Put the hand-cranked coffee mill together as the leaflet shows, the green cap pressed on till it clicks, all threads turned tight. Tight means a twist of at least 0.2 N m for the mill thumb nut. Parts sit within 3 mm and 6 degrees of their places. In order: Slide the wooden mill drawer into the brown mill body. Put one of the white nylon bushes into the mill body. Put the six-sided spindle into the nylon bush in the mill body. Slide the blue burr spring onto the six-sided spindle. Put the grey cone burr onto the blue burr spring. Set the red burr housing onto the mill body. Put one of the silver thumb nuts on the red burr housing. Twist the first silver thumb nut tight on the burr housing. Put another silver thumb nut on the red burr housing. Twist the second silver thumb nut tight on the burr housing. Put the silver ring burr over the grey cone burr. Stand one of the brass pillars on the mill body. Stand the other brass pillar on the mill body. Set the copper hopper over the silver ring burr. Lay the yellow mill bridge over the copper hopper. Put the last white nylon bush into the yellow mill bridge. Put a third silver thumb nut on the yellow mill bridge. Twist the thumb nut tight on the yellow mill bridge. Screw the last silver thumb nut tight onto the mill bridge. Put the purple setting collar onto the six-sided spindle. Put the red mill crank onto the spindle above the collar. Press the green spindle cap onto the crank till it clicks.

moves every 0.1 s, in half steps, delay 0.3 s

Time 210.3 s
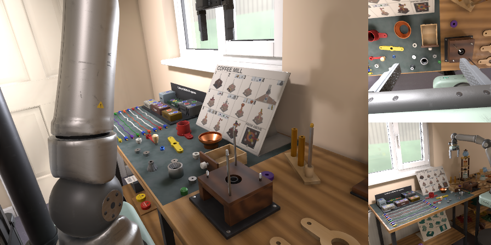C520 R523511437500600500548500412110e468473368

hold
B500496500
B500487500
B500474500
B500462499
B499452499
B499445499
B500440499
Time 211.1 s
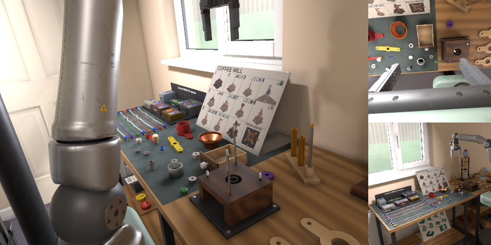C520 R527511431500600500548500412110e471473363

B500438499
B500440500
B500445500
B500452499
B500461499
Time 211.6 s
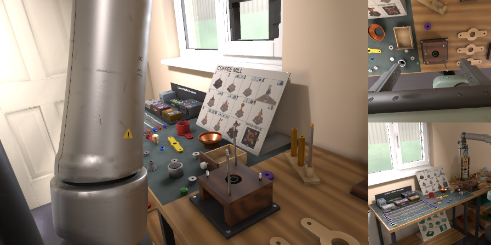C520 R542511401500600500548500412110e486473336

B500471500
B500483500
hold
hold
R486500509 B500500500
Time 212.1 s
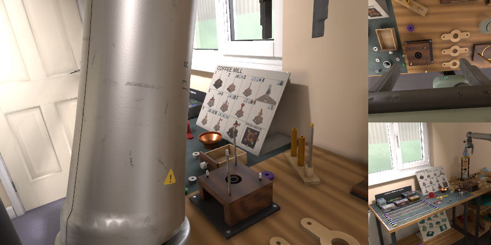C520 R553511381500600500548500412110e498473314

R471502514
R450518525
R432538536
R425552540
R427558539
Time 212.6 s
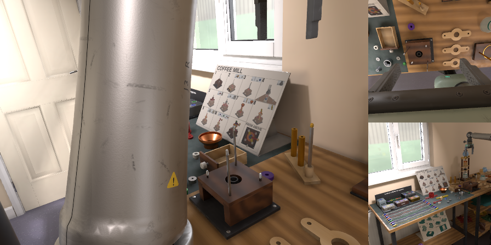C520 R549512383500600500548500412110e498473312

R434564537
R439568534
R445576531
R453580525
R470568516
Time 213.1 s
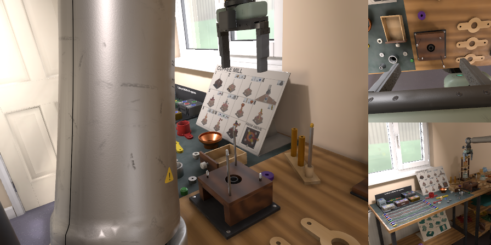C520 R530528394500600500548500412110e492472312

R486548506
R496524502
hold
R500500500
hold
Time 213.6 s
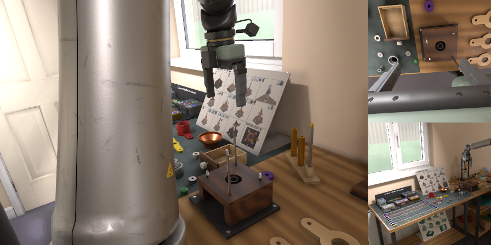C520 R521545399500600500548500412110e490473314

R499500501
R493500510
R487506523
R478526542
R469546558
R466560564
R467566560500502500460
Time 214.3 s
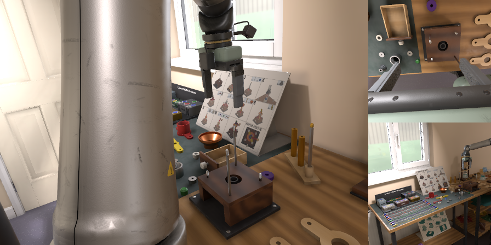C520 R519546401500600500548500412110e490474317

R470572557500502500460
R471578552501500501460
R475582545503500500460
R479584538501500499467
R482588532e489536547
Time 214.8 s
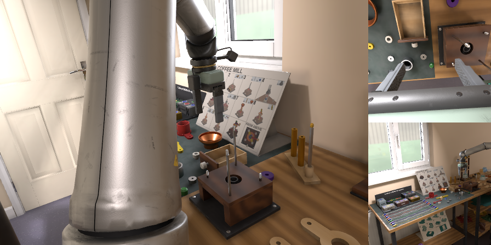C520 R510563418500600499547499412077e490482333

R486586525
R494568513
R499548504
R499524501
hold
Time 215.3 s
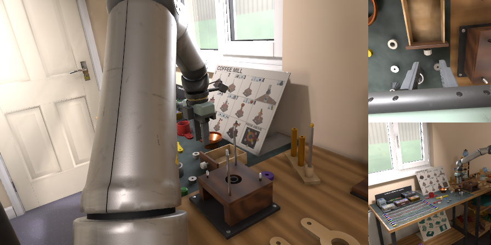C520 R505586428500600500547500412035e488492346

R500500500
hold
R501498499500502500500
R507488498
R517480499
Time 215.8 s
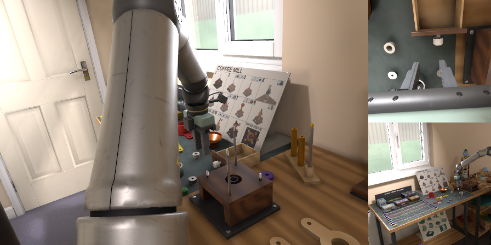C520 R504593429500600500547500412035e489494349

R535484500
R547498499500502500500
R540512498
R523520499500502500500
R508514500
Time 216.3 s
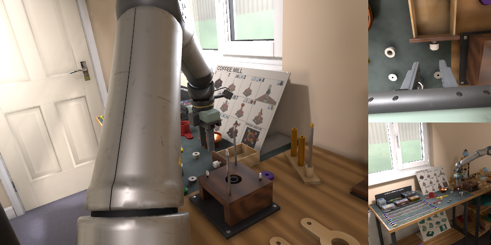C520 R510590428500600500546500411035e490493348

hold
R500500500
hold
R500504500
R500524500
R501546499
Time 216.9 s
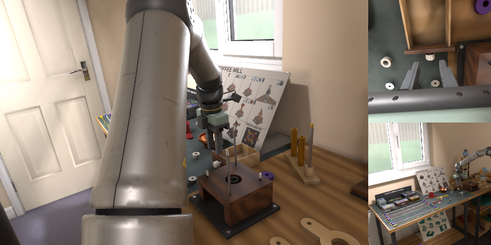C520 R515593428500600500545500411035e493495349

R500550497
R499542499
R500532500
R501526499
R500516500
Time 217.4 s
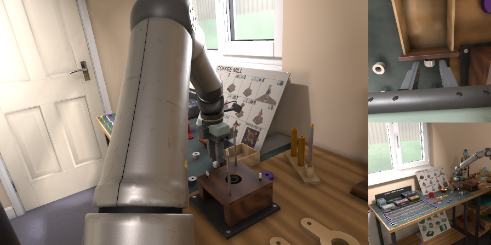C520 R515602428500600500545500411035e494498352

R500508500
R500504500
hold
R500500500500500500465
hold
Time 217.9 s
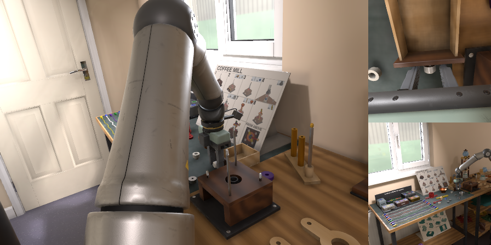C520 R515607428500600500545500411035e494500354

hold
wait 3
R500478500
R500452500
R500422500
R498402496
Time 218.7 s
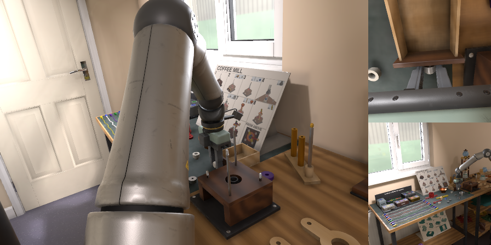C520 R515607428500600500545500411021e494500354

R494392489
R488394481500498500500
R480400471
R473404459
R466410448
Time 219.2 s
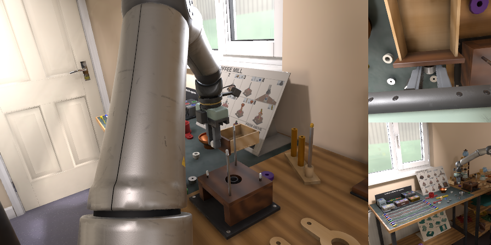C520 R514585427500600500545500411021e493492346

R463420439
R457432428
R452442422499498501500
R448456417
R445470415
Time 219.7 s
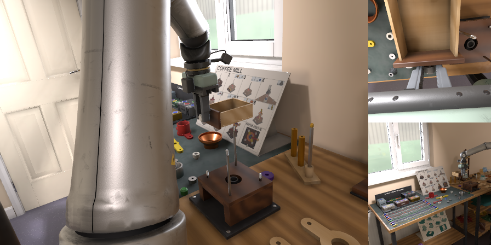C520 R506560414500600501545501411021e488478328

R443486411
R443502408499498499500
R446522410
R448540417
R454558426
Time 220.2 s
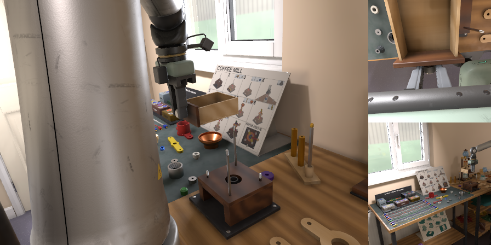C520 R491549391499600501546501411021e484469303

R457572434
R466586448500498500500
R476594461
R485602475
R491604486
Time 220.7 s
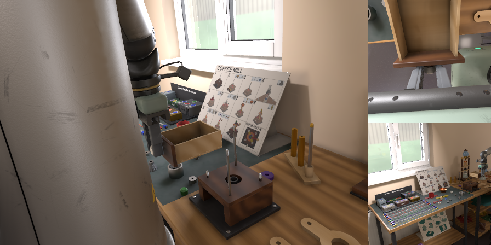C520 R478562368500600500547500412021e482467286

R497606494
R500602497
R500584500e489518571
R500558500e488516552
R500528500
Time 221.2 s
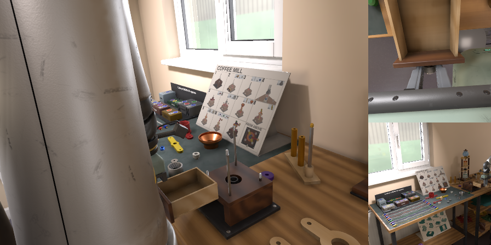C520 R474588362500600500548500412021e481468299

R500506500
hold
hold
R504500501
R507500501
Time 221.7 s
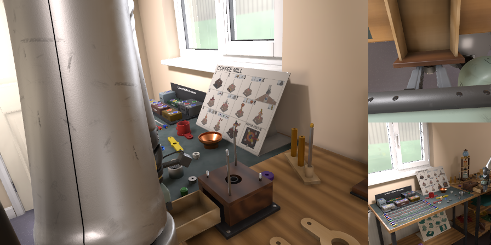C520 R473605362500600500548500412021e479471311

R506500503
R504500501
R510500504
R517500508
R519500512
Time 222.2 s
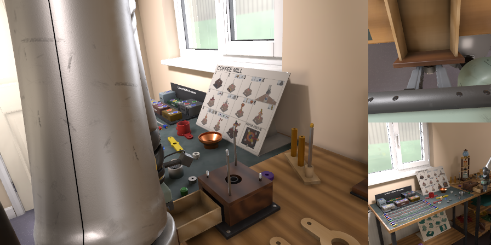C520 R474605362500600500548500412021e480471311

R516500509
R510500504
hold
hold
hold
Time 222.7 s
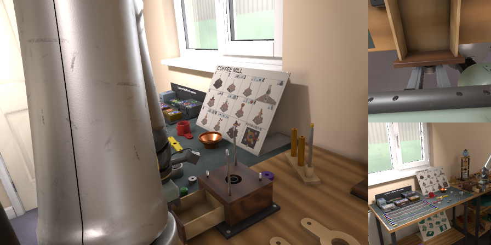C520 R478605364500600500548500412021e481472312

R517498511
R538498521
R552500529
R562500532
R565500535
R562500533
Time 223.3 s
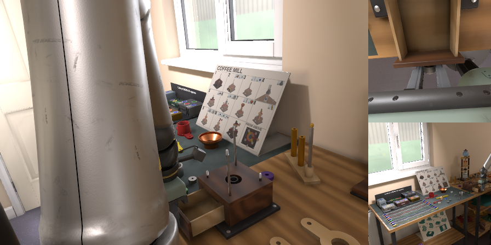C520 R483605366500600500548500412021e482472314

R548500528
R531500517
R516500509
R512498505
hold
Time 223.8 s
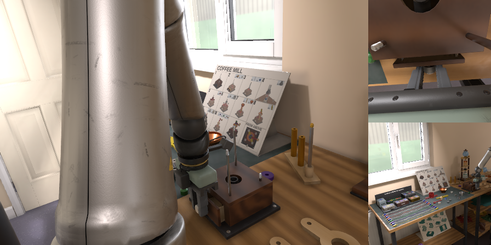C520 R499605375500600500548500412021e488475320

hold
R504500501500500500514
hold
hold
hold
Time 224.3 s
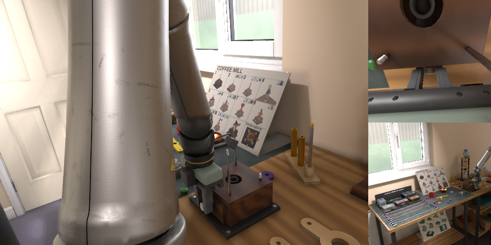C520 R501605376500600500548500412021e489476321

R499500501
hold
hold
hold
R500480500
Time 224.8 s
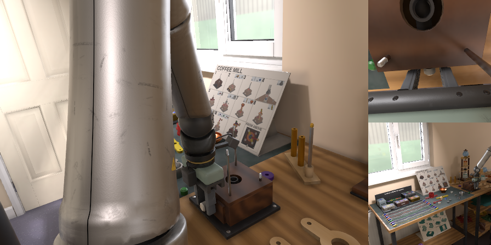C520 R502605377500600500548500412035e489476321

R500458503
R499434516
R499422534
R497428557
R498442577
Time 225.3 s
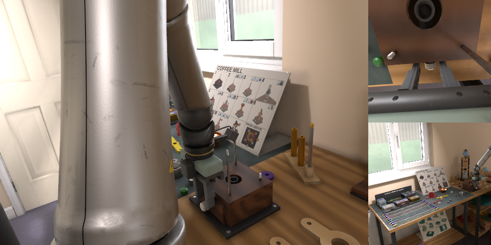C520 R502599377500600500548500412035e489474318

R497458589
R496470594500500500505
R497482598
R496490599
R496498599
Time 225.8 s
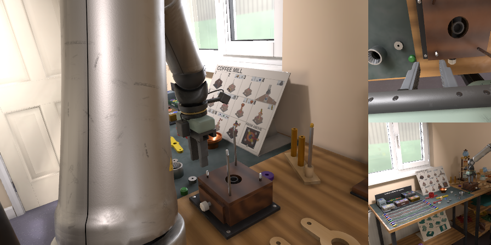C520 R501582397500600500548500412035e488475319

R496506599
R497514598503500500500
R497520598
R497530595
R497542589
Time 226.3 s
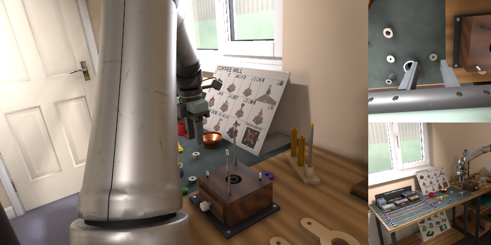C520 R500581424500600499548500412040e489486339

R497556578
R497566565
R499562540
R501548517
R500524506
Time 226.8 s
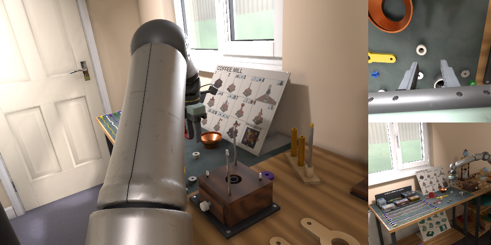C520 R499592448500600500548500412040e490508360

hold
hold
hold
R500518500
R500534500
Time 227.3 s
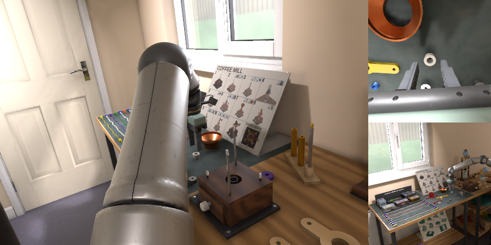C520 R499601452500600500548500412040e490517366

R500536500
R500526500
R500518500
R500510500
R500504500
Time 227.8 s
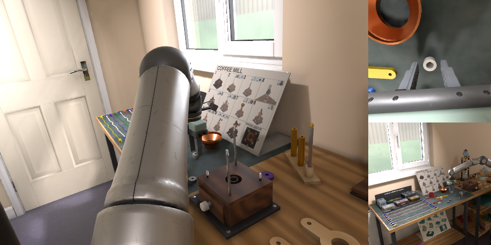C520 R499606452500600500548500412040e491519367

hold
R500500500500500500460
hold
hold
hold
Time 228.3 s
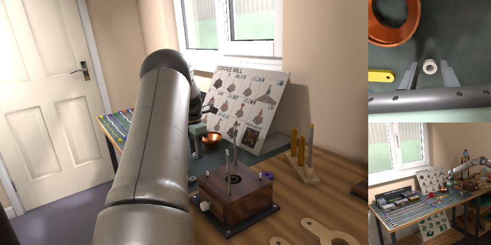C520 R499609452500600501548501412040e491520367

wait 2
R501480499
R501458496
R506432484
R510418471
R515412454
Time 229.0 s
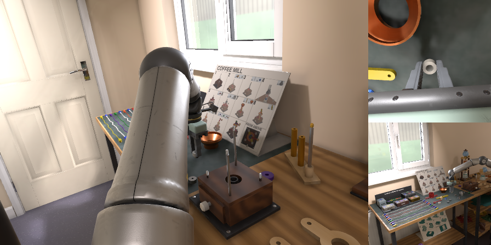C520 R499606452500600501548501412024e491519367

R519420441
R524428430
R526434424
R529442421
R527450417
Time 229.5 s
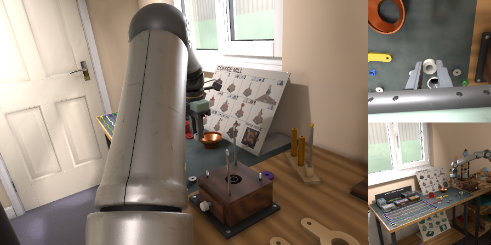C520 R503584440500600501548501412024e491502356

R530458411
R531464409
R533476408
R531490407
R531512407
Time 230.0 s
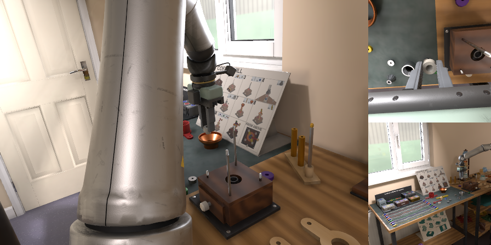C520 R511570417500600501548501412024e493483335

R530534414
R522560434
R516578455
R509572476e502508521
R504552490
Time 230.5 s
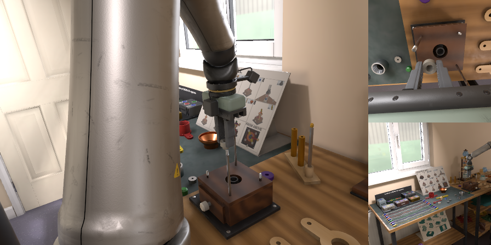C520 R520573392500600501548501412024e493474316

R499526499
R501508501
hold
hold
R500508500
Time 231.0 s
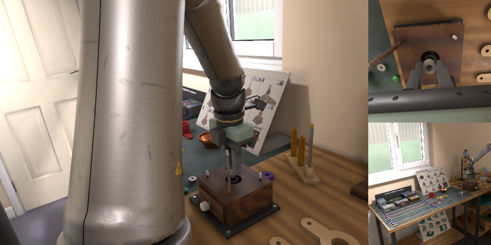C520 R521587387500600500548500412024e494475319

R501514499
R501516499
R500514500
R500514500
R500512500
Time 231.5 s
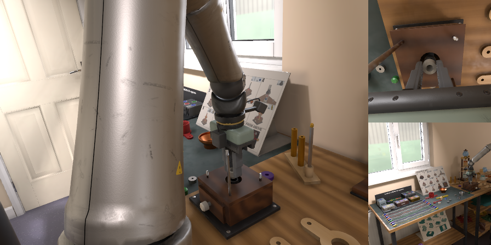C520 R522589387500600501548501412024e494475320

R500512500
R500512500
R500514500
R500518500
hold
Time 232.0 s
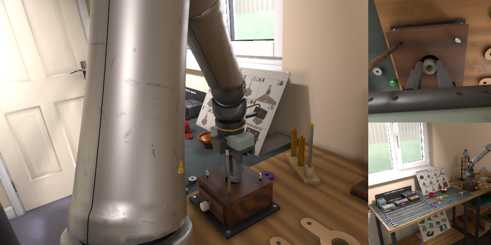C520 R522592387500600501548501412024e495476322

hold
hold
R500510500
R500502500499500499516
hold
R500500500
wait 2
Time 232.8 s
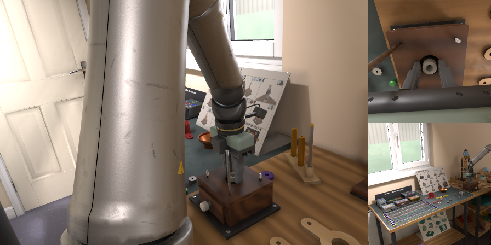C520 R522592387501600500548500412040e495477322

hold
R501478501500502500500
R509454502500504500500
R530436509500512500500
R556428519499520501500
R575434525501524501500
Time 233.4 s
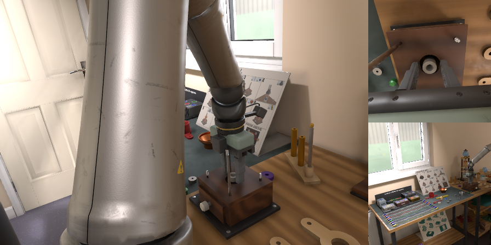C520 R522591387500600500547500412040e495476321

R585444526500526500486
R593452528500526500500
R596460531500526500500
R598466529500526500500
R598470529500526500500
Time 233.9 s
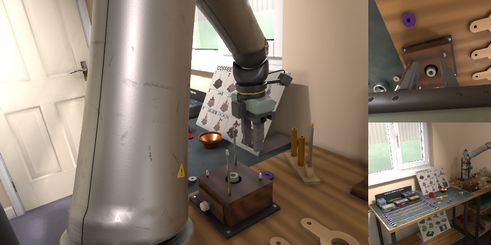C520 R538573392500600500530500405026e498476320

R599476531500524500500
R596482531501524499500
R576494523501518499500
R550502516501510499500
R526504507
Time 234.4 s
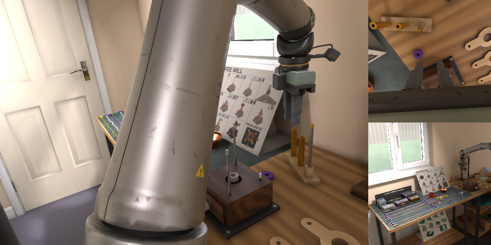C520 R565563401499600500506500400026e510485332

R509502502500502500500
R500500500
hold
R500504500
R500526500
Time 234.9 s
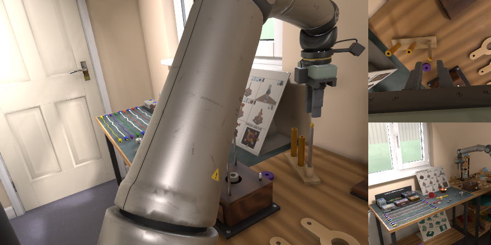C520 R578562404500600500496500400026e518493337

R500548500
R500552500
R500546500
R500536500
R499528499
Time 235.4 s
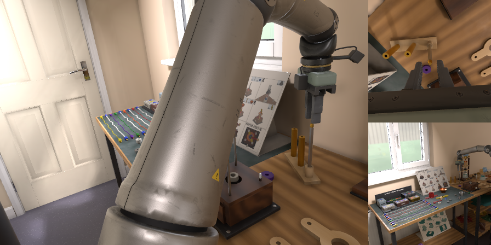C520 R578568404500600500496500400026e518494338

R500518500
R500510500
hold
hold
R500500500500500500474
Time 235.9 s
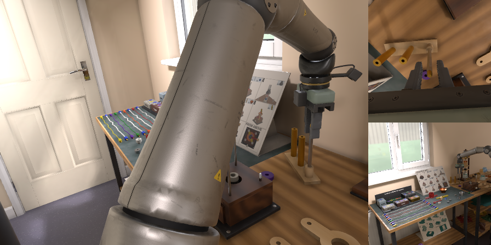C520 R578577404500600500496500400026e519495340

hold
hold
hold
hold
hold
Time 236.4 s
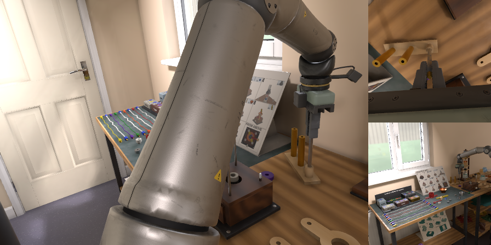C520 R578578404500600500496500400008e519495340

R500482500
R500462500
R500446500
R500442500
R494448497
R483454495500504500500
R454462488500512500500
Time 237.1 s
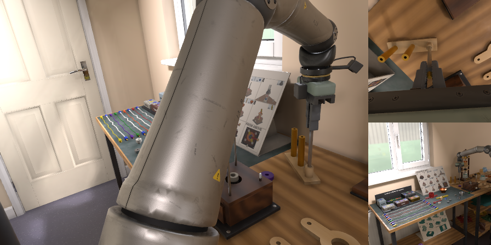C520 R578572404500600500496500400008e518494338

R425468478500520500500
R409472472500524500500
R404478469500526500500
R400482471499526501500
R400484471499526501500
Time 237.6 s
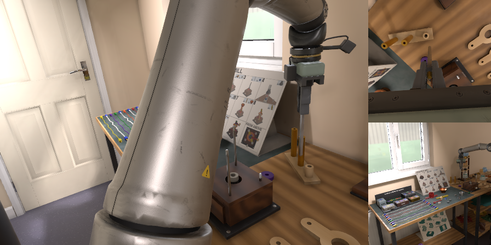C520 R568559401500600501487501401008e510486332

R401486469500526500500
R401490469500526500500
R404494472499526501500
R415502474499522501500
R445510483500514500500
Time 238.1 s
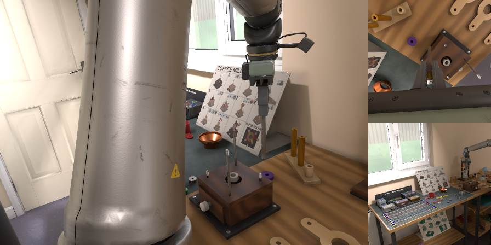C520 R540554393500600501463501407008e495474317

R474516493
R493512499
R497504500
hold
hold
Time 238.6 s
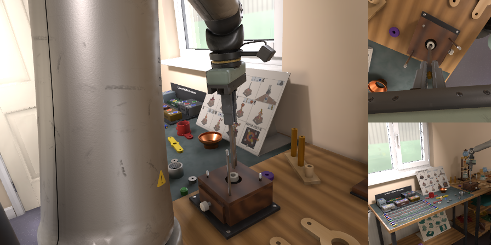C520 R522555387500600501448501415008e488470307

R501506499
R503514497499502501500
R501518499
R501520499
R500524500
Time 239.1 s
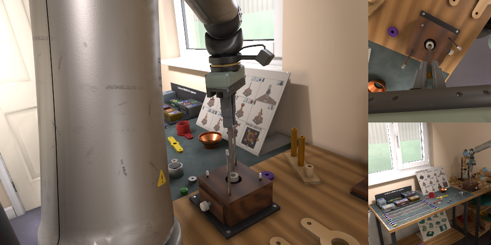C520 R521557387500600500448500415008e488470307

R500524500
R500518500
R500512500
hold
hold
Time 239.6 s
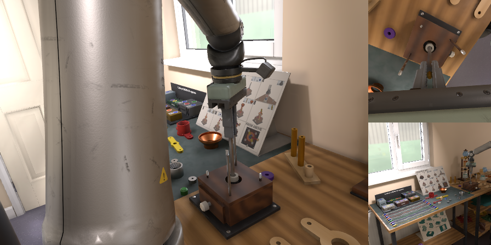C520 R521563387500600500447500415008e489471309

hold
R500500500500500500518
hold
hold
hold
hold
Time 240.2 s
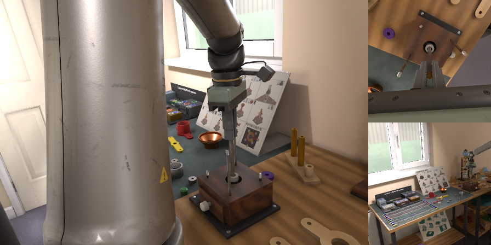C520 R521564387500600500447500415017e489471310

hold
R500478500
R500450500
R501422499
R500406500
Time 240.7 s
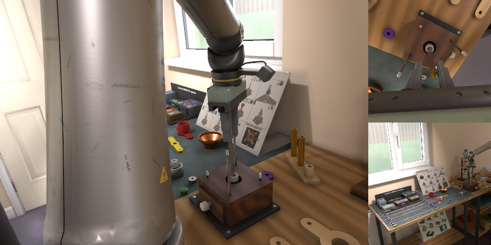C520 R521564387500600500447500415026e489471310

R500418500
R500442500
R500472500
R500492500
hold
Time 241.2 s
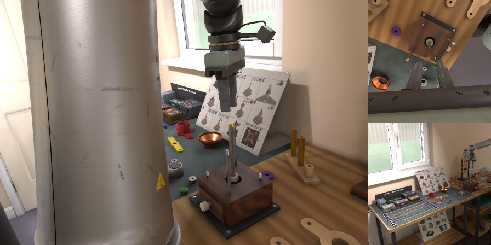C520 R521544387500600500447500415026e488470304

hold
hold
B500506500
B500518500
B500533500
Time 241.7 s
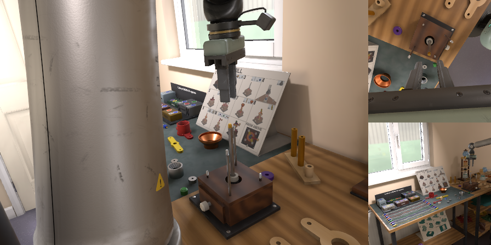C520 R521540387500600500447500415026e488470304

B500545500
B500553500
B500557500
B500559500
B500557500
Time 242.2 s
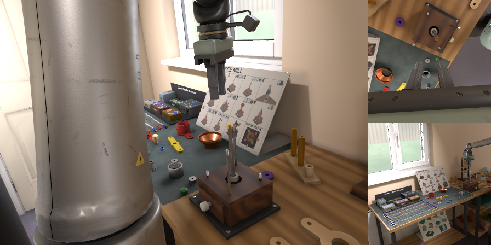C520 R515540398500600500447500415026e482470315

B500551500
B500542500
B500531500
B500518500
hold
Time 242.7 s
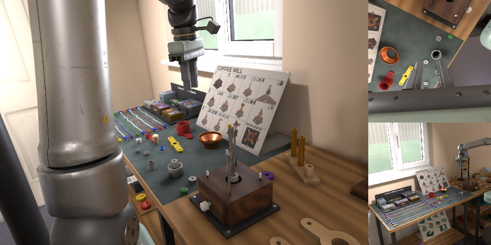C520 R500541426500600500447500415026e467470343

hold
R493506510501500501500 B500500500
R481516526502498504500
R467538548505494510500
R459558560511492515508
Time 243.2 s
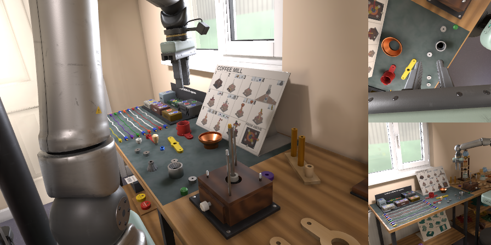C520 R496540434500600500447500415026e463470351

R455570567512490519500
R455574564511490521500
R455576564511490521500
R456576563511490521500
R456578560511488521500
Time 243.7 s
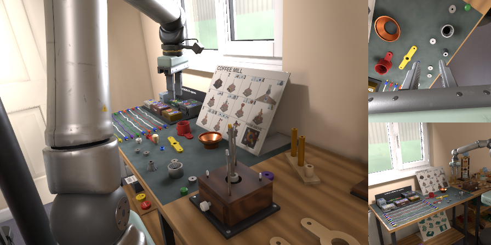C520 R488551446491599505451500413034e464473362

R457580559509488519500
R459582557509490519500
R461584554511490521500
R464586548510490522500
R471586541508492521500
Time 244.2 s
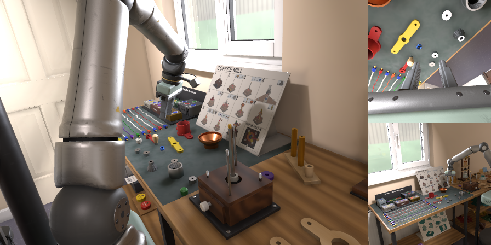C520 R474574465469594512462499407034e469482379

R480572528505494515500
R489552515505496510500
R495528506
hold
hold
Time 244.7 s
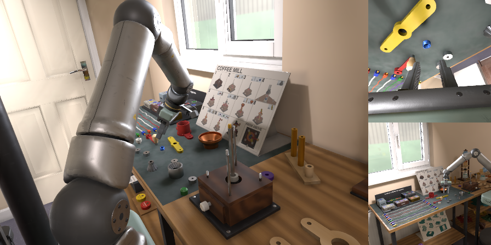C520 R466597477451586515470499405034e477496395

hold
R500520500
R499540501
R499540501
R499528501
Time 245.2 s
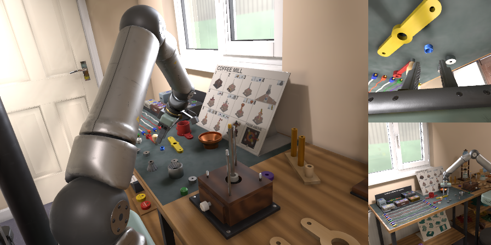C520 R465601478449585516471500404034e479498397

R500520500
R500512500
hold
R500502500
R500500500500498500466
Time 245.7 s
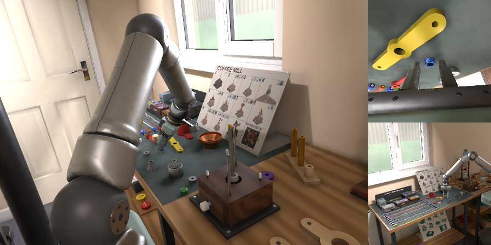C520 R465610478449585516471500404034e480502400

R500500500
hold
hold
hold
hold
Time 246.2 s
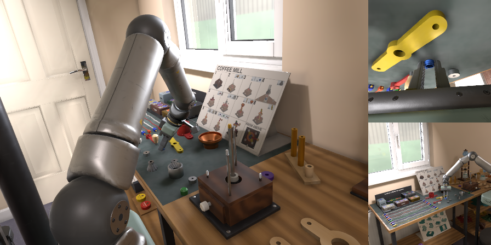C520 R465610478449585515471500404017e480503401

R501480499
R505458494
R520440475
R535430456
R547428443
R551436435
R555442431
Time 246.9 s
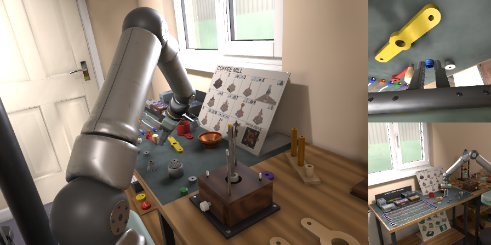C520 R466602476449585515471500404017e480498396

R556444429
R556446429
R556448427
R556452427
R558452428
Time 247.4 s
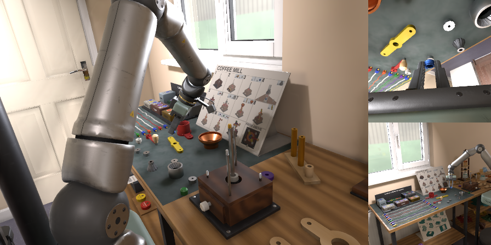C520 R481584457449585516471501404017e482484379

R559452426
R559454424
R559456426
R559456426
R560456425
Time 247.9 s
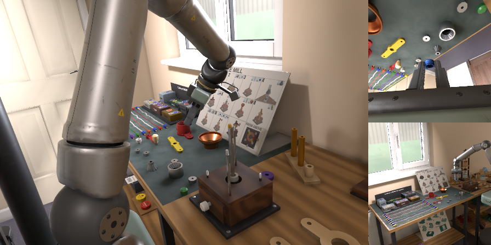C520 R497570437449585516471501404017e481476363

R560458425
R559458426
R556460427
R545468441
R534478460
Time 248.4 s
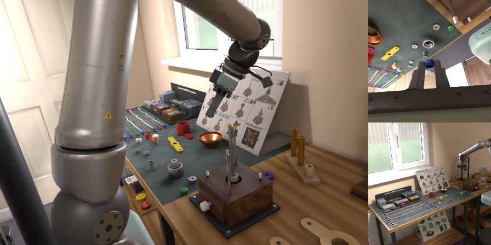C520 R512559418449585516471501404017e480473352

R516490479
hold
hold
hold
hold
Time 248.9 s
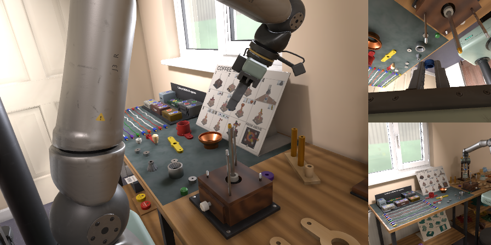C520 R524550402449585515471500404017e481472348

hold
R493502475
R485504448
R485504445
R488504457
R490504466
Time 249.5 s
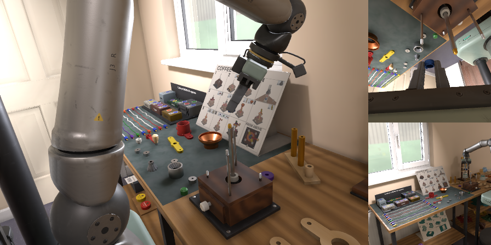C520 R523550398449585515471500404017e480471347

R493504475
R497506486
R497506492
R498510496
R501518499
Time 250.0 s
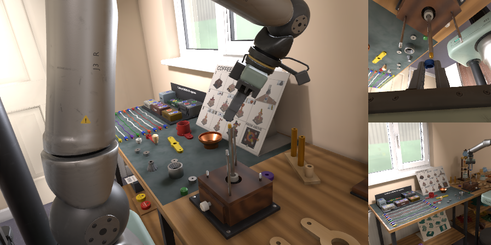C520 R520552388449585515471500404017e475469341

R503528500
R501538499
R500558500
R500572500
R500578500
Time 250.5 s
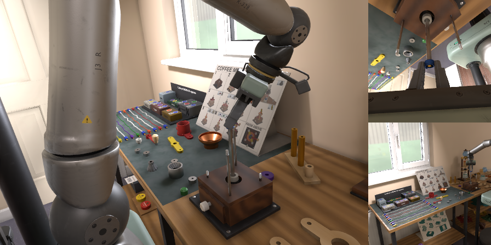C520 R520557387449585515472500404017e476470342

R500578500e531514531
R501576501
R500568500
R501550499
R500530500
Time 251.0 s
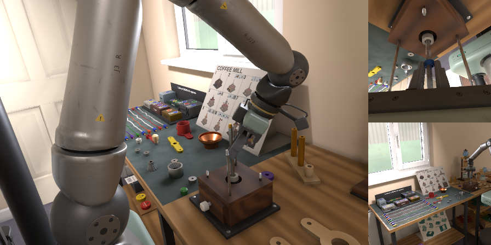C520 R520578387449584515472500404017e484473348

R500516500
R500510500
hold
hold
R500500500500500500517
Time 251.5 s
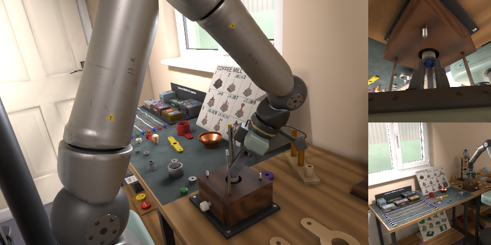C520 R521588387449585515471500404017e490476353

hold
hold
hold
hold
hold
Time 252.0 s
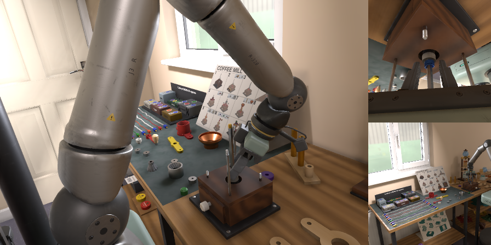C520 R521588387449585515471500404034e490476353

hold
hold
R500478500
R500454500
R500426500
R500406500
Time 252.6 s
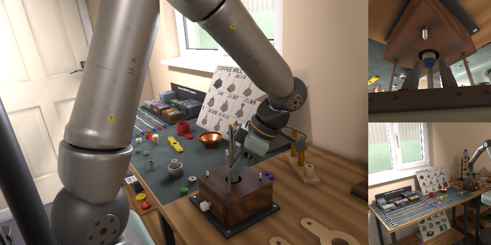C520 R521588387449585515471500404034e490476353

R499398499
R500398500
R497412503
R491430510
R470460527
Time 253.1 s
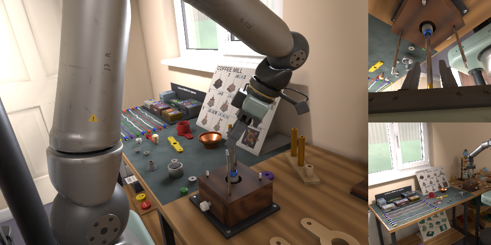C520 R521564387449585515471500404034e480471345

R448490548499500499500
R435514560
R429528563
R429538563501500499500
R431542564500500497500
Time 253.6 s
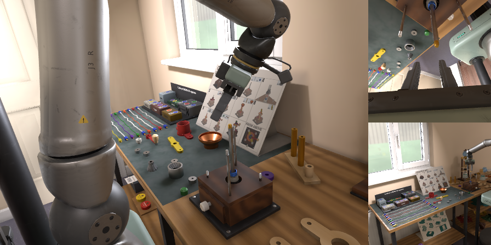C520 R512552395450585515471500404034e471469340

R432546563
R433548561500502497500
R433550561
R435552560
R436554558500500497500
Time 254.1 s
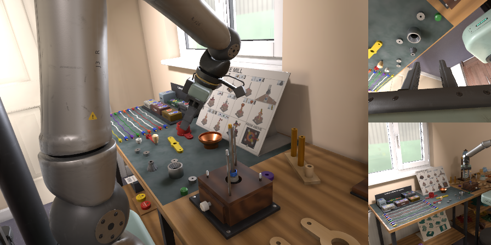C520 R493564412451586514471499404034e469469344

R435556557
R438556557
R440560557501500499500
R440562554500500497500
R446564551
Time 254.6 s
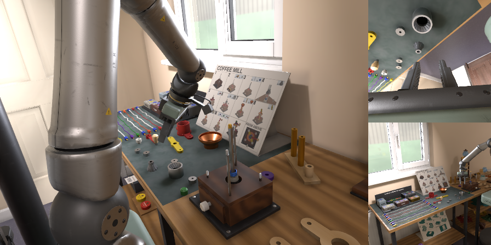C520 R474579429453587514471499404034e471471355

R461556537501500499500
R477542522501500499500
R489522509
hold
hold
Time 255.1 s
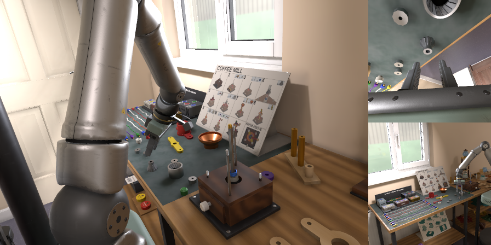C520 R460595442455588513471500404034e474478371

hold
R501520499500506500500
R503538500500514500500
R501538501500516500500
R500528500500516500500
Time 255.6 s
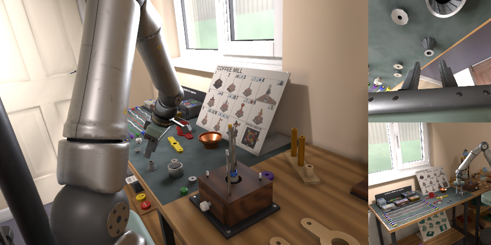C520 R459597443455588514471500404034e475479374

R501520499500514500500
R501512499500514500500
hold
hold
hold
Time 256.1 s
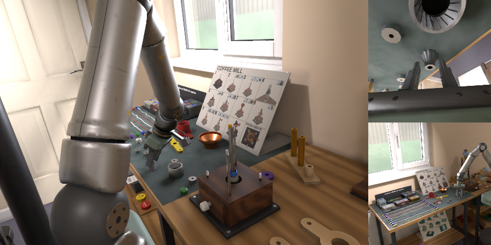C520 R460606442457588520457500410034e477482377

R500500500500500500466
hold
hold
hold
hold
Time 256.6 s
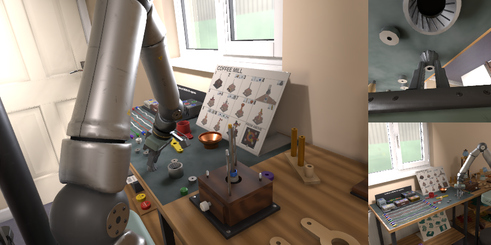C520 R460606442458588521455500411017e477482377

hold
R500480500
R504458496
R518436481
R531422466500502500500
R540418453500504500500
R544424446
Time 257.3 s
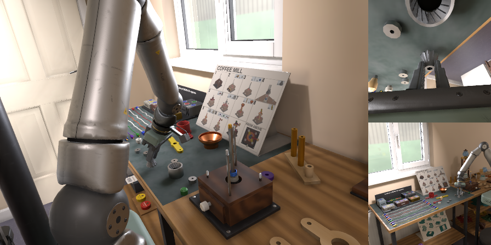C520 R460602442458588521455500411017e475479373

R550430442500502500500
R551432438
R552434437499502501500
R554436438499502501500
R555438437500502500500
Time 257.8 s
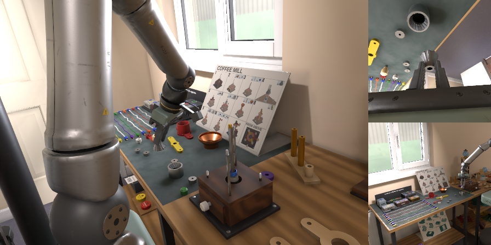C520 R471580429459588523453501412017e468470352

R556440435
R558444434499502499500
R558446434
R556446432499502501500
R559448432
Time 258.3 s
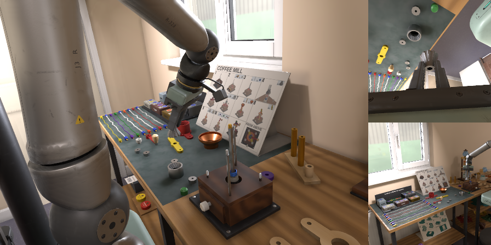C520 R488561409459588524451501413017e461467335

R562452429500502500500
R562458429
R562468429500502500500
R558482434
R540504453500502500500
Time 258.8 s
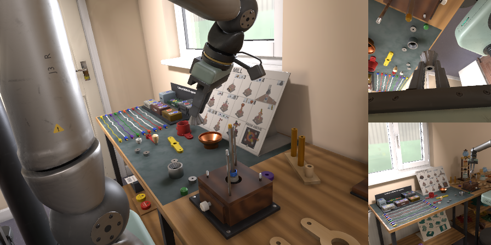C520 R504547389460588525449500414017e456467327

R522520476
R510516492
hold
hold
hold
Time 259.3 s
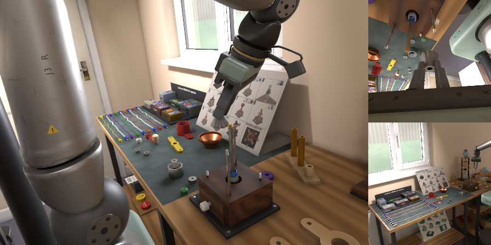C520 R515546377460588525447500415017e459467328

hold
R511502518
R523504534
R526506537
R520504529
R515504522500500500500
R511504518
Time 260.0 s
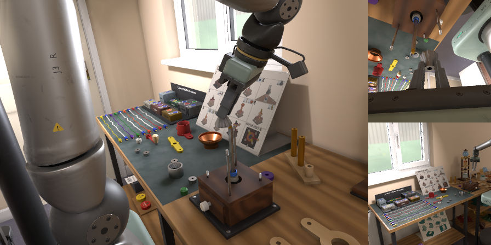C520 R518547381460588525447500415017e462467331

R506504511
R503506506
R501512501
R500518500
R500524500
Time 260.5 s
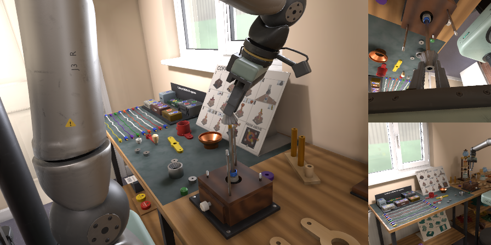C520 R522548386460588525447500415017e467468335

R499526499
R500518497
R501506499
hold
hold
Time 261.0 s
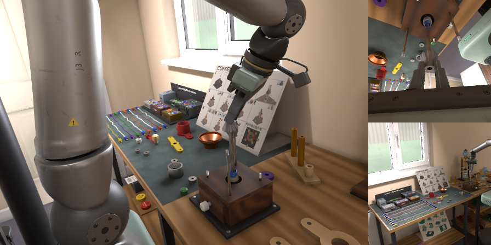C520 R522553387460588525447500415017e469468337

R500518500
R500538500
R500560500
R500576500
R500580500
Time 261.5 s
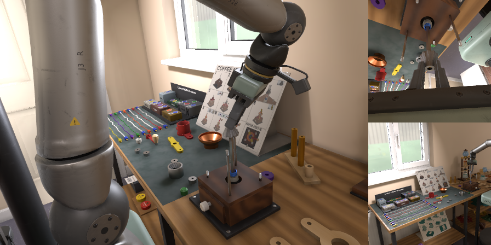C520 R522557386460588525447500415017e470468337

R500572500
R500552500e520510526
R500532500e512506519
R500516500
R501508499
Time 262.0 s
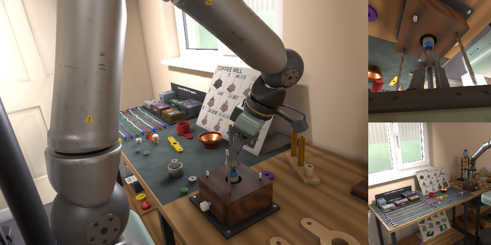C520 R522577387460588525447500415017e478470344

R500504500
hold
hold
R500500500500500500519
hold
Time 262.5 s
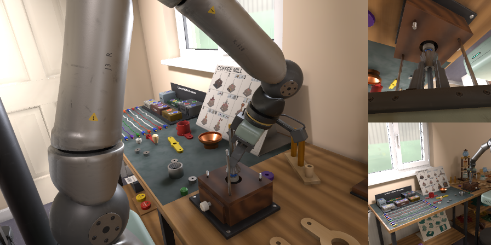C520 R522581387460588525447500415017e480471347

hold
hold
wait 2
R500478500
R500452500
R500426500
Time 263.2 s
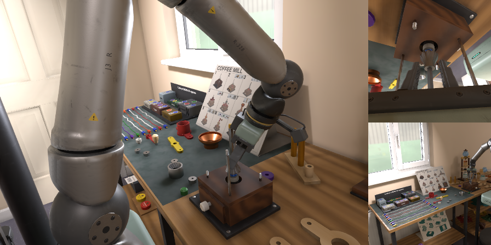C520 R522581387460588525447500415036e480471347

R500408500
R499400501
R497406506
R493426529499504501500
R486448554499508501500
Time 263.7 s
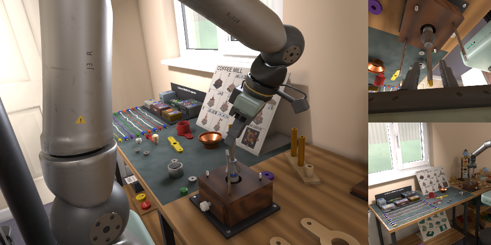C520 R522562386460588525447500415036e473469340

R478474580501510501500
R475492596501512501500
R475508602501514501500
R472514602501514501536
R472520599501514501500
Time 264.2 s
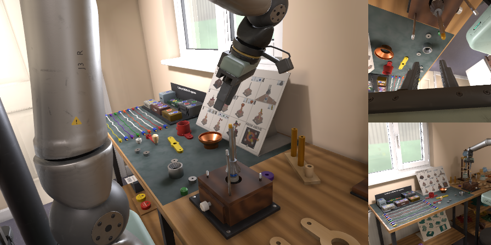C520 R518547400461588527442500418036e468468338

R474524600503514500500
R475526599504514501500
R475528599503514503500
R476532597501512501500
R475532596503512500500
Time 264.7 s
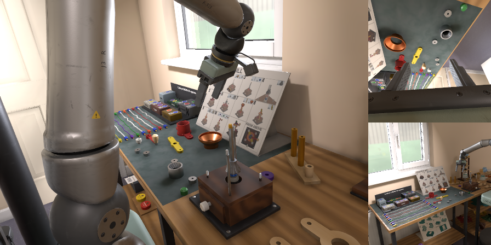C520 R510552429464587533432500427072e472470347

R475534596503514500500
R476536595503514500500
R476538595503514500500
R476538595503514500500
R478540596503514500500e498536568
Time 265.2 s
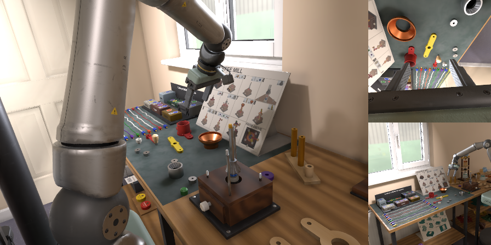C520 R503561456467586538423499436072e476475362

R479542594501514501500
R477544593501514501500
R479544592503514500500
R479546592501514499500
R480548590501514499500
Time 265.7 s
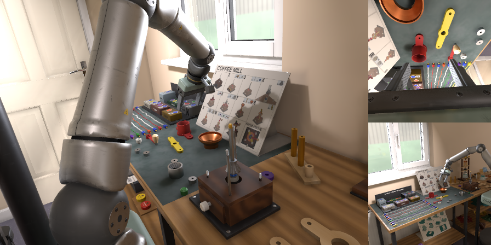C520 R496572482472586543416499446072e478484380

R479550589503514500500
R481552583503512500500
R487548561503508500500
R495538538503506500500
R499522518
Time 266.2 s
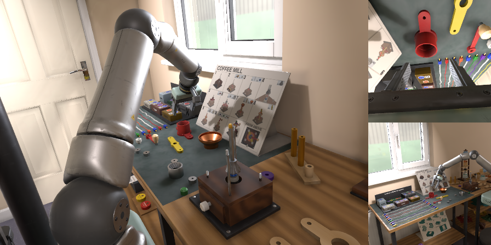C520 R489585508477585547409499458072e475499399

R500508506501500499500
hold
hold
R501522499500502500500
R500544500
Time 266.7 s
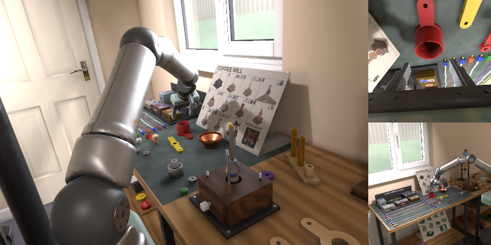C520 R488592515479585549408500461072e474508407

R500548500500502500500
R501540499
R501532499
R500524500
R500514500
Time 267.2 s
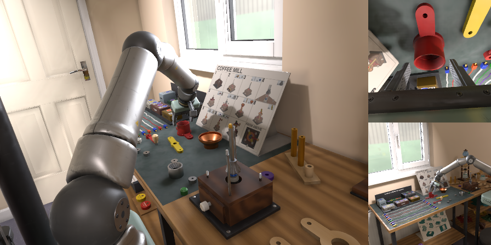C520 R488600515480585549408500462072e475511408

R500510500
hold
hold
R500500500500500500460
R500500500500500500460
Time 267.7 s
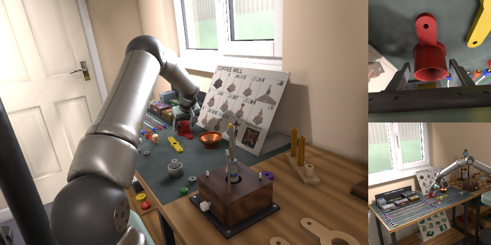C520 R488605515480585549407500462072e476513409

R500500500500500500460
R500500500500500500490
R500500500500500500490
R500500500500500500490
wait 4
R500480497
R502458491500498500500
R507438469500492500500
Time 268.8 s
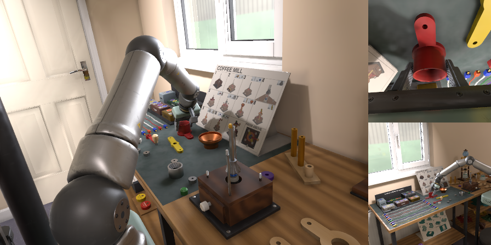C520 R488605515480584549407500462058e476514409

R513430444500488500500
R518430427500484500500
R520436418500480500500
R523440413500480500500
R523444410500480500500
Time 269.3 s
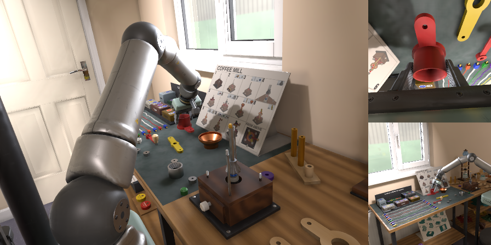C520 R489593508477584548410500457058e477504403

R523448410499480501500
R524448408497480500500
R524450408499480499500
R523452407500480500500
R524454405499480501500
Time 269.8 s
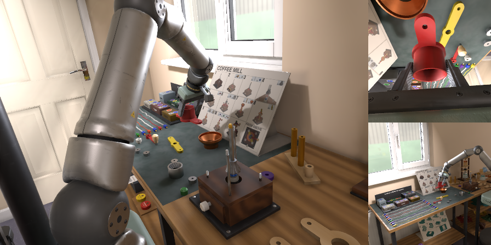C520 R495577484469584544419500441058e481488384

R525454404499480501500
R525456404500480500500
R525456404500480500500
R525458404499480501500
R525460404499480501500
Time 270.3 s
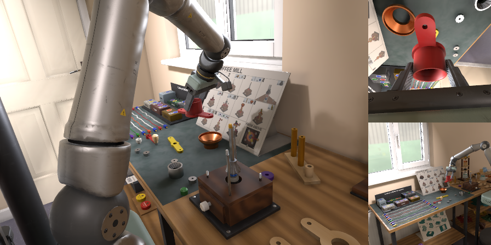C520 R502564458461585537431500427058e481477366

R527462402500480500500
R528462401500480500500
R528464401500480500500
R526466400499480501500
R528470398497480500500
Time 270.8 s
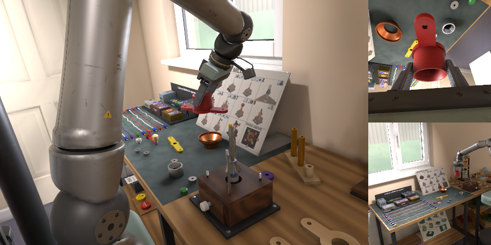C520 R509553431455585529446500416058e477472352

R528474398500480500500
R528484398500482500500
R527494405500484500500
R521516432499488501500
R511542461
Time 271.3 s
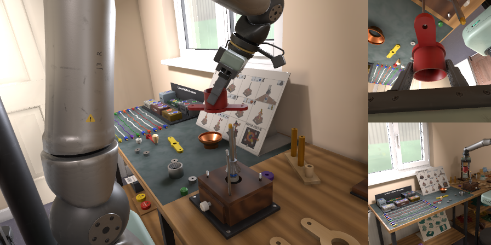C520 R516544403451585520463501407058e473469342

R506572484
R501594496
R500604500
R500600500
R501580499
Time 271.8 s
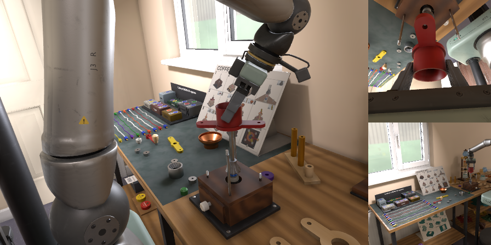C520 R520552387449584516471500404058e475469341

R501556499
R500532500
R501514501
R500504500
hold
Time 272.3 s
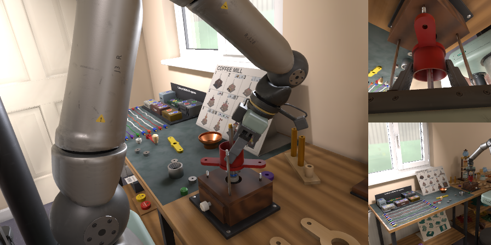C520 R520577387449584516471500404058e485473347

hold
R501504499500498500500
R501512499
R501518499
R500520500
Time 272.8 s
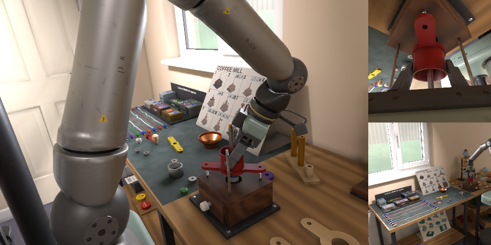C520 R520579387449585516471500404058e486473348

R500522500
R500522500
R500516500
R500510500e502502510
hold
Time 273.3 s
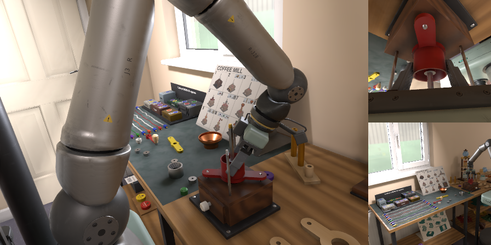C520 R520584387449585515472500404058e489475350

hold
hold
R500500500500500500514
hold
hold
hold
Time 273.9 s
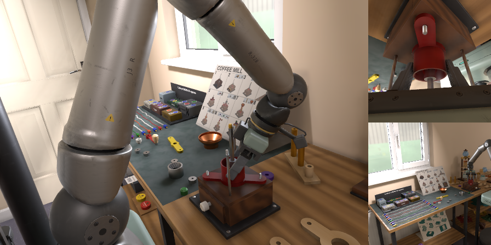C520 R520586387449585515472500404058e490475351

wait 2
R500478500
R500452500
R500424500500500497500
R501404501498500496500
R497396503497500489500
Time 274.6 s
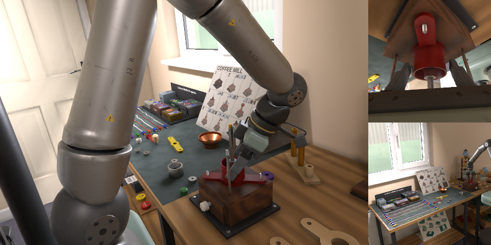C520 R520586387449584515472500404072e489475351

R493400510493500480500
R481416521493500478500
R470440533493500480500
R458484546495500482500
R450526555493500480468
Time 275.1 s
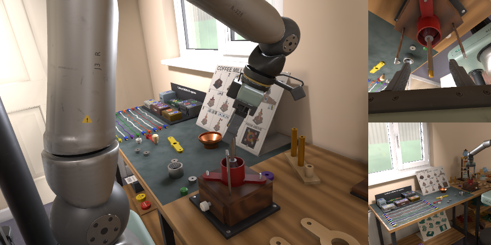C520 R520559388457589513471500404072e473469341

R450556552493500478500
R454574547495500476500
R460584544495500476500
R464590543493500475500
R466592537493500475500
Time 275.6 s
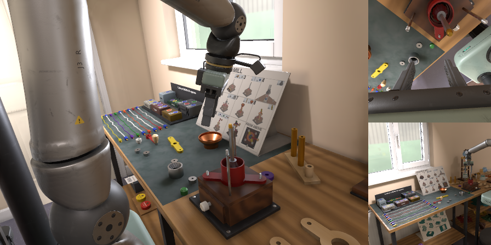C520 R510556399474596507471500404054e464467337

R469592534493500475500
R476594529493500478500
R480594525493500478500
R485578516496500483500
R492554509498500490500
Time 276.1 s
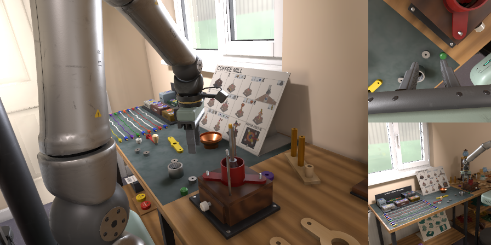C520 R499581411497600501471500404040e467469347

R499528501
hold
R500500500501500499500
R500498500
hold
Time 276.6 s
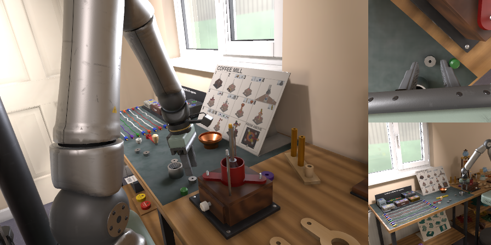C520 R495602416513599496472500404040e471474363

hold
hold
R501520499
R501540499
R501542501500502500500
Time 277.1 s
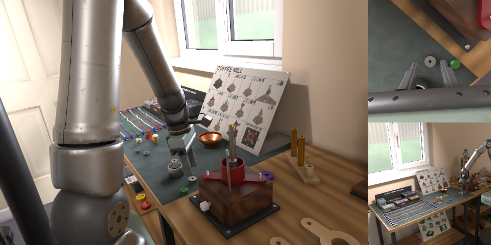C520 R495602416513599496472500404040e470474363

R500530500
R500520500
R500512500
hold
hold
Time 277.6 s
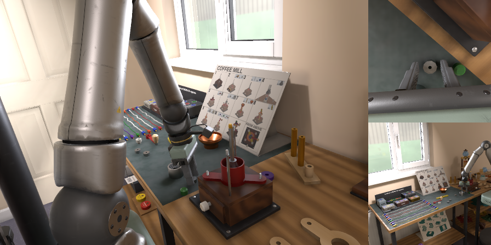C520 R495610416513599496471500404040e472477369

R500500500500500500460
hold
hold
hold
hold
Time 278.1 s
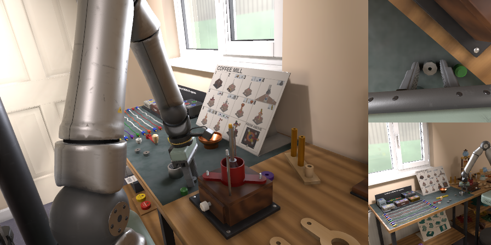C520 R495611416513599496471500404025e473477370

hold
R500484500
R500464497
R505440488
R510424477
R517422461
R525428449
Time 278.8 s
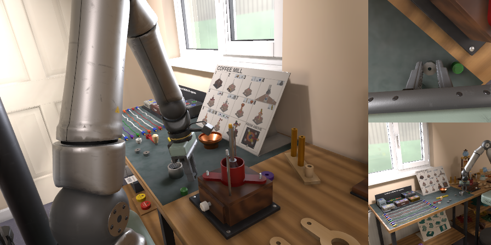C520 R495606415513599496471500404024e472476367

R528436439
R531446433
R530462435
R526478445
R515500465
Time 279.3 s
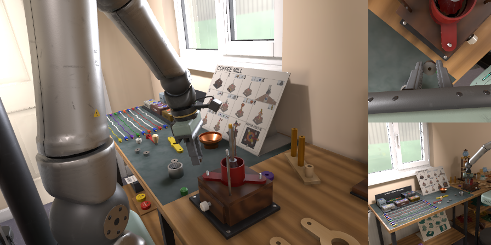C520 R501586402513599497471501404024e464468345

R506514487
R503512497
hold
R500500500
hold
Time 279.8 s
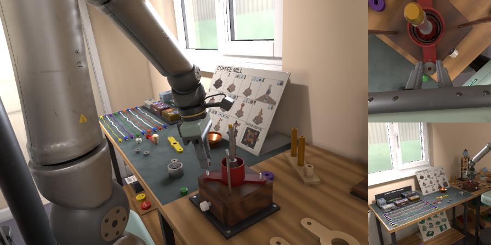C520 R506584392513599496471500404024e460467335

hold
R500508500
R500516500
R500520500
R500520500
R500516500
R500512500
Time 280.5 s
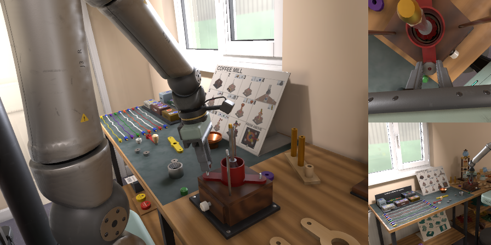C520 R506586392513599496471500404024e461467337

hold
hold
hold
R500500500499500501510
R500500500500498500505
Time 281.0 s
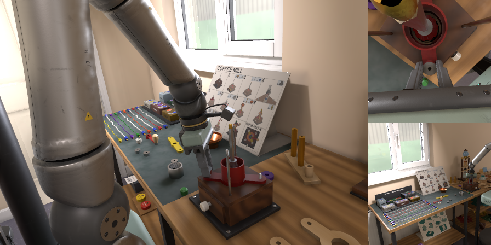C520 R506589392513599496471500404024e463468340

R500500500500500500500
hold
R499502499
R497506494
R505506491
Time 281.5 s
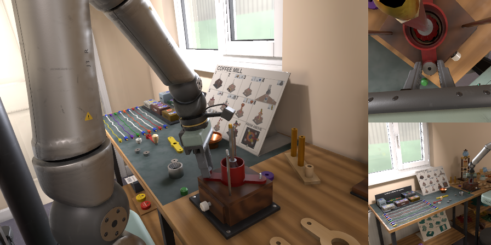C520 R506589391513599496471500404029e463468340

R518502489
R522500493
R516500506
R494500516
R464500519
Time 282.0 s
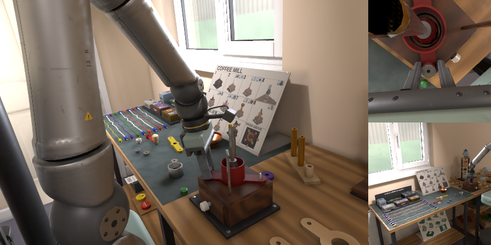C520 R507590391513599496471500404030e464468340

R457500515
R473500500
R504500487
R536500481
R543500488
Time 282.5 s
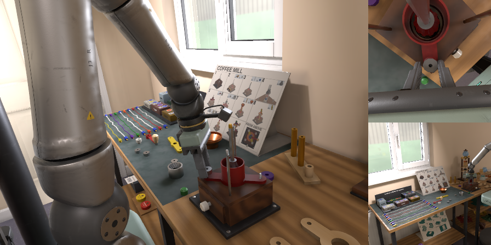C520 R504590393513599495471499404029e463468341

R526500502500500500500
R496500516
R464500519
R455500513
R473500500
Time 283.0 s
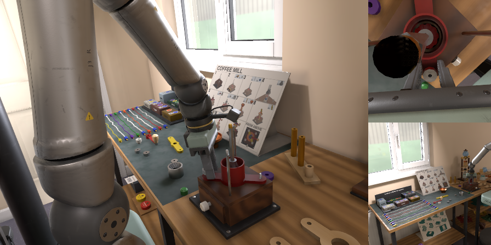C520 R509590391513599496471500404029e465468341

R504500487
R536500481
R543500488
R527500503
R496500516
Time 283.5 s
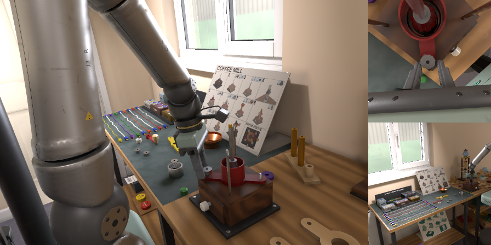C520 R503590392513599497472501404030e463468339

R464500519
R455500513
R473500500
R504500487
R536498481
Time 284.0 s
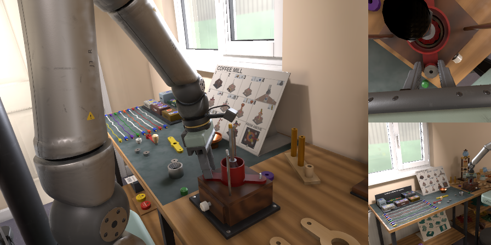C520 R506590392513599496471500404030e464468341

R543500488
R527500503
R495500514
R464500519
R455500513
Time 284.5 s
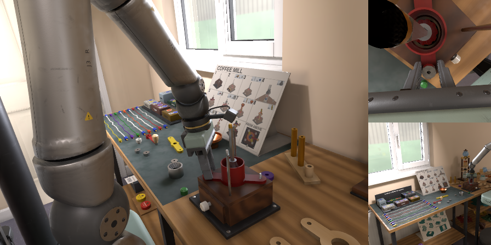C520 R508590390513599497471500404029e464468340

R473500500
R504500487
R536500481
R543500488
R527500503
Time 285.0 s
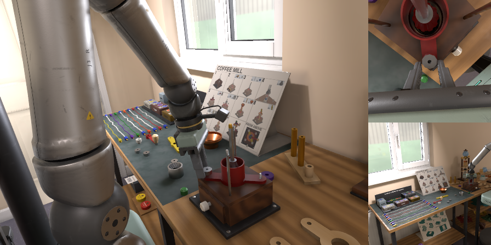C520 R502590392513599496471500404029e463468340

R495500514
R463500517
R455500513
R473500500
R504500487
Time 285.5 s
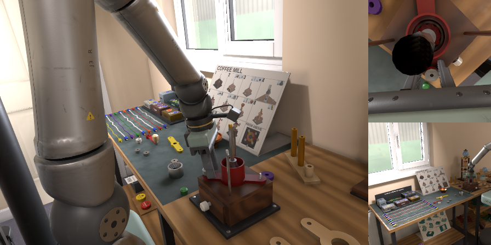C520 R508590391513599496471500404030e465468341

R536500481
R543500488
R528500502
R510500509
R502502507
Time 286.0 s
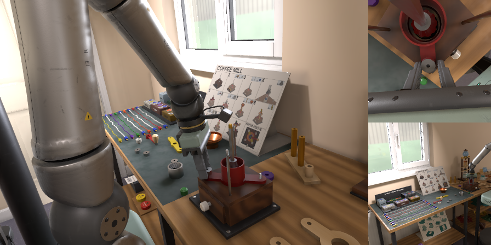C520 R506590391513599497472501404029e463468340

hold
hold
hold
R475500512
R451500518
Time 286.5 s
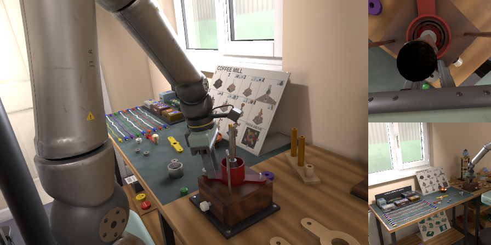C520 R509590391513599496471500404030e465468341

R459498509
R488498492
R522500482
R545500484
R535502494
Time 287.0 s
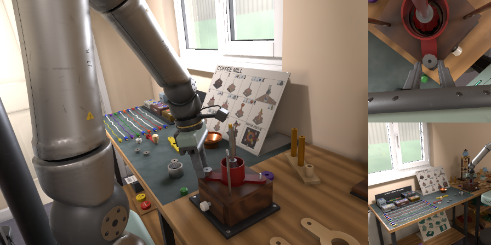C520 R503590393513599496471500404029e463468340

R512502511
R480500519
R457500518
R462498509
R485498492
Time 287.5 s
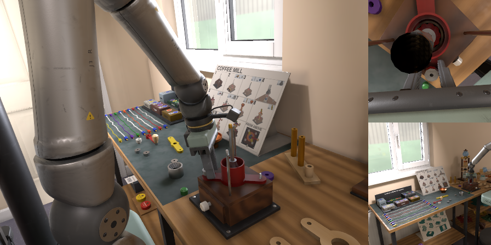C520 R509590391513599496471500404030e465468341

R519500482
R545500484
R538502494
R513500509
R478500518
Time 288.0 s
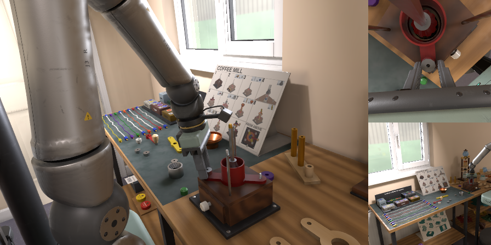C520 R506590391513599497472501404029e463468339

R454500518
R464500507
R488500492
R520500483
R545500484
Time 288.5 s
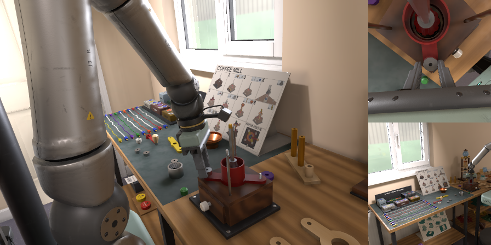C520 R503590393513599496471500404029e464468341

R537500495
R512500511
R478500518
R457500518
R464500507
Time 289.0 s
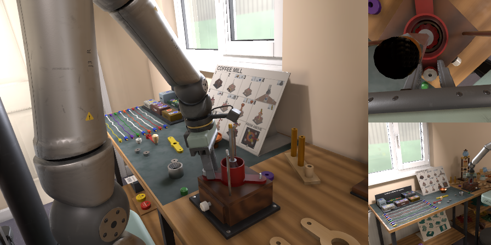C520 R509590391513599497471500404029e464468341

R485500492
R519500482
R545500484
R538500494
R513500509
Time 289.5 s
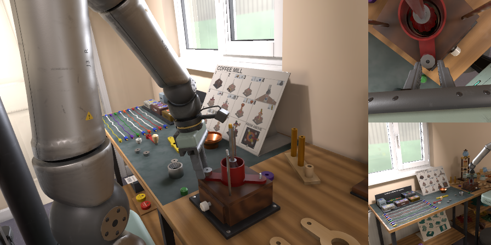C520 R503590392513599497472501404030e463468339

R478500518
R456500519
R464500507
R488500492
R519500482
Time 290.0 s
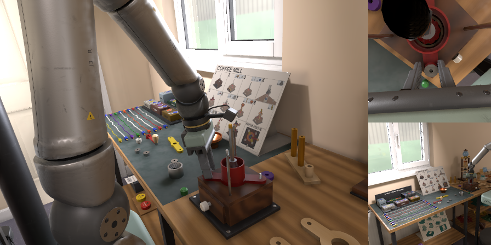C520 R506590392513599496471500404030e464468341

R545500484
R538500494
R513500509
R478500518
R454500518
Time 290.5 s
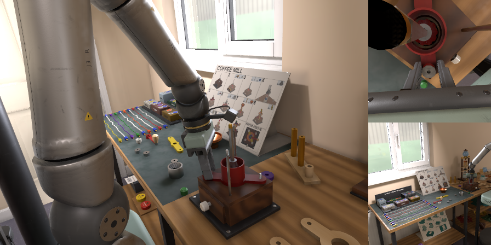C520 R508590390513599497471500404029e464468340

R461500508
R484500494
R509500490500504500500
R524500497500506500500
R520500499
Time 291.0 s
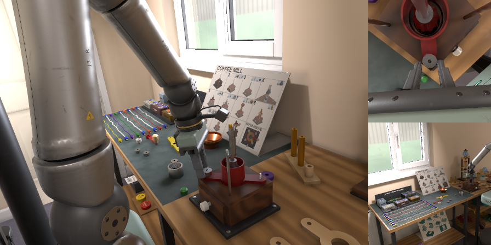C520 R502590392513599496471500404029e463468340

hold
hold
hold
R500500500500500500471
hold
hold
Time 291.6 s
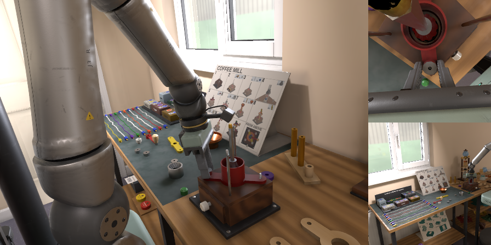C520 R506590392513599496469500405029e464468340

hold
R500500500500508500500
R500500500500522500500
R500500500500532500500
R500500500500536500500
R500500500500536500500
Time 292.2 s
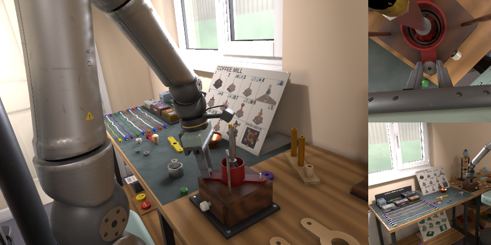C520 R506590392513599496467500406024e464468340

R500500500500536500500
R500500500500538500500
R500500500500538500500
R500500500500528500500
R500500503500514500500
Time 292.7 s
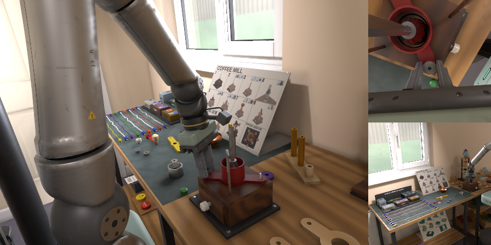C520 R506590391511599492440500420025e465468342

hold
hold
R501500501500500500515
hold
hold
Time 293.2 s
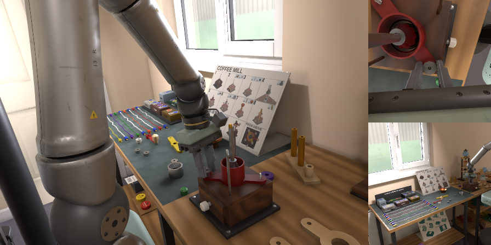C520 R506590391509599489426500433025e466468344

hold
hold
hold
R499478501501498501500
R496452507503496503500
R486432528507484507500
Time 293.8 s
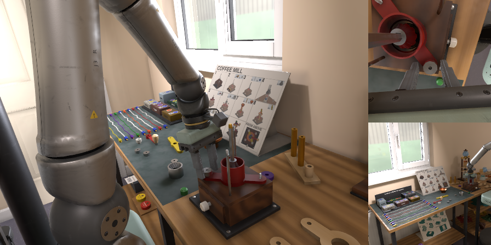C520 R506590392509599489425500433040e466468344

R477428552512474511500
R467446575512470514500
R458472591512468516500
R454494601511466518500
R452510600509468517500
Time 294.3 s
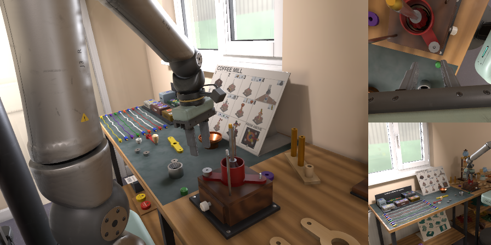C520 R502575400504600497436501423040e461467336

R454526598508468518500
R456538593509468519500e531524582
R459550587509468519500
R460562580507468520500
R466574567504468520500
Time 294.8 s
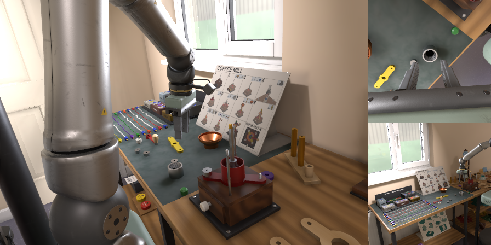C520 R489576427487599504463499407040e468470351

R473582554505470518500
R483574531503478514500
R494558513500486508500
R497532503
R500510500501498501500
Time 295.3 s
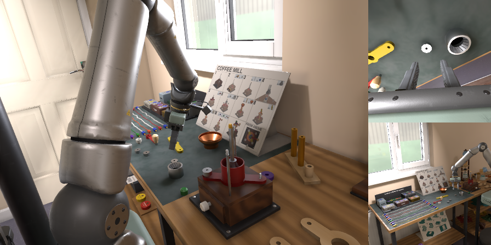C520 R480595446468595502492500400040e479481375

hold
hold
R500520500
R500540500500498500500
R500542500500496500500
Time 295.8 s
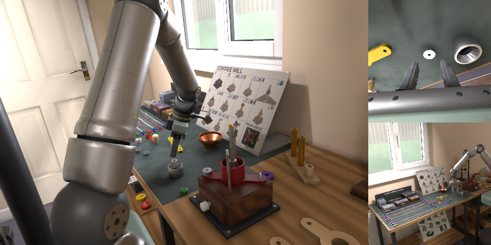C520 R479601447465594501497500400040e483486381

R500530500500496500500
R500520500500496500500
R500512500500496500500
hold
hold
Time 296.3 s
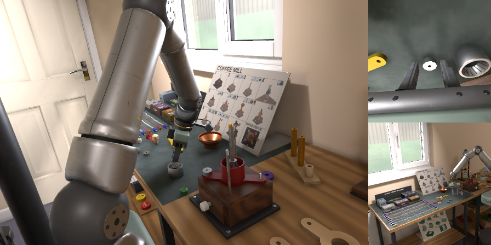C520 R479610447465594500500500400040e485490385

R500500500500500500460
hold
hold
hold
hold
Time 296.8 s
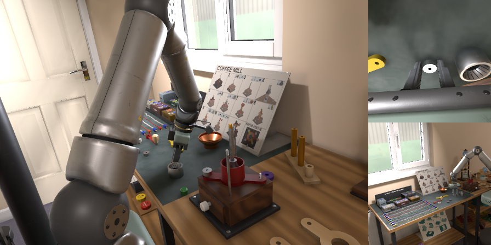C520 R479611447465594499501500400024e486491386

hold
R501480499
R504458496
R515434484500504500500
R527418470500506500500
R536412460500506500500
R542418454500506500500
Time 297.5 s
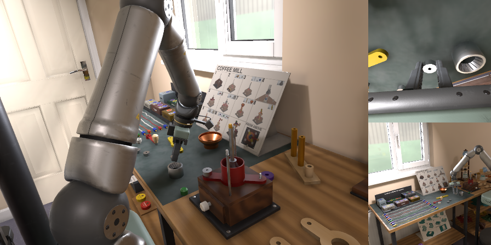C520 R480604446465594500501500400024e484488383

R544422451500508500500
R544424448497508500500
R546426447497506500500
R550428445500506500500
R553430442500508500500
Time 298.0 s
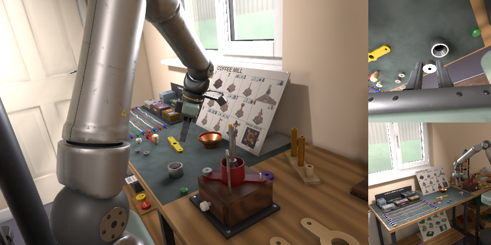C520 R491581434466594503494501400024e480477365

R553434442499508501500
R554436441499506501500
R555438439500506500500
R557442438500508500500
R559448435499508499500
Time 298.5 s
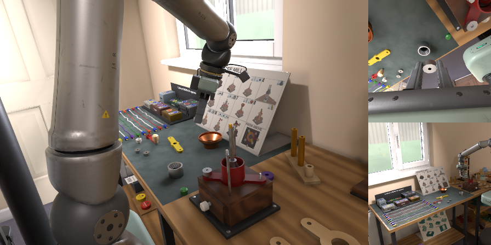C520 R505561418466594505487500401024e474471350

R562456432499508499500
R562464429500508500500
R566482428500506500500
R565504429499506501500
R554538441499508501500
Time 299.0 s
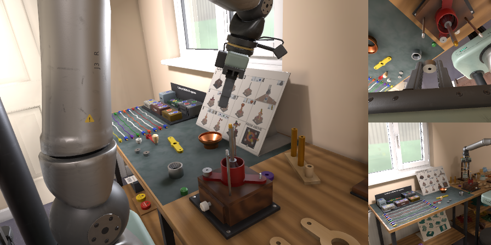C520 R520548401467594507480500402024e472469342

R540568456499508499500
R523588475499506499500
R511600488500504500500
R504604496
R501598499
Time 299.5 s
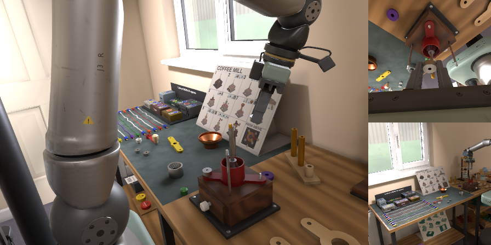C520 R536556383467594509472500404024e477470341

R500578500
R500554500
R500528500
hold
hold
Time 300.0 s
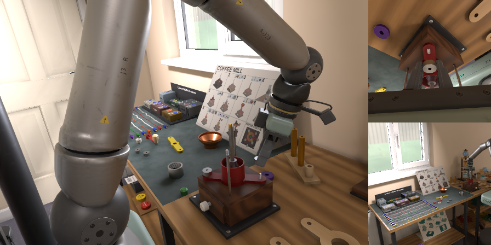C520 R537581382466594510471500404024e488474347

hold
R500508500
R500516500
R500520500
R500520500500500497500
R500516500
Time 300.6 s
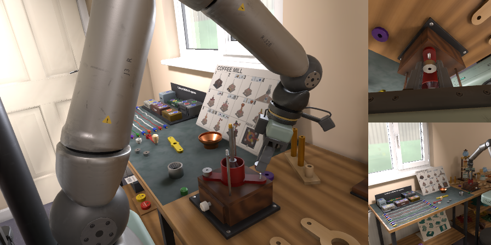C520 R537584382467594510471500404024e490475348

R501510501
hold
R500500500
hold
hold
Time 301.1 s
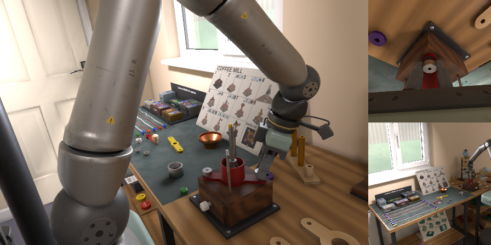C520 R537589382468594510471500404024e492476349

R500500500500500500510
R500500500500500500505
hold
hold
hold
hold
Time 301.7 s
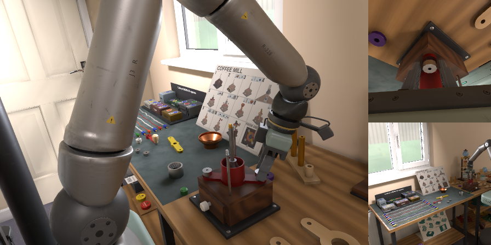C520 R537589382468594510471500404034e492476349

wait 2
R500502497
R497506494
R505506491501500501500
R518504489
R524502495
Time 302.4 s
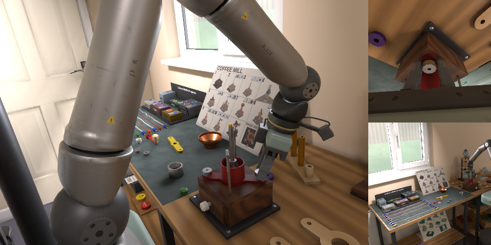C520 R537589382468594510471500404029e492476349

R516500506
R492500517
R463500520
R455500513500500500500
R473500500
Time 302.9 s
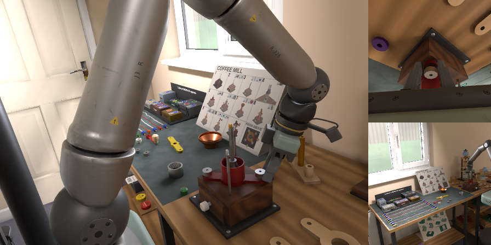C520 R540590382467594510471500404030e495477350

R504500487
R536498481
R543500488
R528500502
R496500516
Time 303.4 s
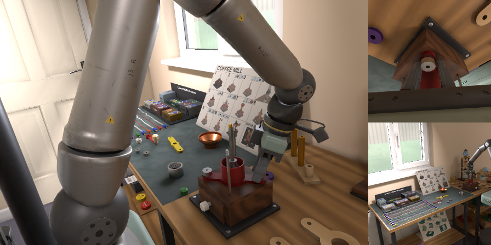C520 R535590382467594510472500404030e491475349

R463500520
R455500513
R472500501
R504500487
R536500481
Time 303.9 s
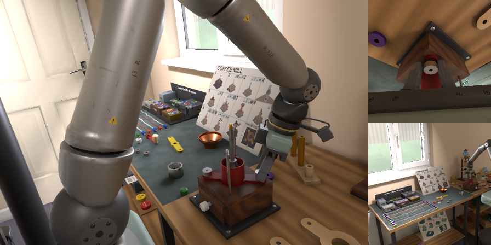C520 R535590383467594510472500404030e493476350

R543500488
R528500502
R496500516
R463500520
R455500513
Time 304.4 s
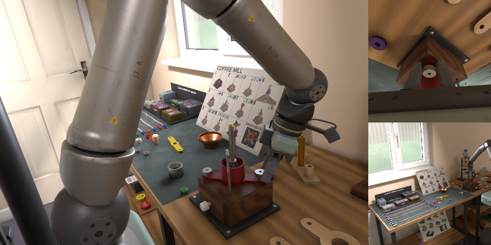C520 R540590381467594510471500404029e494477350

R470500500
R504500487
R536498481
R543500488
R528500502
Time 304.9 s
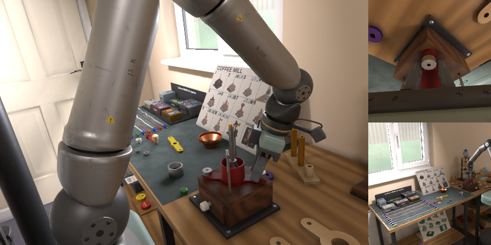C520 R533590383467594510472500404029e491475349

R496500516
R463500520
R454500515
R473500500
R504500487
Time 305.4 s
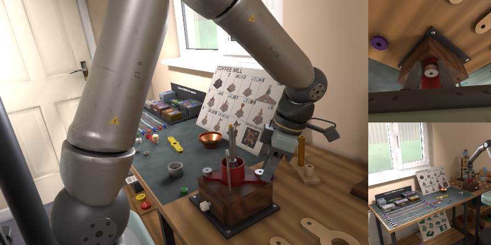C520 R538590382467594510471500404030e494477350

R536500481
R543500488
R528500502
R496500516
R463500520
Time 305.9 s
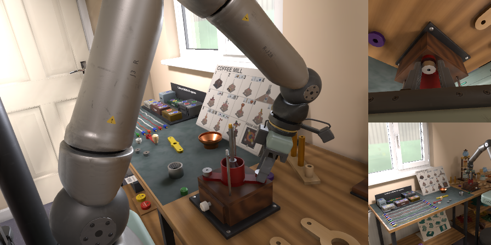C520 R538590381467594510471500404029e492476349

R455500513
R472500501
R504500487
R536500481
R545500487
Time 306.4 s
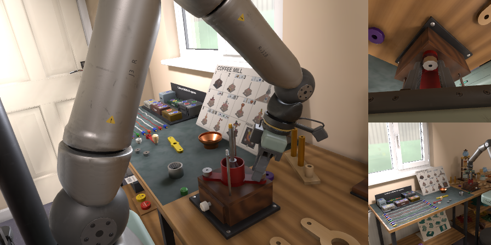C520 R534590383467594510472500404029e491476350

R527500503
R508500512
hold
hold
R475500512
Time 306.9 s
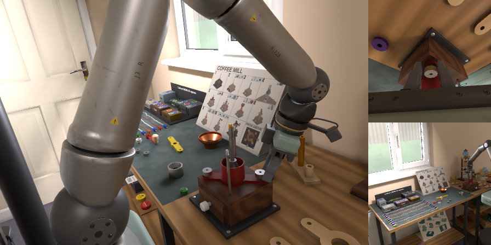C520 R540590381467594510471500404029e495477350

R453500516
R459500509
R487500494
R522500482
R543500482
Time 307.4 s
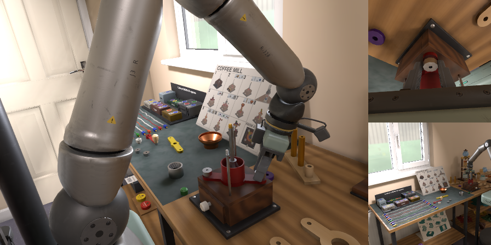C520 R534590383467594509472500404029e492476350

R538500494
R513500509
R477500519
R456500519
R461500508
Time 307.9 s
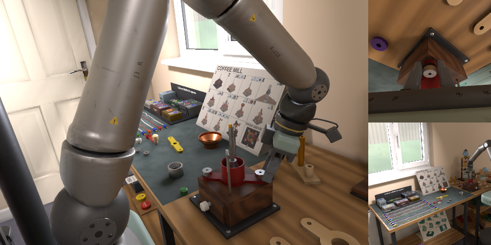C520 R540590381467594510471500404029e494477350

R487500494
R520500483
R545500484
R538500494
R513500509
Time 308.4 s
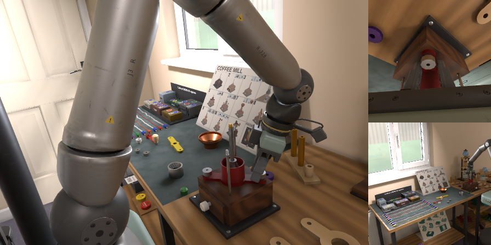C520 R534590383467594510472500404030e491475349

R478500518
R455500516
R461500508
R487500494
R522500482
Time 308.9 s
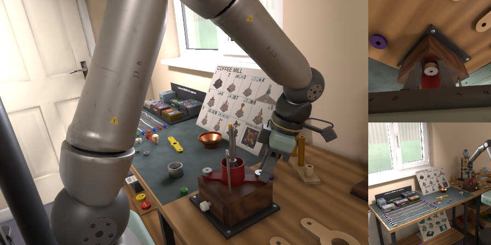C520 R537590383467594510471500404030e494477350

R543498482
R538500494
R513500509
R478500518
R457500518
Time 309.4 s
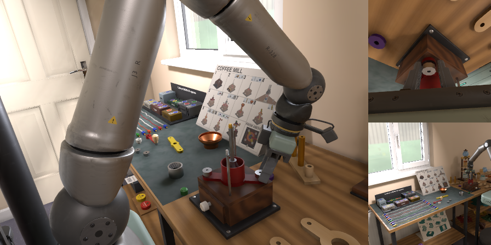C520 R539590381467594510471500404029e493476349

R462500509
R485500492
R520500483
R545500484
R538500494
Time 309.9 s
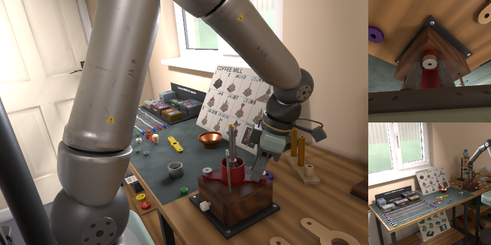C520 R534590383467594510472500404029e491475349

R513498509
R478500518
R456500519
R462500509
R487500494
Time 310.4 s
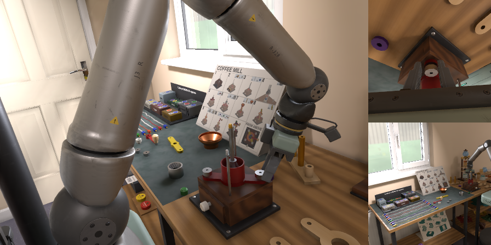C520 R540590382467594510471500404030e495477350

R522500482
R543500482
R538500494
R513500509
R477500519
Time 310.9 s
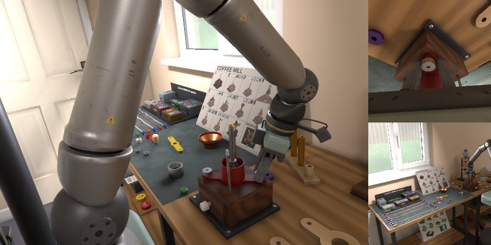C520 R537590382467594510472500404029e492476349

R454500518
R461500508
R485500492500502500500
R511500491500506500500
R524500497500510500500
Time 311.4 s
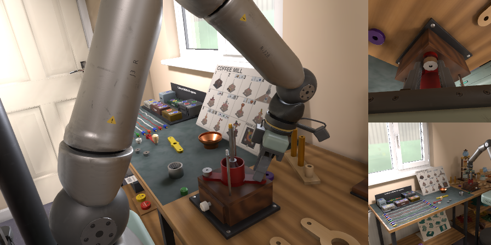C520 R534590383467594510472500404029e492476350

R520500499500508500500
hold
hold
R500500500500510500500
R500500500500518500500
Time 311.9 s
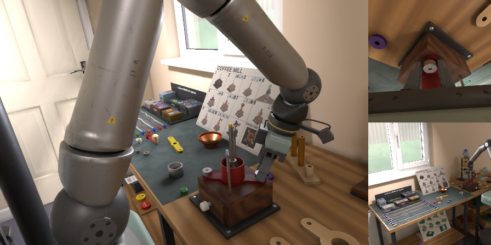C520 R537590382468594512466500406029e492476349

R500500500500520500500
R499500501500518500500
R500500500500512500500
hold
hold
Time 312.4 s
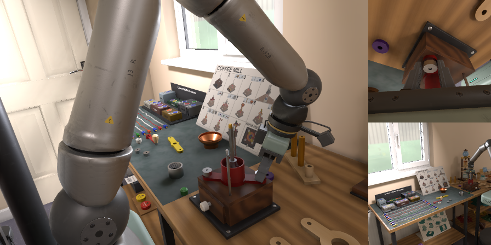C520 R537590382469594516455500411029e491475349

R500500500500500500471
hold
hold
hold
R501500501500502500500
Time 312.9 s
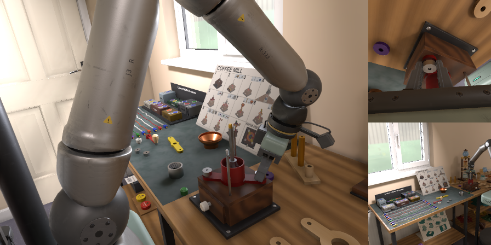C520 R537590382470594517451500413024e491475348

R501500501500516500500
R501500501500530500500
R501500501500536500500
R501500501500538500500
R501500501500538500500
R501500501500534500500
R501500501500520500500
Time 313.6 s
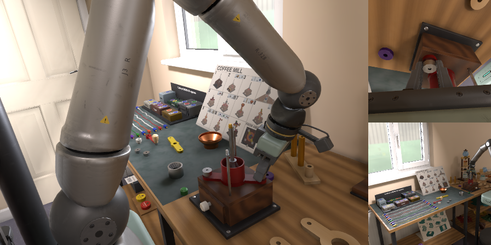C520 R537590382473594522436500423024e489474347

R501500501500506500500
hold
hold
R501500501500500500510
R501500501500500500505
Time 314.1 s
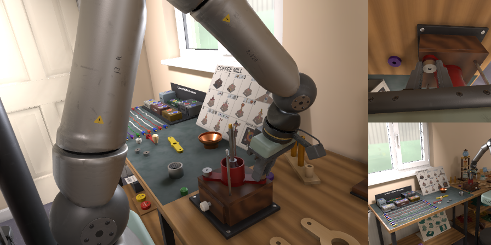C520 R537590382479594528420500441024e486473345

hold
hold
R497500500500496500500
R499500499500490500500
R500500500500482500500
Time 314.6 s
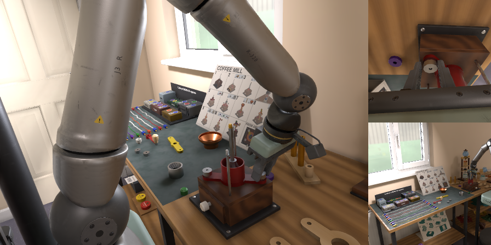C520 R537590383479594528419500441029e486473345

R500500500500474500500
R500500500500468500500
R500500500500466500500
R500500500500466500500
R499500499500466500500
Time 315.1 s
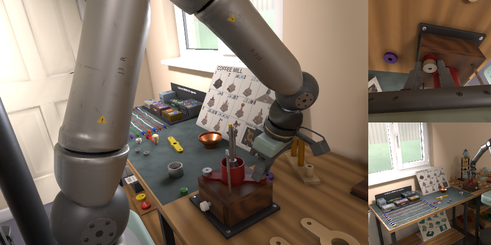C520 R537590383475594524430500428029e488474346

R500500500500466500500
R500500500500466500500
R500500500500470500500
R500500500500478500500
R500500497500488500500
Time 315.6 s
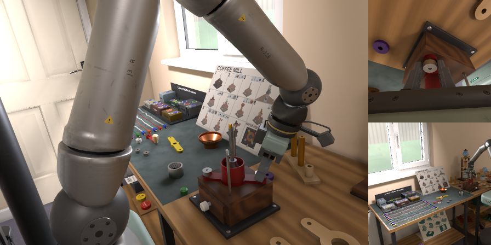C520 R537590382469594515458500409029e491475348

R498500493500496500500
R504500490
R518500489
R524500495
R517500505
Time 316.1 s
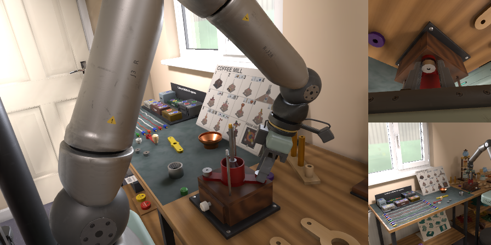C520 R537590382467594510471500404030e492476349

R494500516
R463500520
R455500513
R467500500
R502500486
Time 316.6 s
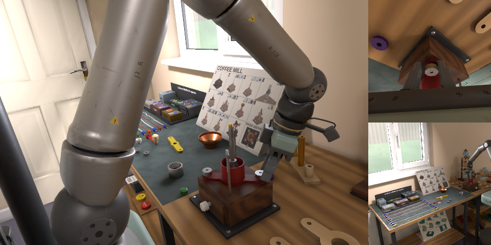C520 R539590382467594510471500404030e494477350

R537500480
R546500488
R530500503
R496500516
R463500520
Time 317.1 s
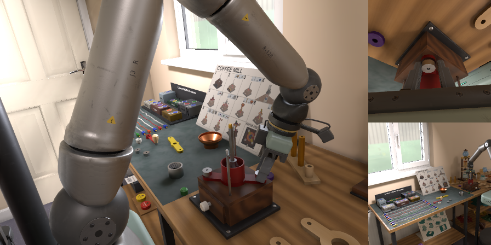C520 R538590381467594510471500404029e492476349

R455500513
R469500501
R502500486
R537500480
R546500488
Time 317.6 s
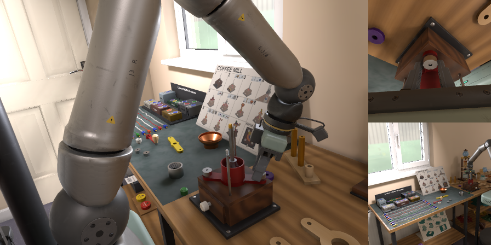C520 R534590383467594510471500404029e491476349

R527500503
R494500516
R463500520
R457500515
R469500501
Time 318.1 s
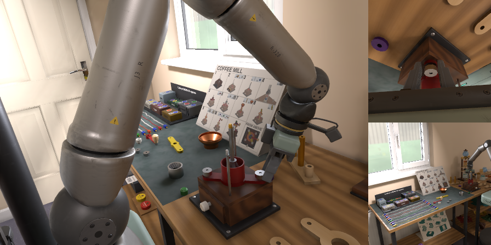C520 R540590382467594510471500404030e495477350

R495500490501504501500
R520500493500508500500
R524500497500508500500
R511500499500506500500
hold
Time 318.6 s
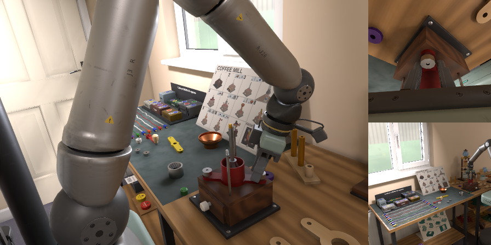C520 R534590382467594511469500405029e491475349

hold
hold
R500500500500500500471
hold
hold
hold
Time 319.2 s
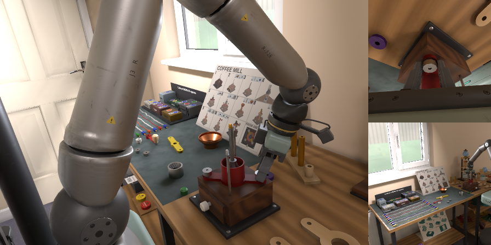C520 R537590382468594512466500406029e492476349

R501500501500508500500
R501500501500524500500
R501500501500536500500
R501500501500540500500
R501500501500540500500
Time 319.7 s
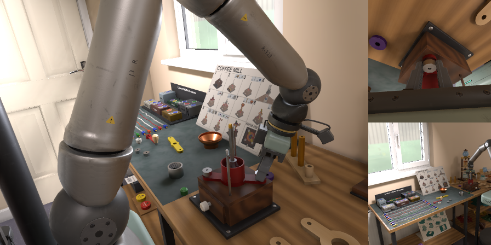C520 R537590382468594513462500408024e492476349

R501500501500542500500
R501500501500542500500
R501500501500542500500
R501500501500532500500
R501500501500516500500
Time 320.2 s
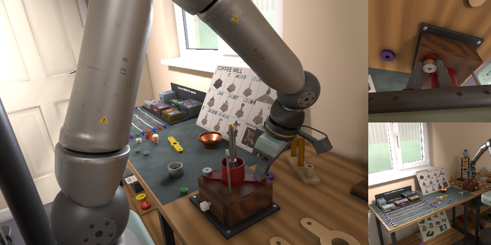C520 R537590382475594524431500427024e489474347

hold
hold
R501500501500502500515
hold
hold
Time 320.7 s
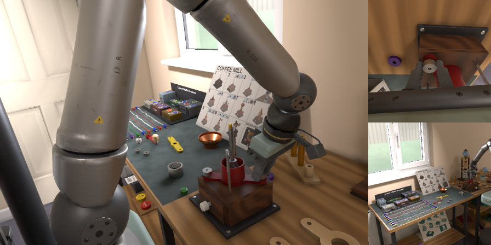C520 R537590382479594528420500440025e486473345

hold
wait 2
R499476499
R499450499
R500422500
R500400503
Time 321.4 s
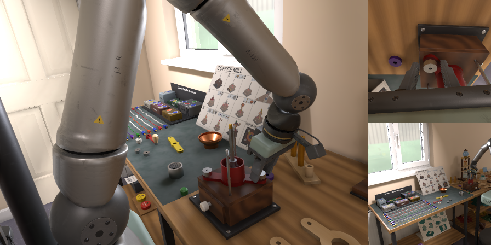C520 R537590383480594528419500441040e486473345

R494392503501496501500
R492392506503494503500
R481398518503492503500
R465406530504490504500
R444430546504488504500
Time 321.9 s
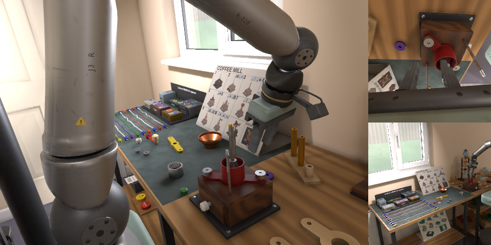C520 R537567383479594528420500440040e474469338

R429460560504488504500
R420492567505488507500
R418518569505488507524
R421536566504488504500
R425548562504490504500
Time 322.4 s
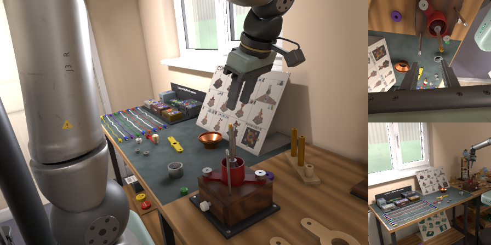C520 R524545393474592529426501433040e464467333

R431558558506490505500
R432564557506488505500
R434570551504488504500
R439574550504490504500
R444580546503490506500
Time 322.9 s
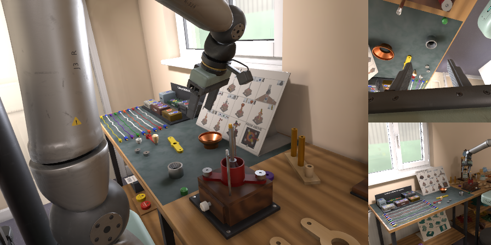C520 R503556411466589530434500425064e463467336

R450584543503490506500
R454590536506490505500
R463590529504490504500
R477576519503492503500
R488556510
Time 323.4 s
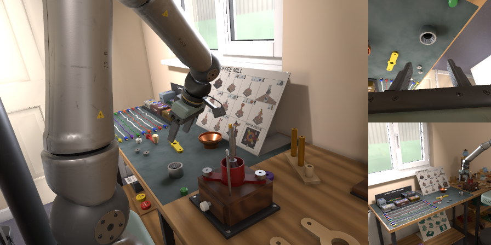C520 R487575424460587528442499419064e472470349

R496528502501498501500
R500508500
hold
hold
R500518500e503506514
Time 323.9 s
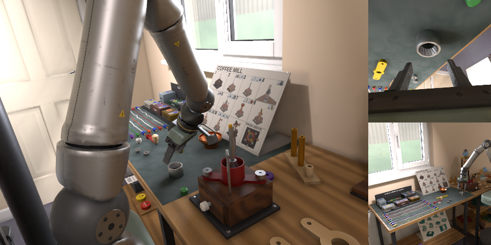C520 R480595429455585528448500415064e481476361

R500538500
R500538500
R501528499
R500520500
R500512500
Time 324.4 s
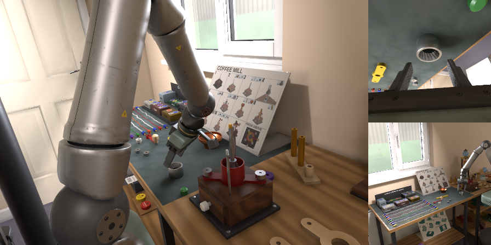C520 R480600430455585528448500415064e483477364

hold
hold
R501500501500500500460
R500500500500500500460
R500500500500500500460
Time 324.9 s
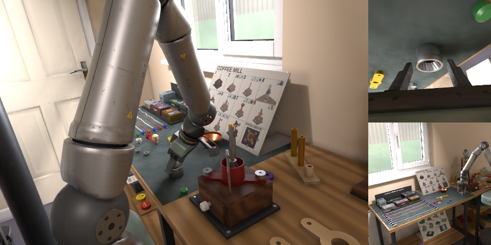C520 R480604429454585528448500415064e486480367

R500500500500500500490
R500500500500500500490
R500500500500500500490
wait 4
R500478500
R501452499
R504422496500496500500
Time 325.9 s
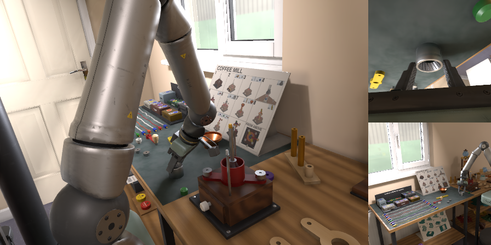C520 R480604429454585528448500415050e486480367

R510402492500494500500
R518392486500492500500
R526392480500492500500
R536398476500492500500
R541404470500492500500
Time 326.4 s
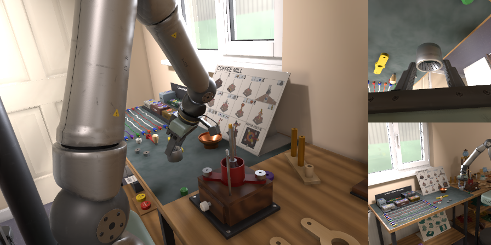C520 R482586428454585526450500413050e478474358

R549410464501492501500
R556414459501492501500
R564422456500490500500
R569430452500490500500
R575440447499492501500
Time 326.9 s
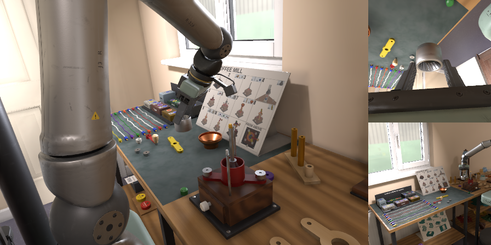C520 R493558419452585523457501410050e469469344

R579448443499492501500
R582458442500492500500
R585470439500492500500
R585490439500492500500
R580510445500492500500
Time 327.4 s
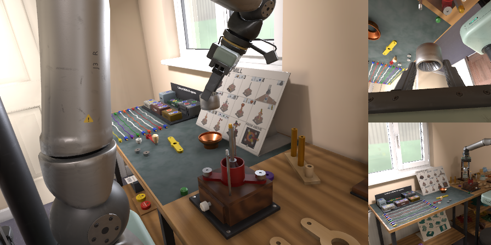C520 R513541405450585519465500406050e471469341

R555526461500494500500
R529534480
R510524492
hold
hold
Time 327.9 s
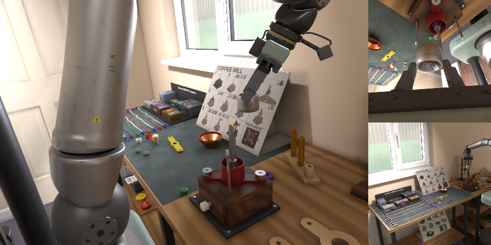C520 R533542391449585516471500404050e482471344

hold
hold
hold
R477500495
R454502488
R451502488
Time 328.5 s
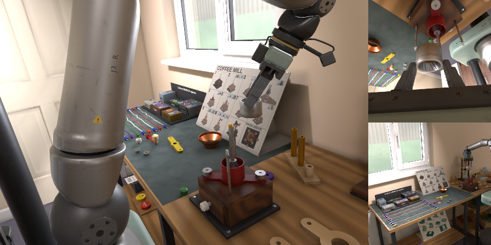C520 R533544390449585515471500404050e483472345

R463504490
R471504493
R478502494
R487502496
R494504497
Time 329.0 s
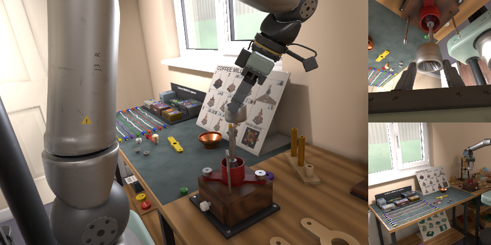C520 R523546388449585515471500404050e476469341

R497512500
R500522500
R500532500
R500546500
R500568500
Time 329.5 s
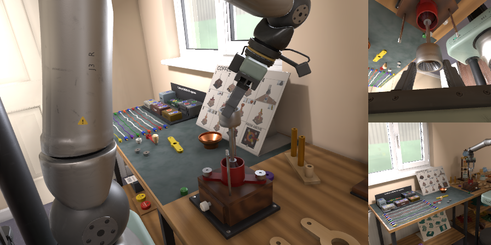C520 R520548387449585515471500404050e473469339

R501582499
R501576499
R500560500
R500538500
R500520500
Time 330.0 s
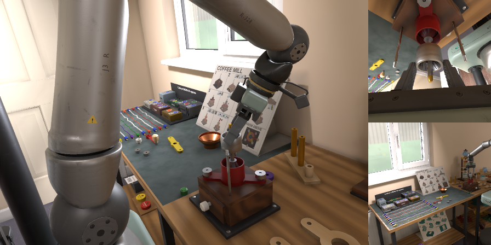C520 R520566387449585515471500404050e479470343

R499518499
R500522500
R501520501
R500516500
R500510500
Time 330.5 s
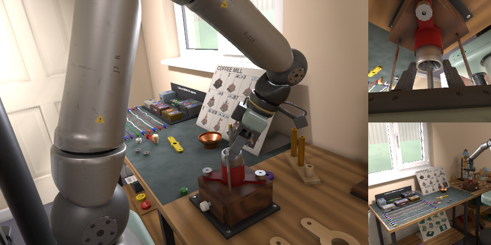C520 R520575387449585515471500404050e484472346

R500506500
hold
hold
R500500500500498500514
hold
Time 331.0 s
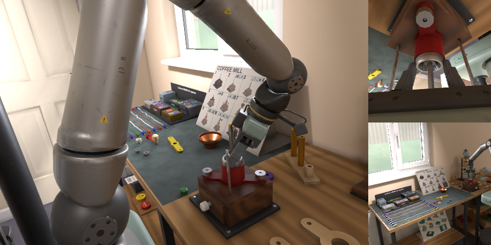C520 R520579387449585515471500404050e486473347

hold
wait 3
R499478499
R499450499
R500420500
R503402503
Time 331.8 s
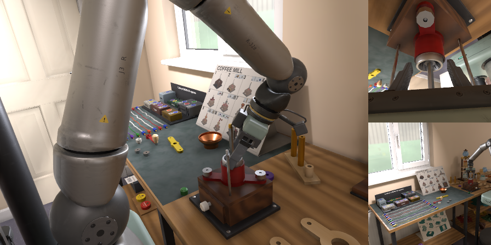C520 R520579387449585515472500404064e486473347

R510404507500494497500
R523416516497486492500
R547444537497480486500
R569472555498474482500
R582500564496472480500
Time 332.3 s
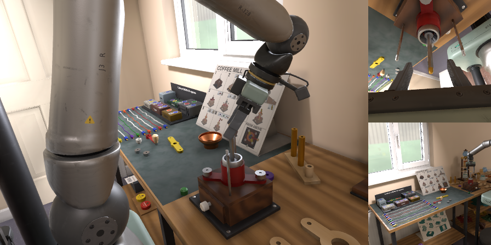C520 R521557388450586514473500404064e477470342

R582516567498472479469
R584530568500470479500
R585538567500470479500
R584544568503472479500
R581548568505472477500
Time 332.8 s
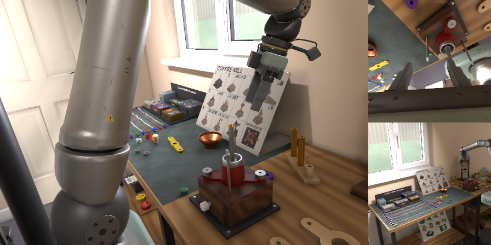C520 R540551402464593501497500400062e488475352

R579552564505470477500
R579556564506470478500
R576560562508470480500
R571564559508472480500
R552558544506480484500
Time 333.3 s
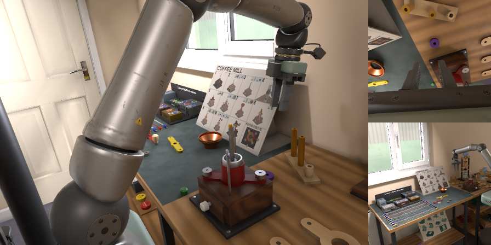C520 R562562421484599496525500403033e503488367

R531548525507488490500
R515528511504494496500
hold
hold
hold
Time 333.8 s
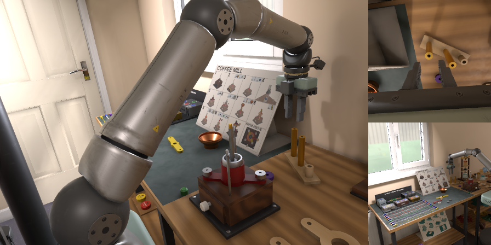C520 R578578434499600499545500411033e512500376

R500524500
R500546500
R500550500
R500540500
R500532500
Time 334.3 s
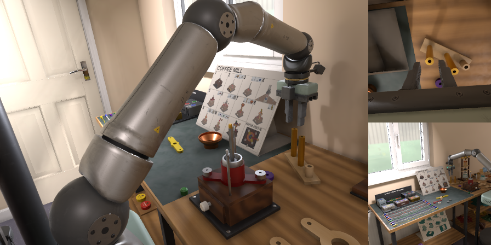C520 R579582434499600500546500411033e513501377

R500526500
R500516500
R500510500
hold
hold
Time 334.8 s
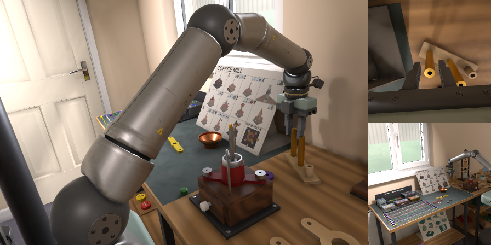C520 R579592434499600500546500411033e514504378

R500500500500500500467
hold
hold
hold
hold
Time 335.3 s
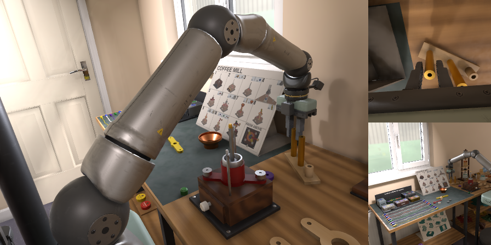C520 R579593434499600500546500411015e515504378

hold
R500480500
R500458500
R499442499
R494436497500496500500
R477424487500488500500
R458414475500482500500
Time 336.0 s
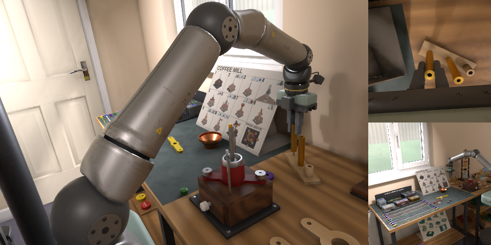C520 R579587434499600500546500411015e514503378

R443416464500480500500
R433426461500478500500
R427432458500478500500
R424434455499478501500
R421440453499478501500
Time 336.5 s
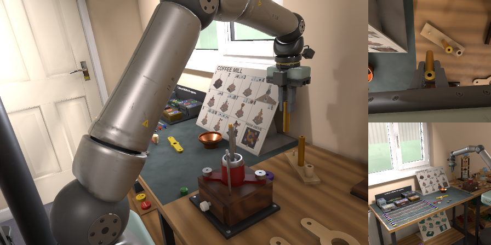C520 R570567429500600500556500417015e505490370

R420444451500478500500
R417446451500476500500
R417452451499476501500
R416460450499478501500
R421470453499480501500
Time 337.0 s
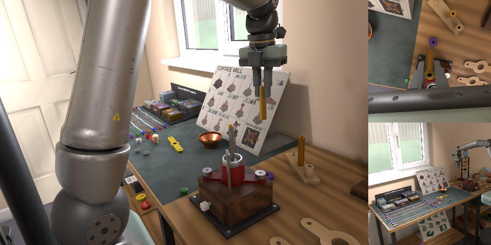C520 R547548415501600500574500433015e485474354

R442490466499486501500
R467510480
R485516492
R496510499
R499506501500498500500
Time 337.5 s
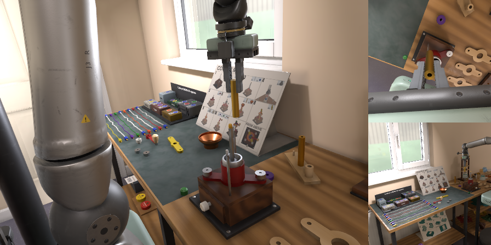C520 R527541403500600500585500447015e466468339

R500502500
hold
hold
R501506501
R501516501
R501520501
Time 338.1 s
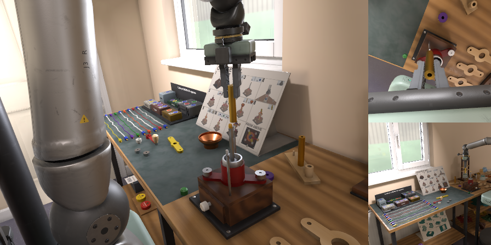C520 R526544403500600499585500448015e465468338

R500520500
R500524500
R500524500
R500514500
hold
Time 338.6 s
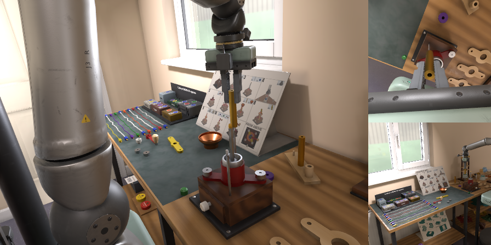C520 R526548403500600499585500448016e466468339

hold
R499504499
R499500499
hold
R497500500
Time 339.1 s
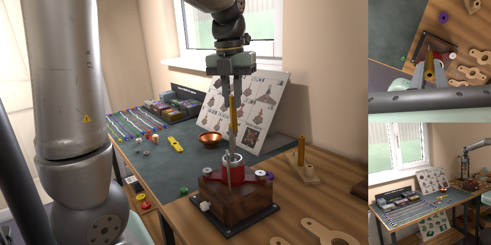C520 R526550403500600500585500448015e467468339

hold
R497500500
R500502500
R501504499
R503504500
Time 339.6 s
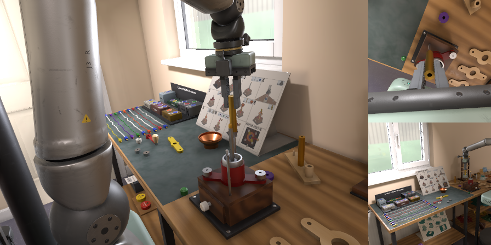C520 R526551403500600500585500448015e466468339

hold
hold
hold
R500516500
R499536499
R500558500
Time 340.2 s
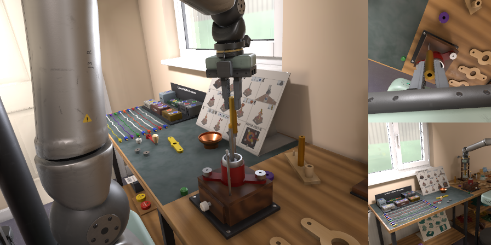C520 R526551403500600500585500448015e467468339

R500572500
R500576500
R499568499
R499550499
R500530500
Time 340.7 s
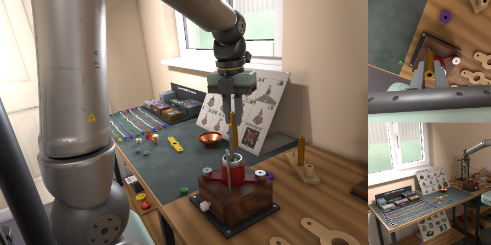C520 R526564403500600499585500448015e470469342

R500516500
R500508500
R500502500
hold
R500500500
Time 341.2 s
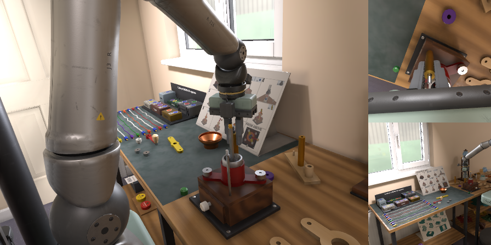C520 R526576403500600499585500448015e475470346

hold
R500500500501500501518
hold
hold
hold
hold
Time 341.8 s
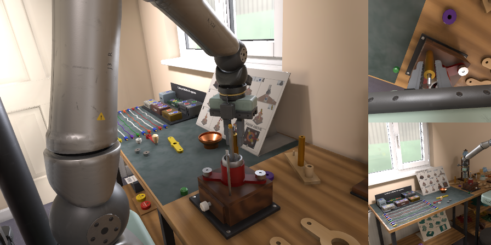C520 R526577403499600500585501448033e475470346

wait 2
R500478500
R500454500
R501432501
R509424502500498500500
R532436510500490500500
R560460520500482500500
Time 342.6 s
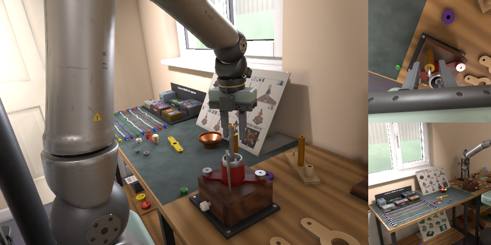C520 R526572403499600500585501448033e473469344

R583490527499478501500
R593508528499476499500
R598522529499476499500
R595530530500476500500
R593538531501474499500
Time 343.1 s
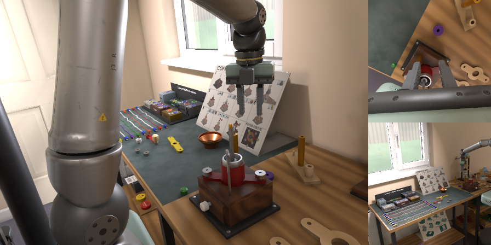C520 R541558408499600500592501460033e478471347

R591544528501474499500
R585550529501476499500e570552542
R579556526501478499500
R556552519501482499500
R534542510501490499500
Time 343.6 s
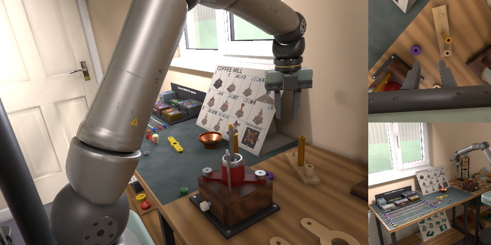C520 R567568416499600499599501484033e500482359

R513522504501496499500
hold
R499500501
hold
hold
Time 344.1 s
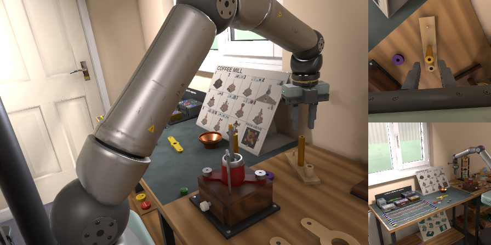C520 R578579419500600500600500495033e511492365

hold
R500524500
R499546499
R500550500
R500540500
R500532500
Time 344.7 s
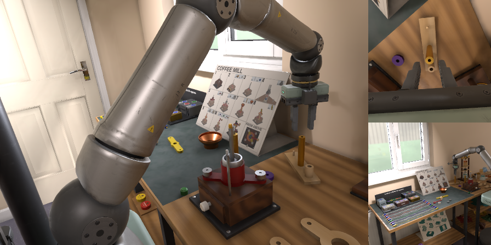C520 R578581419500600500600500495033e512493365

R500524500
R500516500
R500510500
hold
hold
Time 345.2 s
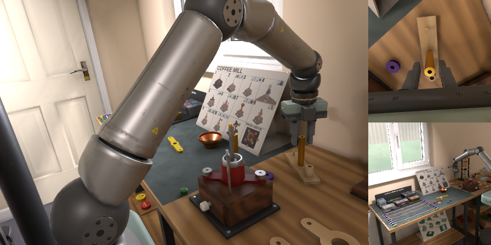C520 R578591419500600500600500495033e514496367

R500500500500498500467
hold
hold
hold
hold
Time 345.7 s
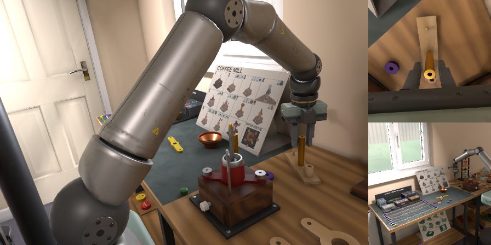C520 R578593419500600500600500496016e514496367

hold
R500482500
R500460500
R499444499
R496434496
R479424484500494500500
R462416471500486500500
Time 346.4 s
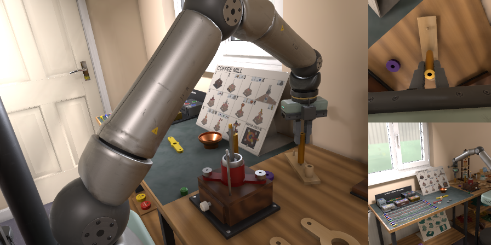C520 R578589419500600500600500496015e513495366

R447418460500484500500
R443424453499484501500
R437428451499482501500
R434432448499482501500
R432436447500482500500
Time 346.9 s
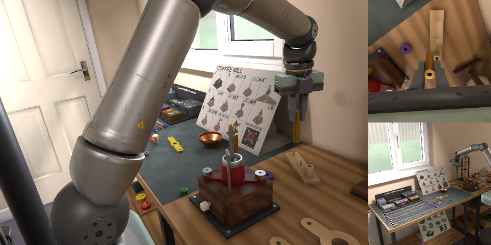C520 R570568413500600500600500504015e503484358

R431440445500482500500
R429442444499484501500
R427446444499484501500
R425450443500482500500
R424454438500482500500
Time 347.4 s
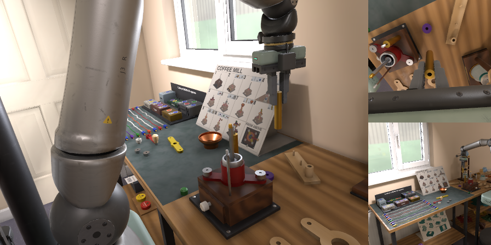C520 R552549399501600500598499521015e482471344

R422462437499482501500
R421474439499484501500
R426496441499484501500
R438518449499486501500
R460534469500490500500
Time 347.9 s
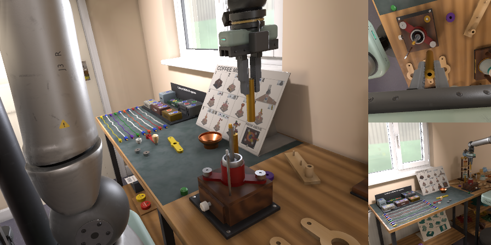C520 R531536382500600500593500537015e456467331

R482540487500494500500
R496530496
R499516499
R500506500
hold
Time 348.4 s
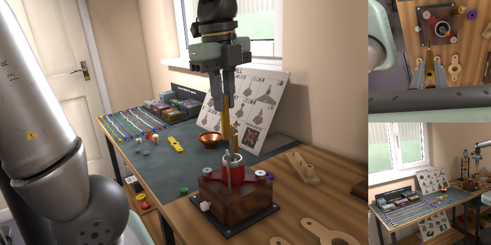C520 R517541371500600500588500547015e441468324

hold
hold
R500506500
R500514500501500501500
R500520500
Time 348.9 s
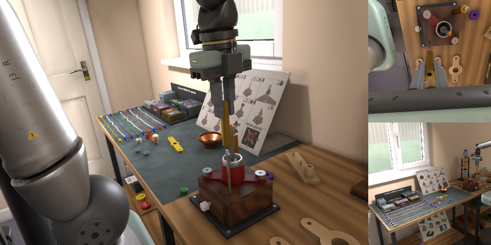C520 R517544371500600500588500547015e441468324

R500520500
R499522499
R499524499
R500514500
hold
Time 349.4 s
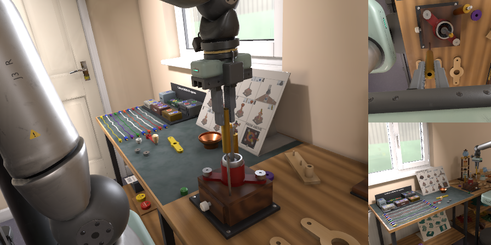C520 R517548371500600500588500547015e442468324

R500500500
hold
R500502500
R500516500
R500534500
R500556500
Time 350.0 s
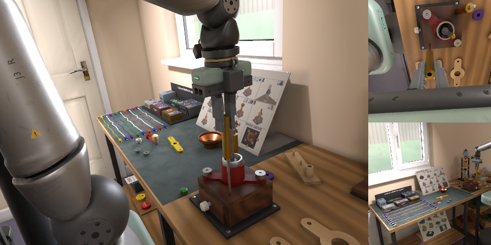C520 R517551371500600500588500547015e443468325

R500572500
R500576500
R500568500
R500548500
R500530500
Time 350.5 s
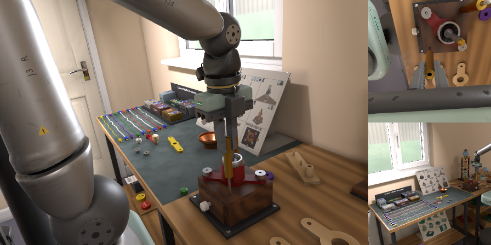C520 R517564371499600500588500547015e447467327

R499516499
R500508500
R500504500
hold
hold
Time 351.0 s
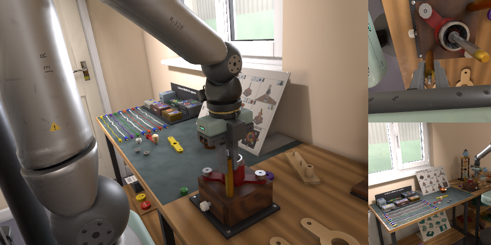C520 R517576371500600500588500548015e454467330

R500500500500500500518
hold
hold
hold
hold
hold
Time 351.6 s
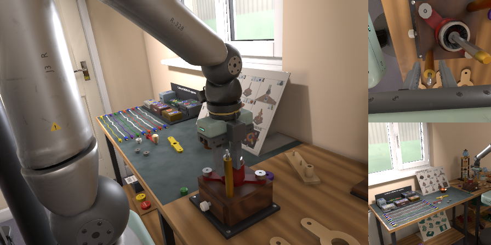C520 R517577371500600500588500548033e454467330

hold
hold
R500476500
R500450500
R500422500
R500404503
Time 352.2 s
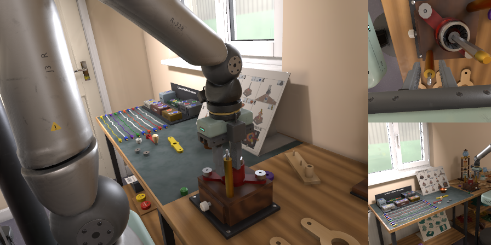C520 R517576371499600500588500548033e454467330

R499408513
R498424528
R500450559
R500478589
R499500605
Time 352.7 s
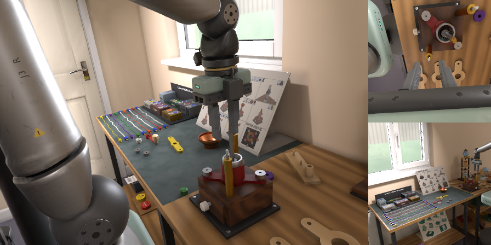C520 R517553373500600501588500547033e445468325

R498514606500500500540
R498524606500500500540
R499530605500500500540
R499534602501500499533
R498538601
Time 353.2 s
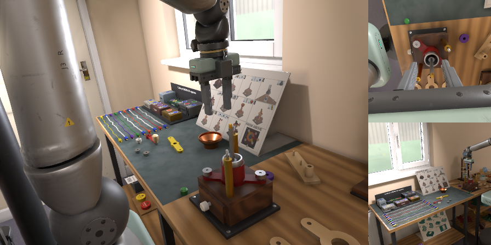C520 R516551399500600500588500547060e457467333

R498542601
R499544599
R497546598
R497548595
R500552595
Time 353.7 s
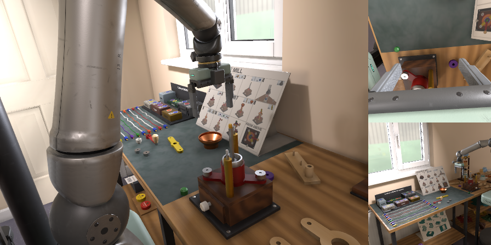C520 R516561427500600499588500547107e476471349

R501554593
R499556591
R498560588
R500566584
R501570574
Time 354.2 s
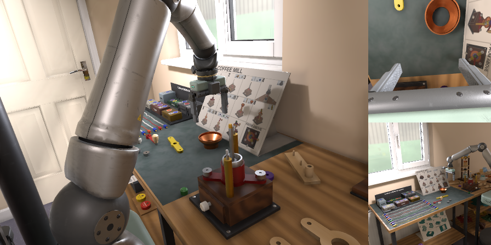C520 R515575454500600499588500547107e489483371

R501562552
R501548528
R501526511
hold
hold
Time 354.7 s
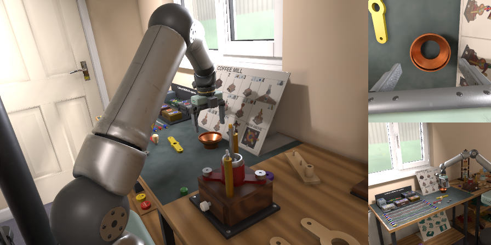C520 R515593473500600500588500547107e495500391

hold
R500500500
R499510501
R497530503
R497542500
R499538499
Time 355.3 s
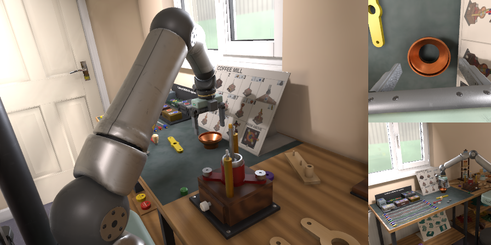C520 R515595474500600500588500547107e495502393

R500524500
R500516500
R500508500
hold
R500500500500500500460
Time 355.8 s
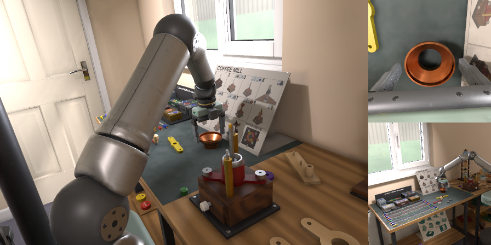C520 R514603474500600500588500547107e496505395

R500500500500500500460
R500500500500500500460
R500500500500500500490
R500500500500500500490
R500500500500500500490
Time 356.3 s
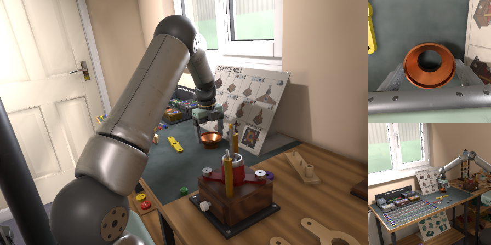C520 R514605474500600500588500547090e496505395

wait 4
R501480499
R501456493
R502430472
R503416449
R505414435
R506422425
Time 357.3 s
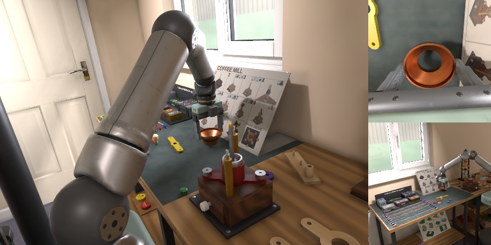C520 R514598473500600500588500547090e496503394

R508426420
R506428419
R506432416
R506432413
R507434412
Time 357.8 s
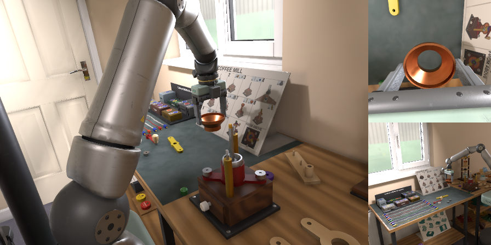C520 R516578455500600501588499547090e491485375

R507438412
R509440410
R507440409
R507442406
R508446405
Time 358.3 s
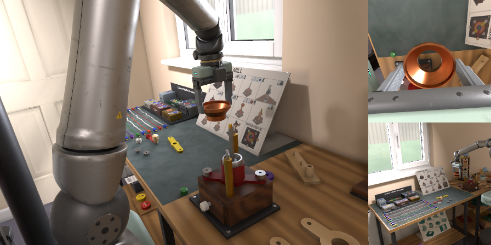C520 R518558429500600501588499547090e480473353

R510450403
R510456403
R508472408
R507490418
R505510447
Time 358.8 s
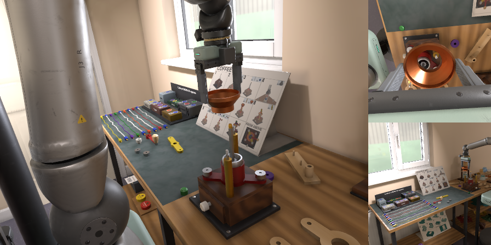C520 R520543402500600501588499547090e462467337

R502524477
R503520494
hold
hold
hold
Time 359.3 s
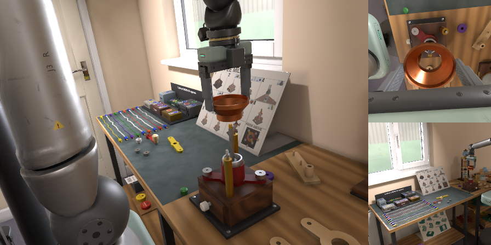C520 R521544387500600500588500547090e453467330

R499506501
R499516501
R499520501
R500520500
R500528500
R500540500
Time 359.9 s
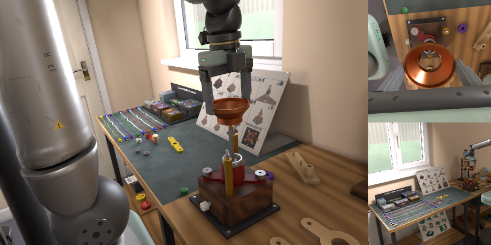C520 R521546387500600500588500547090e453467331

R500560500
R500574500
R500568500
R499554499
R499534499
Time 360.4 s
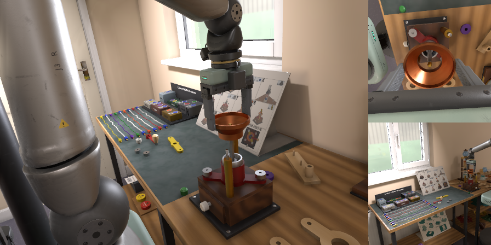C520 R521557387500600500588500547090e457467332

R500518500
R500514500
R500514500
R500510500
R500506500
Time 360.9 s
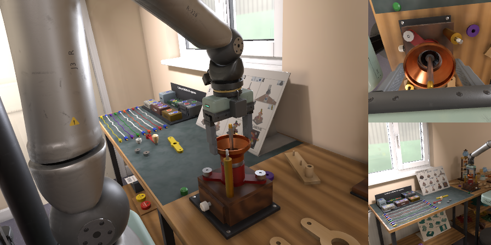C520 R521570387500600500588500547090e462467335

hold
hold
R500500500500500500516
hold
hold
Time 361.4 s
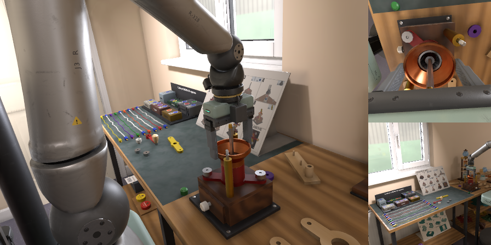C520 R521573387500600500588500548090e463467336

hold
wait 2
R499478501
R497454506
R491436522500502500500
R482432543
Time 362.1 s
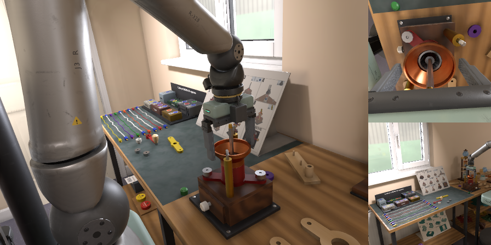C520 R521573387500600500588500548106e463467336

R472446566499502501500
R464470584499504501500
R460492594500504500500
R458504594500504500460
R458514594500504500460
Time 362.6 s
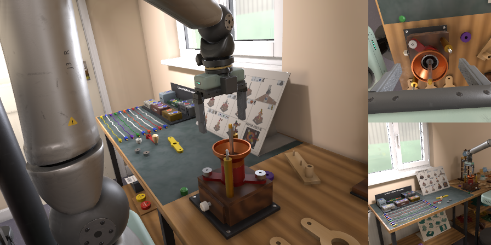C520 R517557396500600500589500546106e460467335

R459522595501504501460
R459528593501502501469
R460532591501502499500
R462534590501504499500
R462538590
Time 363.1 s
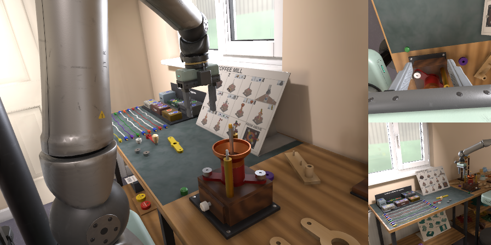C520 R506559423500600499590501543065e471469346

R462540590501504501500
R462542587
R463544585500504500500
R463548585
R463550585501502499500
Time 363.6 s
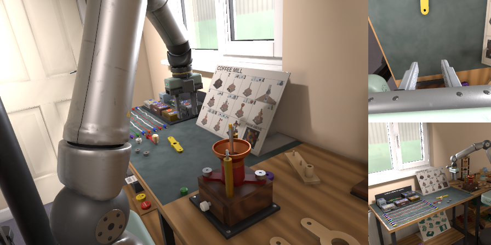C520 R495569448500600499592500540042e481477366

R466552582503504500500
R466556582503504500500
R467560578500504500500
R468564574500504500500
R472566566
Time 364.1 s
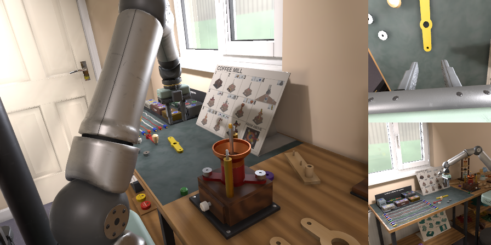C520 R484583472500600499593500537042e483491388

R479558546
R490546526503502500500
R498524511
hold
R499500499
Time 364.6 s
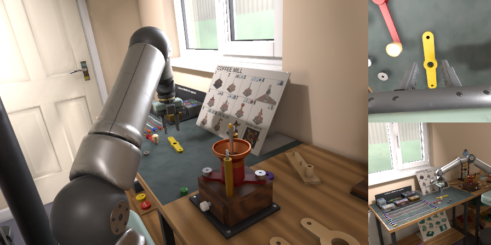C520 R476600491500600499594501534042e479510406

hold
R500504500
R500518500
R500534500
R499534499
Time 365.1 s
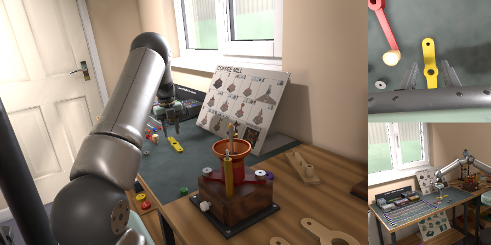C520 R476603492500600500594500533042e479512408

R500526500
R500518500
R500512500
hold
hold
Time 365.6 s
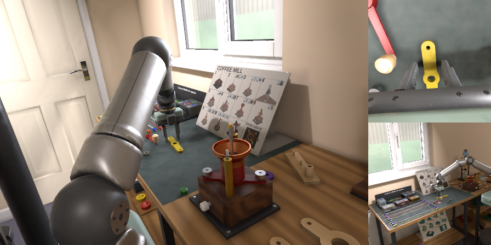C520 R476610492500600500594500533042e480515409

R500500500500500500460
R500500500500500500460
R500500500500500500460
hold
hold
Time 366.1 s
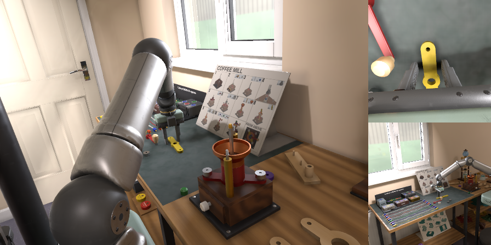C520 R475612492500600500594500533041e480516410

hold
R501480499
R504456493500502500500
R514436470500508500500
R526426445499512499500
R533426428499516499500
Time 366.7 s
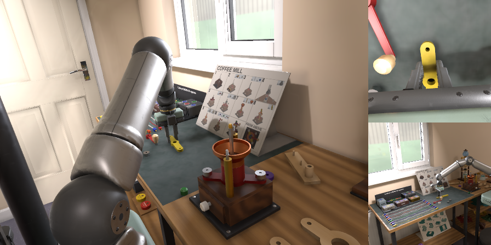C520 R476609492500600500594500533023e480515409

R537436420499518501500
R539442416499518501500
R540442415499518501500
R541446413499516499500
R543448412499518499500
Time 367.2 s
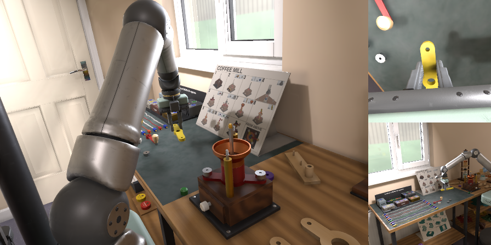C520 R484590474500600500598500520023e482496394

R541450410499518501500
R541450410499518501500
R541452410497518500500
R541454410497518500500
R544454410500518500500
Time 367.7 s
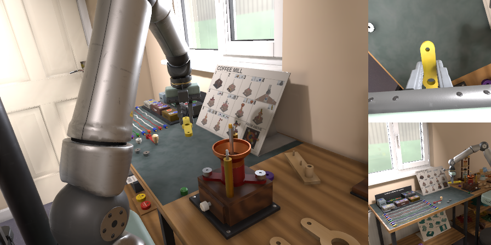C520 R495576450500600500600500503023e480480371

R544454410500516500500
R541456410497516500500
R544458410497518500500
R542458409500518500500
R541460413500516500500
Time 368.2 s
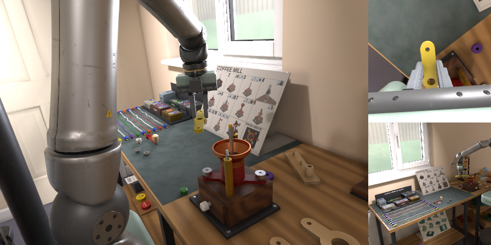C520 R507563424500600500599500486023e472470350

R532466429499512499500
R523476451
R513488474499502501500
R505498494499502501500
R501500501
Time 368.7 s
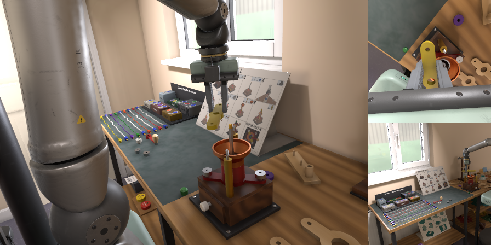C520 R517552402500600500596500472023e462467336

hold
R501500499
R512502487
R522506476
R522506476
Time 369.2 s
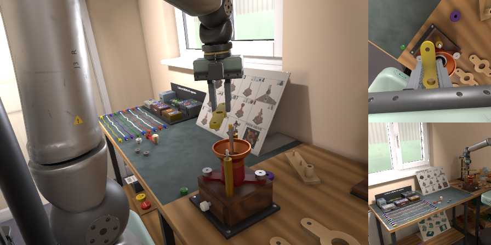C520 R519551400500600500596500471023e461467335

R516506482
R509506490501502499500
R507506495
R503508497
R501514499
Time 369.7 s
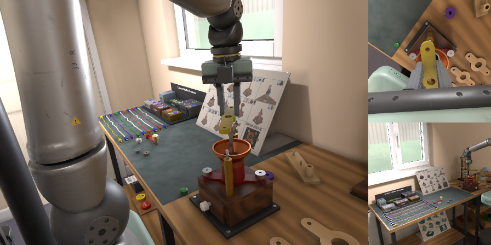C520 R523553395500600500596500471023e461467335

R500520500
R500524500
R499528501
R499530501
R500522500
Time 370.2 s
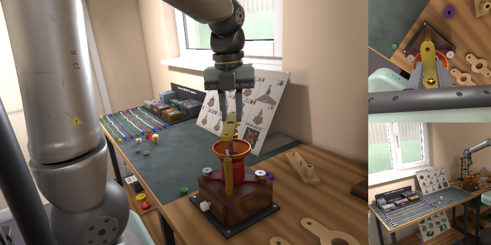C520 R524557394500600500595500470023e462467335

R499514499
R499514499
R500512500
R500506500
R500502500
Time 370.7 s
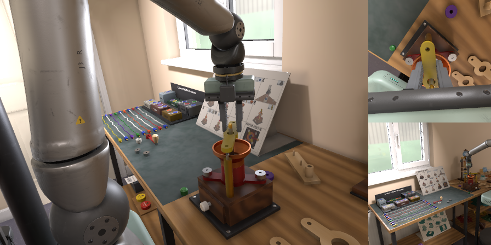C520 R524563394500600500595500470023e464467337

hold
hold
R500510500
R500520500
R500518500
R500510500
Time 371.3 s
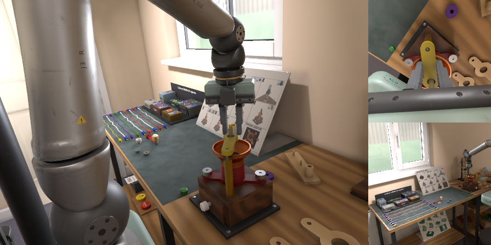C520 R524565394500600500596500470023e465468337

R500504500
hold
hold
R500500500500500500519
hold
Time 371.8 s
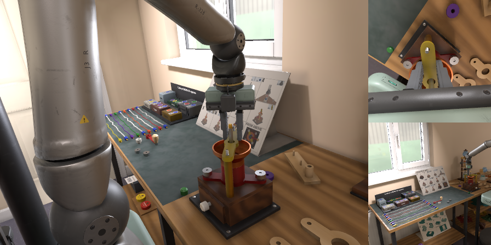C520 R524569394500600500596500470023e466468338

hold
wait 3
R499480501
R496460507500502500500
R480454525500506500500
R463458547500512500500
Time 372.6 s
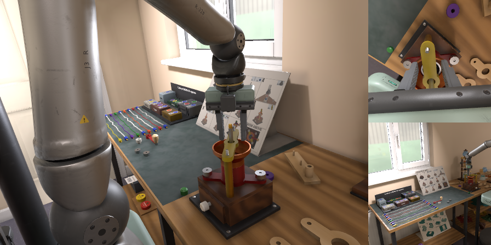C520 R524569394500600500596500470042e466468338

R445474566500518500500
R437490578500522500500
R434504581499522501500
R434514581500522500497
R436518582500522500500
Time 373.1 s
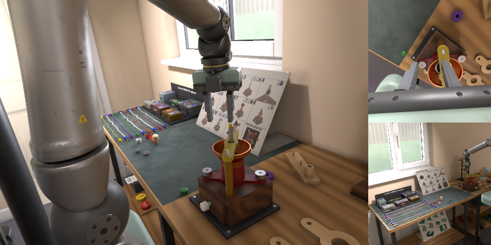C520 R516558404500600500592500462042e463467338

R434520581501522501500
R436524579501524501500
R436526579500524500500
R436530579500522500500
R436530579501522501500
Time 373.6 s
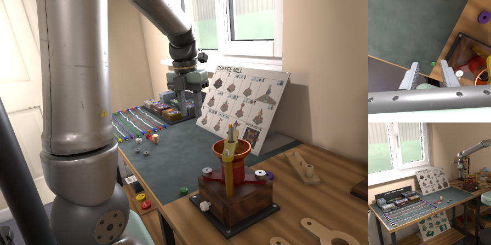C520 R497562427500600500582500443039e469469348

R436530579503522500500
R437534578501522499500
R438534576500522500500
R438536576501524501500
R438538576501522501500
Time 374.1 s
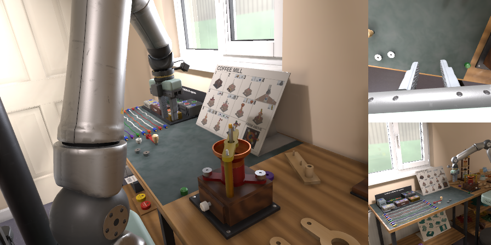C520 R479570449500600500568500426039e473476367

R437538578500522500500
R438540576501522499500
R438540574501522499500
R440542575501522501500
R440546575501522501500
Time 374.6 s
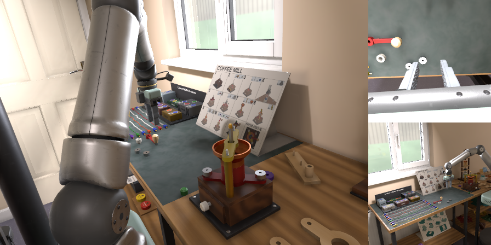C520 R462580471500600499550499413039e470488388

R442548572501522501500
R445550569501520499500
R460546553501514499500
R473538532501508501500
R491520513
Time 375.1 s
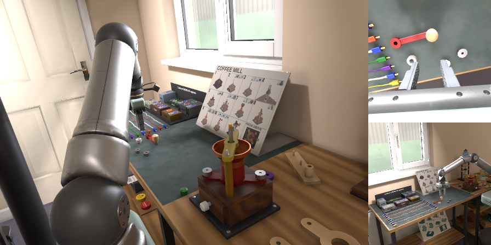C520 R445592492499600499530500405039e460507407

R497506503
hold
hold
R500518503
R500536503e506518508
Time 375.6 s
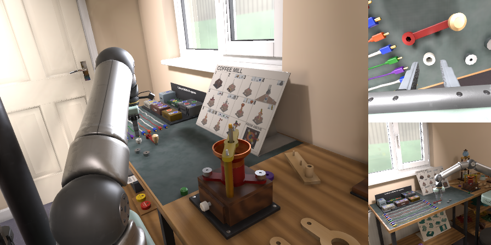C520 R438601500499600500523500403039e455518414

R500538500e506516508
R500526500e503510506
R499518501
R500512500
hold
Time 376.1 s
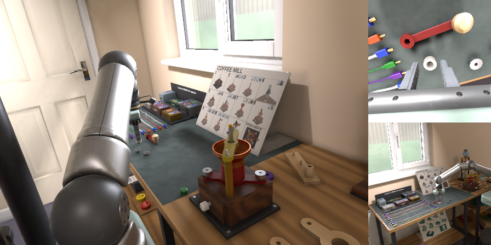C520 R438606500499600500523500403039e455521416

hold
R500500500500500500461
hold
hold
hold
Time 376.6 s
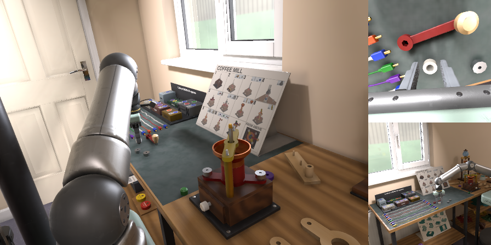C520 R438609500499600500523500403039e456522416

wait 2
R501480499
R507460493
R523444472
R537438450
R551438435
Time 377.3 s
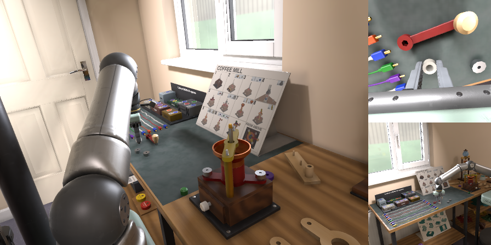C520 R438608500499600500523500403024e456521416

R555446428
R559452424
R560454422
R560458422
R560458422
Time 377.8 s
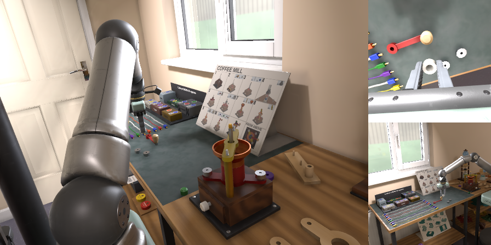C520 R449592486499600501523501403024e463501402

R560460422
R560462422
R560462422
R563462422
R561464421
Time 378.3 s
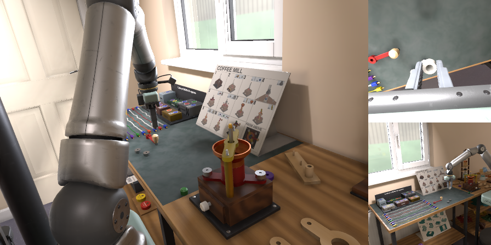C520 R466580464499600501523501403024e469483382

R561464421
R561464421
R561466421
R561468421
R564466421
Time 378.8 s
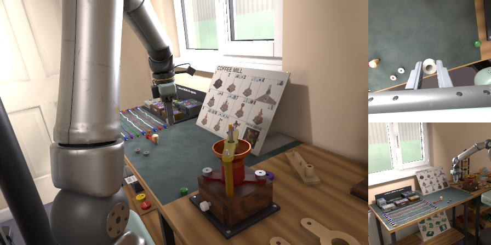C520 R483569442499600501523501403024e470473361

R563466419
R563468419
R561468421
R561468421
R561470421
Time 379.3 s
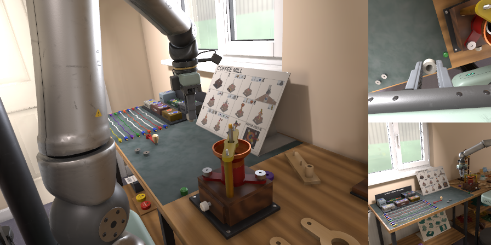C520 R501560419499600500523501403024e465468343

R562472424
R549476437
R533484457
R517492478
hold
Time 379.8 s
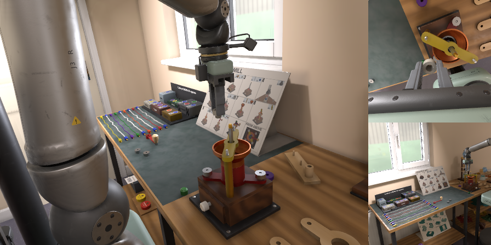C520 R518551397499600500523501403024e460467333

hold
hold
hold
hold
hold
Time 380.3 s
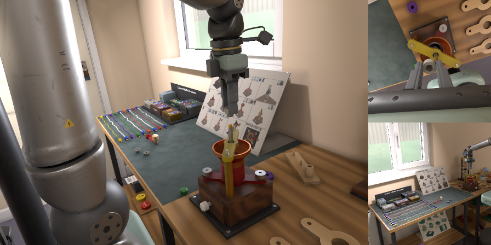C520 R523549391500600500523500403024e459467332

R500500503
hold
R500500500
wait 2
R498504490
R496506480
R496506480
R497506486
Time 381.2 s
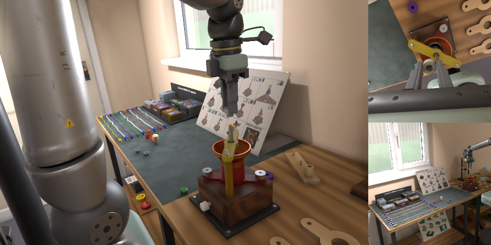C520 R523549391500600500523500403024e459467332

R498506490
R500508494
R500512497
R500518500
R500526500501500499500
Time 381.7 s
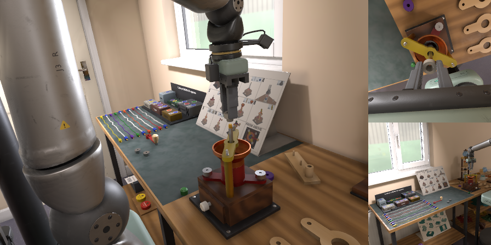C520 R522551387500600500523500403024e457467330

R500534500
R500540500
R499542501
R497532500
R499520499
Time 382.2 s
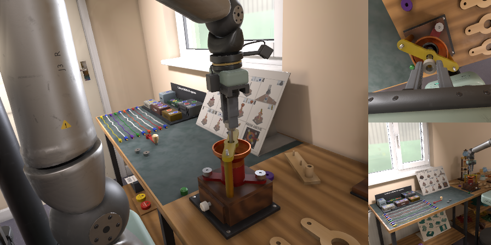C520 R522557387500600500523500403024e458467331

R500514500
R500512500
R500512500
R500512500
R500514500
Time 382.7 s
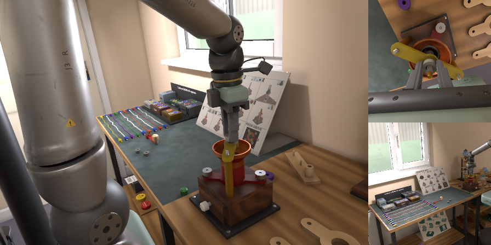C520 R521565387500600500523500403024e460467333

R500518500
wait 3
R500510500
R500502500499500501516
hold
R500500500
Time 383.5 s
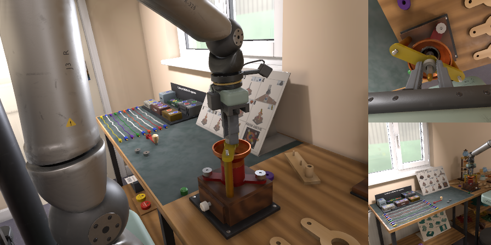C520 R521566387500600501523501403024e461467333

hold
hold
hold
R500478500
R499454501
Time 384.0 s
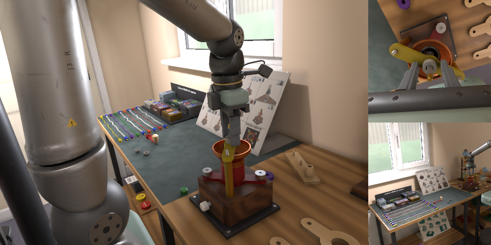C520 R521566387500600500523500403040e461467333

R496440504
R491440513500502500500
R469458537
R446478562500502500500
R435498574
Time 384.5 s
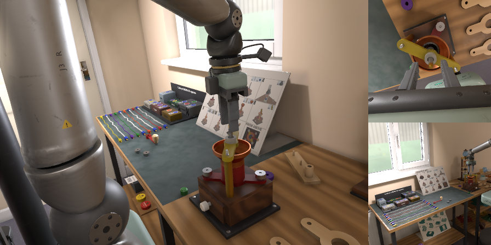C520 R521556388500600500523500403040e458467331

R434512578500502500500
R433520580500504500500
R431526578500504500500
R431530578501504501500
R434532578
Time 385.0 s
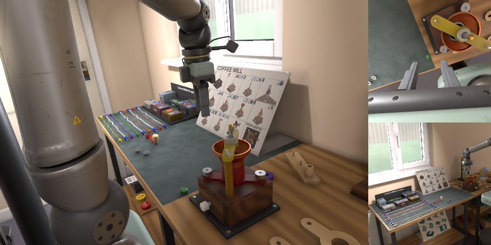C520 R505553406500600500521500402040e458467333

R436534577500502500500
R436536577500504500500
R435540574
R437542572501502501500
R435544574501504501500
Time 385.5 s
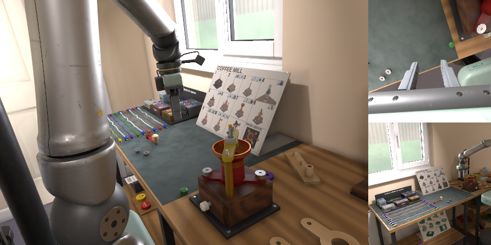C520 R486562428500600499517499402040e464468345

R438548574
R440550569501502499500
R442554569501504499500
R442558566501504501500
R446564562
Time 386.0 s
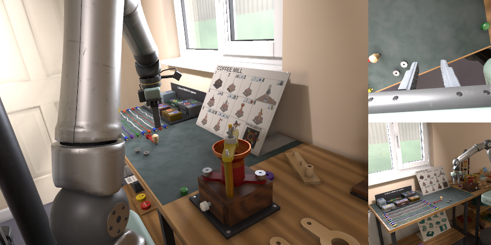C520 R469574448500600499514499401040e469475365

R450572558501502501500
R457576550500504500500
R473568532
R489552515
R497526506503500500500
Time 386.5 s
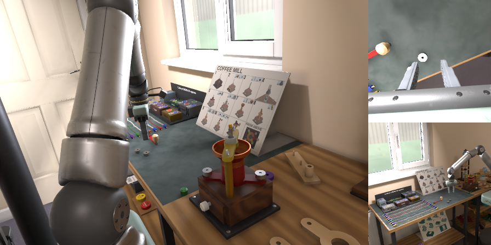C520 R454593466499600499511499401040e468487387

R499508501
hold
hold
hold
hold
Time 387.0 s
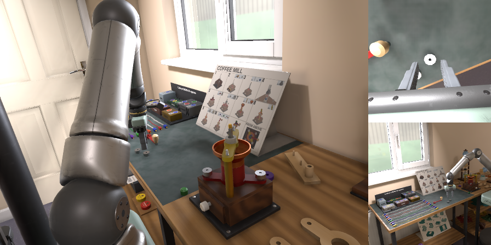C520 R451602469500600500510500401040e466493395

R501498499
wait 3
R500522500
R500540500500502500500
R500542500
R500530500500502500500
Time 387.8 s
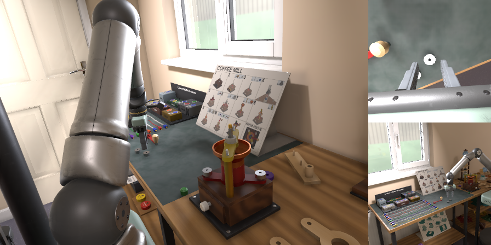C520 R451602469500600500510500401040e466493395

R500520500
R500512500
hold
hold
R499500501500502500460
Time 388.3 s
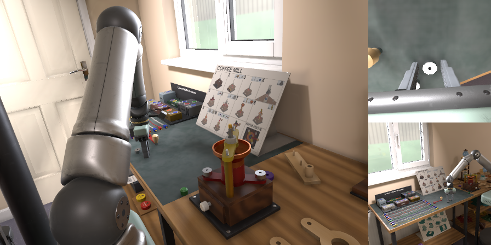C520 R451611469500600500509500400040e466497399

hold
R500500500500500500500
hold
hold
hold
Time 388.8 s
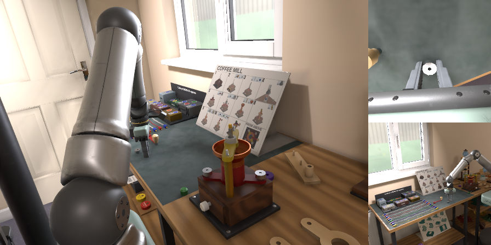C520 R451612469500600500508500400024e465497399

R501478499
R505456491
R520436472
R533426452500502500500
R545424436
R548432430500502500500
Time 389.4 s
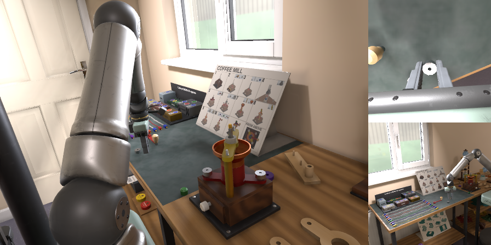C520 R452605467500600500508500400024e466495396

R550438427497504500500
R553440424497504500500
R553442424
R554444422500502500500
R556446421500504500500
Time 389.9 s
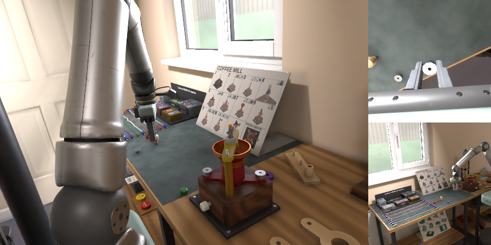C520 R463587451500600500506500400024e468479375

R556448421
R554450420497502500500
R557452419
R558454418499504499500
R558456418
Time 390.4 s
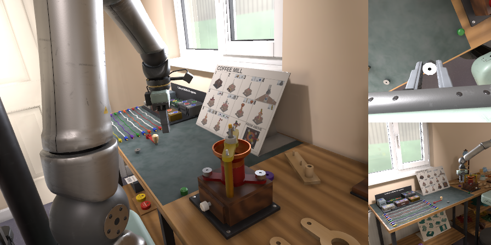C520 R480570427500600501503501400024e465469350

R557460417500502500500
R560462417500502500500
R561464415499504499500
R561468415
R561476412497502500500
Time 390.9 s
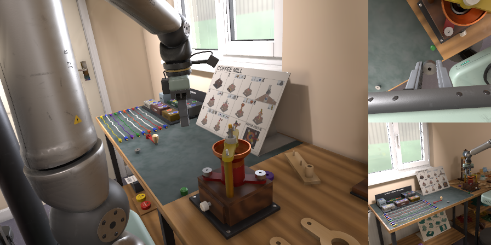C520 R496558403500600501501501400024e456467331

R561484412499502501500
R557504419500504500500
R549522431
R531536458
R513542482
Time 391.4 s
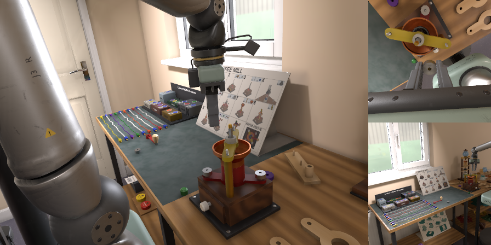C520 R513551379499600501498501400024e449467322

R504526496
hold
hold
hold
hold
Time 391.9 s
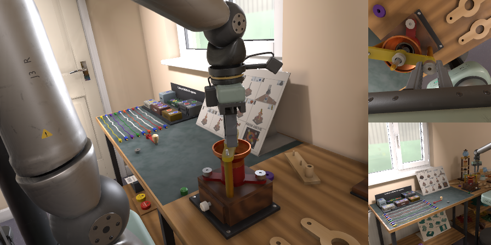C520 R519560371500600500497500400024e450467323

R500500500
R497502500
R490508499
R489510501
R492510500
R496512502
R497518500
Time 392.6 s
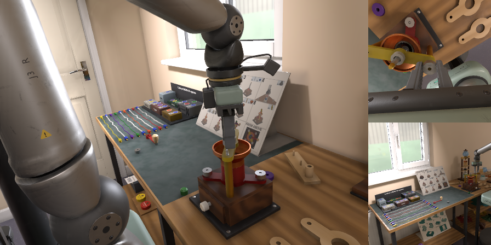C520 R518561371500600500497500400024e450467322

R500518500
R501512499
R500506500
R500502500
hold
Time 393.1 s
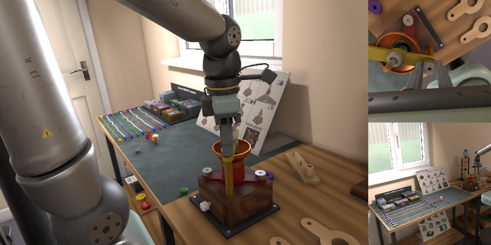C520 R517564371500600500497500400024e451467323

hold
R500502500499500499510
R500502500499500499505
R500500500500500500500
hold
R501502499
R501506493
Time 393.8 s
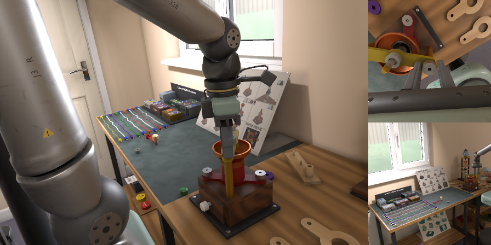C520 R517565371500600500497500400029e451467323

R507506493
R520502496
R524502500
R513502509
R488500513
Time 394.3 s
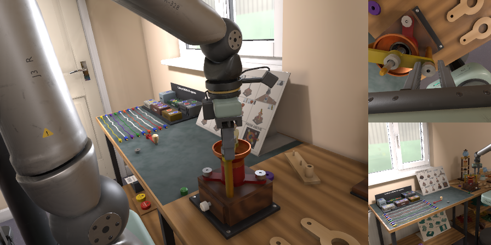C520 R518566371500600500497500400030e451467323

R459500509
R453500501
R474500493
R508500488
R541498491
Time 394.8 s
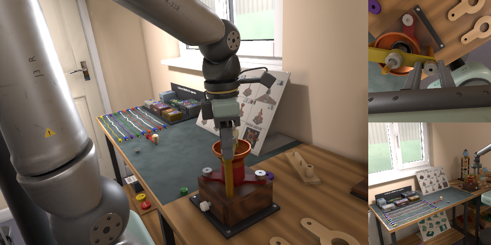C520 R515566372500600500497500400030e451467324

R545500501
R526500510
R492500515
R459500509
R450500501
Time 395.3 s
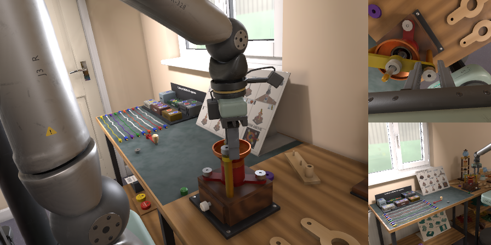C520 R520566371500600500497500400029e453467325

R471500493
R508500488
R541500491
R547500499
R524500509
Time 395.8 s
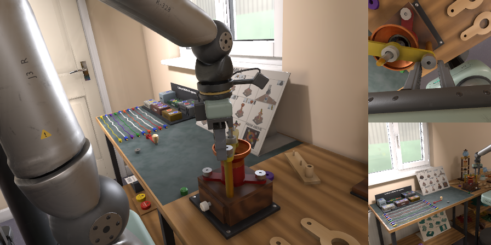C520 R513566371500600500497500400029e449467322

R492500515
R459500509
R453500501
R474500493
R508500488
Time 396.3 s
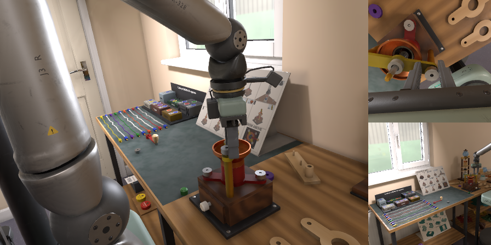C520 R518566372500600500497500400030e453467325

R541498491
R547498499
R524500509
R489500515
R459500509
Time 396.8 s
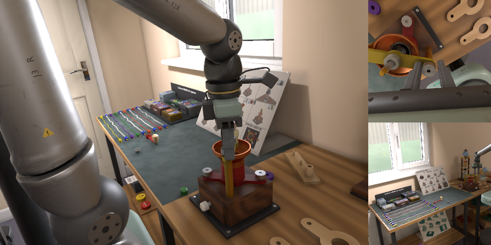C520 R519566370500600500497500400029e451467324

R453500501
R474500493
R508500488
R541500491
R547500499
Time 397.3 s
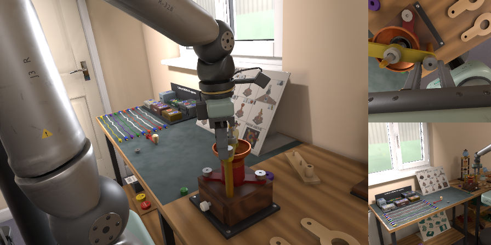C520 R513566372500600500497500400029e450467322

R524500509
R491500513
R459500509
R453500501
R474500493
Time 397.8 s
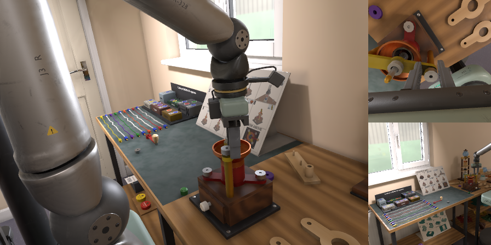C520 R520566372500600500497500400030e454467326

R508500488
R541500491
R547500499
R526500510
R505500515
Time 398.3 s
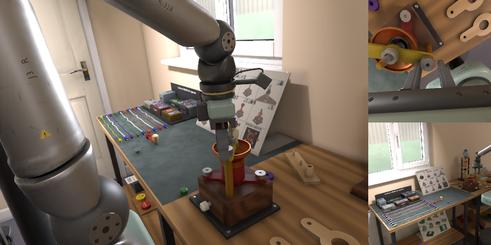C520 R515566371500600500497500400030e449467322

hold
hold
R472500504
R449500502
R459498498
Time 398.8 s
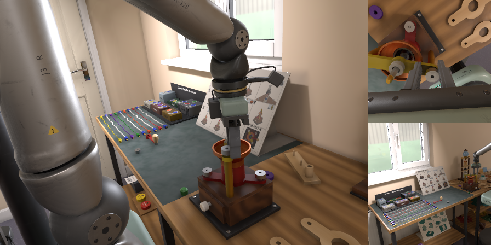C520 R520566372500600500497500400030e454467326

R490498491
R525500488
R548500495
R538500505
R509500514
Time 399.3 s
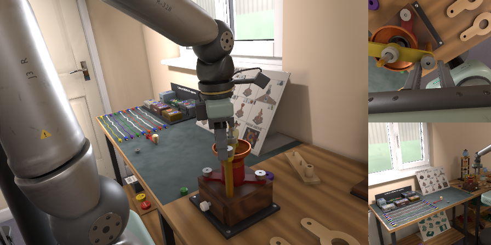C520 R514566371500600500497500400030e449467322

R472500513
R452500505
R460500496
R490500488
R525500488
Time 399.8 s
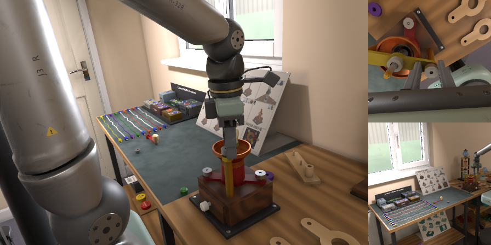C520 R517566372500600499497499400030e452467325

R547500496
R538500505
R510500512
R475500512
R452500505
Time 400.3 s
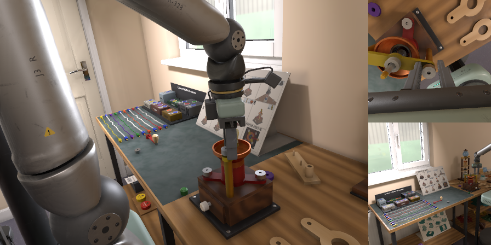C520 R520566371500600500497500400029e452467324

R460500496
R488500489
R525500488
R548500495
R538500505
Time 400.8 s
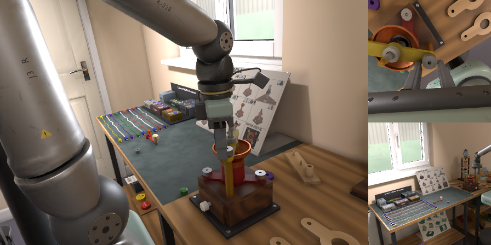C520 R513566371500600500497500400029e449467322

R509500514
R472500513
R452500505
R462500498
R490500488
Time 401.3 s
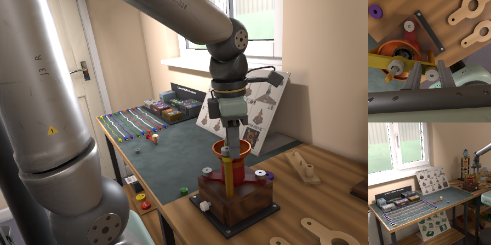C520 R519566372500600500497500400030e454467326

R525500488
R547498496
R538498505
R510500512
R475500512
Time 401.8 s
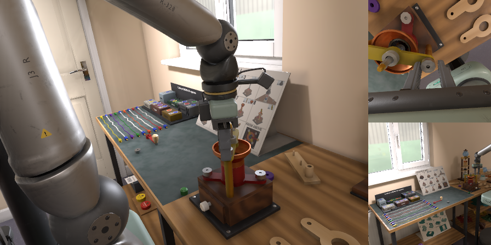C520 R517566371500600500497500400029e450467323

R452500505
R459500498
R488500489
R526500489
R548500495
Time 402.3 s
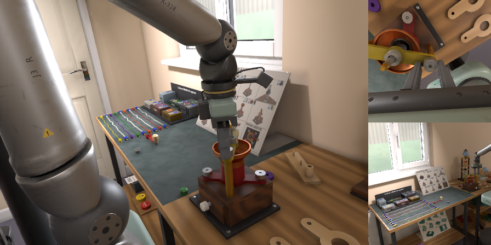C520 R514566372500600500497500400029e450467323

R540500504
R510500512
R474500511
R452500505
R459500498
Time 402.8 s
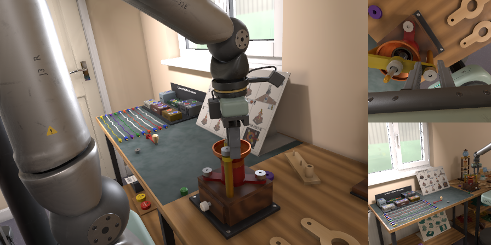C520 R520566371500600500497500400029e453467325

R485500489501498501500
R510500495501490501500
R524500503500482500500
R520500505500478500500
R506500503500478500500
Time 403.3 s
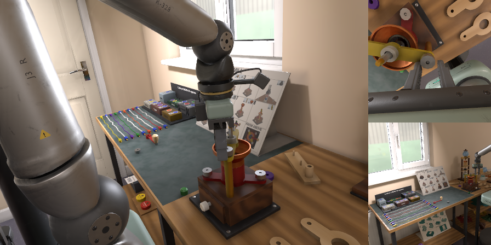C520 R514566370500600500499500400029e449468322

R500500500500486500500
hold
hold
R500500500500494500500
R500500500500490500471
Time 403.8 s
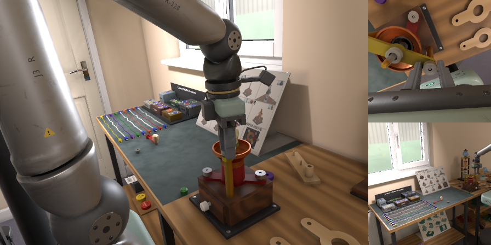C520 R517566371500600500515500401029e451467324

R500500500500494500500
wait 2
R500500500500502500500
R500500500500516500500
R500500500500530500500
R500500500500538500500
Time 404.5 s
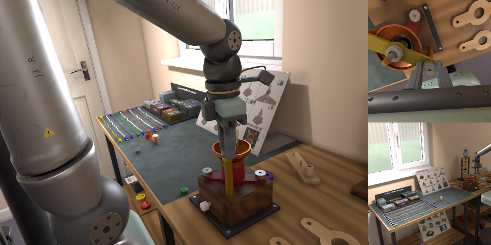C520 R517566371500600500520500402024e451467323

R500500500500540500500
R499500501500540500500
R499500501500540500500
R501500501500540500500
R501500501500536500500
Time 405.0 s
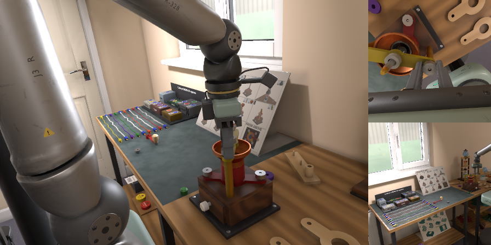C520 R517566371500600500495500400024e451467324

R499500501500522500500
R499500501
hold
R500500503500502500500
hold
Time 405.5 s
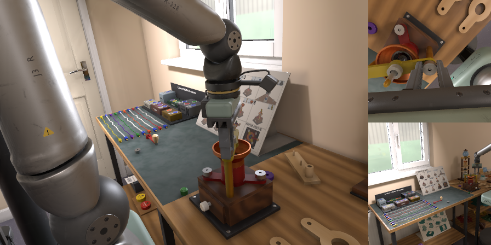C520 R517566371500600500465500406025e451467324

hold
R500500503500500500515
hold
hold
hold
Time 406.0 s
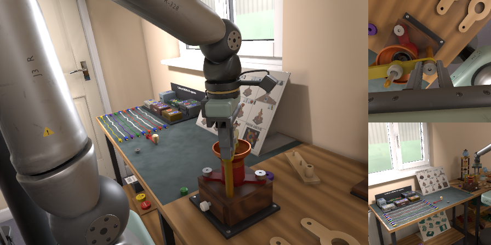C520 R517566371500600500464500407025e451467325

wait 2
R499482501
R493464507
R477466531
R459480557
R446496578500498500500
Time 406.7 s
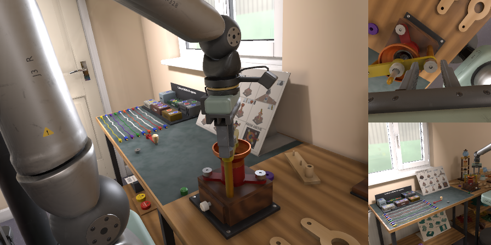C520 R517563372500600500464500407040e450467324

R439508585
R437518586501498501500
R437522586
R437526586500498500500
R439528588500496500500
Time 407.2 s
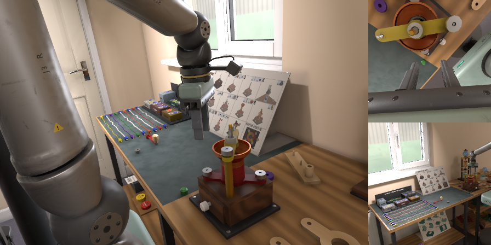C520 R503561390500600499465500406040e450467325

R439528588
R439530585503498500500
R439534585
R440534583501498501500
R440534586e525520580
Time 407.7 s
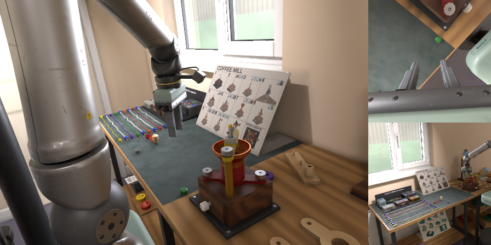C520 R486568415500600499467499406040e459467337

R439534585500498500500
R440538583500496500500
R442538582
R442538582503498500500
R442540582
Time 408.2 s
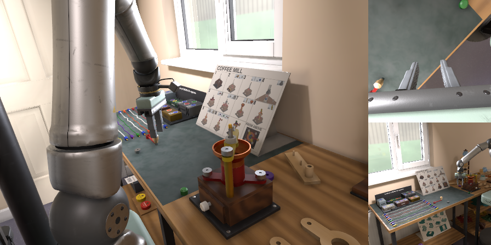C520 R470577436500600499468499405040e467472359

R443544581500498500500
R443546581500496500500
R444548579
R448548575
R460546558
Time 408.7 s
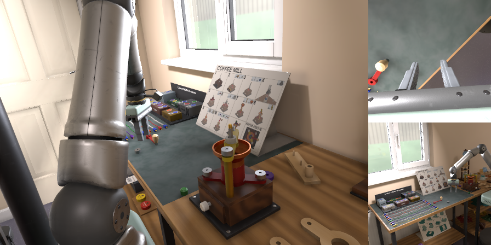C520 R452590461500600499471499404040e467484383

R475538537
R491520516503498500500
R499506504
hold
hold
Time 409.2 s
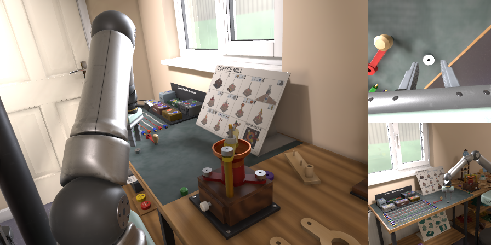C520 R441602477500600499472500404040e462498401

R500520500
R501538501
R500540500
R500530500500502500500
R500520500
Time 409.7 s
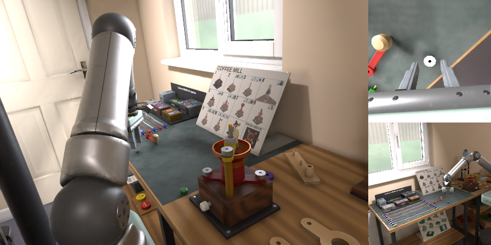C520 R441605477500600500472500404040e461500401

R500512500
R500506500
hold
hold
R500500500500500500460
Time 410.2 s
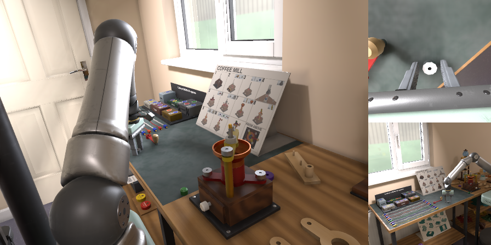C520 R441611477500600500472500404040e461503404

hold
hold
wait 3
R501480499
R507460495e513480482
R525442479500502500500
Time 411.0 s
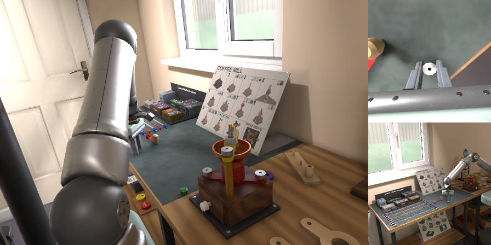C520 R441612477500600500472500404024e461503404

R542434463499504501500
R556432451499506501500
R563440446500506500500
R567446442500506500500
R568450440499506499500
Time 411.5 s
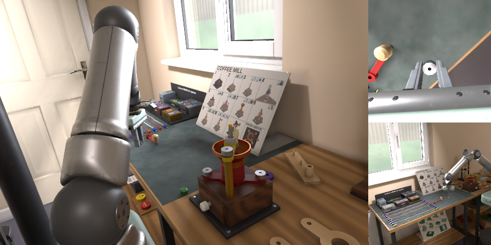C520 R446600473500600500470500405024e465495397

R568452440499508499500
R569454439499508501500
R572456439499506501500
R572458439499506499500
R571458437499506499500
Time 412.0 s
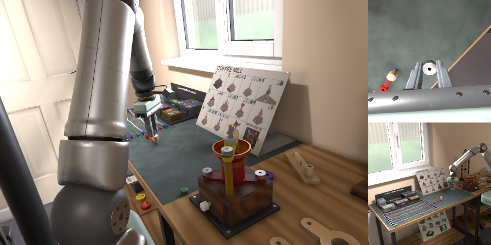C520 R465585457500600501464501407024e470481378

R572460439500506500500
R574462437500506500500
R572462436499506499500
R574464437499506499500
R574466437500508500500
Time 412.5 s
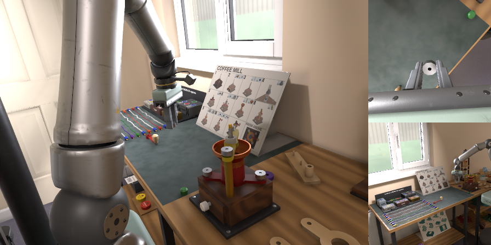C520 R485573439500600501458500409024e471473359

R575468436499508501500
R574468437499506501500
R575472436499506499500
R575474436499506499500
R572482439500506500500
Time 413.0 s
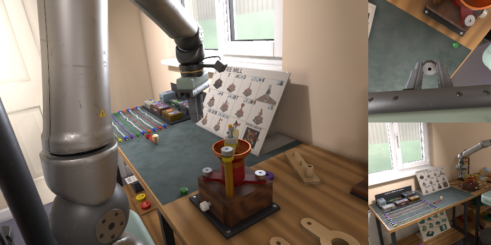C520 R505563421499600501452500412024e468469346

R564492445
R542506463499502499500
R520516483
R506514497
R501506499
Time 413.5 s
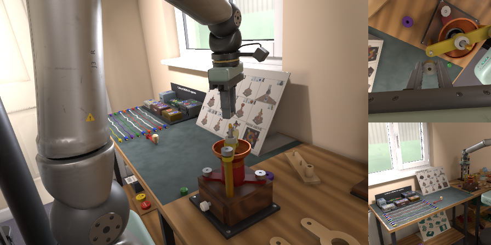C520 R525557404499600501448500415024e468468341

hold
hold
R493504505
R488508508
R490510505
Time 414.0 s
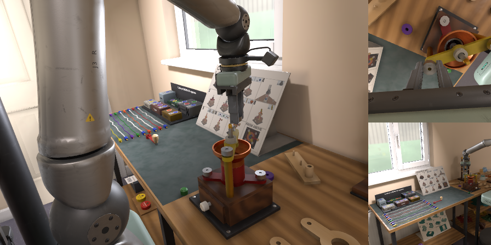C520 R528560401500600500448500415024e469468341

R494510503
R497514503
R499518501
R500516500
R500510500
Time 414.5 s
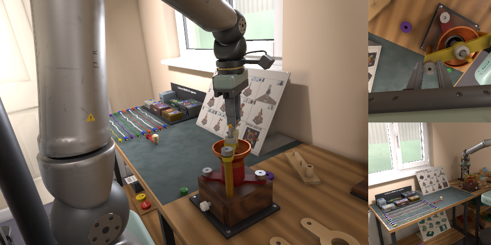C520 R526562403500600500448500415024e469468342

hold
hold
R500500500501500501510
R500500500503500500505
hold
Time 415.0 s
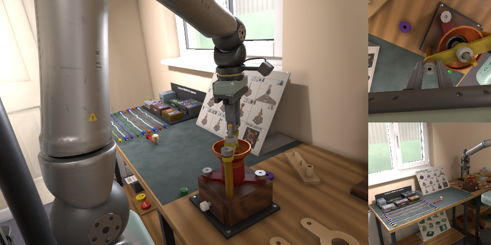C520 R526565403500600500448500415024e470469343

R498504496
R498508493499500501500
R508504488
R519502485
R520500493
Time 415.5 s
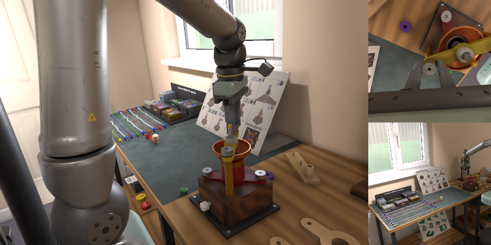C520 R526565402500600501448501415029e470469342

R512500508
R484500523
R462500527
R464500519
R484500496
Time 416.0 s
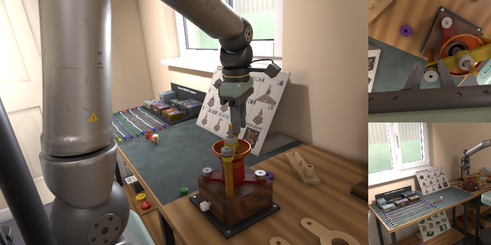C520 R529566402499600500448500415029e472469343

R516500477
R540500471
R536500484
R516500506
R484500523
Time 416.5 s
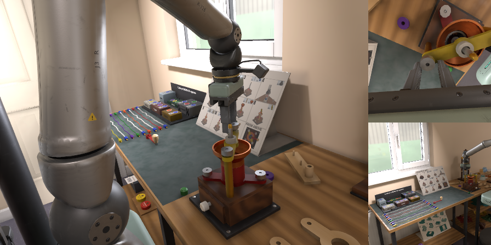C520 R525566403500600501448500415030e470469342

R462500527
R465500517
R484500496
R515500478
R538500473
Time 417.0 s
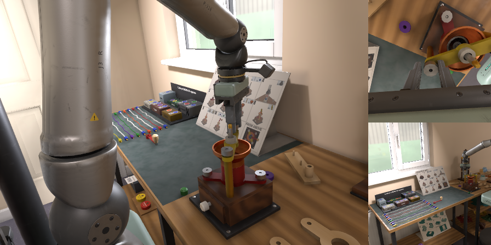C520 R527566403499600500448500415030e471469343

R536500484
R516498506
R484500523
R460500529
R465500517
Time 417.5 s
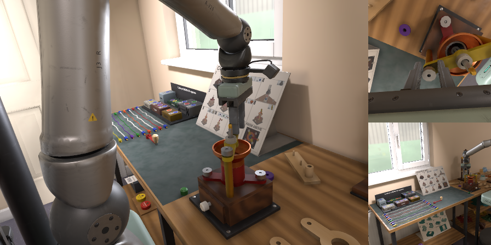C520 R529566401499600501448500415029e471469343

R486500495
R516500477
R538500473
R535500486
R516500506
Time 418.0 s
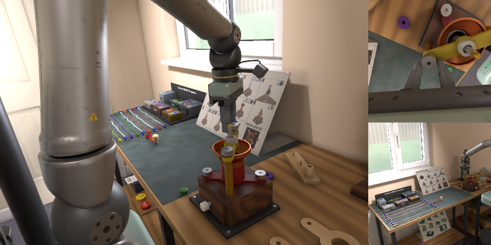C520 R523566404499600500448500415029e469469342

R484500523
R460500529
R464498519
R484500496
R516500477
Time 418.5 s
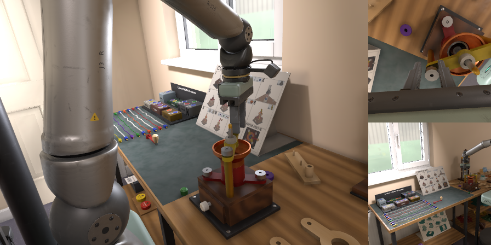C520 R528566402499600500448499415030e472469343

R538498473
R536500484
R516500506
R484500523
R462500527
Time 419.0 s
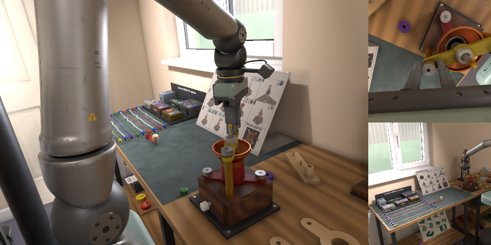C520 R527566401499600501448500415030e470469342

R465500517
R484500496
R515500478
R538498473
R536498484
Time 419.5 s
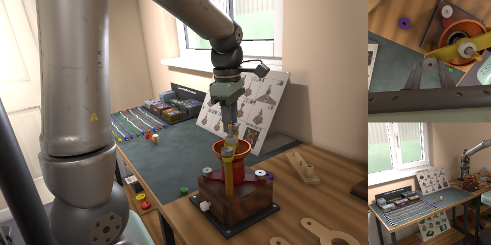C520 R524566405500600500448500415029e470469343

R519500503
R508500510
hold
hold
R478500518
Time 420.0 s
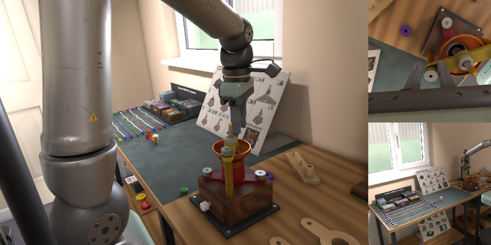C520 R530566401499600501448500415029e472469343

R457500529
R464500519
R484500496
R515500478
R538498473
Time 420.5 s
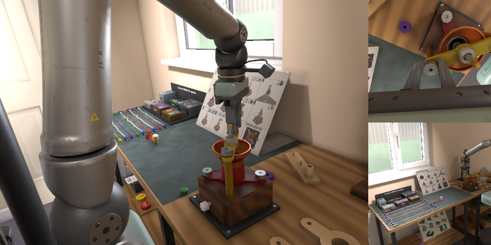C520 R525566404499600500448499415030e471469343

R536500484
R516500506
R484500523
R460500529
R464500519
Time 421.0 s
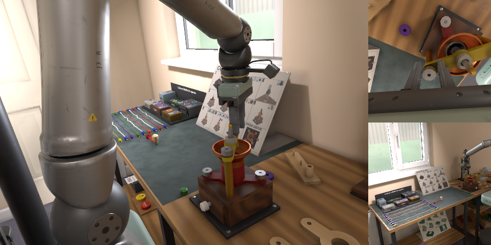C520 R529566401499600501448500415029e471469343

R486500495
R516500477
R538500473
R535500486
R516498506
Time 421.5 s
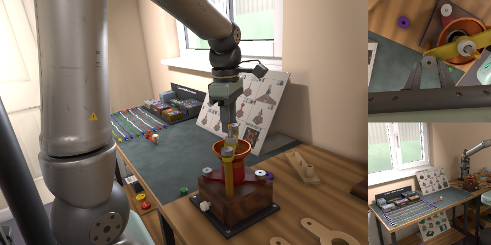C520 R523566404499600500448500415029e469469342

R484500523
R462500527
R464500519
R484500496
R515500478
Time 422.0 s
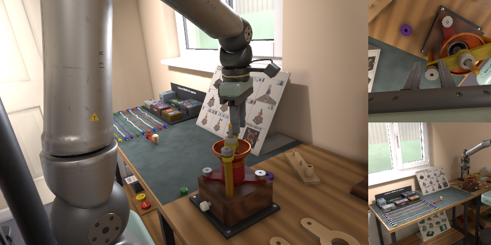C520 R528566402499600500448499415030e471469343

R538500473
R536500484
R516500506
R484500523
R462500527
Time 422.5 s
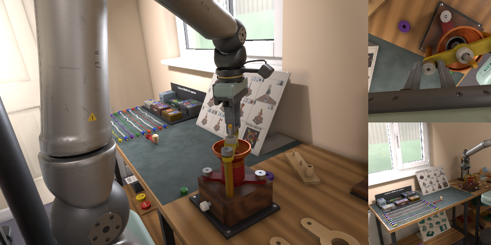C520 R527566401499600501448500415029e470469342

R464500519
R484500496
R515500478
R538498473
R536498484
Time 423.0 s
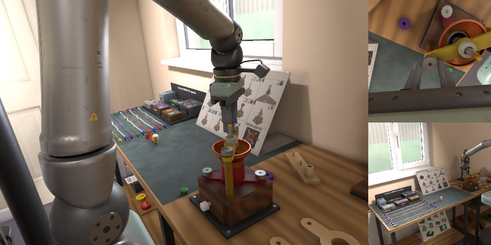C520 R524566405499600500448500415029e470469343

R516500506
R484500523
R462500527
R465500517
R486500498
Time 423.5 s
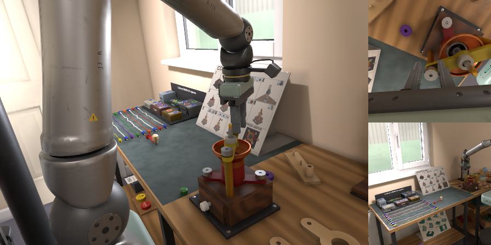C520 R529566402499600500448500415030e472469343

R515500478
R538500473
R536500484
R516500506
R484500523
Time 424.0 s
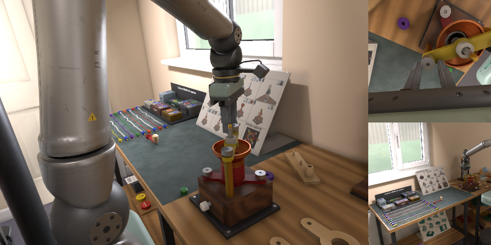C520 R525566403500600501448500415030e470469342

R460500529
R461498522501500499500
R482500499
R504500490500490500500
R522500490500480500500
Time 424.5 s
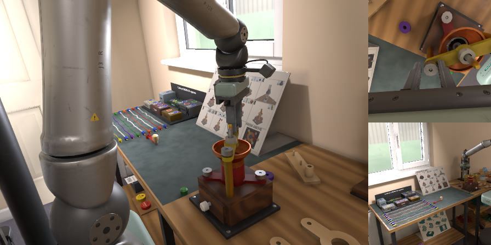C520 R525566404499600500448499415030e471469343

R521500495500478500500
R507500498500478500500
R500500500500486500500
hold
hold
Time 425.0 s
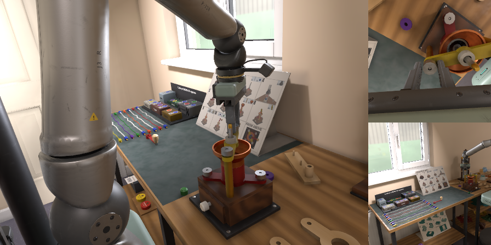C520 R526566403500600500458500409029e471469343

R500500500500500500471
hold
hold
hold
R500500500500504500500
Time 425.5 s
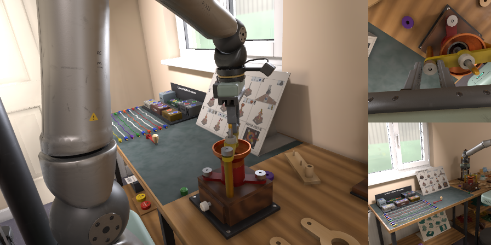C520 R526566403500600500464500407024e471469343

R500500500500516500500
R500500500500528500500
R500500500500534500500
R500500500500536500500
R501500501500536500500
R501500501500538500500
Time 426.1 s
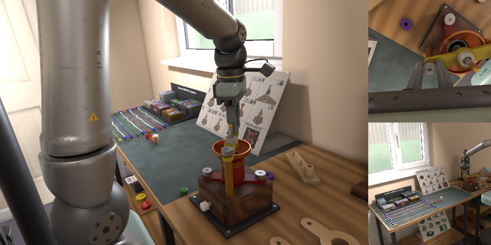C520 R526566403500600500455500411024e470469343

R500500503500538500500
R500500503501534499500
R501500501501522499500
hold
hold
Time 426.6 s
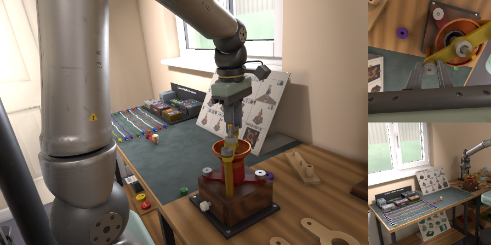C520 R526566402500600500428499430025e470469343

R500500503500500500515
hold
hold
hold
hold
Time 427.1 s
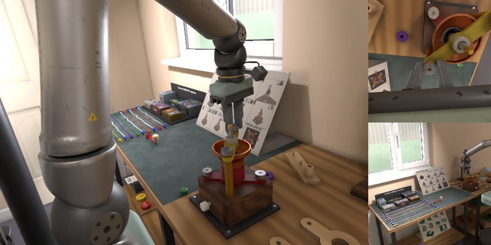C520 R526566403500600500422500437036e470469343

hold
R503484500
R509466502
R537458512
R565466524500496500500
R581496530500494500500
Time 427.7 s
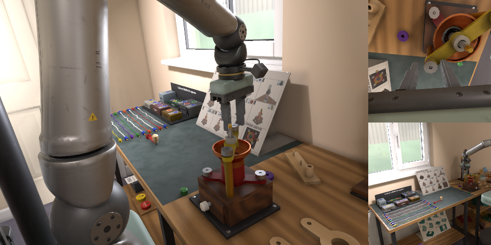C520 R527564403500600500422500437040e470469343

R581530527500496500512
R566566522500496500500
R545590516500494500500
R526602510501494499500
R514606505501496499500
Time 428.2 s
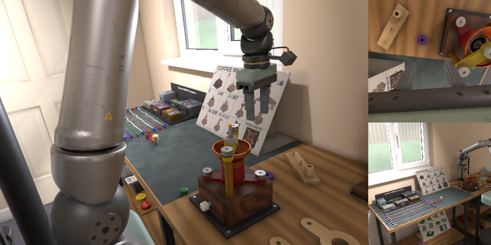C520 R545563409500600500424500435052e481472351

R504606501e544528526
R500602500
R499584499
R500558500
R500528500
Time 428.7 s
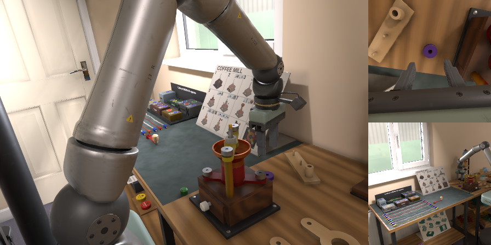C520 R551592411500600500427500432052e495480361

hold
R499500499
R500500500
R500504500
R499520501
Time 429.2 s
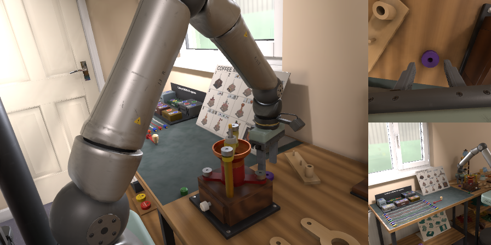C520 R550603411500600500427500432052e500485365

R499536501
R499536501
R499528499
R500518500
R500512500
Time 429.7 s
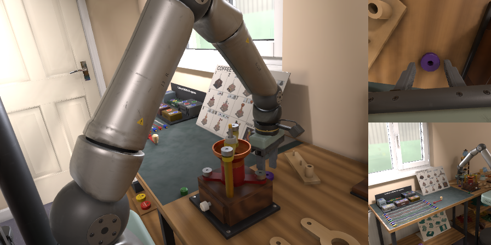C520 R550607412500600500427500432052e502486366

hold
hold
R500500500500500500460
R500500500500500500460
R500500500500500500462
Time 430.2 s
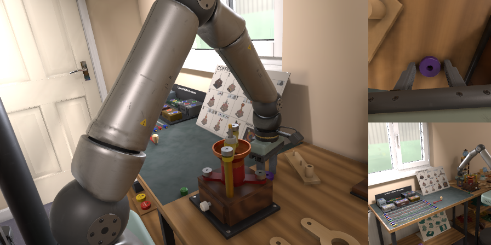C520 R550612411500600500427500432052e504489368

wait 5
R500480500
R500458500
R500432500
R500412500
R497400497
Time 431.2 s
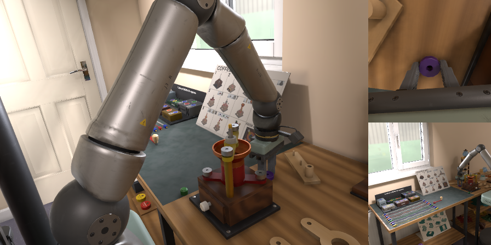C520 R550610411500600500427500432038e503488368

R494400495
R491402489
R487402485
R479404478
R473408473
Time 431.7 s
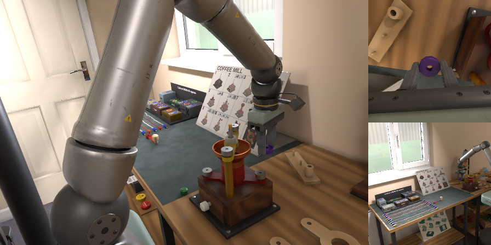C520 R549586411500600501427500432038e493479359

R464416462
R457428452
R448446442
R443464438
R451482447
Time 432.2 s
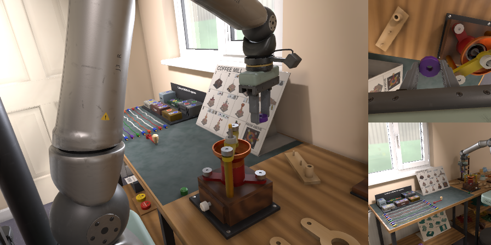C520 R544562405500600501427501432038e478471347

R464496462
R482502481
R494502495
hold
hold
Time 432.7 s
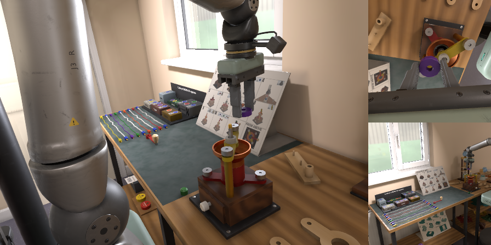C520 R529551389500600501427501432038e462467334

R484502496
R470506491
R470506491
R478506494
R486508498
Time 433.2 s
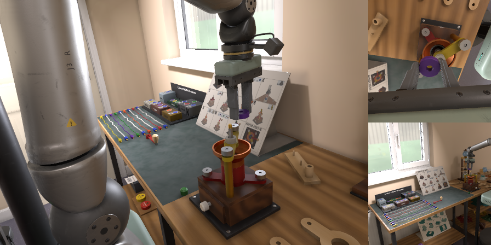C520 R527552388500600500427500432038e460467333

R491508498
R496512499
R500516500
R501526501
R500534500
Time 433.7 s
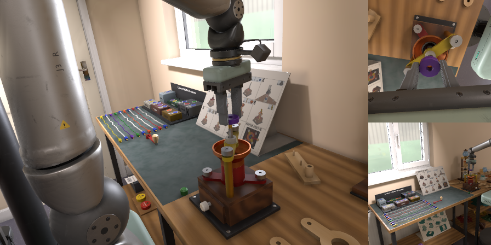C520 R522554387500600500427500432038e457467330

R499530499
R500522500
R500516500
R500510500
hold
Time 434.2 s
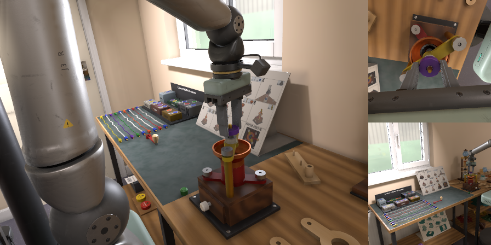C520 R522561387500600500427500432038e459467332

hold
hold
R500500500500498500514
hold
hold
hold
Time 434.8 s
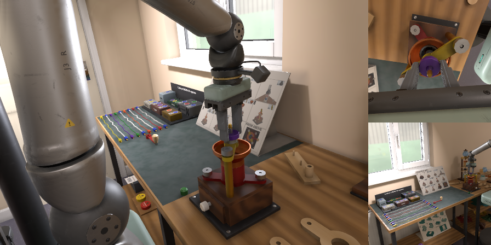C520 R522563387500600500427500432038e460467332

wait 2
R499482501
R495466509
R480468533500502500500
R466480558500504500500
R454496577500504500500
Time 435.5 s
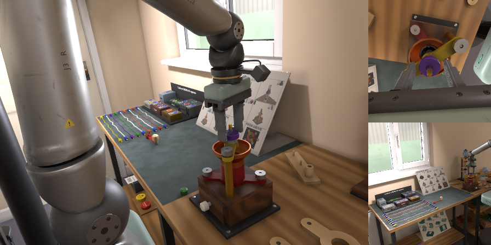C520 R521562387500600500427500431052e459467332

R447508587500506500500
R446516592500506500500
R448520590500504500478
R446524589500504500500
R446528589500506500500
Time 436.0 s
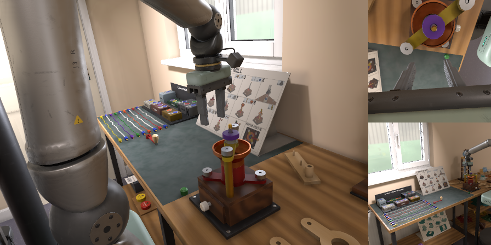C520 R511558404500600500425500434052e461467336

R447528587501506501500
R449530589503506500500
R447530587501506499500
R447532587500504500500
R449534589501504501500
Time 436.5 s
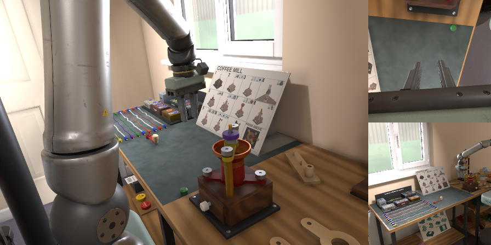C520 R496565429500600499422500438030e469470351

R449534586501506501500
R449534586501506501500
R449536586501504499500
R449538586501504499500e498550577
R449538586501506501500e496554575
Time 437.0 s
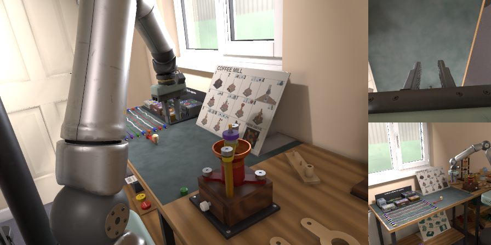C520 R482574453500600500418499442030e474478371

R450540584501506501500e488558576
R450540584501506499500e479564573
R451542583501506499500
R451544583501504501500
R451548583501504501500
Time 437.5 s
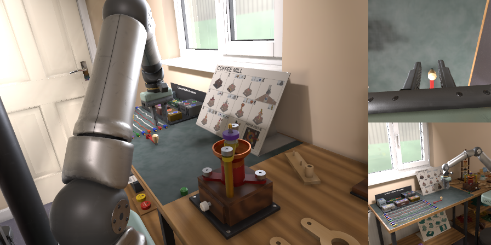C520 R467584478500600500415500447030e472493393

R454550577501506499500
R464544557
R479536535
R492520517501500501500
hold
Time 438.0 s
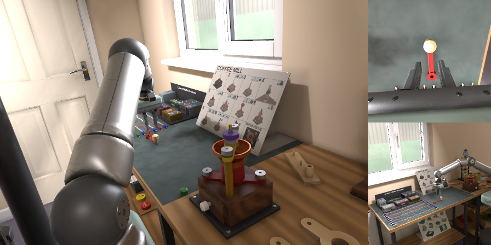C520 R454597500500600500413500451030e463516413

hold
hold
R500520500500504500500
R500538500500506500500
R500540500
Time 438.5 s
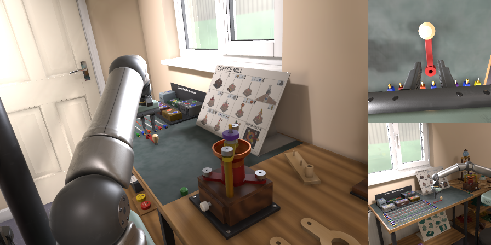C520 R451602505500600500413500452030e461524417

R500530500
R500520500
R500510500
R500504500
hold
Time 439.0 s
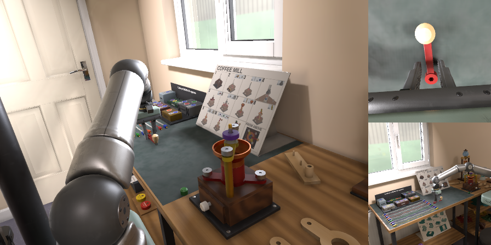C520 R451610505500600500411500454030e461527418

R500500500500500500470
hold
hold
hold
hold
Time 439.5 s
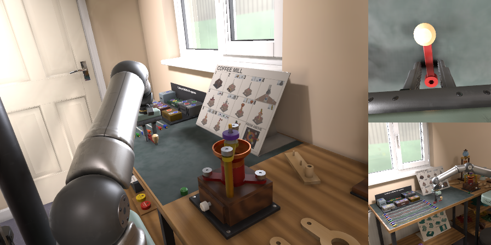C520 R451611505500600500411500454030e461528419

hold
R501480499
R503456494
R513432477
R523422456
R534422439e533410446
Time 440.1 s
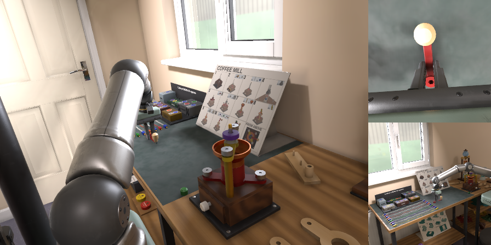C520 R451608505500600500411500454013e461527418

R539432430
R542438424
R542442422
R544446419
R546450417
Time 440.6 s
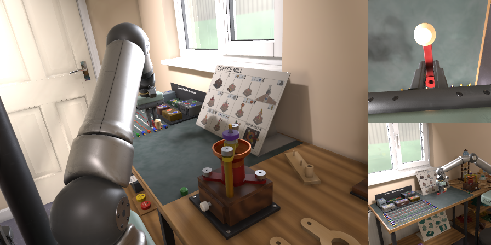C520 R459589490500600501411500454013e467505406

R546452417
R546454417
R547456416
R548458414
R548460414
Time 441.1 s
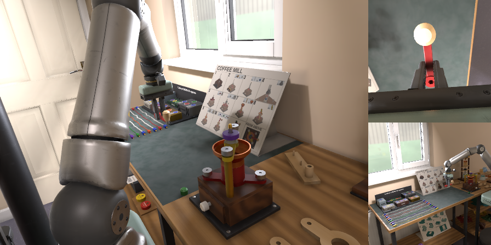C520 R472574467500600501411500454013e471485384

R547460413
R547462413499498499500
R547464413
R550466413
R550466413
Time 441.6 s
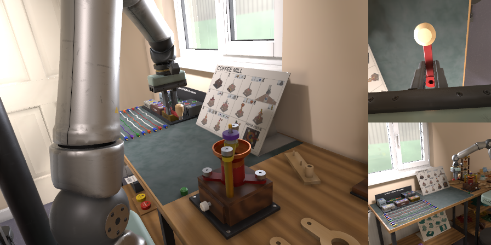C520 R485563443500600501411500454013e470473361

R548468411
R548470411
R548474411
R550476410
R550478410
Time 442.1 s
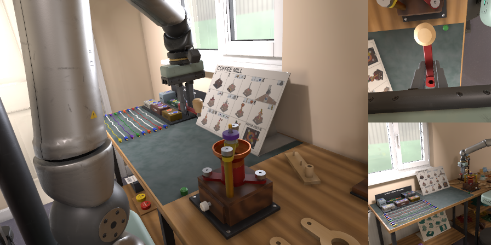C520 R498554418500600501412501453013e463468341

R551482408
R550490410
R547500416
R534512439
R520522464
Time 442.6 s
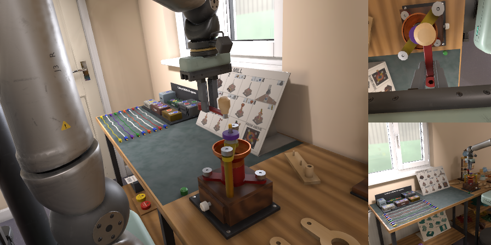C520 R512548393500600501412501453013e454467328

R509516484
hold
hold
hold
R514504499500498500500
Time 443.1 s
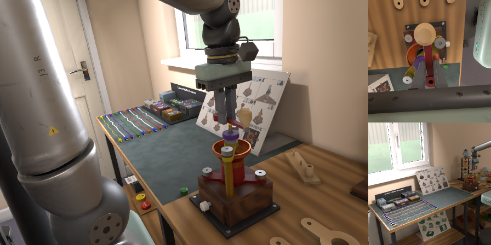C520 R519551380500600500412500453013e452467325

R527506500
R527506500
R520506499
R511506499
R506508500
R503512500
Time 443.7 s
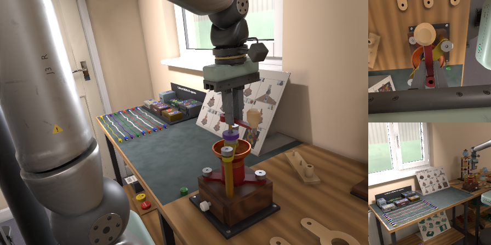C520 R523552380500600500412500452013e455467327

R503516500
R500510500
hold
hold
R500500500
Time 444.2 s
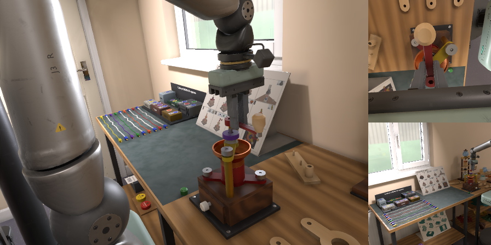C520 R525555380500600500412500452013e457467329

R500502500
R500512500
R499522501
R499520501
R499512499
hold
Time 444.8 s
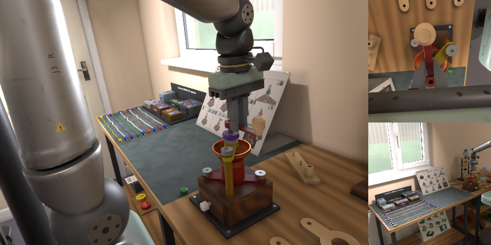C520 R525557380500600500412500452013e457467329

hold
hold
R500500500499500501517
hold
hold
R500500500
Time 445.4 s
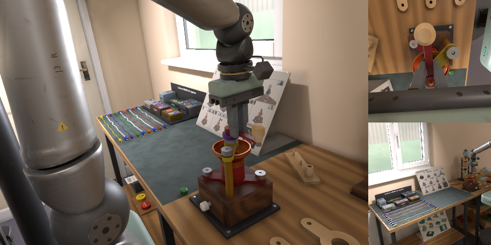C520 R525560380500600500412500452013e458467330

hold
hold
hold
R499480501
R494460503500498500500
R478450512500496500500
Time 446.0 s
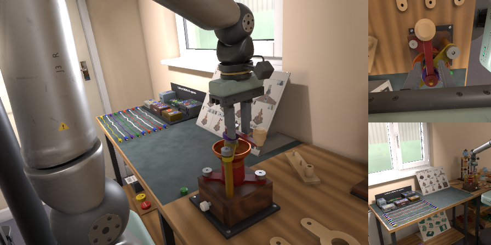C520 R525560380500600500412500452030e458467330

R457450526500494500500
R437470540500492500500
R424498547500492500500
R420526549500490500500
R426546546501490501507
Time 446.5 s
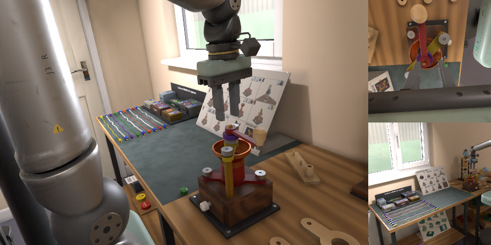C520 R518549385500600500414500449030e454467327

R435562541501490501500
R444574535500490500500
R452582529500492500500
R460588523501492501500
R470594518501490501500
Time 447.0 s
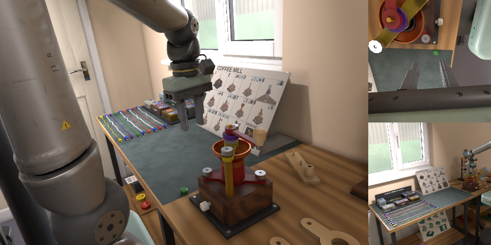C520 R498560397500600500419500441037e452467326

R478596515500490500500
R485598511500492500500
R489594506503492500500
R494574503503494500500
R497552500500496500500
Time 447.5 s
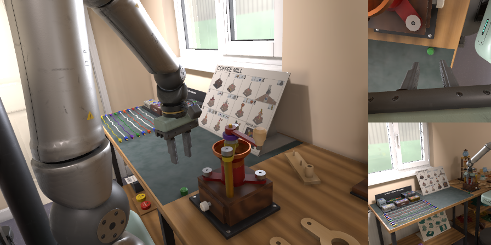C520 R489586403500600500424500434037e461468339

R499526499
R500506500
hold
hold
R501520501
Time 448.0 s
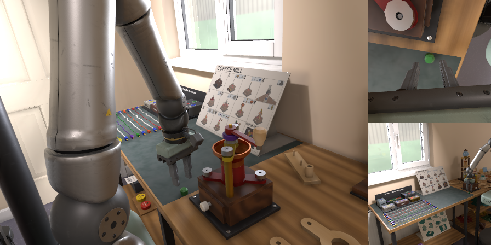C520 R488601403500600500427500431037e470470352

R501540501
R501542501
R500532500
R500520500
R500512500
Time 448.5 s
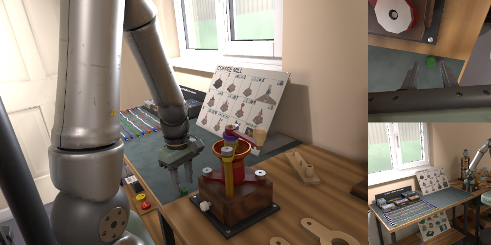C520 R488607404500600500427500431037e473472356

hold
hold
R500500500500500500463
hold
hold
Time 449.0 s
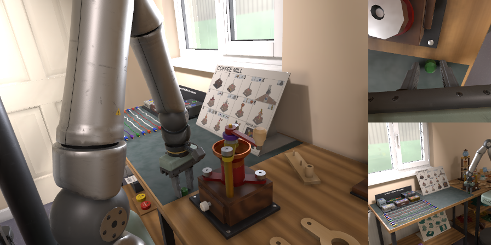C520 R488611404500600500427500431037e475474360

hold
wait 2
R500478500
R500454500
R499426499
R501406499
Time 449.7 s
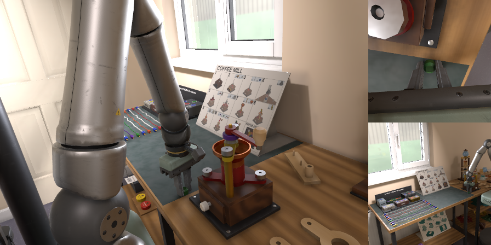C520 R488611403500600500427500431021e475474360

R507396495
R511396494
R516396488
R525398485
R536404479
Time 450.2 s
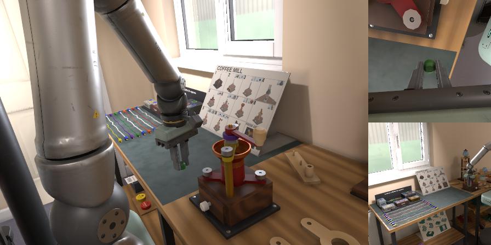C520 R489587403500600500427500432021e464468343

R545412471
R559422462
R570436456
R578454450
R583472448
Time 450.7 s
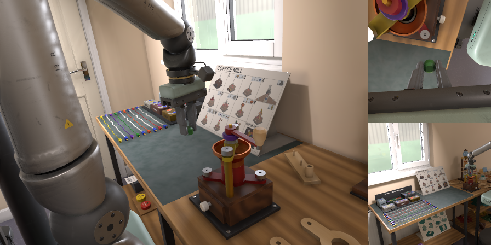C520 R498560397500600501427500431021e452467327

R569488457
R548500468
R525502482
hold
hold
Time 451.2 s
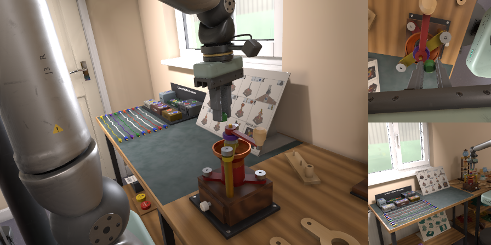C520 R518551384499600500427500432021e453467326

hold
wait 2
R505504510
R508508518
R505508518
R503506511
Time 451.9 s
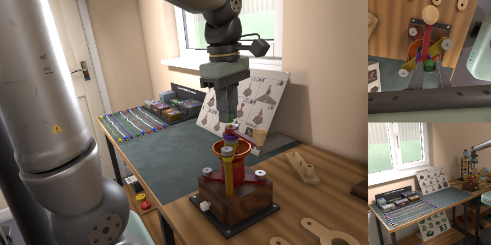C520 R520551382500600500427500431021e453467327

R503506508
R503508506
R500510503
R499512501
R499510501
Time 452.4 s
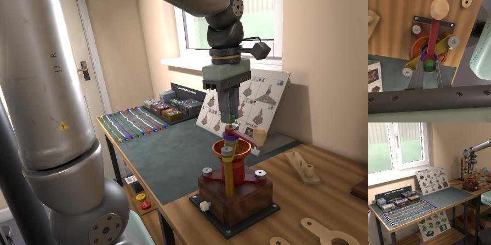C520 R522553386500600500427500432021e457467330

R499510501
R499514501
R499518501
R500524500
R500530500
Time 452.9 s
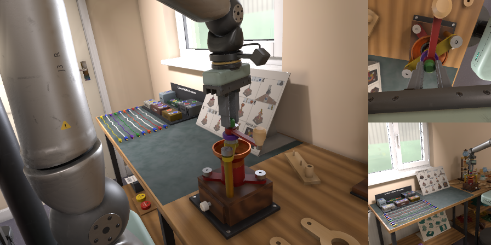C520 R521556387500600500427500432021e457467330

R499530499
hold
hold
R499514499
R499502499
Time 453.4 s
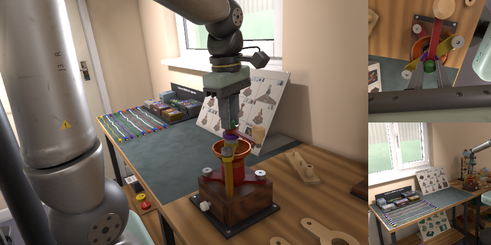C520 R522557387500600500427501431021e458467331

R499494499
R500490500
R500490500
hold
hold
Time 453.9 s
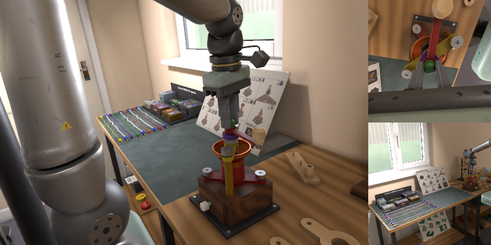C520 R521556387500600500427500432021e457467330

hold
R500506500
R500512500500500500516
R500510500
hold
hold
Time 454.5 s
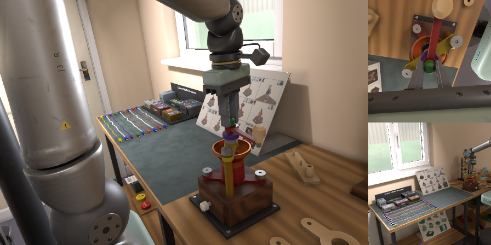C520 R521556387500600500427500431021e457467330

R500496500
R500478500
R500456500
R500428500
R500412500
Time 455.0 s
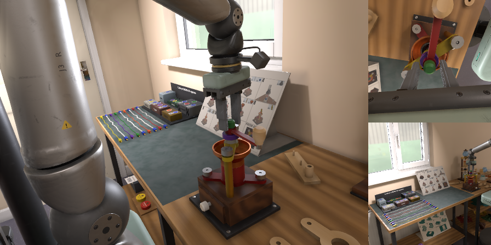C520 R521557387500600500427500432037e458467331

R500424500
R500446500
R500472500
hold
hold
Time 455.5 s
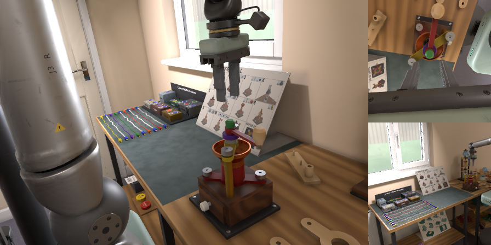C520 R521538387500600500427500431037e454467328

hold
hold
hold
hold
hold
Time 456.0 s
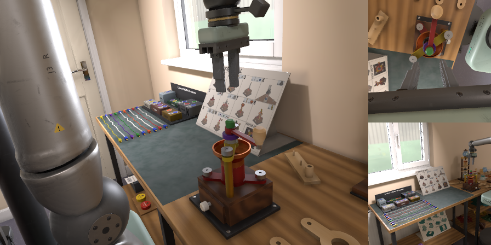C520 R521534387500600500427500432037e454467327

hold
hold
hold
hold
hold
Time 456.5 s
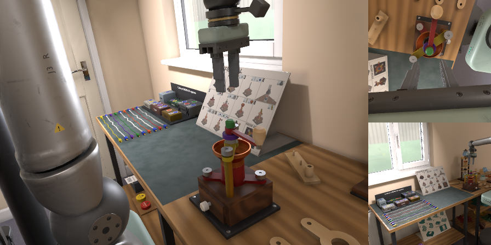C520 R521534387500600500427500432037e454467327

done
